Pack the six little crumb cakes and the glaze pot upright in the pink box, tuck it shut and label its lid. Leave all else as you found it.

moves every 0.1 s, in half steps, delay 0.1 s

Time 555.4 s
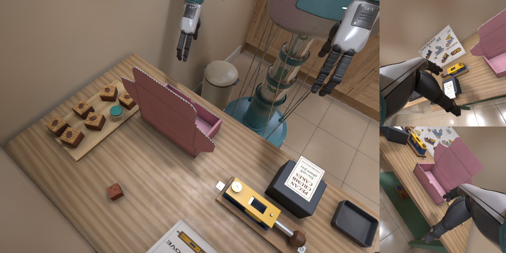C560 R507631401500600500463500407096t515488623i521606624m504606625e516573496 L578586332500600500537500593096t515512623i521394624m504394625e658550339

hold
Re515518501
Re538548502
Re556568498
Re564574491
Re568572484
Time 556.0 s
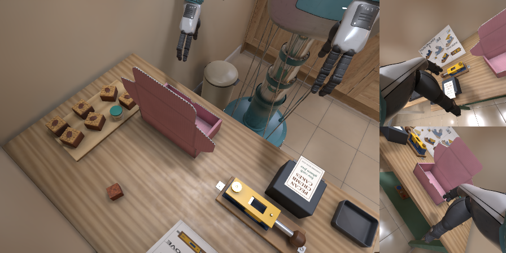C560 R507631401500600500463500407096t515488623i521606624m504606625e526585496 L578586332500600500537500593096t515512623i521394624m504394625e658551339

Re568570475
Re570566467
Re569562460
Re569556453
Re568552446
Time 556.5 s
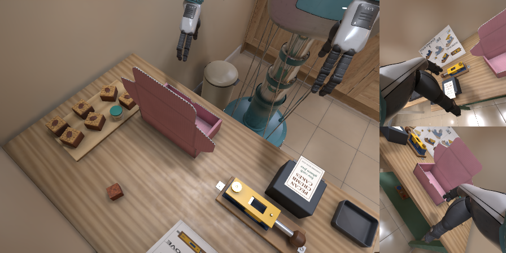C560 R507631401500600500463500407096t515488623i521606624m504606625e545601487 L578586332500600500537500593096t515512623i521394624m504394625e658551339

Re567546439
Re561538437
hold
Re513508484
hold
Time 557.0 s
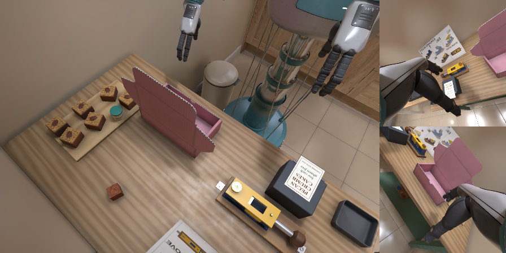C560 R507631401500600500463500407096t515488623i521606624m504606625e556609476 L578586332500600500537500593096t515512623i521394624m504394625e658551339

hold
hold
R491510500494494506500t500504501i500497501m500496500e493492521
R480522498489488512500t500509501i500491501m500491500e489484542
R470534500485482519500t500511501i500489501m500488500e494482545
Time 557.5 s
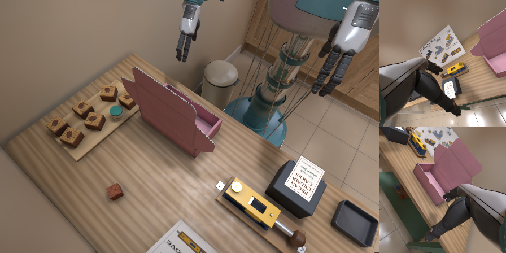C560 R505633401496600496467495406094t515492624i521601626m504602625e555608479 L578586332500600500537500593096t515512623i521394624m504394625e658551339

R467540498481480522500t500513500i500488500m500488500
R470536500482482520500t500512500i500489500m500488500
R477526501487488516500t500511500i500489500m500489500
R486514501493494510500t500511500i500493500m500495500
Rt500502500i500499500
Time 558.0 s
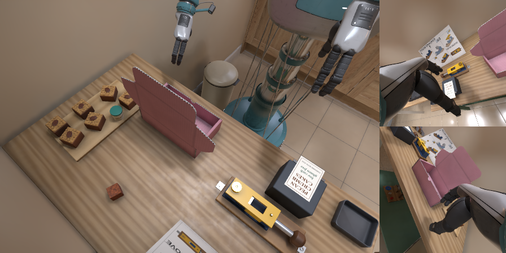C560 R498641400482597483482479404058t515511624i521583626m504585625e555605486 L578586332500600500537500593096t515512623i521394624m504394625e658551339

Rt500503500i500498500m500498500
Rt501517498i500488499m500492499
Rt500499500i500499500m500498500
B504499499
B514495498
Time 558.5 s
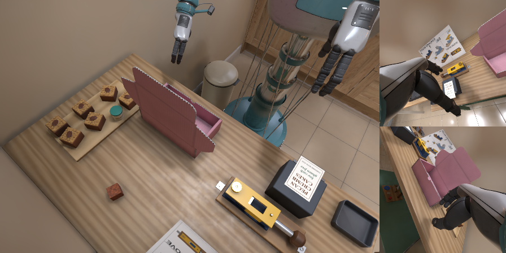C560 R498641400482597482482479404051t515515624i521580626m504581625e555605485 L578585332500600500537500593096t515512623i521394624m504394625e657551338

B528490496
Rt500499500 B541485494
B549481493
R497502496 B553480492
B551481492
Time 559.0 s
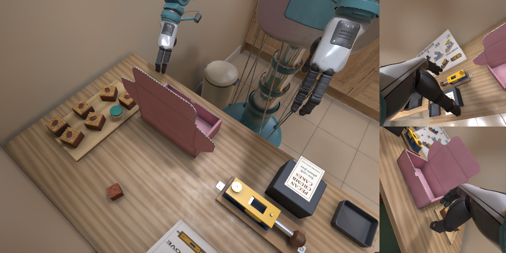C560 R481641386482597483480479404056t515511624i521582626m504582625e540605470 L559586315500600500539500592096t515512623i521394624m504394625e639551320

B545483493
B534487495
B521492497
hold
hold
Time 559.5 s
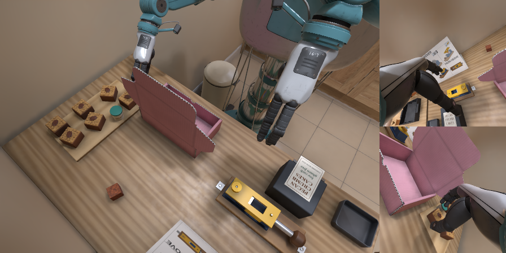C560 R468641375482597483478479405056t515511624i521582626m504582625e529605458 L545586303500600500540500592096t515512623i521394624m504394625e625550307

hold
hold
hold
hold
hold
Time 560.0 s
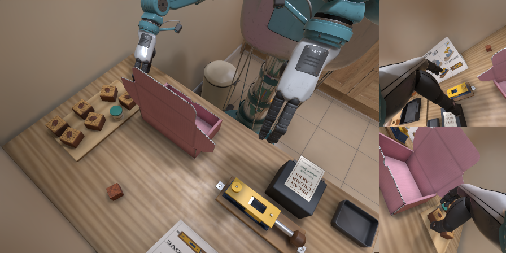C560 R469641376481597483478479405056t515511624i521582626m504582625e530605459 L546586304500600500540500592096t515512623i521394624m504394625e626551308

hold
L500502500e499512502
L498510499e497534505
R500498500e496514503 L500518500e494548508
Re495522502 L500524500e492556507
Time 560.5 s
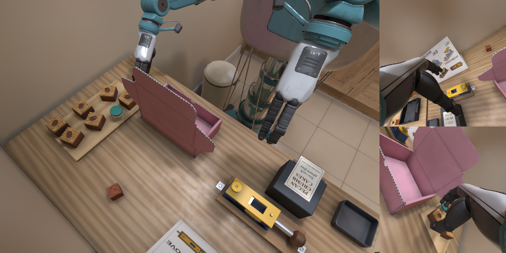C560 R469641376481597483478479405056t515511624i521582626m504582625e529606459 L546587304500600500540500591096t515512623i521394624m504394625e625554308

R500498500e492528503 L500530500e492560507
Re490532502 L500536500e492566507
Re488534503 L500538500e490568506
Re486536502 L500540500e489570508
Re486536502 L500542500e489570508
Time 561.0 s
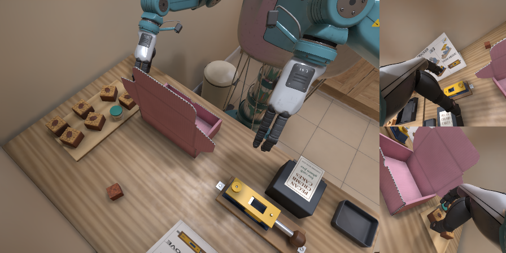C560 R469641376481597483478479405056t515511624i521582626m504582625e526615459 L546597304500600500540500592096t515512623i521394624m504394625e623574310

Re487534500 L500540500e489568508
Re485532499 L500538500e488564510
R500500500e487528500 L500532500e488558510
Re488524501 L500528500e488550510
R500502500e491518500 L499520502e490542511
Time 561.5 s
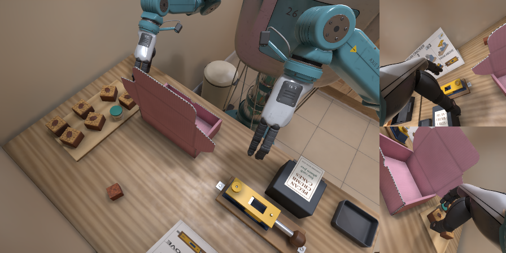C560 R469641376481597483478479405056t515511624i521582626m504582625e524622459 L546606304500600500540500592096t515512623i521394624m504394625e621587312

Re494512499 L500514500e489534513
L500506500e491524513
Le496512509
hold
hold
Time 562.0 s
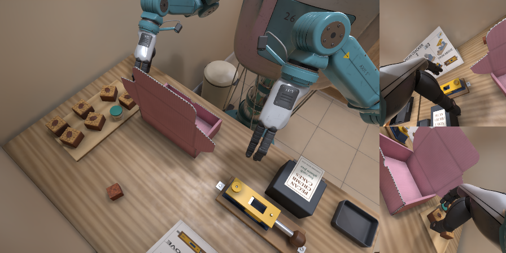C560 R469641376481597483478479405056t515511624i521582626m504582625e522624459 L546608304500600500540500591096t515512623i521394624m504394625e619595315

hold
R485512499495508496500
R469522496492518489500
R453532492487528485500
R445538489486532482500
R448538479486534482500
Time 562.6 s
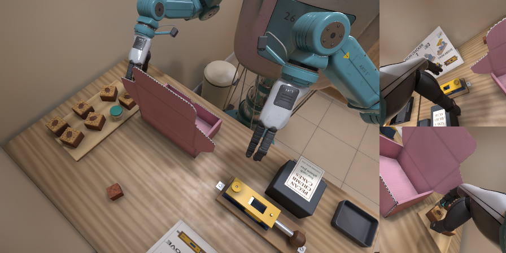C560 R463645375486597480466476409056t515511624i521582626m504582625e523626456 L546608304500600500540500592096t515512623i521394624m504394625e619595315

R455532469486532484500
R468524466488526488500
R478518472491518491500
R490510484495510496500
hold
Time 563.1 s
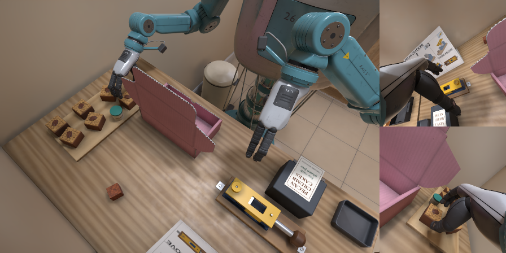C560 R453653367493595471441473424056t515511624i521582626m504582625e523631442 L546608304500600500540500592096t515512623i521394624m504394625e619595315

R501500498
hold
hold
R500520500
R502538501
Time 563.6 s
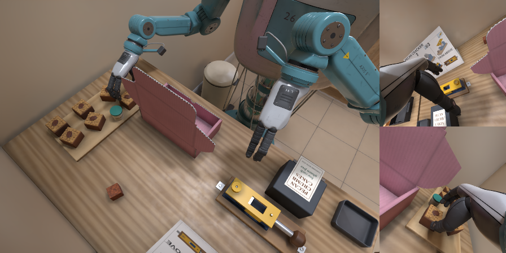C560 R453653366493595471440473425056t515511624i521582626m504582625e524631442 L546608304500600500540500592096t515512623i521394624m504394625e619595315

R502544501
R500536500
R500522500
hold
R500508500
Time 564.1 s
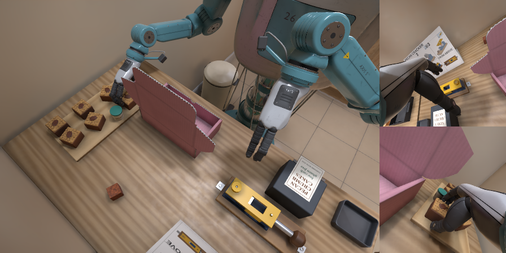C560 R453661367493595471440473425056t515512624i521582626m504582625e525632442 L546608304500600500540500592096t515512623i521394624m504394625e619595315

hold
hold
Rt500505500i500495500m500495500
hold
Ri500495500m500495500
Rt499500500i500499500m500499500
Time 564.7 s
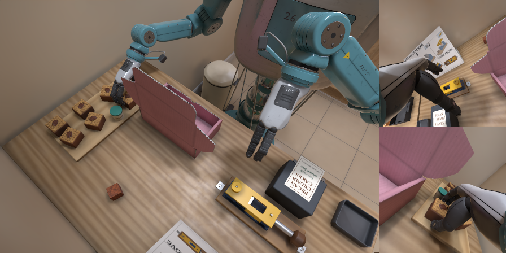C560 R453661367493596471440473425048t515515624i521578625m504578625e525632442 L546608304500600500540500592096t515512623i521394624m504394625e619595315

Rt500504500i500497500
Rt500508499i500495499m500498499
Rt500511499i500493499m500497499
hold
Rt500511499i500493499m500496499
hold
Rt501511499
Rm500496500
hold
R500502500499498502500
R505484504499494502500e499498506
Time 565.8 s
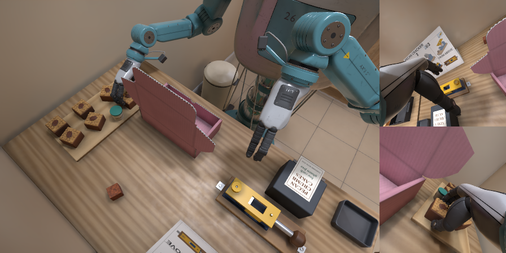C560 R453661367493596471440473425048t515515624i521577625m504577625e525632442 L546608304500600500540500592096t515512623i521394624m504394625e619595315

R513462511498488499500e494494517
R529448523498476499500
R544448533500464500500
R553452528500458500500
R557454515500456500500
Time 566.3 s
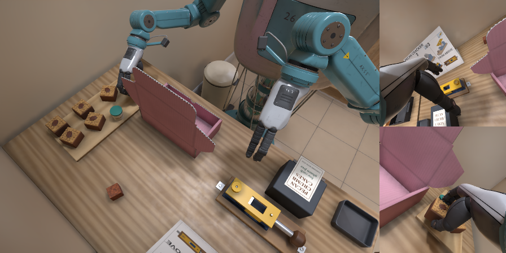C560 R462650372500595470460473413047t515515624i521577625m504577625e522627453 L546608304500600500540500592096t515512623i521394624m504394625e619595315

R559454493500456500500
R561456474501456498500
R568472457501452498500
R576490446499446497500
R584508438498440499500e458502459
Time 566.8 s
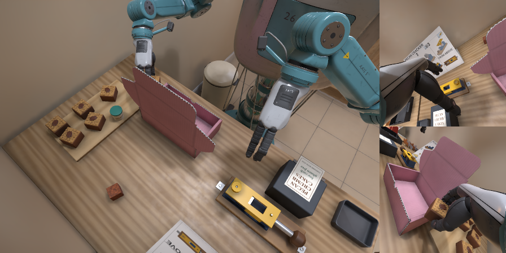C560 R477642367511596473495473404047t515515624i521577625m504577625e514623456 L546608304500600500540500592096t515512623i521394624m504394625e619595315

R592520434498434499500e460506445
R596528431500432500500e460506431
R595530433500434500500
R592530436500436500500
R584528441501440498500
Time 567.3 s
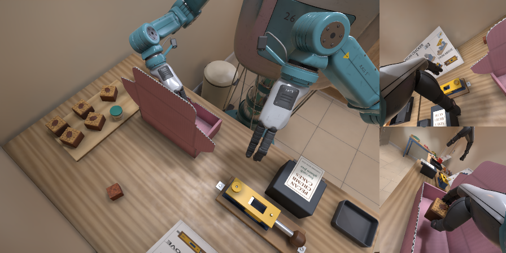C560 R502648350524596483549473417047t515515624i521577625m504577625e504624441 L546608304500600500540500592096t515512623i521394624m504394625e619595315

R567526455501454498500
R546522469498468499500
R525512485498484499500
R507504495
R501500498500500500500
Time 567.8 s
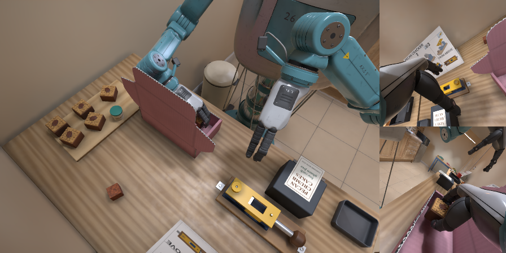C560 R515653341529595492572473437047t515515624i521577625m504577625e501625425 L546608304500600500540500592096t515512623i521394624m504394625e619595315

hold
hold
R500522500
R498544499
R500554500
R500548500
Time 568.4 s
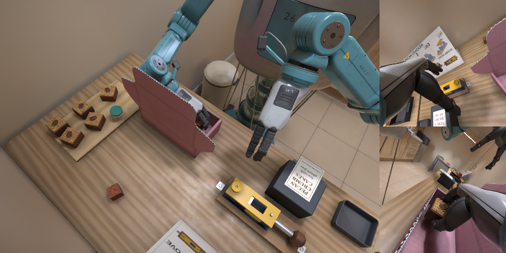C560 R515657341529595492572473437047t515515624i521577625m504577625e502625425 L546608304500600500540500592096t515512623i521394624m504394625e619595315

R500530500
hold
R499506502
hold
hold
Rt500505500i500496500m500498500
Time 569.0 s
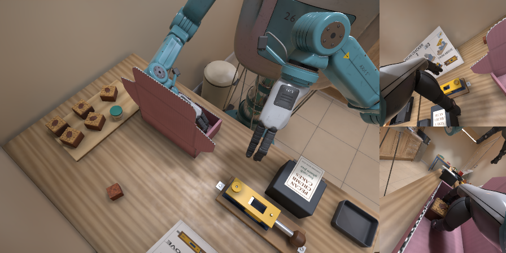C560 R515663341529595492572473437047t516515624i521578625m504578625e503626425 L546608304500600500540500592096t515512623i521394624m504394625e619595315

Rt500499500i500499500m500499500
Ri500501500m500501500
Rt500498500i500501500m500501500
Rt500497500i500502500m500502500
Rt500495500i500502500m500502500
Rm500502499
Rt500494501m500501500
Rt500493501
Rt499492500
R498492504500502500500t499491500
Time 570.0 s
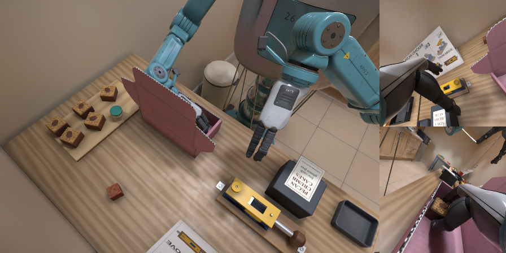C560 R515663341529595491572473437052t516515624i522582625m504582626e503626425 L546608304500600500540500592096t515512623i521394624m504394625e619595315

R492468507500504500500
R480442514499510502500t500496500e491494522
R464430524500520504500t501502500
R444434542499530506500t500504500m500501500
R423444558500538509500t500504500
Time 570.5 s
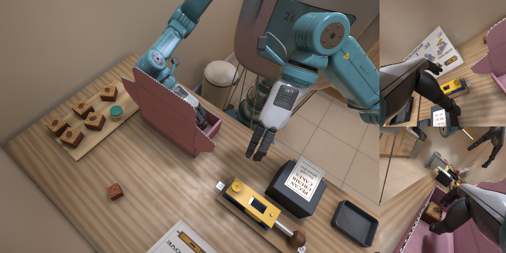C560 R511653344526596489568474431060t516507624i522582625m504582626e501625429 L546608304500600500540500592096t515512623i521394624m504394625e619595315

R409458573499542511500e501478589
R398470586498546513500e517480593
R391482591498546513500e528482585
R386492591498546513500e530486570
R388502579498544513500e527490549
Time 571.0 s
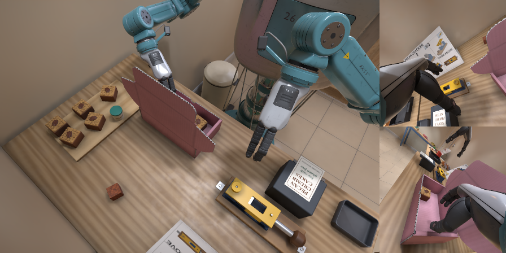C560 R483643365508598480535478409057t516511624i522582625m504583626e505619455 L546608304500600500540500592096t515512623i521394624m504394625e619595315

R393508559501542512500e518496527
R397510532501540512500
R399512506499538511500
R395514478499538511500
R388514452499542511500
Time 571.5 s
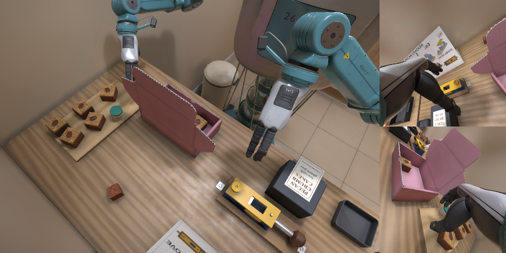C560 R455644375492597479502479402056t516511624i522582625m504583626e504619455 L546608304500600500540500592096t515512623i521394624m504394625e619595315

R382516431501542512500
R383516416500542513500
R384514410498542513500e459502389
R386514406498540513500e463496375
R387514407498538513500e466482370
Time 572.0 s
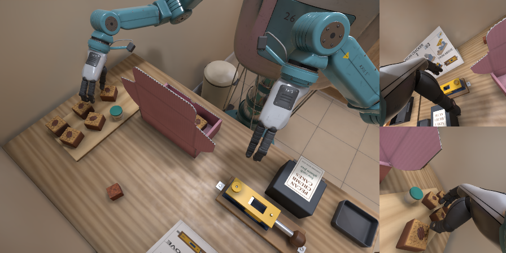C560 R423648357476596485468477408056t516511624i521582625m504583626e492619430 L546608304500600500540500592096t515512623i521394624m504394625e619595315

R393516410498536513500
R411516423499530511500
R435518442500522509500
R462516464501514507500
R485508481
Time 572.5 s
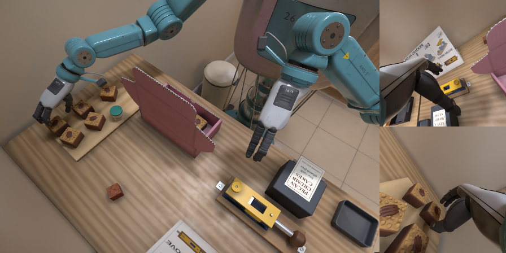C560 R400652339466594492447473420056t516511624i521582625m504583626e485609404 L546608304500600500540500592096t515512623i521394624m504394625e619595315

hold
hold
hold
hold
hold
R500520500t499498500i500503500m500502500
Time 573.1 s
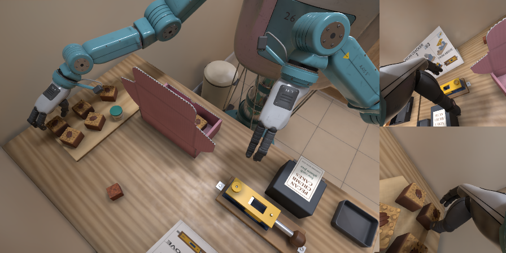C560 R399653337464593493446473420056t516511624i521582625m504583626e485608403 L546608304500600500540500592096t515512623i521394624m504394625e619595315

R500538500
R500544500
R500536500t500499500
R500522500
hold
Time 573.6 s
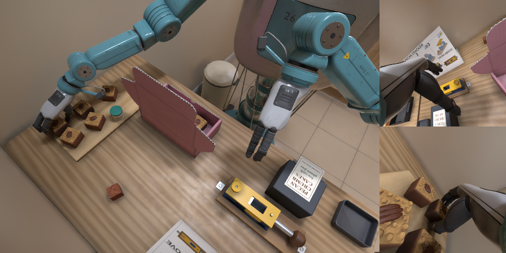C560 R399661337465593492446473420060t515509624i522585626m504584626e485607400 L546608304500600500540500592096t515512623i521394624m504394625e619595315

hold
hold
Rt501505500i500495500m500495500
hold
Rt501505500i500495500m500495500
Rt501505501i500495500m500494500
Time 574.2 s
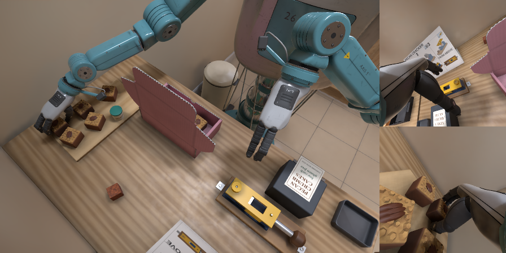C560 R399661337465593493446473420055t514511624i522581626m504581626e485607400 L546608304500600500540500592096t515512623i521394624m504394625e619595315

Ri500495500m500494500
Rt501500500i500495500m500499500
Rt501503499i500499499m500499499
Rt502508499i499497499m500498499
Rt502512499i499495499m500496499
hold
Rt502511499i500493499m500495499
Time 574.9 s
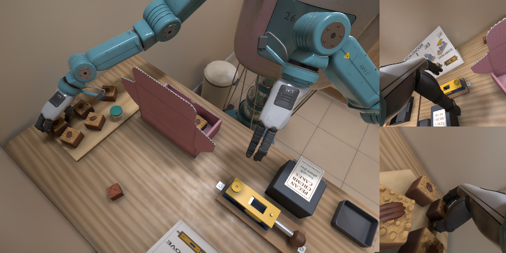C560 R399661337464593493446473420048t514514624i521577625m504577625e485607400 L546608304500600500540500592096t515512623i521394624m504394625e619595315

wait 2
R508482506500494500500
R519460516500488500500
R534440535498480499500
R557436552498470499500
R579438570500458500500
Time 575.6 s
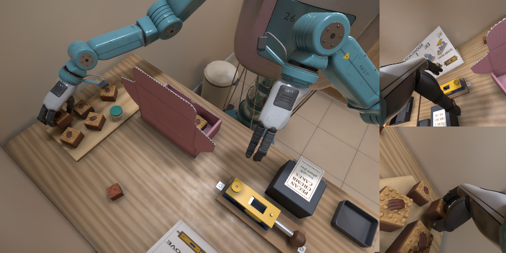C560 R406651343466593488458473414048t515514624i521576625m504576625e487614415 L546608304500600500540500592096t515512623i521394624m504394625e619595315

R598444581500450500500t499511499i500494500e518518631
R608454588501448498500e526510629
R612464590499450497500e535502620
R613476587499452497500e543500608
R616486581501456498500e553500593
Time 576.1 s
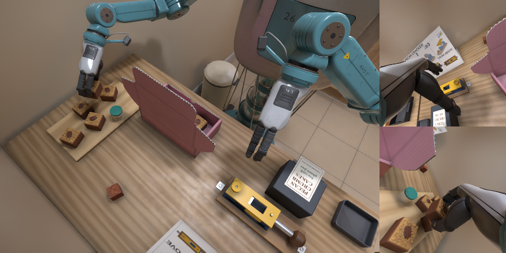C560 R434640365474593474498473404047t514514624i521576625m504576625e495616447 L546608304500600500540500592096t515512623i521394624m504394625e619595315

R613494564501460498500
R606498543501462498500
R599504517501464498500
R594506495501466498500
R595508466501466498500
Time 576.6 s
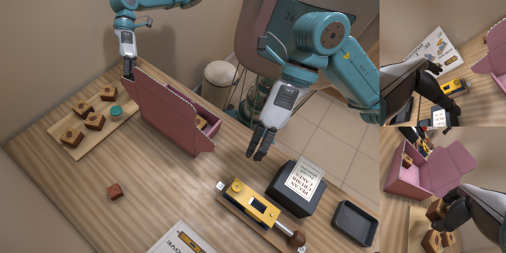C560 R459640374482593468527473407047t514514624i521576625m504576625e505617459 L546608304500600500540500592096t515512623i521394624m504394625e619595315

R597510443501464498500
R596512418500462500500
R597514403498460499500
R594518395498460499500e472522420
R592524394500460500500e478524404
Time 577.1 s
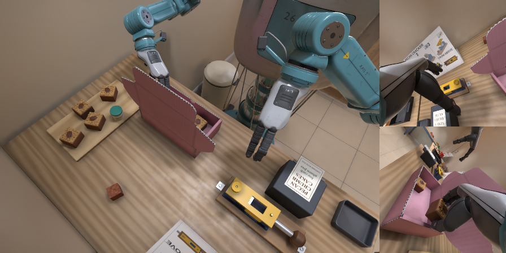C560 R487644352496593464559473423047t514514624i521576625m504576625e502620448 L546608304500600500540500592096t515512623i521394624m504394625e619595315

R588530398500460500500e487522400
R582534411500462500500
R564534433498472499500
R543530457498480499500
R522518477
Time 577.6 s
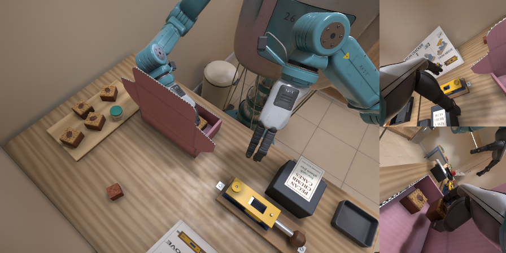C560 R505651333505593464577474442047t514514624i521576625m504576625e500624429 L546608304500600500540500592096t515512623i521394624m504394625e619595315

hold
hold
hold
hold
R498524499
R498546499
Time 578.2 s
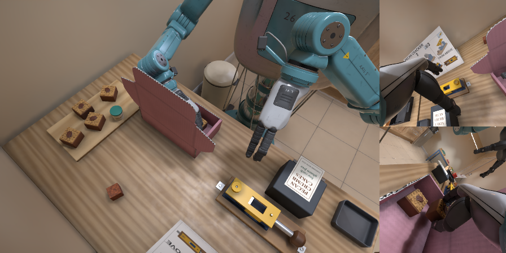C560 R507653331506593464579473444047t514514624i521576625m504576625e501625426 L546608304500600500540500592096t515512623i521394624m504394625e619595315

R500554500
R500546500
R500528500
R499510502
hold
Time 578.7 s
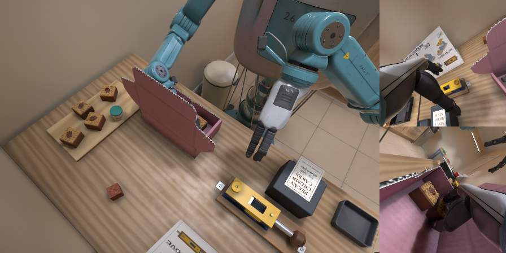C560 R507663331506593464579473444047t513514624i521576626m504577625e503626426 L546608304500600500540500592096t515512623i521394624m504394625e619595315

R500506500
hold
Rt501505500i500497500m500498500
Rt501500500i500499500m500499500
Rt500499500i500501500m500501500
Rt500498500i500502500m500502500
Rt500497500i500502500m500502500
Rt500496500i500502500m500502500
Rt500494500i500502500m500502500
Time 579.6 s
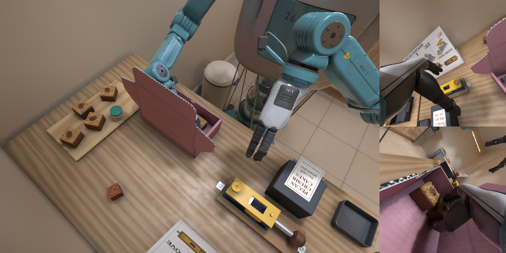C560 R507663331506593464579473444051t513514624i521580626m504580626e503626426 L546608304500600500540500592096t515512623i521394624m504394625e619595315

hold
Rt500493501
Rt500492501
R495492502501500498500t501492500
R490468506501502498500t501491500
R480440514501510498500t501496500i500501500m500501500
R464428529501518498500t500503500i500501500
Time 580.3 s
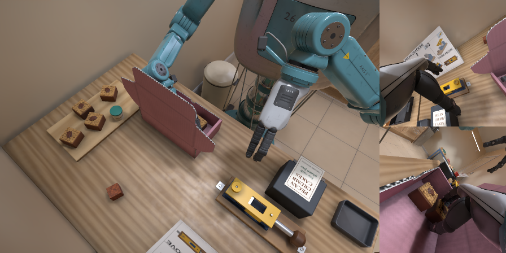C560 R505659331506593464578473443061t513506624i521581626m504582626e501625428 L546608304500600500540500592096t515512623i521394624m504394625e619595315

R447432545504526497500t501505500e483484548
R431440560504532497500t501505500e491484560
R419454574504538497500e498482572
R410470588504542497500e506480583
R407488599504542495500t501501500e518482582
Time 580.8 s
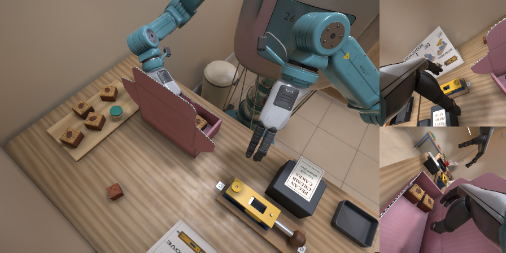C560 R488643347498594466558474423057t514511624i521582626m504582626e500620445 L546608304500600500540500592096t515512623i521394624m504394625e619595315

R404502605506542496500e528484576
R403512602505542498500e532488562
R404520591505540498500
R413522569504536497500
R425520539504532497500
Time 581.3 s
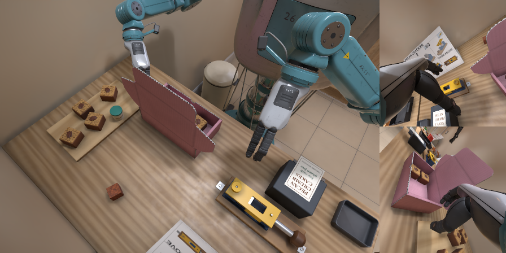C560 R465644370490595472528475407056t515511624i521582626m504582626e505618458 L546608304500600500540500592096t515512623i521394624m504394625e619595315

R434518508504528500500
R435514477504524500500
R432512444503524499500
R423512411503524499500
R422510391503522499500
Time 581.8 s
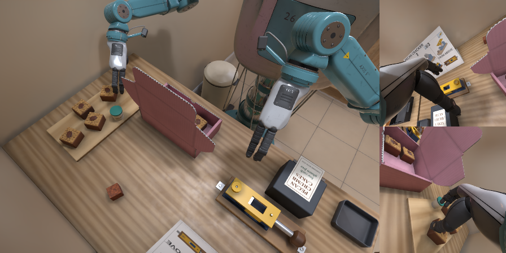C560 R445649368486596478501478403056t515511624i521582626m504582626e497617448 L546608304500600500540500592096t515512623i521394624m504394625e619595315

R427508384502518501500e450494384
R440508399502516501500
R458510422500512500500
R475510452499506502500
R491506478
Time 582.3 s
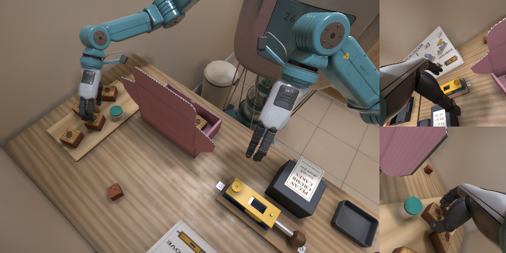C560 R429651345484597482488480403056t515511624i521582626m504582626e488615427 L546608304500600500540500592096t515512623i521394624m504394625e619595315

R498502495
hold
hold
R502518501500502500500t500498500i500503500m500502500
R502536501500504500500
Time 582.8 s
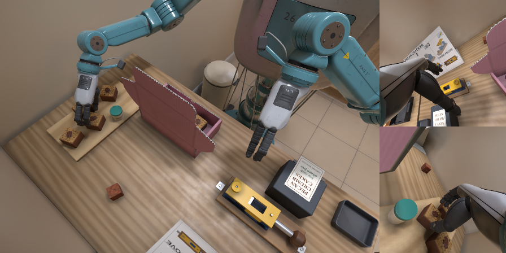C560 R428653342483597481487479403057t515511624i522583626m504583626e488615424 L546608304500600500540500592096t515512623i521394624m504394625e619595315

R502544501t500498500
R500538500
R500524500
hold
hold
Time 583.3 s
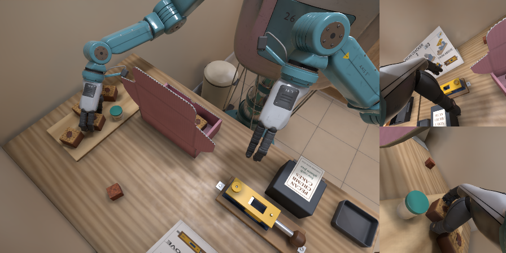C560 R428661342483597482486479403060t515509624i522585626m504584626e490617422 L546608304500600500540500592096t515512623i521394624m504394625e619595315

hold
Rt500506500i500496500m500495500
hold
Ri500496500m500494500
Rt500504500i500495500m500494500
Rt500504500i500495500m500494500
Rt500499500i500495499m500500499
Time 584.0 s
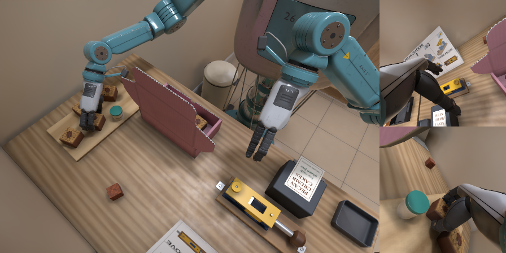C560 R428661342483597482486479403049t515514624i521579626m504578626e490617422 L546608304500600500540500592096t515512623i521394624m504394625e619595315

Rt500502500i500498500m500498499
R500500500t500507499i499497499m500497499
Rt501512498i499495499m500496499
Rt501512499i500494499
Ri500493499m501495499
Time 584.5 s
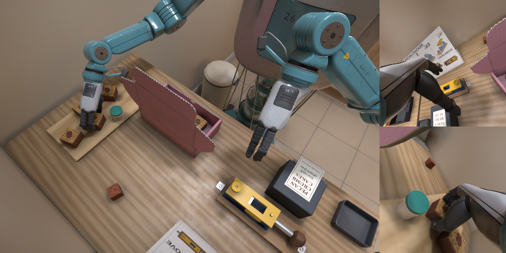C560 R428661342483597482486479403047t515515624i521577625m504577625e490617422 L546608304500600500540500592096t515512623i521394624m504394625e619595315

hold
hold
R505476509500496500500
R511450523500490500500
R525430550500478500500
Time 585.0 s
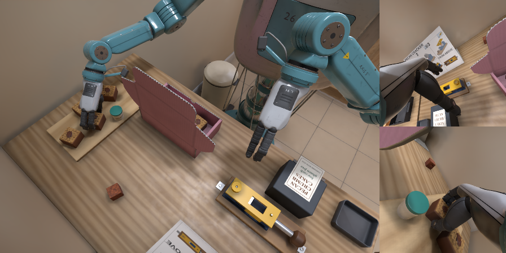C560 R429659343483597482486479403047t515515624i521577625m504577625e490617423 L546608304500600500540500592096t515512623i521394624m504394625e619595315

R542428578500466500500
R558436604500456500500e504484596
R569448614501454498500e519486594
R577466602501458498500
R580482582501462498500
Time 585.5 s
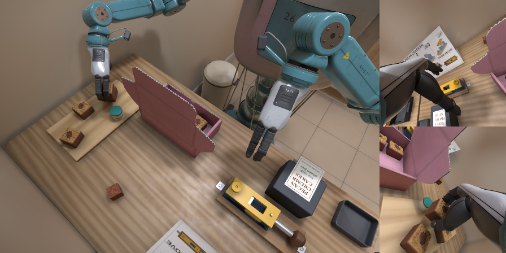C560 R442642367489597477519480404047t515515625i521576625m504576625e492613449 L546608304500600500540500592096t515512623i521394624m504394625e619595315

R584496552501466498500
R589498523501470498500
R605500491501468498500
R619500462501462498500
R627506440499458497500
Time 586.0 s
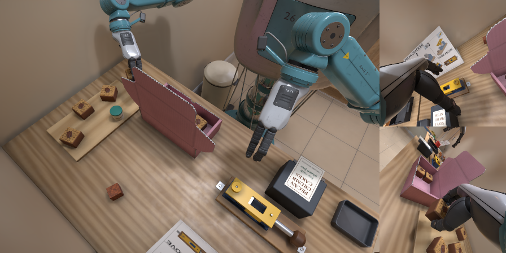C560 R467640373496597475547480414047t515515625i521576625m504576625e499614456 L546608304500600500540500592096t515512623i521394624m504394625e619595315

R626514428499458497500
R615528429499460497500
R598540437500464500500
R569548454500472500500
R544546470498480499500
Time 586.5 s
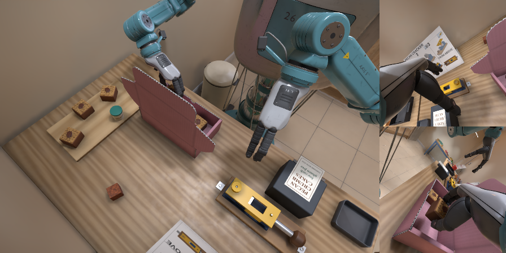C560 R497647357505597476574480435047t515515625i521576625m504576625e498619445 L546608304500600500540500592096t515512623i521394624m504394625e619595315

R522530486499490497500
hold
hold
hold
R498522499e512510497
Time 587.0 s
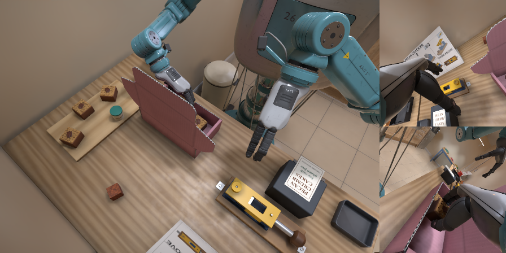C560 R501652354508597476578479440047t515515625i521576625m504576625e499620443 L546608304500600500540500592096t515512623i521394624m504394625e619595315

R498544499
R500554500
R500548500
R502530501
hold
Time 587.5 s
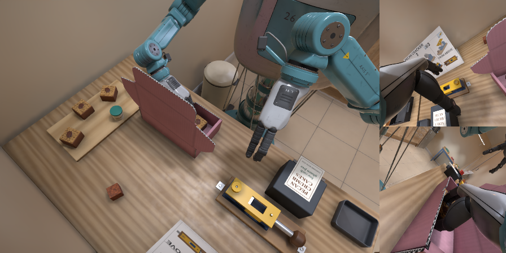C560 R501663354508597476577479440047t515515625i521576625m504576625e502623442 L546608304500600500540500592096t515512623i521394624m504394625e619595315

hold
R500502500
hold
Rt500506499i500497500m500498500
Rt501500500i500499500m500499500
Rt500499500i500501500m500501500
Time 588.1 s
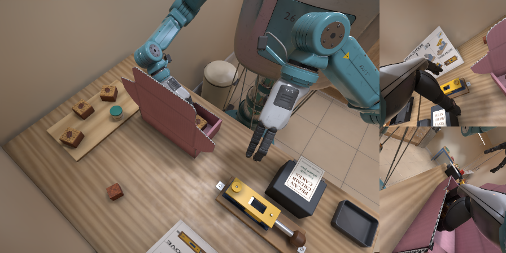C560 R501663354508597477577479440048t515514624i521577625m504577626e502623442 L546608304500600500540500592096t515512623i521394624m504394625e619595315

Rt500498500i500502500m500502500
Rt500498500i500502500m500502500
Rt500497500i500503500m500503500
hold
Rt500497500
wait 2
R502492501493498492500
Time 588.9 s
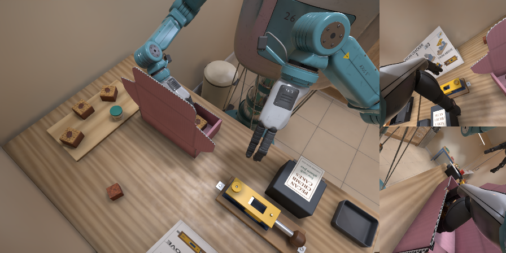C560 R501664354508597476577479440055t515511624i521581625m504581626e502623442 L546608304500600500540500592096t515512623i521394624m504394625e619595315

R505476498482496478500
R512472493477496473500t501500500m500501500
R520480486485496481500t500501500i500501500
R531492477493498492500
R536496471
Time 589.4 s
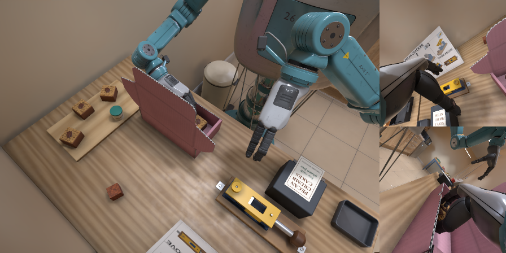C560 R504659352522591465575461446057t515509624i521581625m504582626e505624442 L546608304500600500540500592096t515512623i521394624m504394625e619595315

R534498472
R523500480t500501500
R512496490
R503490499
R491476505500502500500t500502500
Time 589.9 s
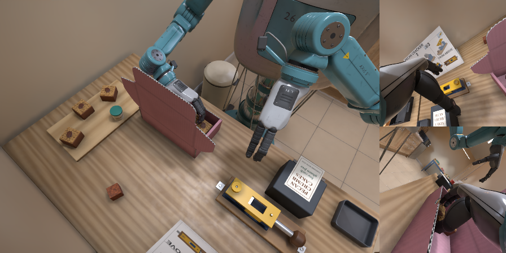C560 R511658347523591464574460447057t515510624i521582625m504582626e507626439 L546608304500600500540500592096t515512623i521394624m504394625e619595315

R480462508500506500500t500501500
R462450519502512501500
R435444533504522502500
R411448546505530504500e485478544
R397460556505536504500
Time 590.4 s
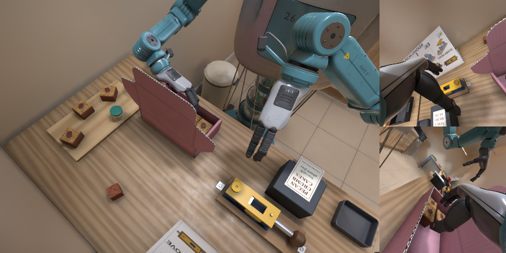C560 R500646352518591463568462437056t515511624i521582625m504582626e502622446 L546608304500600500540500592096t515512623i521394624m504394625e619595315

R389476568506540505500
R384492577506542505500
R384508577506542505500
R386522569506542505500
R394526548506538505500
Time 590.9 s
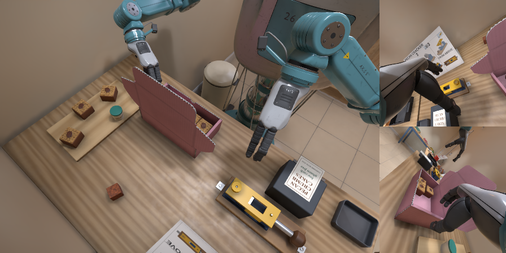C560 R470643370500594465542468415056t515511624i521582625m504582626e504617458 L546608304500600500540500592096t515512623i521394624m504394625e619595315

R404524522506532505500
R411520490505530507500
R415518460505530504500
R412514430505532504500
R409510404506534505500
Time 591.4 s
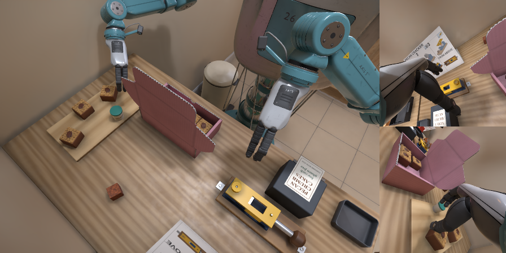C560 R445648370488595471517473405056t515511624i521582625m504582626e496616450 L546608304500600500540500592096t515512623i521394624m504394625e619595315

R409508386505536507500e453498392
R411506376505538507500e460496376
R419506374505538507500e469488367
R424506378505538507500
R438506394505532507500
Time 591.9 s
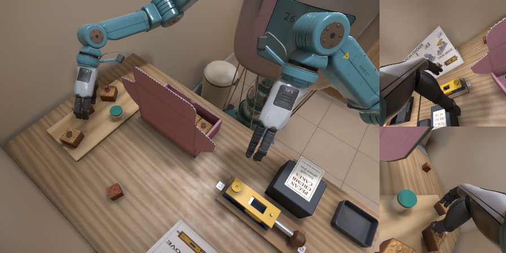C560 R422651341476596482486478403056t515511624i521582625m504582626e486613418 L546608304500600500540500592096t515512623i521394624m504394625e619595315

R455506420504524506500
R474506449502514505500
R492504476500506504500
hold
R501500498
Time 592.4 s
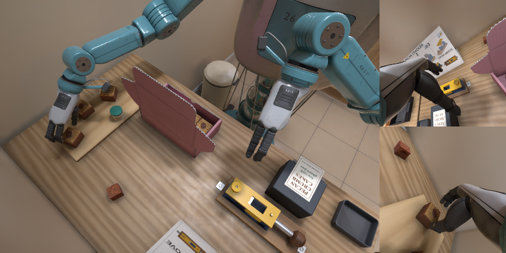C560 R413652327471595488471480406056t515511624i521582625m504582626e484608403 L546608304500600500540500592096t515512623i521394624m504394625e619595315

hold
R501504498t500498500i500503500m500503500
R500520500
R500536500500502500500
R500542500
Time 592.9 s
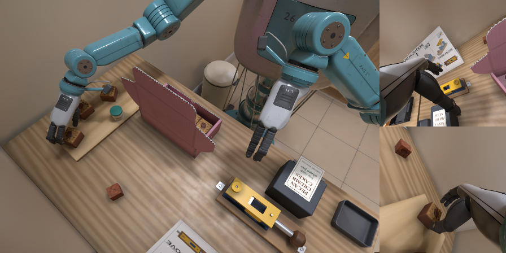C560 R413656327471595488471479406060t515509624i521585625m504585625e485608402 L546608304500600500540500592096t515512623i521394624m504394625e619595315

R500538500
R500522500
R500508500
hold
hold
Rt500503500i500497500m500497500
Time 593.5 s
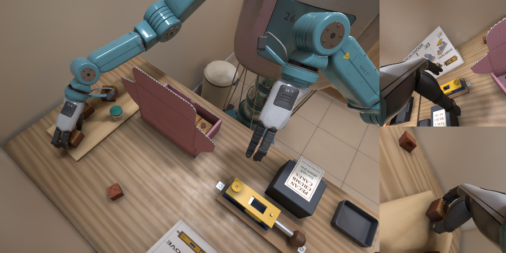C560 R413661327470595488471479407061t515509624i521585625m504585625e486608401 L546608304500600500540500592096t515512623i521394624m504394625e619595315

Rt500505500i500495500m500495500
Rt500505500i500495500m500495500
Rt500505500i500495500m500495500
Rt500504500i500495500m500495500
Rt500499500i500495500m500495500
Rt500502500i500499500m500499500
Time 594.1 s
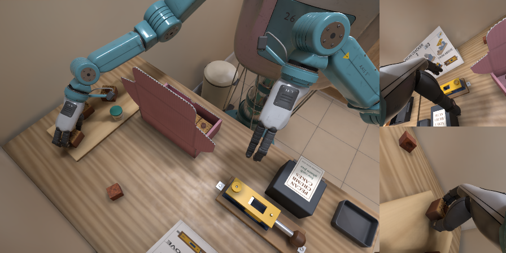C560 R413661327470595488471479407049t515514625i521577625m504577626e486608401 L546608304500600500540500592096t515512623i521394624m504394625e619595315

Rt500508499i500498500m500499499
Rt501513499i499496500m500499499
Rt501511499i499495499m500498499
Rt501511499i500492499m500495499
Ri500492499m500494499
hold
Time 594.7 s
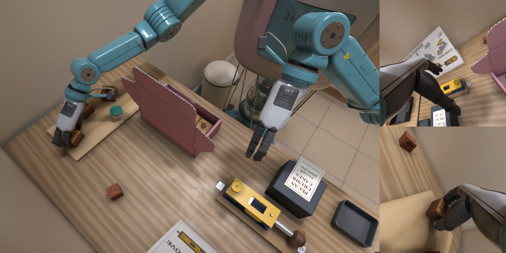C560 R413661327470595488471480407047t515516624i521577625m504578625e486608401 L546608304500600500540500592096t515512623i521394624m504394625e619595315

hold
R507476508500494500500
R514450520500488500500
R529426545500476500500
R545418567500466500500
R558418586500456500500
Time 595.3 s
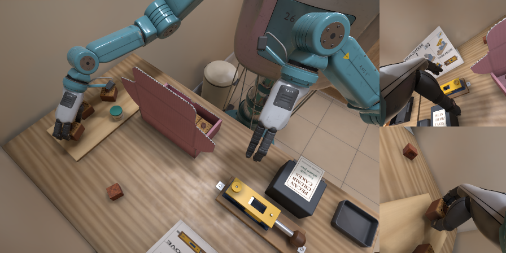C560 R416652331471595486479480404047t516515625i521577625m504577625e485610410 L546608304500600500540500592096t515512623i521394624m504394625e619595315

R568424598501452498500e495494611
R571438606499452497500e505494607
R573454611499456497500e514494603
R575472610501460498500e529500596
R578486605501464498500t499512498m500496499
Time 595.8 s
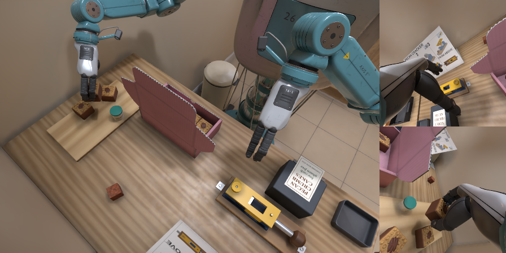C560 R435634359479595475521480404047t516515625i521577625m504577625e487610444 L546608304500600500540500592096t515512623i521394624m504394625e619595315

R578500583501470498500
R575508557501474498500
R574514525501474498500
R578516500501474498500
R587520467501472498500
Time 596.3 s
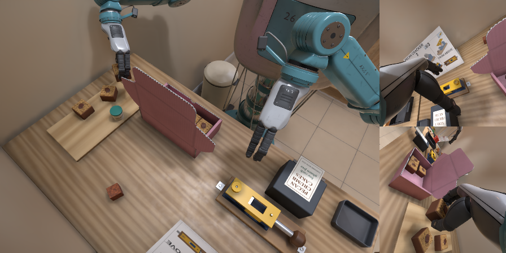C560 R454634374485595471543480412047t515515624i521577625m504577625e496613455 L546608304500600500540500592096t515512623i521394624m504394625e619595315

R596522440501470498500
R600528418501466498500
R597534407500464500500
R587542404498466499500e491524427
R576550413498468499500e498526421
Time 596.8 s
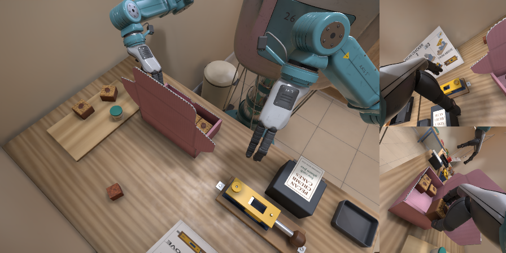C560 R479641358494595469566481427047t514515624i521577625m504577625e496617448 L546608304500600500540500592096t515512623i521394624m504394625e619595315

R555550433498474499500e505520436
R534542459498482499500t501511498e506514456
R516524481
R505508494500498500500
hold
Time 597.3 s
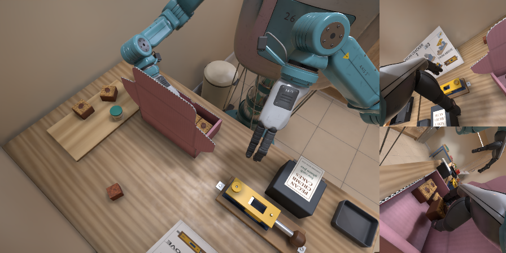C560 R492652343501595468579480442047t515515624i521577625m504577625e497621434 L546608304500600500540500592096t515512623i521394624m504394625e619595315

hold
R498522499
R498546499
R500554500
R500548500
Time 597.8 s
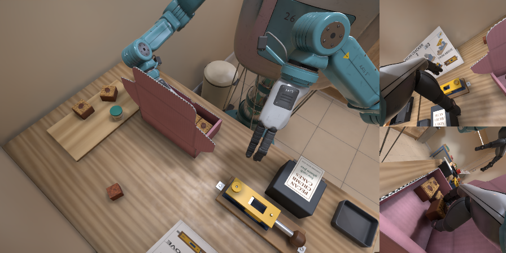C560 R491658343501595469579480442047t515515624i521577625m504577625e498623433 L546608304500600500540500592096t515512623i521394624m504394625e619595315

R500530500
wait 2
Rt501509500i500495500m500497500
Rt500503500i500498500m500499500
Rt500499500i500501500m500501500
Rt500499500i500501500m500501500
R500502500t500498500i500502500m500502500
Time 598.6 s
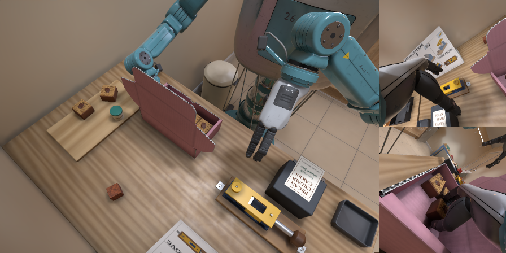C560 R491663343501595468579480442049t515514624i521578626m504578626e499623433 L546608304500600500540500592096t515512623i521394624m504394625e619595315

Rt500498500i500502500m500502500
Rt500497500i500503500m500503500
Rt500498500i500503500
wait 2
R500498500499498497500
R504484500487494485500
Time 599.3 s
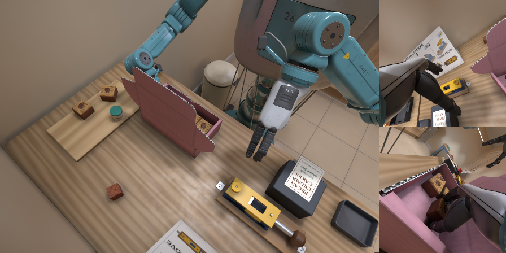C560 R491664343501595468579480442056t515511624i521582626m504582625e499623433 L546608304500600500540500592096t515512623i521394624m504394625e619595315

R510470498477492473500
R520474492480494477500
R527488482491496487500
R534496472
R537498469498500499500
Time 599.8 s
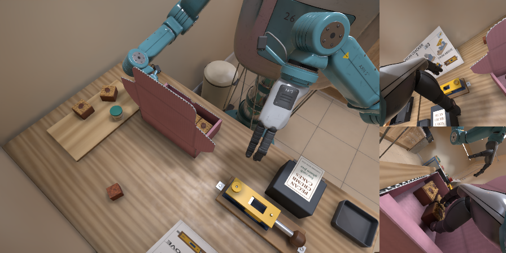C560 R496659341517589458577461449056t515511624i521582626m504582625e501625432 L546608304500600500540500592096t515512623i521394624m504394625e619595315

R529498476t501501500
R518498486
R507494495
R497484501
R488468510502504501500t500501500
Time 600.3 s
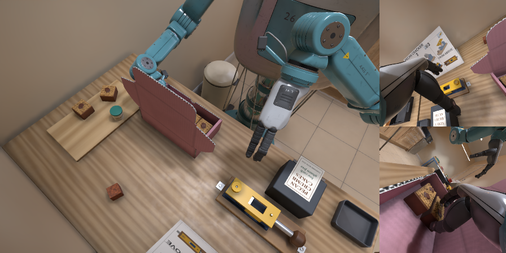C560 R502658336517589457577461450056t515511624i521582626m504582625e503626429 L546608304500600500540500592096t515512623i521394624m504394625e619595315

R480454519505512503500
R460446536513526504500
R437446556519540507500e486480560
R416456577522548509500e491474573
R403472593523552511500e495470578
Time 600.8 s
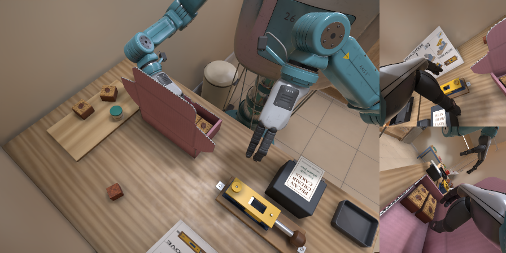C560 R493646343507592463568468434056t515511624i521582626m504582625e500623438 L546608304500600500540500592096t515512623i521394624m504394625e619595315

R400492600523552511500e503472575
R402512599522548511500e513480564
R409532587520544510500
R415546570520542510500
R420546545519538507500
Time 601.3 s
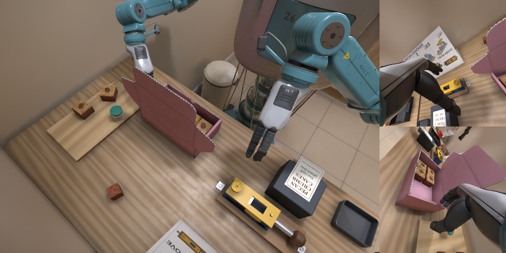C560 R465647371484598485530491405056t515511624i521582626m504582625e502616457 L546608304500600500540500592096t515512623i521394624m504394625e619595315

R420534523517534506500
R409516500516532508500
R400500487514532507500
R409492480513526506500
R433492483509518504500
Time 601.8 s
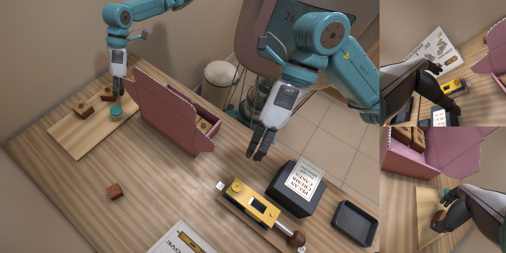C560 R441652374478597505500505400056t515511624i521582626m504582625e492613448 L546608304500600500540500592096t515512623i521394624m504394625e619595315

R463494489505508504500
hold
hold
hold
hold
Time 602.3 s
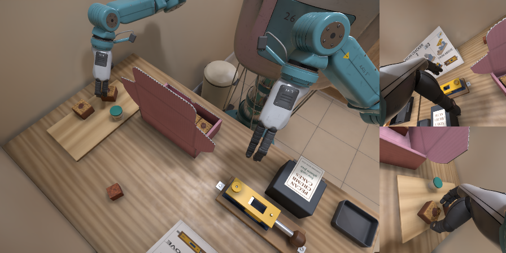C560 R434651372476597510494509401056t515511624i521582626m504582625e490612445 L546608304500600500540500592096t515512623i521394624m504394625e619595315

hold
R500520500500502500500t500497500i500503500m500503500
R500538500
R500544500t500498500
R500538500
R500522500
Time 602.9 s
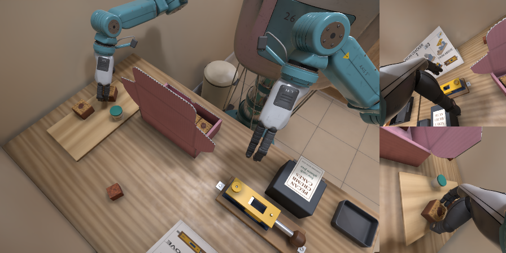C560 R434657372476597510493509401061t515509624i521585626m504584625e491614445 L546608304500600500540500592096t515512623i521394624m504394625e619595315

hold
R500500500
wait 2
Rt500506500i500496500m500495500
hold
Ri500496500m500495500
Rt500504500i500495500m500495500
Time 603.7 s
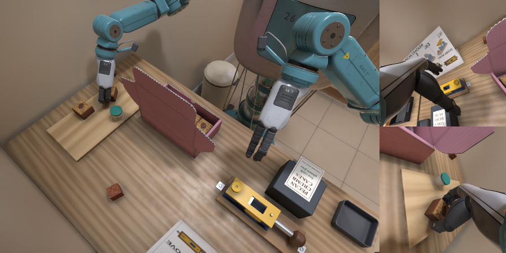C560 R434660372476597510493509401052t515514624i521582626m504580626e492615444 L546608304500600500540500592096t515512623i521394624m504394625e619595315

Rt500504500i500495500m500495500
Rt500499500i500495500m500499500
Rt500501500i500499500m500499500
Rt500505499i500498499m500498499
Rt500510499i500496499m500497499
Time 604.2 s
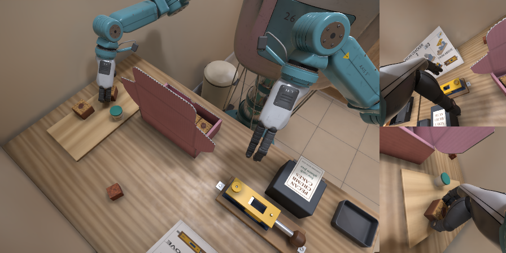C560 R434660372476597510493509401049t515514624i521577626m504578626e492615444 L546608304500600500540500592096t515512623i521394624m504394625e619595315

Rt500512499i500494499m500496499
Rt500510499
Rt501510499i499493499m500495499
hold
hold
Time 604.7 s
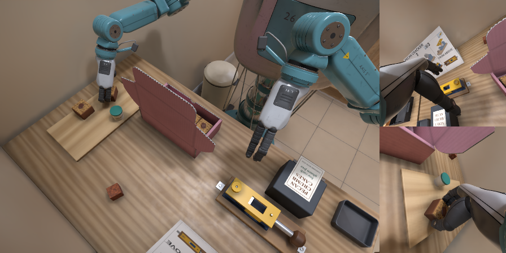C560 R434660372476597510493509401046t515516624i521577625m504577625e492615444 L546608304500600500540500592096t515512623i521394624m504394625e619595315

R510480503500496500500e502500505
R523462507500490500500
R548458517500480500500
R570464521500470500500
R585470517500464500500
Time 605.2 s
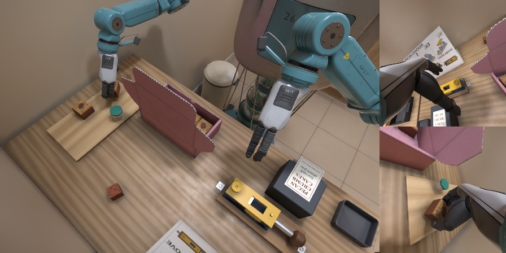C560 R439654374475597508501508400046t516516624i521577625m504577625e493614448 L546608304500600500540500592096t515512623i521394624m504394625e619595315

R588474507501462498500
R580470486501464498500
R573462464501466498500t499511498
R581456439501462498500e473494469
R589458423499458497500
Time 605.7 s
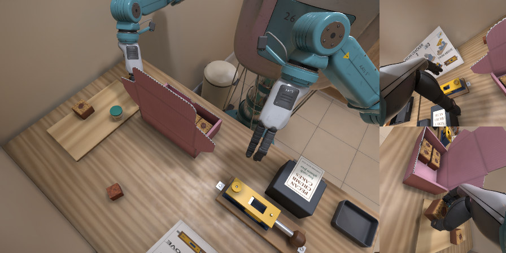C560 R462645371474597499535509407046t515516624i521577625m504577625e493611453 L546608304500600500540500592096t515512623i521394624m504394625e619595315

R583474425498458499500
R573496433500460500500
R560522440501460498500
R546542447499462497500
R533552460498470499500
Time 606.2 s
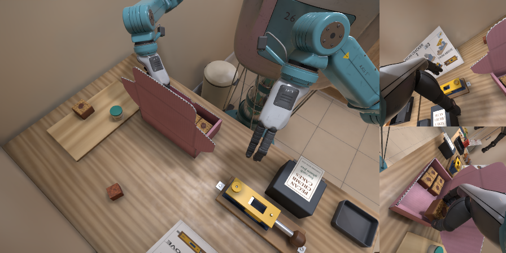C560 R481642354476597491564509424046t515516624i521577625m504577625e487611442 L546608304500600500540500592096t515512623i521394624m504394625e619595315

R521550475498480499500
R509530487498490499500
R503512495
hold
hold
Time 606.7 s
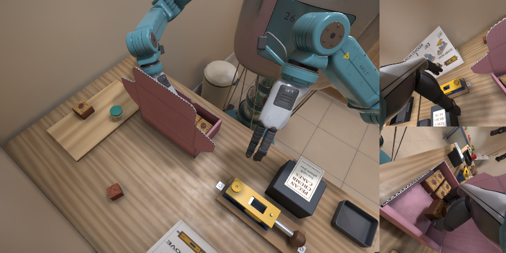C560 R486652348478597487576508435046t515516624i521577625m504577625e488614436 L546608304500600500540500592096t515512623i521394624m504394625e619595315

hold
R500520500
R502544501e518516500
R502554501
R502548501
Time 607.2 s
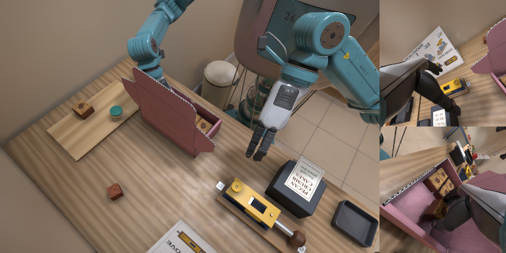C560 R486659348478597487576508435046t515516624i521577625m504577625e491616436 L546608304500600500540500592096t515512623i521394624m504394625e619595315

R500528500
R500510500
hold
R500500500
hold
Rt500505500i500497500m500498500
Rt500501500i500500501m500499500
Rt500499500i500501500m500501500
Rt500499500i500502500m500502500
Rt500498500m500503500
Rt500497500i500503500m500503500
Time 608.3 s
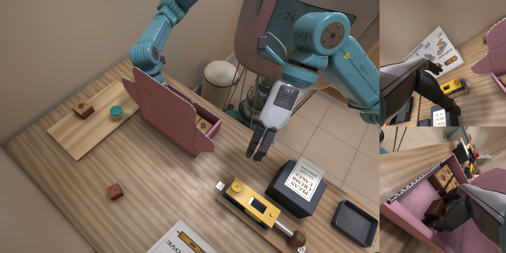C560 R486663348478597486576508435050t515514624i521579625m504579626e492617436 L546608304500600500540500592096t515512623i521394624m504394625e619595315

Rm500503500
hold
Ri500501500
hold
R502494501486494482500e511508505
R503484504462484450500m501501500e524518510
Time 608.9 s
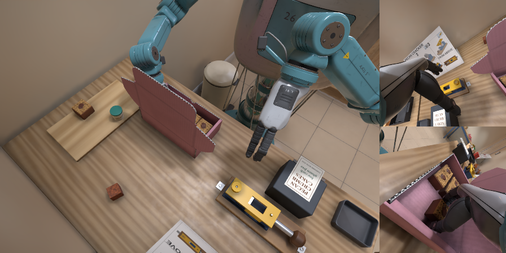C560 R486662347483597483577503436055t515511624i521582625m504582626e493618436 L546608304500600500540500592096t515512623i521394624m504394625e619595315

R505480503450480438500e529522501
R514482489459486456500
R523490480480494477500
R522498482494498490500
R513498491
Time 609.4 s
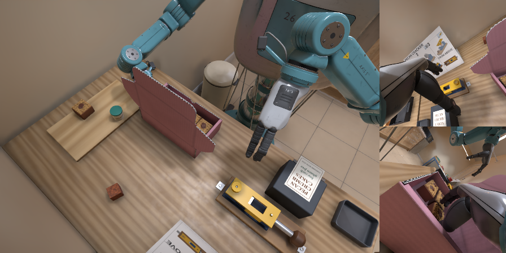C560 R491658344517589457577461449056t515511624i521582625m504583626e498622435 L546608304500600500540500592096t515512623i521394624m504394625e619595315

R503492499
R496478505502502501500
R490458511502508501500
R484444519503520499500
R473438532505534498500
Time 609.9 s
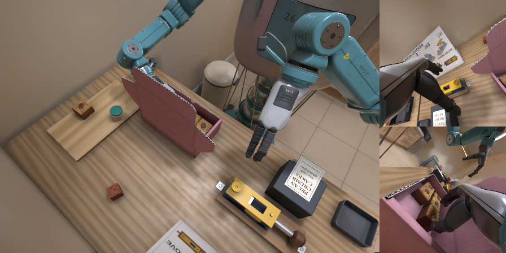C560 R490650346515589457573461444056t515511624i521582625m504583626e497621439 L546608304500600500540500592096t515512623i521394624m504394625e619595315

R464444542508544497500
R457460552511550496500
R451480559511554496500
R447502568511556496500
R440524573512558497500
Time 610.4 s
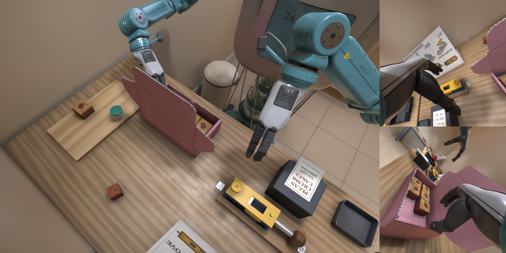C560 R477642360498593463539466414056t515511624i521582625m505583626e503617457 L546608304500600500540500592096t515512623i521394624m504394625e619595315

R432544571512562497500e558510540
R427552558512560497500e551516518
R427548536512554499500
R424538510512550499500
R416526486510550498500
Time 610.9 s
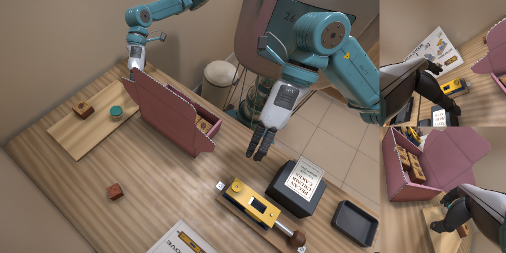C560 R458653373485596477490476404056t515511624i521582625m505583626e513620460 L546608304500600500540500592096t515512623i521394624m504394625e619595315

R402512463510548498500
R384498446510546498500e444516397
R372488435512544499500
R373482431509540500500
R388480438506532501500
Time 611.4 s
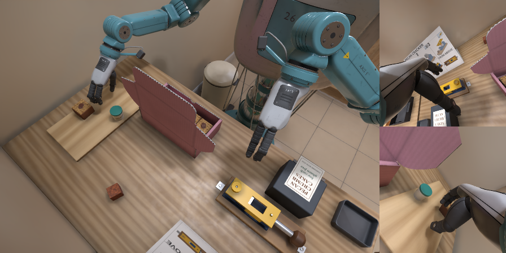C560 R431654363482598491454484413056t515511624i521582625m505583626e502623441 L546608304500600500540500592096t515512623i521394624m504394625e619595315

R414486453506522501500
R443492470504514502500
R475496483
hold
hold
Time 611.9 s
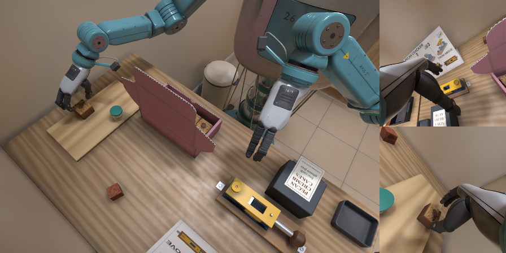C560 R415651354481598497442486420056t515511624i521582625m505583626e491617423 L546608304500600500540500592096t515512623i521394624m504394625e619595315

hold
R498518499t500499500i500502500m500501500
R500536500t500498500i500503500m500502500
R500544500
R500540500
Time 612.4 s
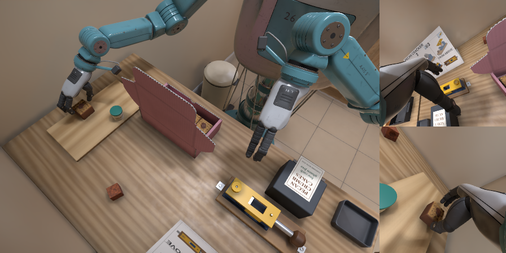C560 R415656354481598497442486420059t515510624i521584625m505584626e491618422 L546608304500600500540500592096t515512623i521394624m504394625e619595315

R500524500
hold
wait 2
Rt500506500i500495500m500495500
hold
Ri500495500m500495500
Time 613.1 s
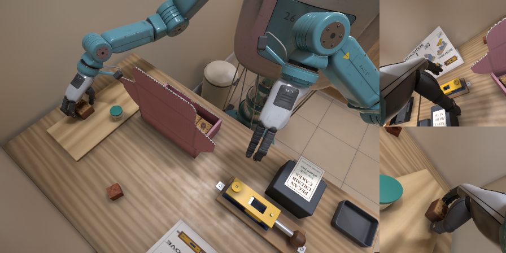C560 R415660354480598497442486420058t515511624i521583625m504583626e492619422 L546608304500600500540500592096t515512623i521394624m504394625e619595315

Rt500504500i500495500m500495500
Rt500504500i500495500m500495500
Rt501500500i500499500m500499500
Rt501504500i500498500
Rt501509499i500496499m500498499
Rt501511499i500494499m500497499
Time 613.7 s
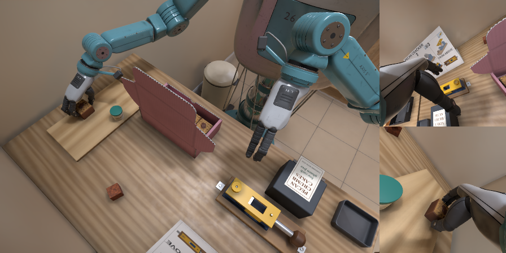C560 R415660354480598497442486420048t515515624i521578626m505578626e492619422 L546608304500600500540500592096t515512623i521394624m504394625e619595315

Rt500510499
Rt500511498i500493499m500495499
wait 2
R505470503500494500500
R516436508500486500500
R534408521500470500500
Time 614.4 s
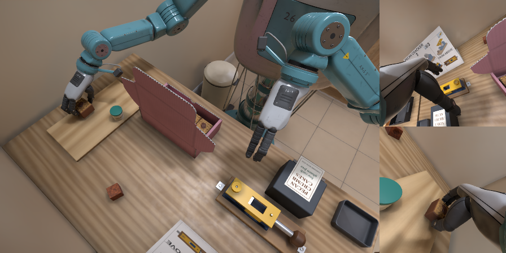C560 R417654355480598496446486417046t515516624i521577625m505577625e491618425 L546608304500600500540500592096t515512623i521394624m504394625e619595315

R555398534501454498500e484480565
R571406546501446498500
R583426554501442498500
R596450563501440498500
R608470566501440498500
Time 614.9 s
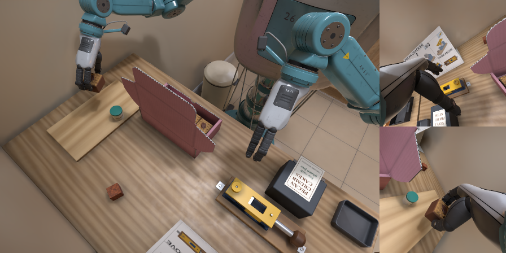C560 R436633367484598488489486402046t515516624i521577625m505577625e490613444 L546608304500600500540500592096t515512623i521394624m504394625e619595315

R616490559501442498500
R618504545499444497500
R623514518499446497500e540516528
R624522492501448498500e531516510
R628530462501446498500e515514492
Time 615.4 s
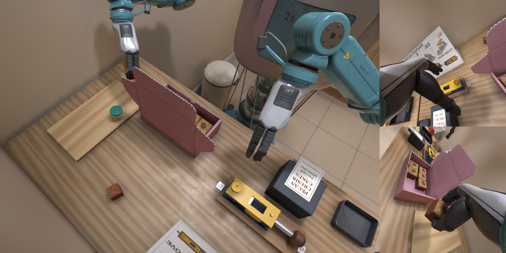C560 R467634375491598482537486408046t515516624i521577625m505577625e501616455 L546608304500600500540500592096t515512623i521394624m504394625e619595315

R628540443501442498500e502514474
R614550435501444498500e492516458
R592560438501448498500e492516449
R563562453499460497500
R537554469499472497500
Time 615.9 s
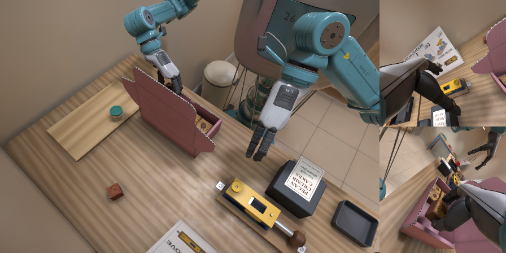C560 R492646361500598481572487432046t515516624i521577625m505577625e500619448 L546608304500600500540500592096t515512623i521394624m504394625e619595315

R518534486
R507512495500496500500
hold
R500498500
hold
R498512499
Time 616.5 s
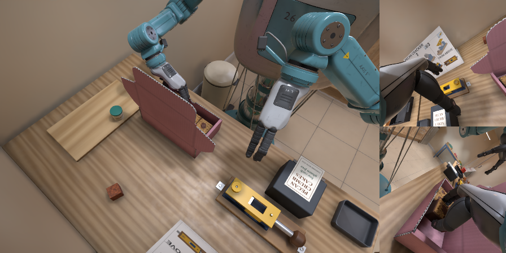C560 R496652358502598481578486439046t515516624i521577625m505577625e500621443 L546608304500600500540500592096t515512623i521394624m504394625e619595315

R498534499
R500548500
R499552502
R500540500
R500520500
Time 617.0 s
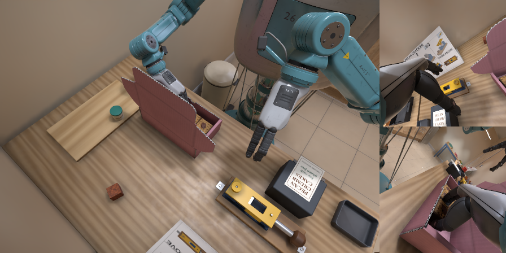C560 R496662358502598481578486439046t515516624i521577625m505577625e503623443 L546608304500600500540500592096t515512623i521394624m504394625e619595315

R500504500
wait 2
Rt501508499i500495499m500497499
Rt500503500i500498500m500499500
Rt500499500i500501500m500501500
Rt500499500i500501500m500501500
Rt500498500i500502500m500502500
Rt500498500i500502500m500503500
Rt500497500i500503500m500503500
hold
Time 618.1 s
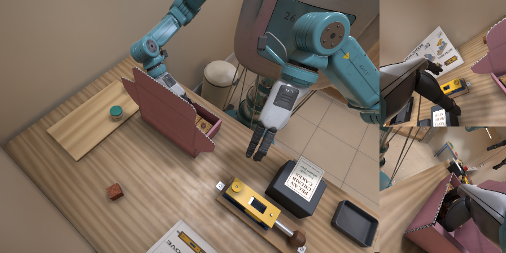C560 R496663358502598481578486439054t515512624i521581625m504581625e503623443 L546608304500600500540500592096t515512623i521394624m504394625e619595315

Rm500502500
Rm500502500
R500498500497498496500
R504486500483496480500
R508474497470494465500
R515478492474494467500
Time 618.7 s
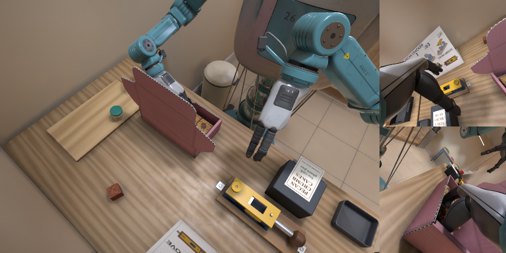C560 R497661358511596473577475442056t515511624i521582625m504583625e503623443 L546608304500600500540500592096t515512623i521394624m504394625e619595315

R520488486485496481500
R519496485
R512498490
R504492497
R496484503
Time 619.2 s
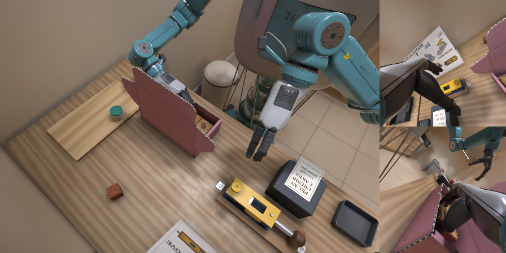C560 R501658355523590464574460447056t515511624i521582625m504583625e506625442 L546608304500600500540500592096t515512623i521394624m504394625e619595315

R487464505503504499500
R475446506506510501500e486492506
R455436509511520501500
R434438517514528503500i500501500m500499500
R421456526516532503500
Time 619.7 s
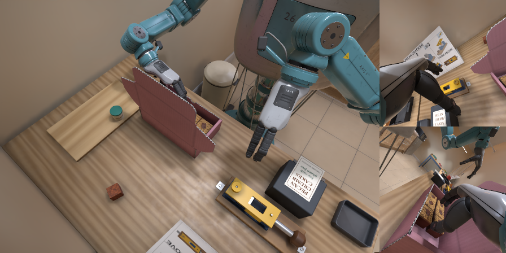C560 R491645357518593468567465434056t515511624i521582625m504583625e501622444 L546608304500600500540500592096t515512623i521394624m504394625e619595315

R416478535517532502500
R407510550517534502500
R397534561519536503500
R396548558518534504500
R401548547516532503500
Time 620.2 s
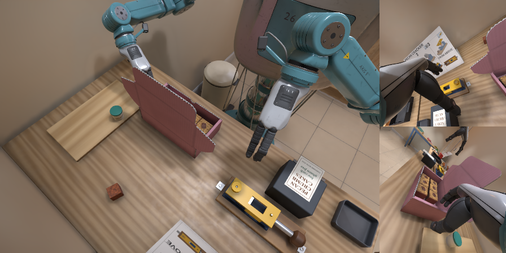C560 R466648370508598479543478413056t515511624i521582625m504582625e497616450 L546608304500600500540500592096t515512623i521394624m504394625e619595315

R411536523514528503500
R422518500512524503500
R435502473512520503500
R450492451512520503500
R470484425512520503500
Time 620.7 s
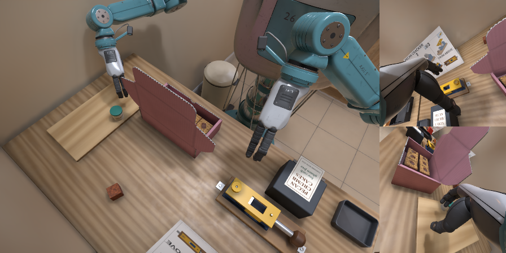C560 R447652369503599489524489403056t515511624i521582625m504582625e489612443 L546608304500600500540500592096t515512623i521394624m504394625e619595315

R485482408512520503500
R499486411508518502500
R506494429505514503500
R509498460
hold
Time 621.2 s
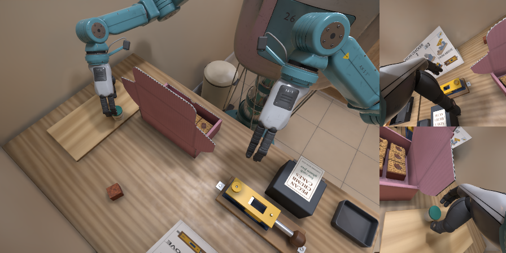C560 R445649351500600497511497401056t515511624i521582625m504582625e484611431 L546608304500600500540500592096t515512623i521394624m504394625e619595315

R501500498
R500502500500502500500
R500500500
R500500500500500500500
R499510502t501501500i500499500
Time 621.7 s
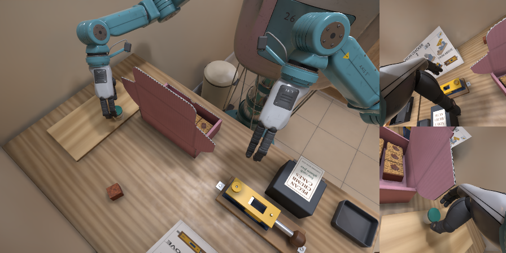C560 R446649350500600496510496401056t515511624i521582625m504582625e484611430 L546608304500600500540500592096t515512623i521394624m504394625e619595315

R499528502
R500542500
R500542500
R500532500
hold
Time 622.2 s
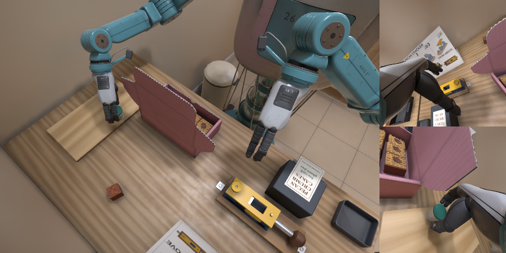C560 R445658350500600496510496401055t515512624i521582625m504582625e486613429 L546608304500600500540500592096t515512623i521394624m504394625e619595315

hold
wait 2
R500500500t500503500i500497500m500497500
Rt500505500i500495500m500495500
Rt500505500i500495500m500495500
Rt500504500i500495500m500495500
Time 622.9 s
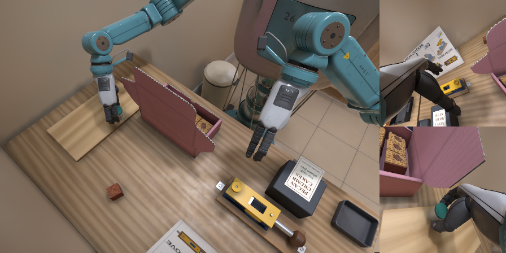C560 R445658350500600496510496401050t515514624i521579625m504579625e486613429 L546608304500600500540500592096t515512623i521394624m504394625e619595315

Rt500504500i500496500m500495500
Ri500496500m500495500
Rt500503500i500496500m500495500
Rt500503500i500496500m500495500
Rt500503500i500496500m500495500
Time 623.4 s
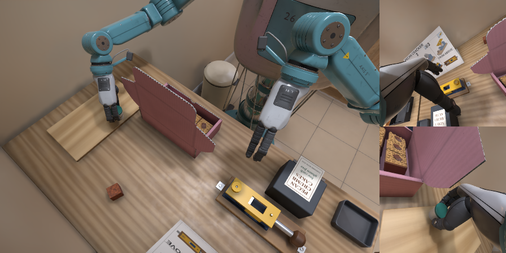C560 R445658350500600496510496401036t516520624i521572625m505571625e486613429 L546608304500600500540500592096t515512623i521394624m504394625e619595315

Rt500504500i500496500m500495500
Rt500501500i500499500m499500500
Rt500505499i500498499m500499499
Rt500509499i500496499m500498499
Rt500511498i500494499m500497499
Ri500493499m500496499
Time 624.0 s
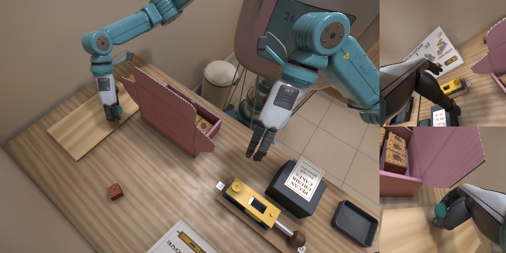C560 R445658350500600496510496401032t515522624i521570625m504568625e486613429 L546608304500600500540500592096t515512623i521394624m504394625e619595315

Rt501510498m500495498
hold
hold
R500480509500502500500
R499464524500506500500
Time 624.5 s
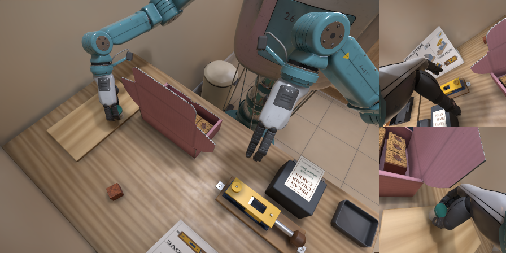C560 R446658350500600496510496401032t515522624i521569625m504568625e486613429 L546608304500600500540500592096t515512623i521394624m504394625e619595315

R500462551500516500500e510500552
R504470573500524500500e525506572
R516478586500528500500e540510586
R529480586501530498500e552512585
R547480572501530498500
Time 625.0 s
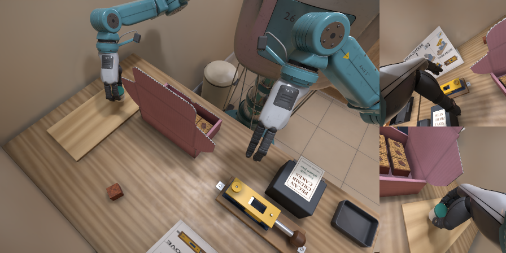C560 R449649369499600496489496401032t515522624i521569625m504568625e494615448 L546608304500600500540500592096t515512623i521394624m504394625e619595315

R561476552501528498500
R572470526500528500500
R580466501500528500500
R590466471501528498500
R595468446501530498500e525536459
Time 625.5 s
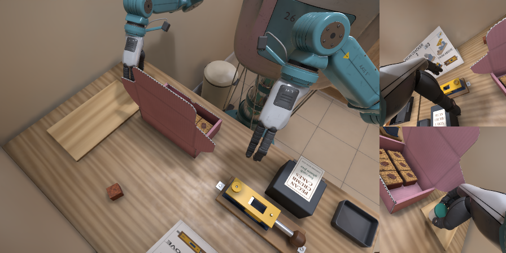C560 R468641374498600496463496407032t515522624i521569625m504568625e508620457 L546608304500600500540500592096t515512623i521394624m504394625e619595315

R585480435500530500500e520540436
R570496434500530500500
R551516445501526498500
R535534461499522497500
R519548478498516499500
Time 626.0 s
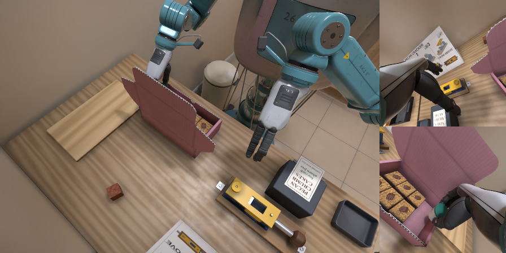C560 R484641360498600497443497418032t515522624i521569625m504568625e513628444 L546608304500600500540500592096t515512623i521394624m504394625e619595315

R510552489500512500500
R504536495
Rt501511498i499493498m500497499
hold
hold
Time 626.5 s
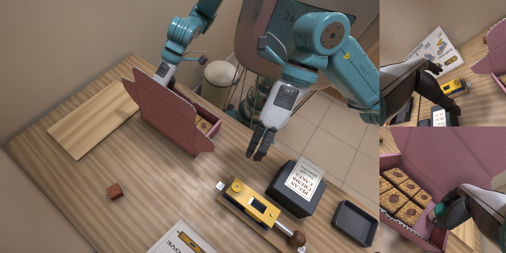C560 R486650357498600498437497422032t515522624i521569625m504568625e519630442 L546608304500600500540500592096t515512623i521394624m504394625e619595315

R499522502
R497544501
R500554500
R500548500
R500528500499500502500
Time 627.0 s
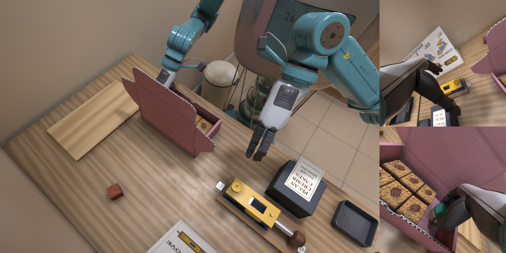C560 R486659357498600498437497422032t515522624i521569625m504568625e523631445 L546608304500600500540500592096t515512623i521394624m504394625e619595315

R500510500
hold
hold
Rt500505499i500497499m500498500
Rt500499500i500499500m500499500
Ri500501500m500501500
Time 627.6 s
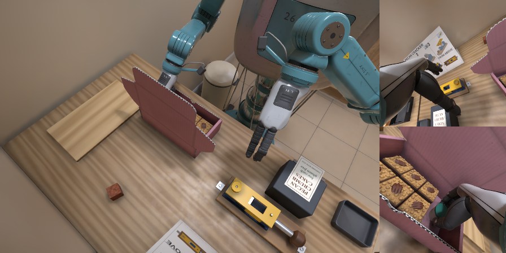C560 R486661357498600497437496422032t515521624i521569625m504568625e523631445 L546608304500600500540500592096t515512623i521394624m504394625e619595315

Rt500499500i500502500m500502500
Rt500498500i500502500m500503500
Rt500497500i500503500m500503500
Rt500492500i500508500m500510500
Ri500510500m500511500
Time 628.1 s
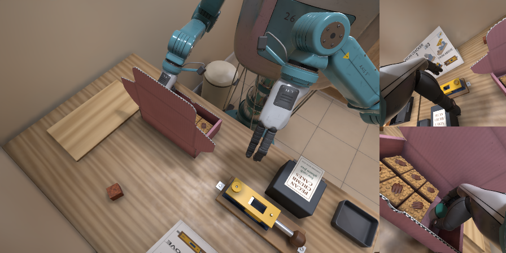C560 R486661357498600497437496422038t515518624i521572625m504571625e523631445 L546608304500600500540500592096t515512623i521394624m504394625e619595315

hold
hold
hold
hold
R503488499500498500500
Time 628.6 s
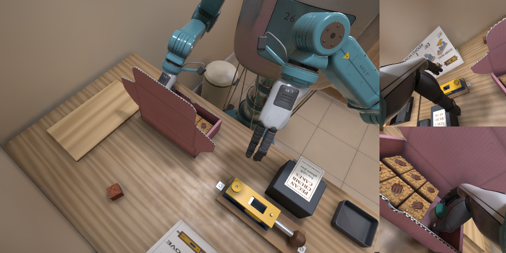C560 R486661357498600497437496422055t515512624i521582625m504582625e523631445 L546608304500600500540500592096t515512623i521394624m504394625e619595315

R508466497499494502500
R519446494498486504500
R533436487496474505500
R545436477494462508500
R553440468493452510500
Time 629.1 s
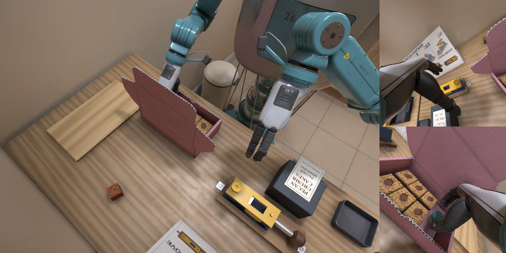C560 R492648355494600493452491413055t515512624i521582625m504582625e518629445 L546608304500600500540500592096t515512623i521394624m504394625e619595315

R549446464493448510500
R534450468492452507500
R514450476492456507500
R497444488492456507500
R489450499494458508500
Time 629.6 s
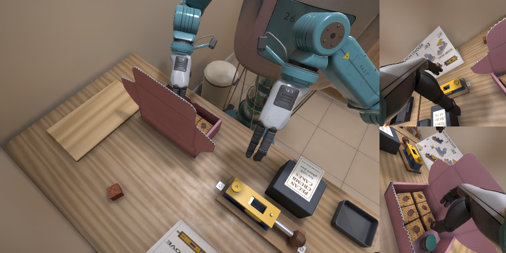C560 R499633347491598484494483402055t515512624i521582625m504582625e503623442 L546608304500600500540500592096t515512623i521394624m504394625e619595315

R490466511495464506500
R494484517495470506500
R499500524496476505500
R500506522496484503500
hold
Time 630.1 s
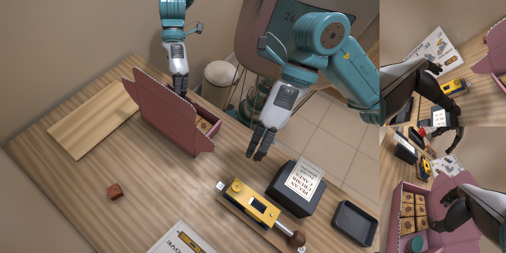C560 R498629351490597477520479404055t515512624i521582625m504582625e497616450 L546608304500600500540500592096t515512623i521394624m504394625e619595315

R501502503500498500500
hold
hold
B499501499
B498507491
B497518475
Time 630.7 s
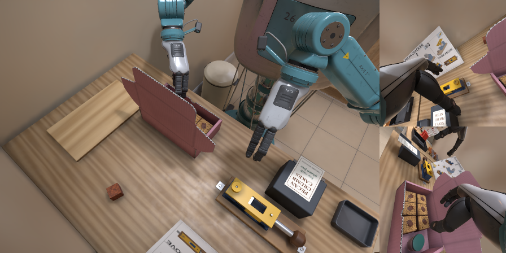C560 R498630352491597477521479404055t515512624i521582625m504582625e497616451 L546608304500600500541500591096t515512623i521394624m504394625e619595315

B497530458
B496539446
B495545438
B495547436
B495545439
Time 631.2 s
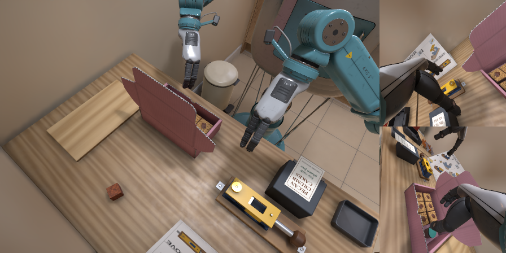C560 R509629367486597479500479402055t515512624i521582625m504582625e529616464 L546608310500600500559500581096t515512623i521394624m504394625e619595305

B495538447
B496528460
B498516476
hold
hold
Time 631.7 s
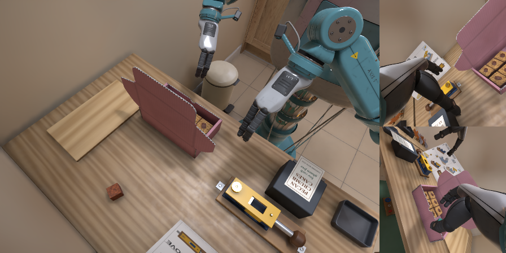C560 R517629375483597481488479403055t515512624i521582625m504582625e550616469 L546608313500600500569500573096t515512623i521394624m504394625e618595300

hold
hold
hold
hold
hold
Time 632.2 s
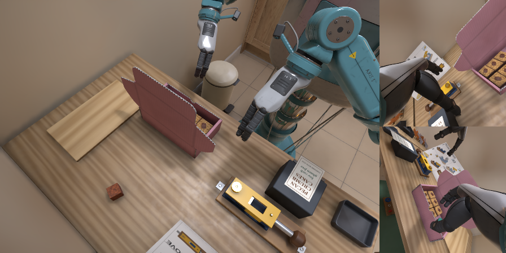C560 R517630375483597481488479403055t515512624i521582625m504582625e549616469 L546608314500600500569500573096t515512623i521394624m504394625e618595300

R494490495498502500500t500506500i500495500m500495500 L496502498498502504500t500496501i500504501m500504500
R489478487498504500500 L491504495495504507500t500490501i500510501m500510500e510494485
R480472478496508500500t500506500i500495500m500495500 L485510490490508513500t500489501i500512501m500512500e517488476
R469470468494512499500t500504500i500495500m500495500 L481514488488510517500t500487500i500512500m500512500e522488470
R460466459492518499500t500504500m500495500 L478518483486510520500t500488500i500511500m500512500e525492471
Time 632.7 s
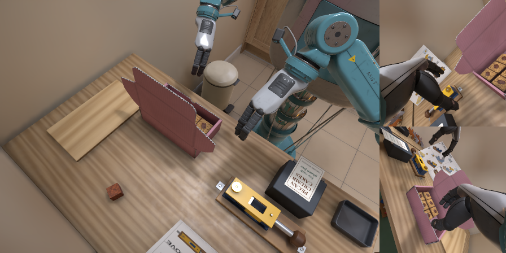C560 R514625371483596480484477404044t515517624i521576625m504576625e546616466 L543609312493600495571508570081t515501624i521406626m504405625e620594297

R455462453490520497500i500496500m500495500 L472520481485512522500t500499500i500500499m500501500e527502477
R450456448490522497500t500504500i500496500m500495500 L466520478483514524500t500488500i500507500m500505500
R447452450490522499500t500504500i500496500m500495500 L463518476483516526500t500497500i500502500m500503500
R445448451488522499500t500504500i500496500m500495500 L461516475481516528500t500497500i500505500m500505500
R447446452488522499500t500504500i500496500m500495500 L461518475481514528500t500494500i500505500
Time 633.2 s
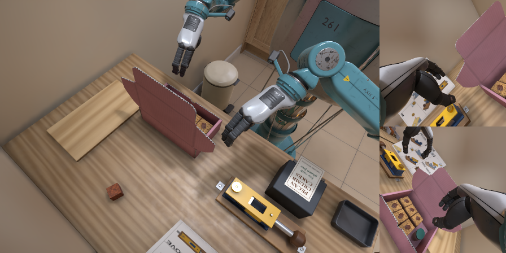C560 R501614359480595475466470411031t515523624i521570625m504568625e536617450 L534614306471594483574533558060t515489625i521415625m504414625e627595292

R447446454488522499500t500504500i500496500m500495500 L462522478481514528500t501479497i500514499m500507499
R449446456488522501500t500504500i500496500m500495500 L465524476481516526500t500497500i500503500m500502500
R452448458490520501500t500504500i500496500m500495500 L468522476483516526500t499507500i500495500
R456452463492518499500t500505500i500496500m500495500 L472520477483514524500t499512501
R461460469492514499500t499505500i500496500m500495500 L478516479486510520500i500496500
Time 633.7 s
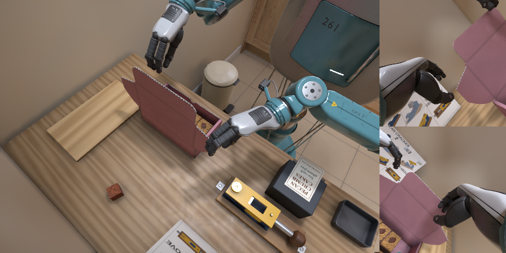C560 R487600347477593471449463422018t516529624i521564625m504560625e527614432 L524619299447581473570559540052t515485624i521419625m504418625e633600292

R468470476492512499500t499504500i500496500m500494500 L481512486488508517500
R474482481494510499500t500505500i500496500m500494500 L485508492492508513500
R482494484t500505500i500495500m500494500 L488508497495506509500
R489498491500502502500t500505500i500495500 L492504499
R496500498t500505500i500495500
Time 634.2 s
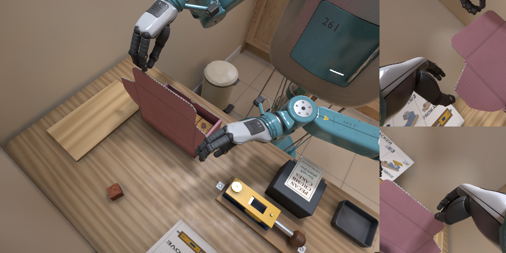C560 R480594341475592469442460429002t515537625i521556625m504551626e523610423 L519621296436571471565570530057t515489625i521417625m504418625e635604293

Rt500505500i500495500
Rt500505500i500495500
Rt501510496i500493497m501497498
R500508500t503524489i499484492m501492495
R500520500t503527487i498482491m501491495
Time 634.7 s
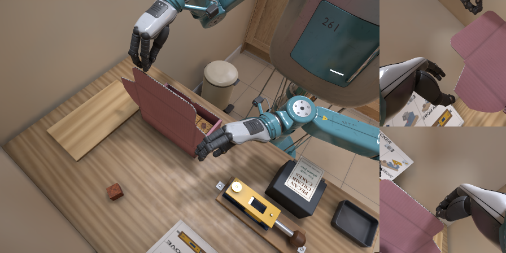C560 R480595341474591469443460429000t515544623i523550625m504549624e524610423 L519621297436571471564570530057t515489625i521417625m504418625e635604294

R502526504t502519491i496487494m500494497
R505520509t501508497i496496498m500497499
R511512513t501499500i499499500m499500500
R513508514t501497500i502499500m500498500
R514510516t501497500i501499500m499498501
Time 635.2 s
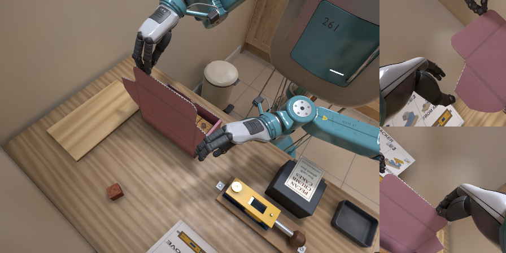C560 R481599343474591468443459429000t514546622i522552626m504549625e526613427 L519621297436571471564570530057t515489625i521417625m504418625e635604294

R514512516500500498500
R516516518t500499500e516516516
R518522520t500499500
R518530520
R518538520
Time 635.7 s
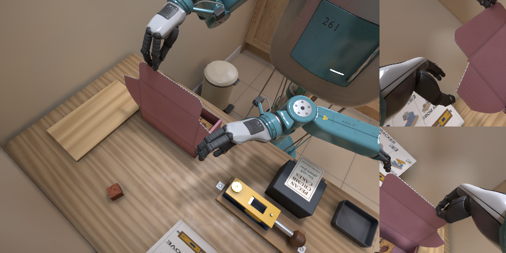C560 R486600349473590467443457430000t515543622i523553626m503546625e529616431 L519621297436571471564570530057t515489625i521417625m504418625e635604294

R516550518i499497499 L498502498
R514560516
R513570514
R509562511t499501500
R507556509
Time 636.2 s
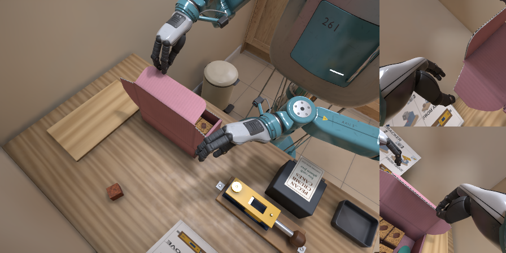C560 R490611353474591468442459429000t515542623i522552626m503546625e537621440 L519621296436571471564570530057t515489625i521417625m504418625e635604293

R504556502m501500500
R498556498m501503500
R495552493
R495540493
R496522496
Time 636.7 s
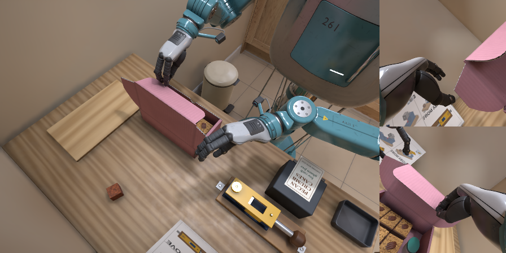C560 R490622353474591468442459429000t515543623i522552626m504549625e542624443 L519621296436571471564570530057t515489625i521417625m504418625e635604293

hold
hold
hold
R496490504t499498500i500501500m500503500
R491474509t499485502i502514502m500512501
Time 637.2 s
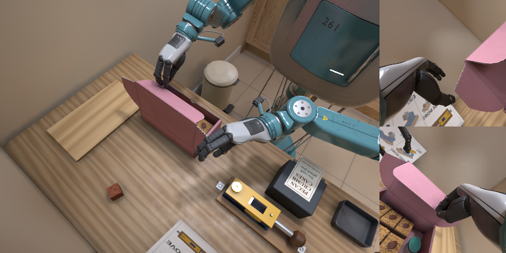C560 R489623353475591468442459429000t515543623i522552626m504549625e543624443 L519621296436571471564570530057t515489625i521417625m504418625e635604293

R486460515t499472502i501528502m499528502
R482456516t500471500i501525500m500529500
R476458517i498520498m500523499
R472464519t501491499i498509498m501514497
R469468521m500505499
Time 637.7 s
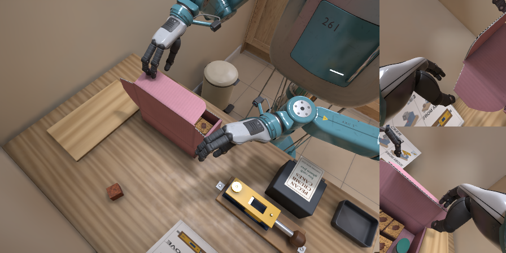C560 R485613357474591468442459429055t514512624i522581626m504582626e537620443 L519621296436571471564570530057t515489625i521417625m504418625e635604293

R468472518m500499501
R464484514496496502500t501501501i500499500m500497501
R459496509491490505500
R449504504487482507500
R437510501483476508500
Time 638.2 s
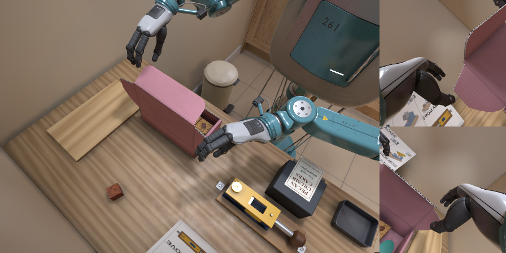C560 R474609360475589462449454427057t515511625i521583626m504583625e532615447 L519621296436571471564570530057t515489625i521417625m504418625e635604293

R428520500481472510500e487484507
R421528501479472512500e485486492
R428534498479474512500e483492476
R438538493481476510500e481496456
R450536482483478508500
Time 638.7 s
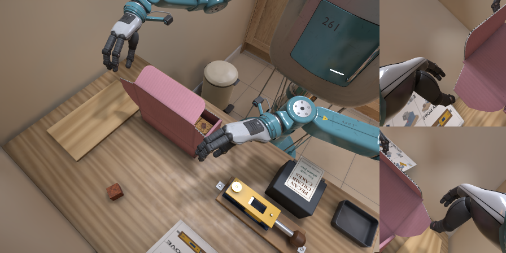C560 R455616359479578441471438427057t515511625i521583626m504583625e527612443 L519621297436571471564570530057t515489625i521417625m504418625e635604294

R461532473485480508500
R477526471487484507500
R489518477491488505500
R495510487
hold
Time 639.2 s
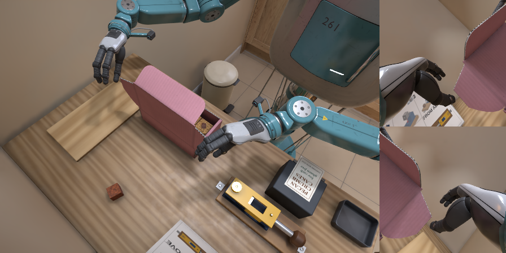C560 R450621353484571431484429431057t515511625i521583626m504583625e523610431 L519621296436571471564570530057t515489625i521417625m504418625e635604294

hold
hold
R507500495 L493500505
R515500490 L486500513
R519502490 L484500516
R519502496 L488500517
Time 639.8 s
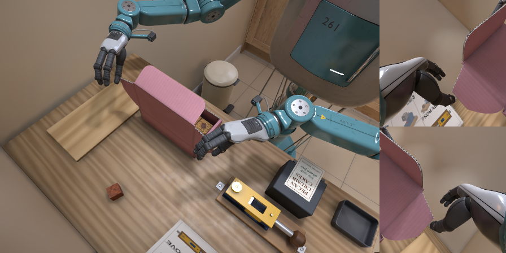C560 R451621352484571431484430431057t515511625i521583626m504583625e524611430 L517621298436571471564570530057t515489625i521417625m504418625e633604295

R518500504498502500500 L498500518
R519500508t502500500 L506500521500498502500
R522502515500506500500t504500500 L511500527500494502500t504499500
R526502517500510500500t506501500 L512500532500492500500t506499500
R532500516498512500500t507502500 L512500538500490502500t507499500
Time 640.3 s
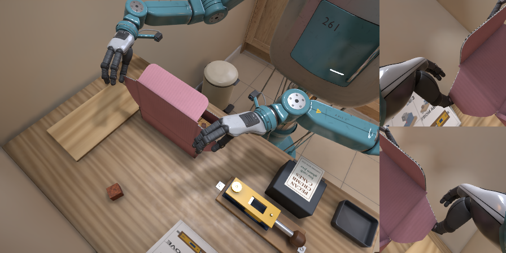C560 R456621354481571432482430431059t510509624i521583626m504583625e530615437 L518621302437571468563571531058t510490624i521417625m504418625e632607298

R539500514496512500500t508503500 L507500543500488504500t508498500
R545500507494508499500t509504501 L499498548499490506500t510497501
R548500499492502499500t509504501 L490498551497496506500t510497501e478510530
R541500491492492499500t507503501 L483500544497506506500
R534500486494482501500t505502500 L480500532498516504500
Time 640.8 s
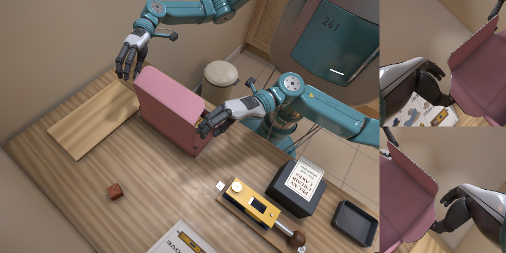C560 R465621357476569431478427435057t516511624i521583626m504583625e537621443 L519621312437569464560573534057t516490624i521417625m504418625e629610304

R526500487498476500500 L483500522500522504500
R517500488500474500500t502501500 L488500515500526502500t502498500
R514502487500472500500t501502500i500499500 L487500511500528500500t501498500
R510502487500472500500t500502500 L487500507500528500500t500498500
R508502487500474498500 L487500505502526500500t499497500
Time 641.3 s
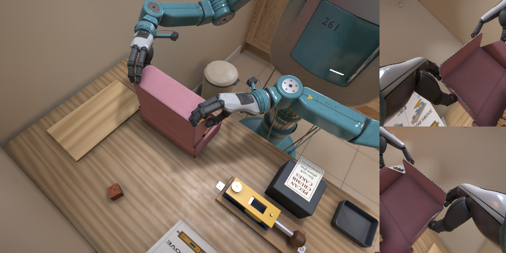C560 R472621353492567426494426433058t518510625i521584625m504583625e533619439 L514621318429567477564574520058t519490625i521416625m504418625e630607300

R505500489500478498500t499503500i500498500 L488500503502522500500t499497500i501502500e502480478
R503500492500486500500 L492502501500514500500t499497500
Rt499503500i501497500 L496502500t499497500
Rt499503500 Lt499497500i500502500
Rt499503500 Lt499497500
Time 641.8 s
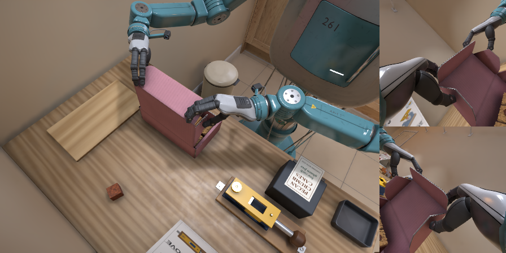C560 R473620352502567426502426433058t517510625i521583625m504583625e530616436 L513621319427567487566574511058t517489625i521416625m504418625e630605297

Rt499503500 Li500503501
Lt499497500
hold
hold
hold
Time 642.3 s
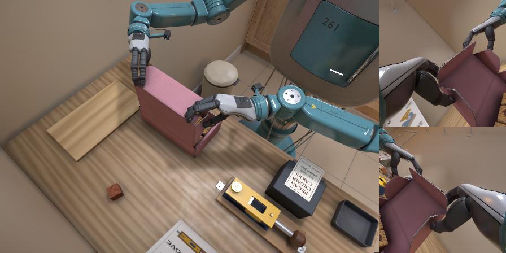C560 R473620352502567426502426433057t515511624i521583625m504583625e530616436 L513620319427567487566574511057t514489624i521417626m504418625e630605297

R509506507498498500500 L505506509500502502500i501502499
R517508514496494500500 L514508518500504502500
R524512523494494499500 L521510527500506504500t502498499
R525514529494494499500 L525514531499506508500
R528518533494496499500i500498500 L528518533499504508500
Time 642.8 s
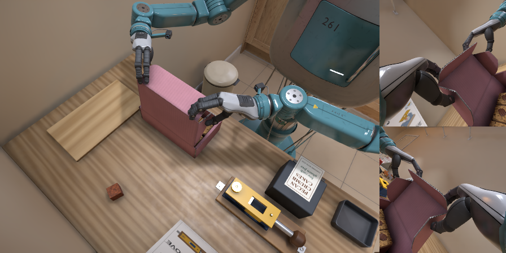C560 R476621354504565424504424435057t513511624i521583625m504583625e532617438 L515621322425565489565576509056t513489624i522417625m504418625e633607297

R530520536496496500500t503503500 L528520535499502506500t503499500i500502500e522526515
R528522535504500498500 L528520533500500496500
R526520533514502500500 L528518533502498486500t503499501
R524518535528504501500t503501500e513490562 L529518531505494472500t503499501i499503500
R524518533538506502500 L527516529506492462500
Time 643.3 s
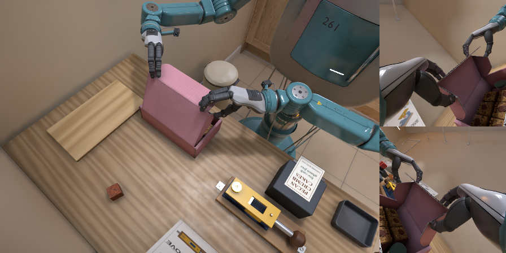C560 R484626364505567426505426433056t515513624i521583625m504583625e539620449 L523626332426567491566574509057t515488624i522417625m504416625e636611299

R523518531542510501500t502500500 L523516527507490458500t502500501
R519518526544512501500t500498500i499497500 L519516524507490457500t499501500
R518518522544514499500t499498500m500498500 L516518522509486457500
R516518518542516499500 L512518519509484457500i499503501e451478521
R519518514538520498500t499499500 L510518521510480461500t499501500e452484529
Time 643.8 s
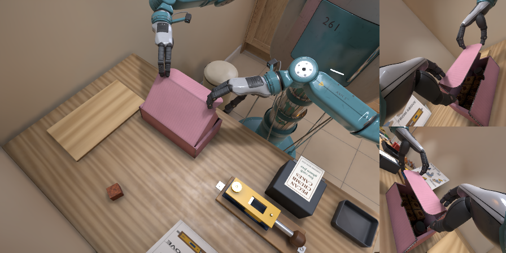C560 R489629372500588452499452412056t516512624i521582625m504583625e538613462 L530630339453588490586548519056t516488625i521418625m504417625e629606300

R519518512537524496500m500501500 L508518521510478465500
R515516508528522497500m500501500 L506514519509478473500i500501500
R511512505520518498500i499500500 L502512514506480479500e467488526
R508508503512512497500i499500500 L501508508i500500499e479486512
Ri500501500 L500502502500496496500
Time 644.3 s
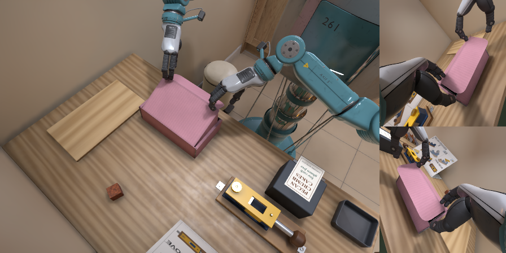C560 R493634376496598479481479404056t516511624i521581625m504583625e536607468 L533634344481598492590521538057t515489625i521418626m504417625e618603308

L500500500
hold
Ri501501500 Li500499500
hold
hold
R500500500 L498500500
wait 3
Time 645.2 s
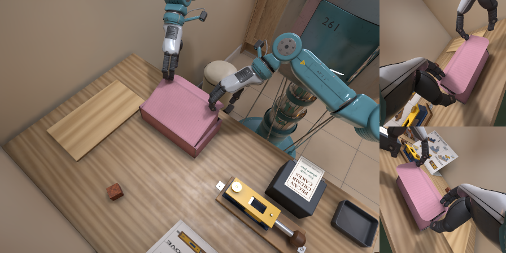C560 R493634376496598481479481404057t516511624i521583625m504583625e536606468 L533634344483598492590519540057t515489625i521418625m504417625e617602308

R497484490502506500500 L493478487502504498500t500495500i500505501m500505500e492470479
R496468479502512500500 L487458470502506496500e490450465
R498460468502518500500 L485450452502508496500i500505500m500505500e497452459
R501458460502520498500 L488454444503510494500t500496500i500504500m500504500
R505458454500522500500 L490466447503510494500t500496499i500504499m500502499
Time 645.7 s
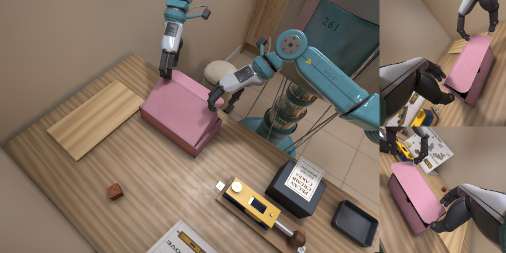C560 R493627370494598484468483407057t516511624i521583625m504583625e531606463 L530625336485599495592516535046t516484625i521424626m504423625e616593300

R508460451500522500500 L487484452502508496500t500485498i500510498m500505499
R517468454500520500500 L479512453504508498500t500499500i500501500m500501500
R527476457500518500500 L469536450504508498500i500497501
R539480454500518500500 L464558446506510499500
R550482449500520500500 L460568445508510499500m500499500
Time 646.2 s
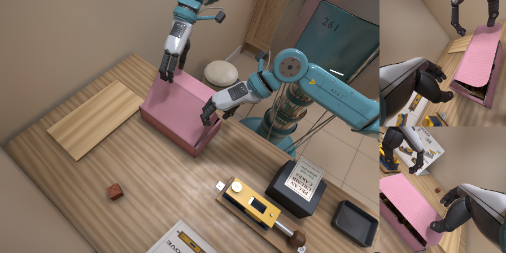C560 R498619358492599485451483414057t516511624i521583625m504583625e527609449 L524630323488599499595512527040t516481624i521426626m504425625e619592297

R554492446500520500500 L460572447508510499500
R552502448500518500500 L461572453506510499500
R543508457500516500500 L468562460506510499500
R532508469500512500500 L475548471504508500500
R516506484 L486528484502504500500
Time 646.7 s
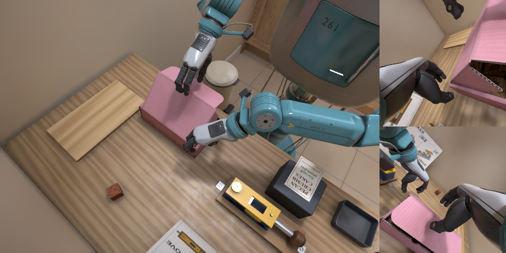C560 R510619346489599487438483423057t516511624i521583625m504583625e529615433 L515646311490599507598508520042t516481624i521425626m504425625e615594302

hold
R500502500
hold
hold
hold
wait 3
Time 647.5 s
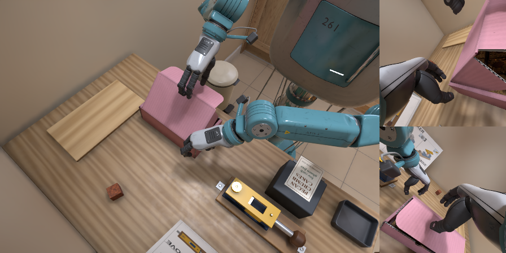C560 R511619346489599487438483423057t516511624i521583625m504583625e529616432 L515648311490599507598508519042t516481624i521425626m504425625e615594303

R504514504 L500514504e498494500
R507526511 L501528508e496492502
R509532513 L503530510e498496502
R509532511498500502500 L505524511
R507532509493500505500
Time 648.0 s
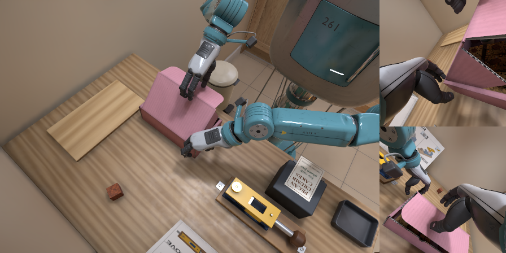C560 R512625348489599487438483423057t516511624i521583625m504583625e531617435 L515653313490599507598508519042t516481624i521425626m504425625e614593303

R505532509489500509500
R505532507487500511500 L500500500
R504534502487500511500
R496536496491500509500t499500500
R491538489
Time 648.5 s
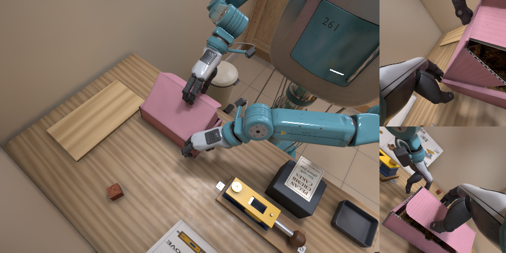C560 R513633349482596477440471426057t515511624i521583625m504583625e538621445 L515654313490599507598508519042t516481624i521425626m504425625e614594304

R486534484502500496500
R486528482509500493500
R488526485509500493500
R491528489m500499500
R496526498498500502500t500503500i500499500
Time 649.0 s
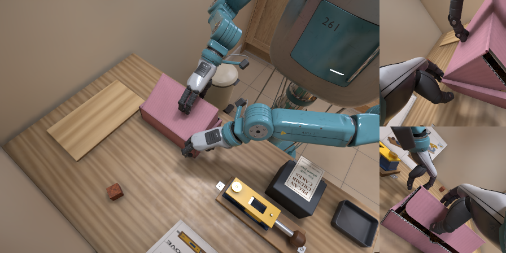C560 R510640345484597481439475425061t515508624i521583625m504584625e539622443 L515654313490599507598508519042t516481624i521425626m504425625e614594304

R500524502493500505500t501509500i500495500m500498500
R502520504491500507500m500497500
R502518504491502507500i500496500
R502514504
R502510502500500500500
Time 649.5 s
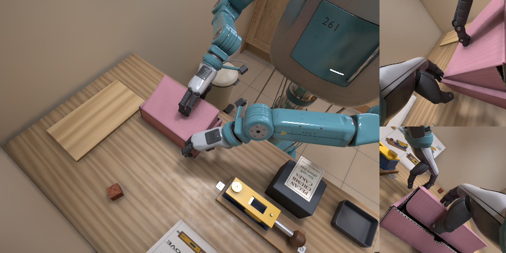C560 R510644345478594474440466427059t515509624i521582625m504584625e543623446 L515654313490599507598508519042t516481624i521425626m504425625e614594304

hold
hold
R500508500505500494500t500505500i500497500
R500508502507500493500t500502500i500499500m500499500
R502508502509500491500t500499500i500501500m500501500
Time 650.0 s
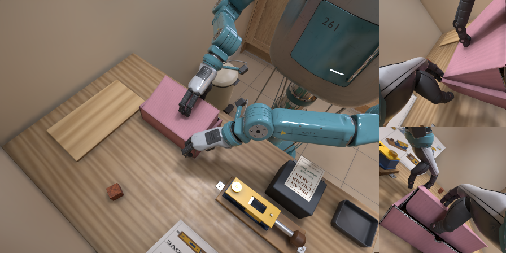C560 R511644345480595475440468427060t515509625i521583625m504584625e543623446 L515654313490599507598508519042t516481624i521425626m504425625e614594304

R504510504513500489500t500499500i500501500m500501500 L498498500
R502510504513500489500t500499500i500502500m500502500 L496486496
R502508504513500489500i500502500m500501500 L497472490
R503510506513500489500t500496500i500507500m500505500 L506464483
R505512507511500491500i500509500m500506501 L516462482e518480464
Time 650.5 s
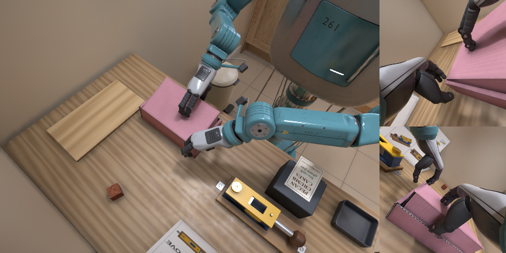C560 R512645347487598484439479424069t515505624i521587625m504589625e540622443 L516649311490599507598509519042t516481624i521425626m504425625e615592301

R505516507i500508500m500505501 L529460477e529480455
R505518507m500503501 L537462472
R505522507 L542462471
R504524504i500498500m500499501 L541464473
R502524502 L539464474
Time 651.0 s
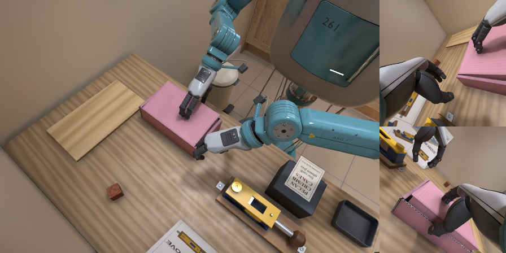C560 R513648348488598486438481424079t515501624i522595625m504596625e541623444 L524640305490599507598509519042t516481624i521425626m504425625e622589292

R500522500i500498500m500497500 L535470476
R500520500 L520482484
R500516500m500497500 L507494495
Rm500497501
R502510502
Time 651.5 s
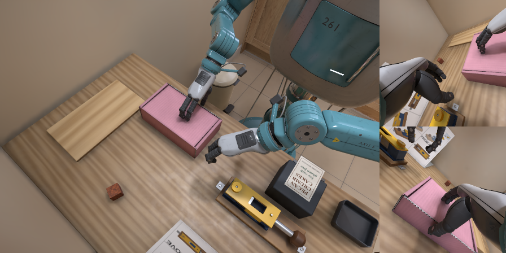C560 R512650348488598485438481424078t515501624i521593625m504594625e542623445 L530634301490599507598509519042t516481624i521425626m504425625e629586285

R498496502502502498500m500497501
R492478501498502500500m500496501
R476458497489500507500
R464448496482500514500m499500500
R462454496480500516500m500501500
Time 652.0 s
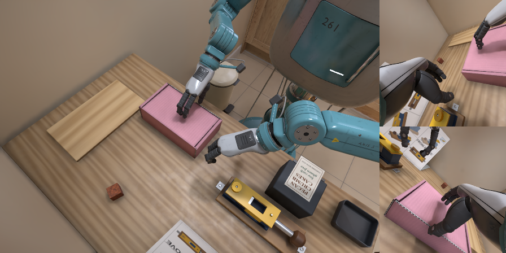C560 R509645348484597481439475425076t515501624i521593625m504591626e541622445 L530634301490599507598508519042t516481624i521425626m504425625e629587286

R468464496482500514500
R480478498489500509500
hold
hold
hold
B499497503
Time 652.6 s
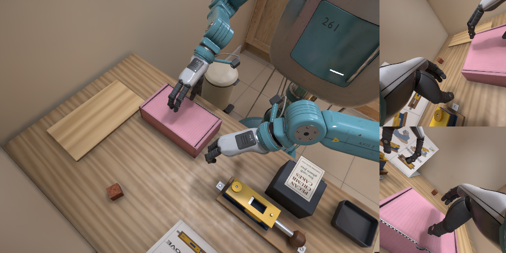C560 R503638347476593471441462428076t515501624i521593625m504592626e540621448 L530634301490599507598508519042t516481624i521425626m504425625e629586286

B494488510
B488476519
B483464529
B479455537
B476449542
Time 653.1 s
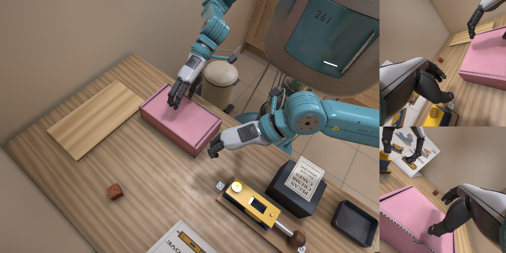C560 R502638350478593469446462424076t515501624i521593625m504592626e534621453 L532634307489599506596509526042t516481624i521425626m504425625e632587295

R500500500 B474446544
B474445545
B476449542
B479455537
B483464530
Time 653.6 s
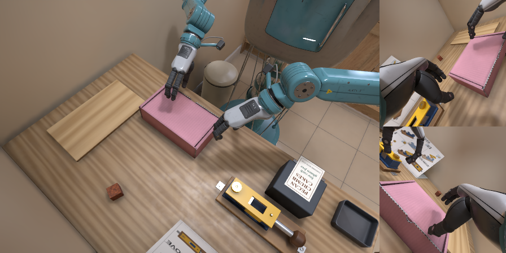C560 R498638360484593466460462416076t515501624i521593625m504592626e509621467 L534634322489599504590509543042t516481624i521425626m504425625e635587331

B488475521
B494488510
hold
hold
hold
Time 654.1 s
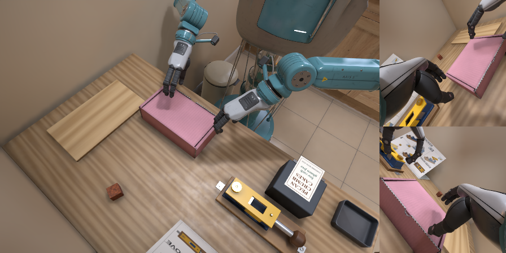C560 R497638361486593465464462415076t515501624i521593625m504592626e503621469 L535634325489599504588508546042t516481624i521425626m504425625e635587338

hold
hold
hold
hold
R500498500 L500498500
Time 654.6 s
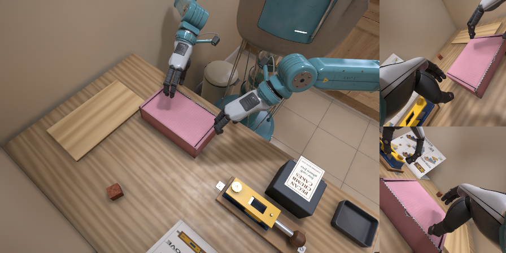C560 R497638361485593465464462415076t515501624i521593625m504592626e503621469 L535634325489599504588508546042t516481624i521425626m504425625e635586338

Re496506498 Le502504496
Re493512495 L500498500e500510494
Re490520493 Le502514490
Re487524490 Le501516487
R500498500e486528487 L500498500e501520487
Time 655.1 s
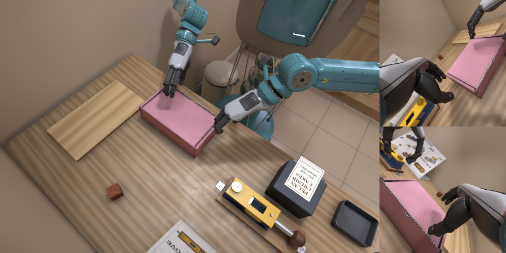C560 R497638361486593465464462415076t515501624i521593625m504592626e502623468 L535634325488599504588508546042t516481624i521425626m504425625e635588337

Re484530487 Le500522485
Re483532484 Le500522485
Re482532481 Le498524484
Re482532481 Le498524484
Re484530482 Le497522486
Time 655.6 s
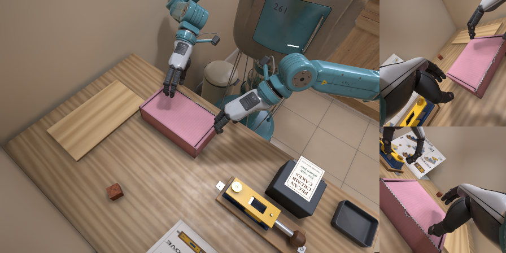C560 R497638361485593465464462415076t515501624i521593625m504592626e498631464 L535634325488599504588508546042t516481624i521425626m504425625e635594333

R500500500e485528483 L500500500e497520488
Re487522484 L500502500e498518490
R500502500e490518487 Le497514492
Re495512491 L500502500
hold
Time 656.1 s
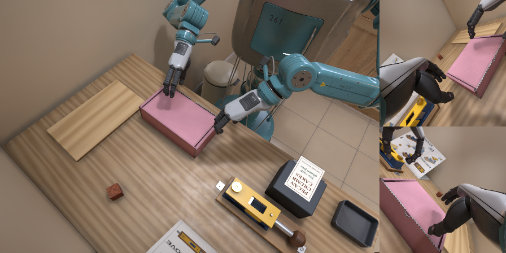C560 R497638361485593465464462415076t515501624i521593625m504592626e494639460 L535634325489599504588508546042t516481624i521425626m504425625e634600330

L500500500
hold
hold
E501500
E514496
E541489
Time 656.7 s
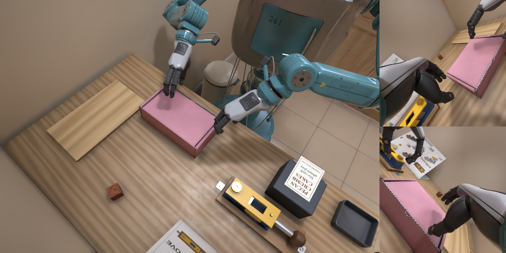C560 R497638361485593465464462415076t515501624i521593625m504592626e494639460 L535634325489599504588508546042t516481624i521425626m504425625e634600330

E574479
E601472
E614468
E608470
E584477
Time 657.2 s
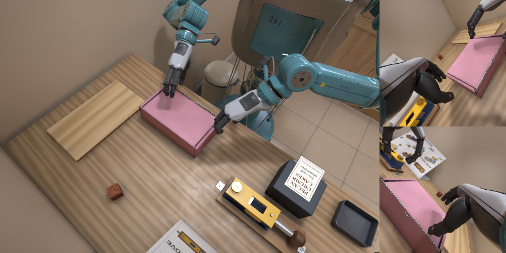C560 R497638361486593465464462415076t515501624i521593625m504592626e494639460 L535634325489599504588508546042t516481624i521425626m504425625e634600330

hold
hold
hold
hold
hold
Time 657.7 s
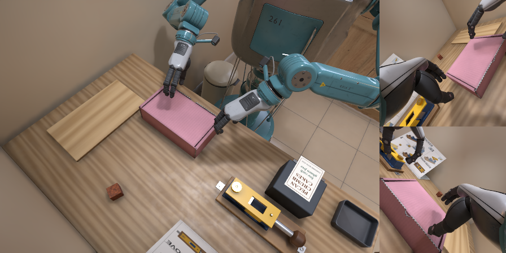C560 R497638361486593465464462415076t515501624i521593625m504592626e494639460 L535634325489599504588508546042t516481624i521425626m504425625e634600330

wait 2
L513488482t500496500i500505500m500504500
L529478460502502499500t500495500i500506500m500509500
L551478430t500495500i500506500m500505500
L569486409501502497500t499495500i500506500m500505500
L583494392500500500500t499496500m500503500
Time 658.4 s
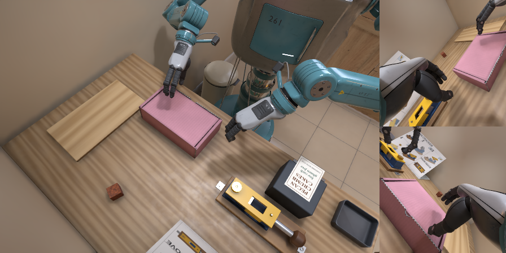C560 R497638361486593465464462415076t515501624i521593625m504592626e494639460 L545630312490599505589507545029t515476624i521432626m504432625e643597328

L588500385497496504500t500499500i500502500m500501500
L591512381492492506500t501493498i500506498m500503499e570504499
L590520384488490511500t500498500i500500499m500501500e570510504
L592530388482484517500t500495499i500503499m500501500e576522511
L593536394476480524500t501490497i500506498m500503499e580532519
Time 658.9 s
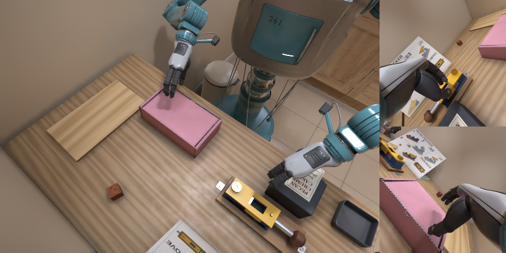C560 R497638361486593465464462415076t515501624i521593625m504592626e494639460 L568634281481598495584518551020t515471624i521437625m504435625e661600328

R500500500 L590534409471476527500t500501501i500498501m500500501
L582532429471474527500
L570520456471476527500m500498501
L559510480473478526500
L550498505476480524500t500501500
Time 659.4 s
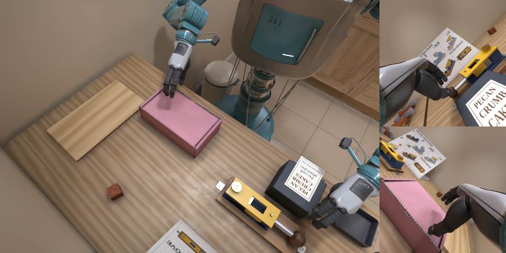C560 R497638361486593465464462415076t515501624i521593625m504592626e494639460 L586640264464588469566548558021t515471625i521435626m504435626e677608334

L546490527477480521500
L546482557477482521500
L546480582479482520500
L543488602485486515500
L537502612491490509500
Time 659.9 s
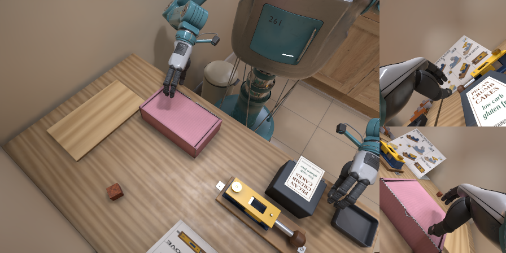C560 R497638361486593465464462415076t515501624i521593625m504592626e494639460 L598636277456572446546570555022t515471625i521435626m504434626e691625351

L529522614496496502500
L522540609503500496500
L511548585506504494500
L500548559507504496500
L489544526505502497500
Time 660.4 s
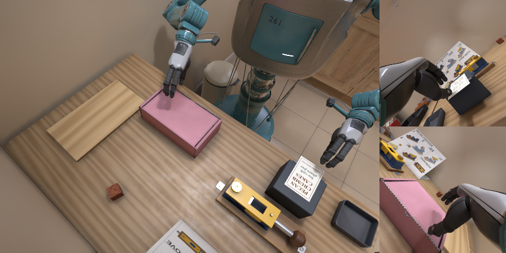C560 R497638361486593465464462415076t515501624i521593625m504592626e494639460 L604644304456572446546570556022t515471625i521435626m504434626e701634376

L481538503503502496500
L486522494
hold
hold
hold
hold
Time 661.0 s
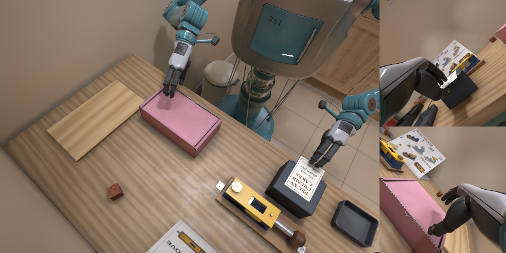C560 R497638361486593465464462415076t515501624i521593625m504592626e494639460 L601649304457573447547568556022t515471625i521435626m504434626e699637376

hold
hold
L502500499
L504502498
hold
L500500500
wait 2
L491502491
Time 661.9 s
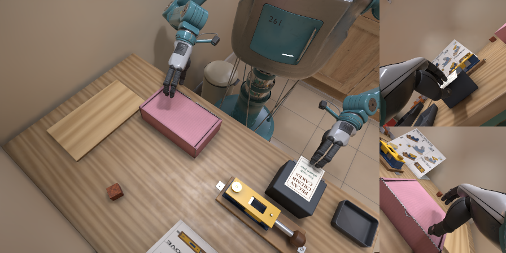C560 R497638361486593465464462415076t515501624i521593625m504592626e494639460 L602649304457573447547568556022t515471625i521435626m504434626e699637376

L483504482
L479504477e482502475
L482500480
L491498487
hold
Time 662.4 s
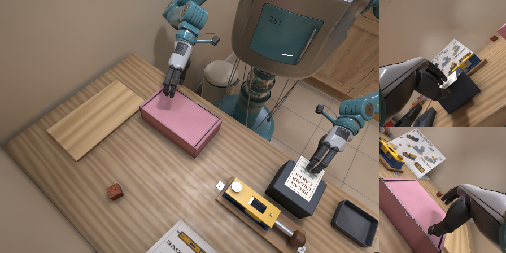C560 R497638361485593465464462415076t515501624i521593625m504592626e494639460 L598650300457573447547568556022t515471625i521435626m504434626e695638372

L500500500
hold
hold
Lt500494500i500506500m500506500
L501498502
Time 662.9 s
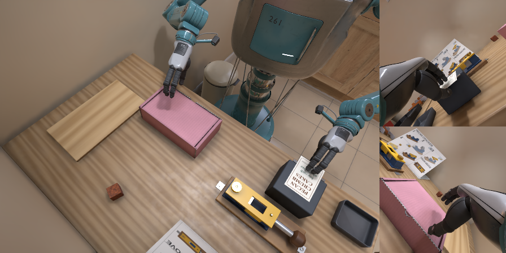C560 R497638361486593465464462415076t515501624i521593625m504592626e494639460 L598650300457573447547568556022t515471625i521435626m504434626e695638371

L501496502t500494500i500506500m500506500
L504494503t500495500i500506500m500506500
L504492503t500495500i500506500m500506500
L502494504t500495500i500507500m500506500
L501496502t500495499i500506499m500506499
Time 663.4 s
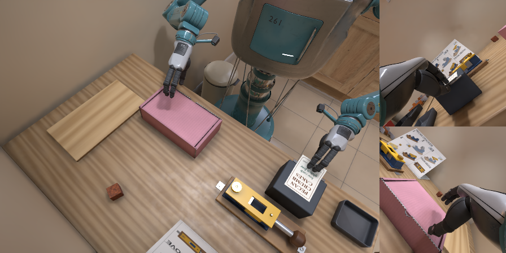C560 R497638361486593465464462415076t515501624i521593625m504592626e494639460 L598648300457573447547568556003t515462625i521445627m504445626e696637371

L501496502t500497499i500504499m500502499
Lt500493498i500506498m500503498
Lt501490496i499508496m500504497
Lt501489496i499509496m500505497
Li499509496
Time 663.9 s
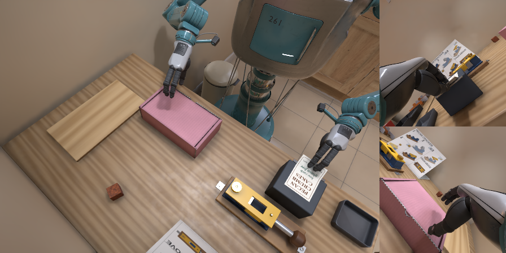C560 R497638361486593465464462415076t515501624i521593625m504592626e494639460 L598648300457573447547568556000t515459624i521446626m504446626e696637371

hold
hold
R502494499500498500500t500505500i500493500m500495499 L501488502
R501488497500496500500t500511500i500487500m500489499 L501472502
R499484494502494499500t500512500i500487500m500488500 L500458500
R500484491502492499500t500511500i500493500m500489500 L496450497
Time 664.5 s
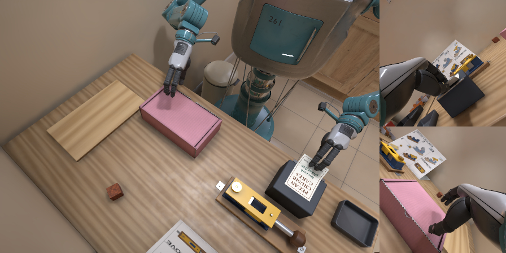C560 R497636361486593465465463414060t515508624i521583625m504584625e493638458 L598644300457573447547568556000t515458624i521448625m504447625e697634369

R498482488502490499500t500503500i500495500m500495500 L494444494
R497480486502488499500t500503500i500496500m500497500 L495436496
R497480486504486498500t500503500 L499424498
R496480484504484498500t500499500i499500500m500500501 L502412504
R494482485504486498500t501508499i500495499m500497499 L500390504
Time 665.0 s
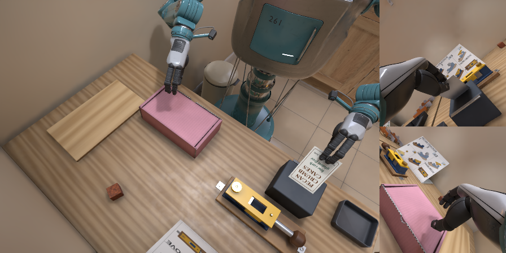C560 R496632358490594466473465410045t515516625i521576625m504576625e490634455 L597629300457573447547568556000t515458624i521448625m504447625e697629361

R492484486504486498500t500502500i500499500m500499500 L497370506e489440438
R489486488502486499500t500507499i500496500m500497499 L490360510e471438429
R489486488502486499500t500499500i500502500m500501500 L483358516
R487490489504486498500i500502500 L476366524
R484492488504488498500 L470378529
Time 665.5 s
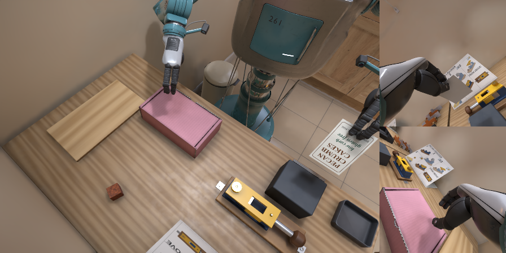C560 R494628354496595468486468406039t515521624i521574625m504574625e485629451 L595592303457573447547568556000t515458624i521448625m504447625e687612341

R484494488502488499500 L462396536501502502500
R483494489502486499500 L456414541
R482498492502486499500 L450436547
R482500492504486498500 L446456551
R482502492504486498500 L440480557
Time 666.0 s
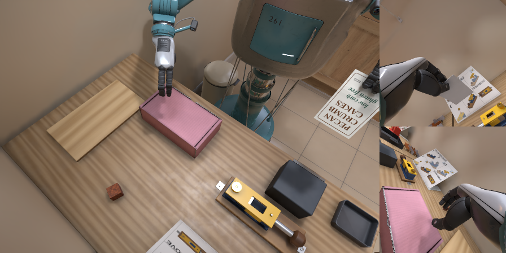C560 R490627351501596471497471404041t515519624i521575625m504575625e483625449 L584570313456573448547568556000t515458624i521448625m504447625e664600329

R479504491502486499500 L434500560
R480508492502486499500 L425524567e410488496
R478508493504486498500 L418542571e405498505
R478512493504484498500 L411564575e402514516
R478516493504482498500 L405580573500500500500e401528528
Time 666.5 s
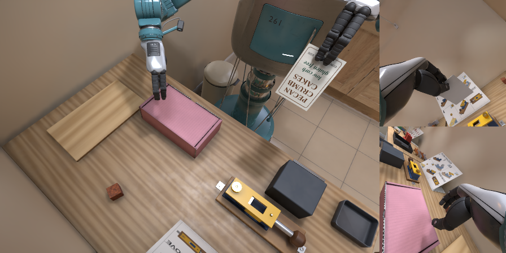C560 R485628349506596474509474404041t515519624i521575625m504575625e482623446 L565574330456573448547568556000t515458624i521448625m504447625e639598328

R477520494504482498500 L402594568e409538537
R477522494504480498500 L402600559e421544540
R478522496504480498500 L406600545500500500500e437546540
R479522495504482498500 L410600530e453544539
R480520497504484498500 L408598510500502500500e466540534
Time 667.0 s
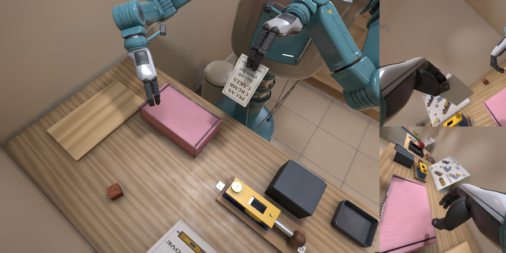C560 R479634348512597479526476406041t515519624i521575625m504575625e481621442 L540599346457573447547568556000t515458624i521448625m504447625e620609338

R485520497504486498500 L406594493500504500500e473534530
R486518496504488500500 L403588475e475526529
R487516498503488501500 L401578467501504502500e468506524
R490512498502490499500 L409558474e456484523
R492512498502492499500 L418534487502500499500e448482530
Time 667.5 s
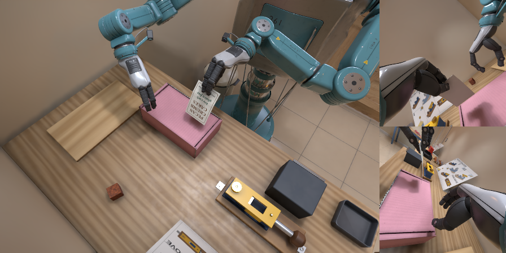C560 R475638347516597483537479410041t515519624i521575625m504575625e482620437 L514622342456573448548568555000t515458624i521448625m504447625e610612346

R492508498502494499500 L430514505502498499500e445486541
R496506500502494499500 L443506517501496502500t500492497e448492543
R497502499 L466500513
hold
R500500500 L499498498502500499500
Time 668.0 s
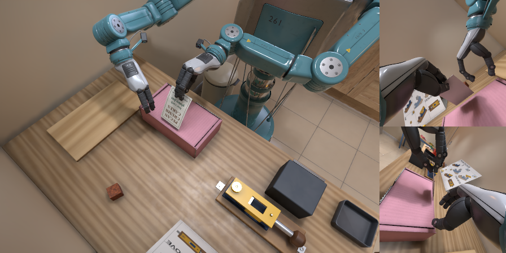C560 R474640347517597485541479411041t515519624i521575625m504575625e482619435 L500625344457573447546568556000t515458623i521448625m504447625e600610354

hold
L500500500500500500500
L503510501
L507526505
L510538510
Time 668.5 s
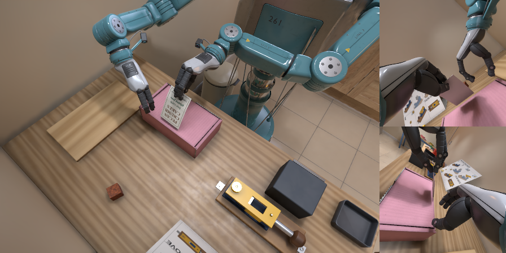C560 R474640347517597485541479411041t515519624i521575625m504575625e482619435 L500626344457573447546568557000t515458623i521448625m504447625e600611354

L512540514
R510500490 L516540517
R530502475 L517540518
R551504459 L517540518
R564504450 L514538518e507516505
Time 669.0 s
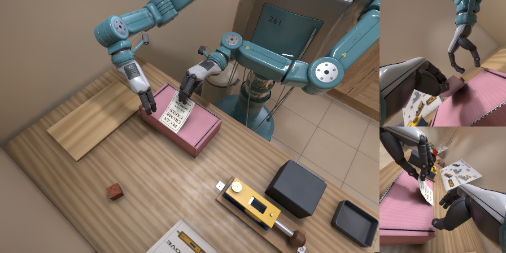C560 R478640344517597485541479411041t515519624i521575625m504575625e484620432 L504637348457573447546568557000t515458623i521448625m504447625e603618356

R568504445 L512536514e508518507
R567504446 L511536512e512530514
R555510455 L507528510e510530515
R539518468 Le505516509
R522524482
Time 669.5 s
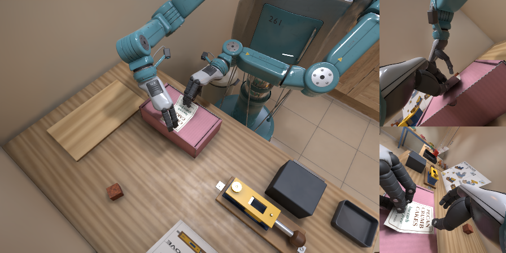C560 R494642331517597486541480411041t515519624i521575625m504575625e489622423 L507645352457573447546568557000t515459624i521448625m504447625e605624359

R508528494
R502524499
hold
hold
R500510500500500500500t499498501
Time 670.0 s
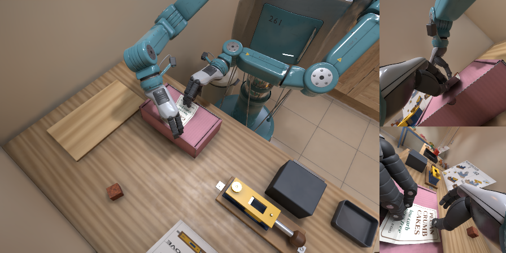C560 R496646329517597485541479411041t516519624i521575625m504575625e491623423 L507645352457573447546568557000t515459624i521448625m504447625e605624359

R500510500
Lt500494498i500506498m500502499
Lt500498499i500502499m500501499
Lt500501500i500499500m500499500
Rt499498500 Lt500501500
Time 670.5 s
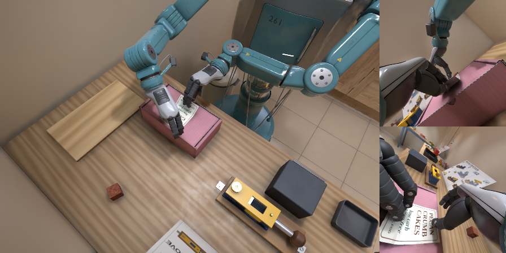C560 R496646329517598485541480411041t516519624i521575625m504575625e491623423 L507645352457573447546568557000t515460624i521447625m504447625e605624359

Lt500502500i500498500m500498500
Rt499497500 Lt500502500i500497500m500497500
Lt500506500i500493500m500493500
Lt500512500i500490500m500490500
Lt500514500
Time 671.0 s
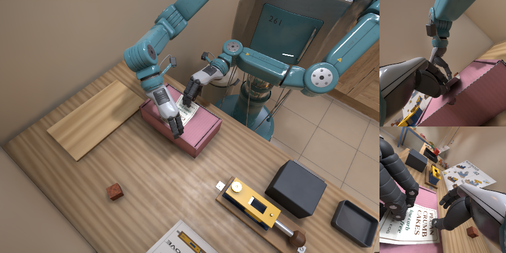C560 R496646329516598485541480411041t515519624i521575625m504575625e491623423 L507645352457573447546568557005t515463624i521443625m504443625e605624359

Lt500512500i500495500
Rt498497501 Lt500509500
Lt500504500
Lt500501501
hold
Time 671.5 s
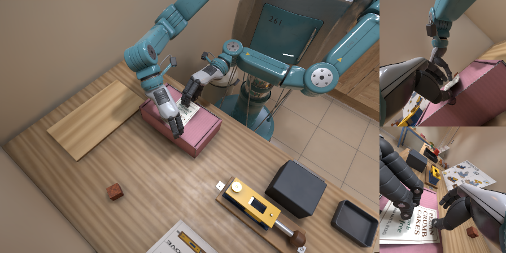C560 R496646329517597485541480411042t515519625i521575625m504575625e491623423 L507645352457573447546568557026t515476623i521435625m504435625e605624359

Lt500499501
Rt498496500 L499500498t500499501
Lt500499501
Lt500499500
L500500500t500498499
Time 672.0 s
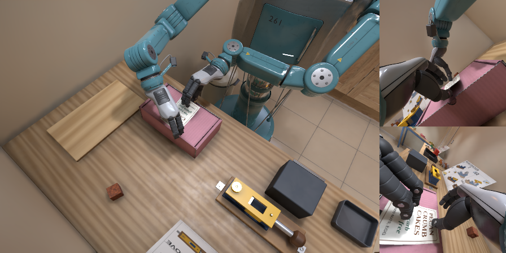C560 R496646329517598485541480411042t515519624i521575625m504575625e491623423 L507645352457573447546568557025t515475625i521435625m504435625e605624359

L509498513500492500500t500498499
L520496525500486500500t500498500
L526494532500482500500
L527490524498480501500
L532482508495478503500e497518524
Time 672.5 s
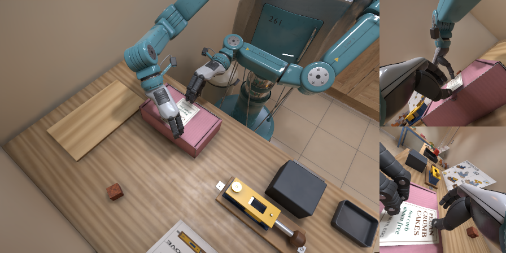C560 R496646329517597485541480411042t515519624i521575625m504575625e491624423 L511644356461573444541568560022t515472624i521435625m504435625e604626362

L537474489492476502500e503516514
L547464473488472504500
L550458467485470506500e504502498
L546462471487472505500e505508504
L535472477490476503500e503506505
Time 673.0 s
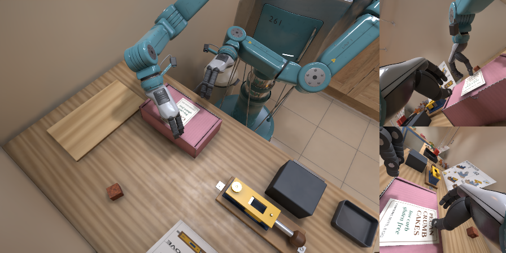C560 R496646329517597485541480411042t515519624i521575625m504575625e491624423 L524635352475566429523575562022t516472624i521435625m504435625e605629365

Rt498496500 L518484486
hold
L499500498
Rt498496501
hold
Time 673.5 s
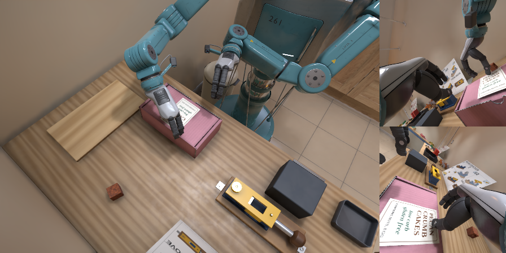C560 R496646329517597485541479411042t515518624i521575625m504575625e491624423 L527632350480563425517577561022t516472624i521435625m504435625e605629365

hold
hold
L497502499
hold
Rt498495500
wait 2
R507512512
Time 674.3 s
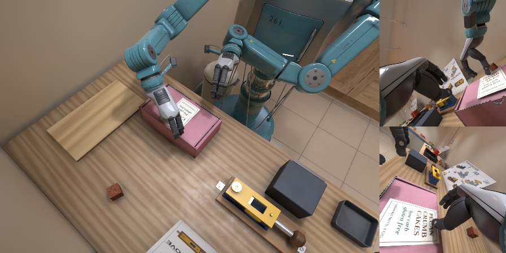C560 R496646329517597485541479411042t515518624i521575625m504575625e491623423 L527632350480563425517578561022t516472624i521435625m504435625e605629365

R517512523
R523512531
R524512532t502494501
R524512532t503494501 L499500498
R523512531t504494501
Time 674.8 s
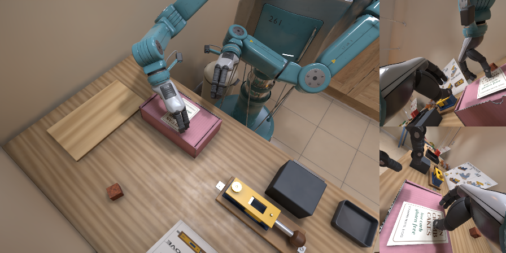C560 R501646335516597485541479411041t511520624i521575625m504575625e490627430 L527632350480563425517577561022t516472624i521435625m504435625e605629365

R524514532t505493501
R524514532t506493501
R524514532t506493501
R526512532t505493501
R523512531t505494501
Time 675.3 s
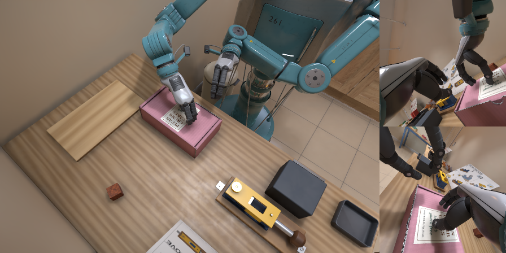C560 R507646342516597485541479411042t514519624i521575625m504575625e489630435 L527632349480563425517577561022t516472624i521435625m504435625e605629365

R521512527
R518512522
R515508519
R506490515
R498470513502504499500t504494500
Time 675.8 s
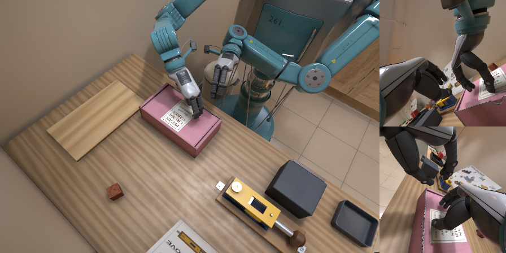C560 R511647348516598485541480411043t516517625i521575625m504575625e489631441 L527632349480563425517577561022t516472624i521435625m504435625e605629365

R483448516499510498500t500499500
R472440524499516498500t497504499
R461436532500520500500
R457436534500522500500t498504499
R464446530500518500500t499502500
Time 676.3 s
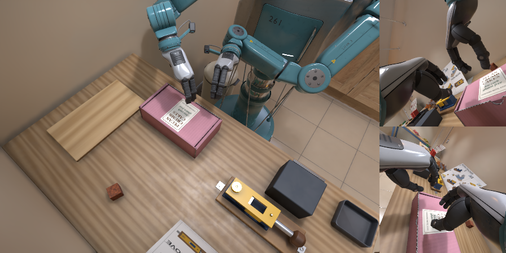C560 R504632354515597483530479407044t516517624i521575625m504575625e484627445 L527632349480563425517578561022t516472624i521435625m504435625e605629365

R474462523500514500500
R486480512
hold
R500498500
hold
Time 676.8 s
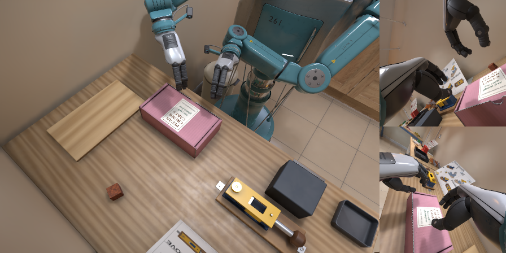C560 R500625358513597482522479405042t515518624i521575625m504575625e481622449 L527632349480563425517577561022t516472624i521435625m504435625e605629365

R500500500
hold
hold
hold
R502500499
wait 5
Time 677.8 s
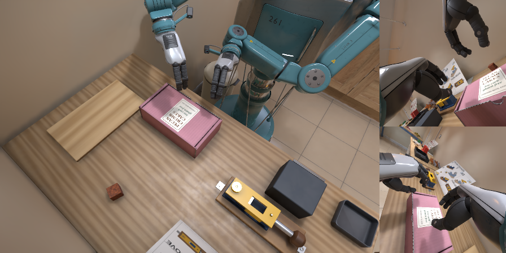C560 R500625357513597482522479405042t515518624i521575625m504575625e481622448 L527632349480563425517577561022t516472624i521435625m504435625e605629365

hold
hold
hold
hold
hold
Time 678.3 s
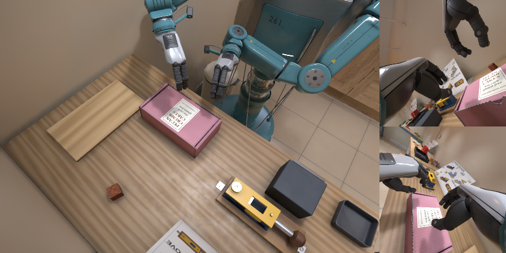C560 R500625357513597482522479405042t515518624i521575625m504575625e481622448 L527632349480563425517577561022t516472624i521435625m504435625e605629365

done
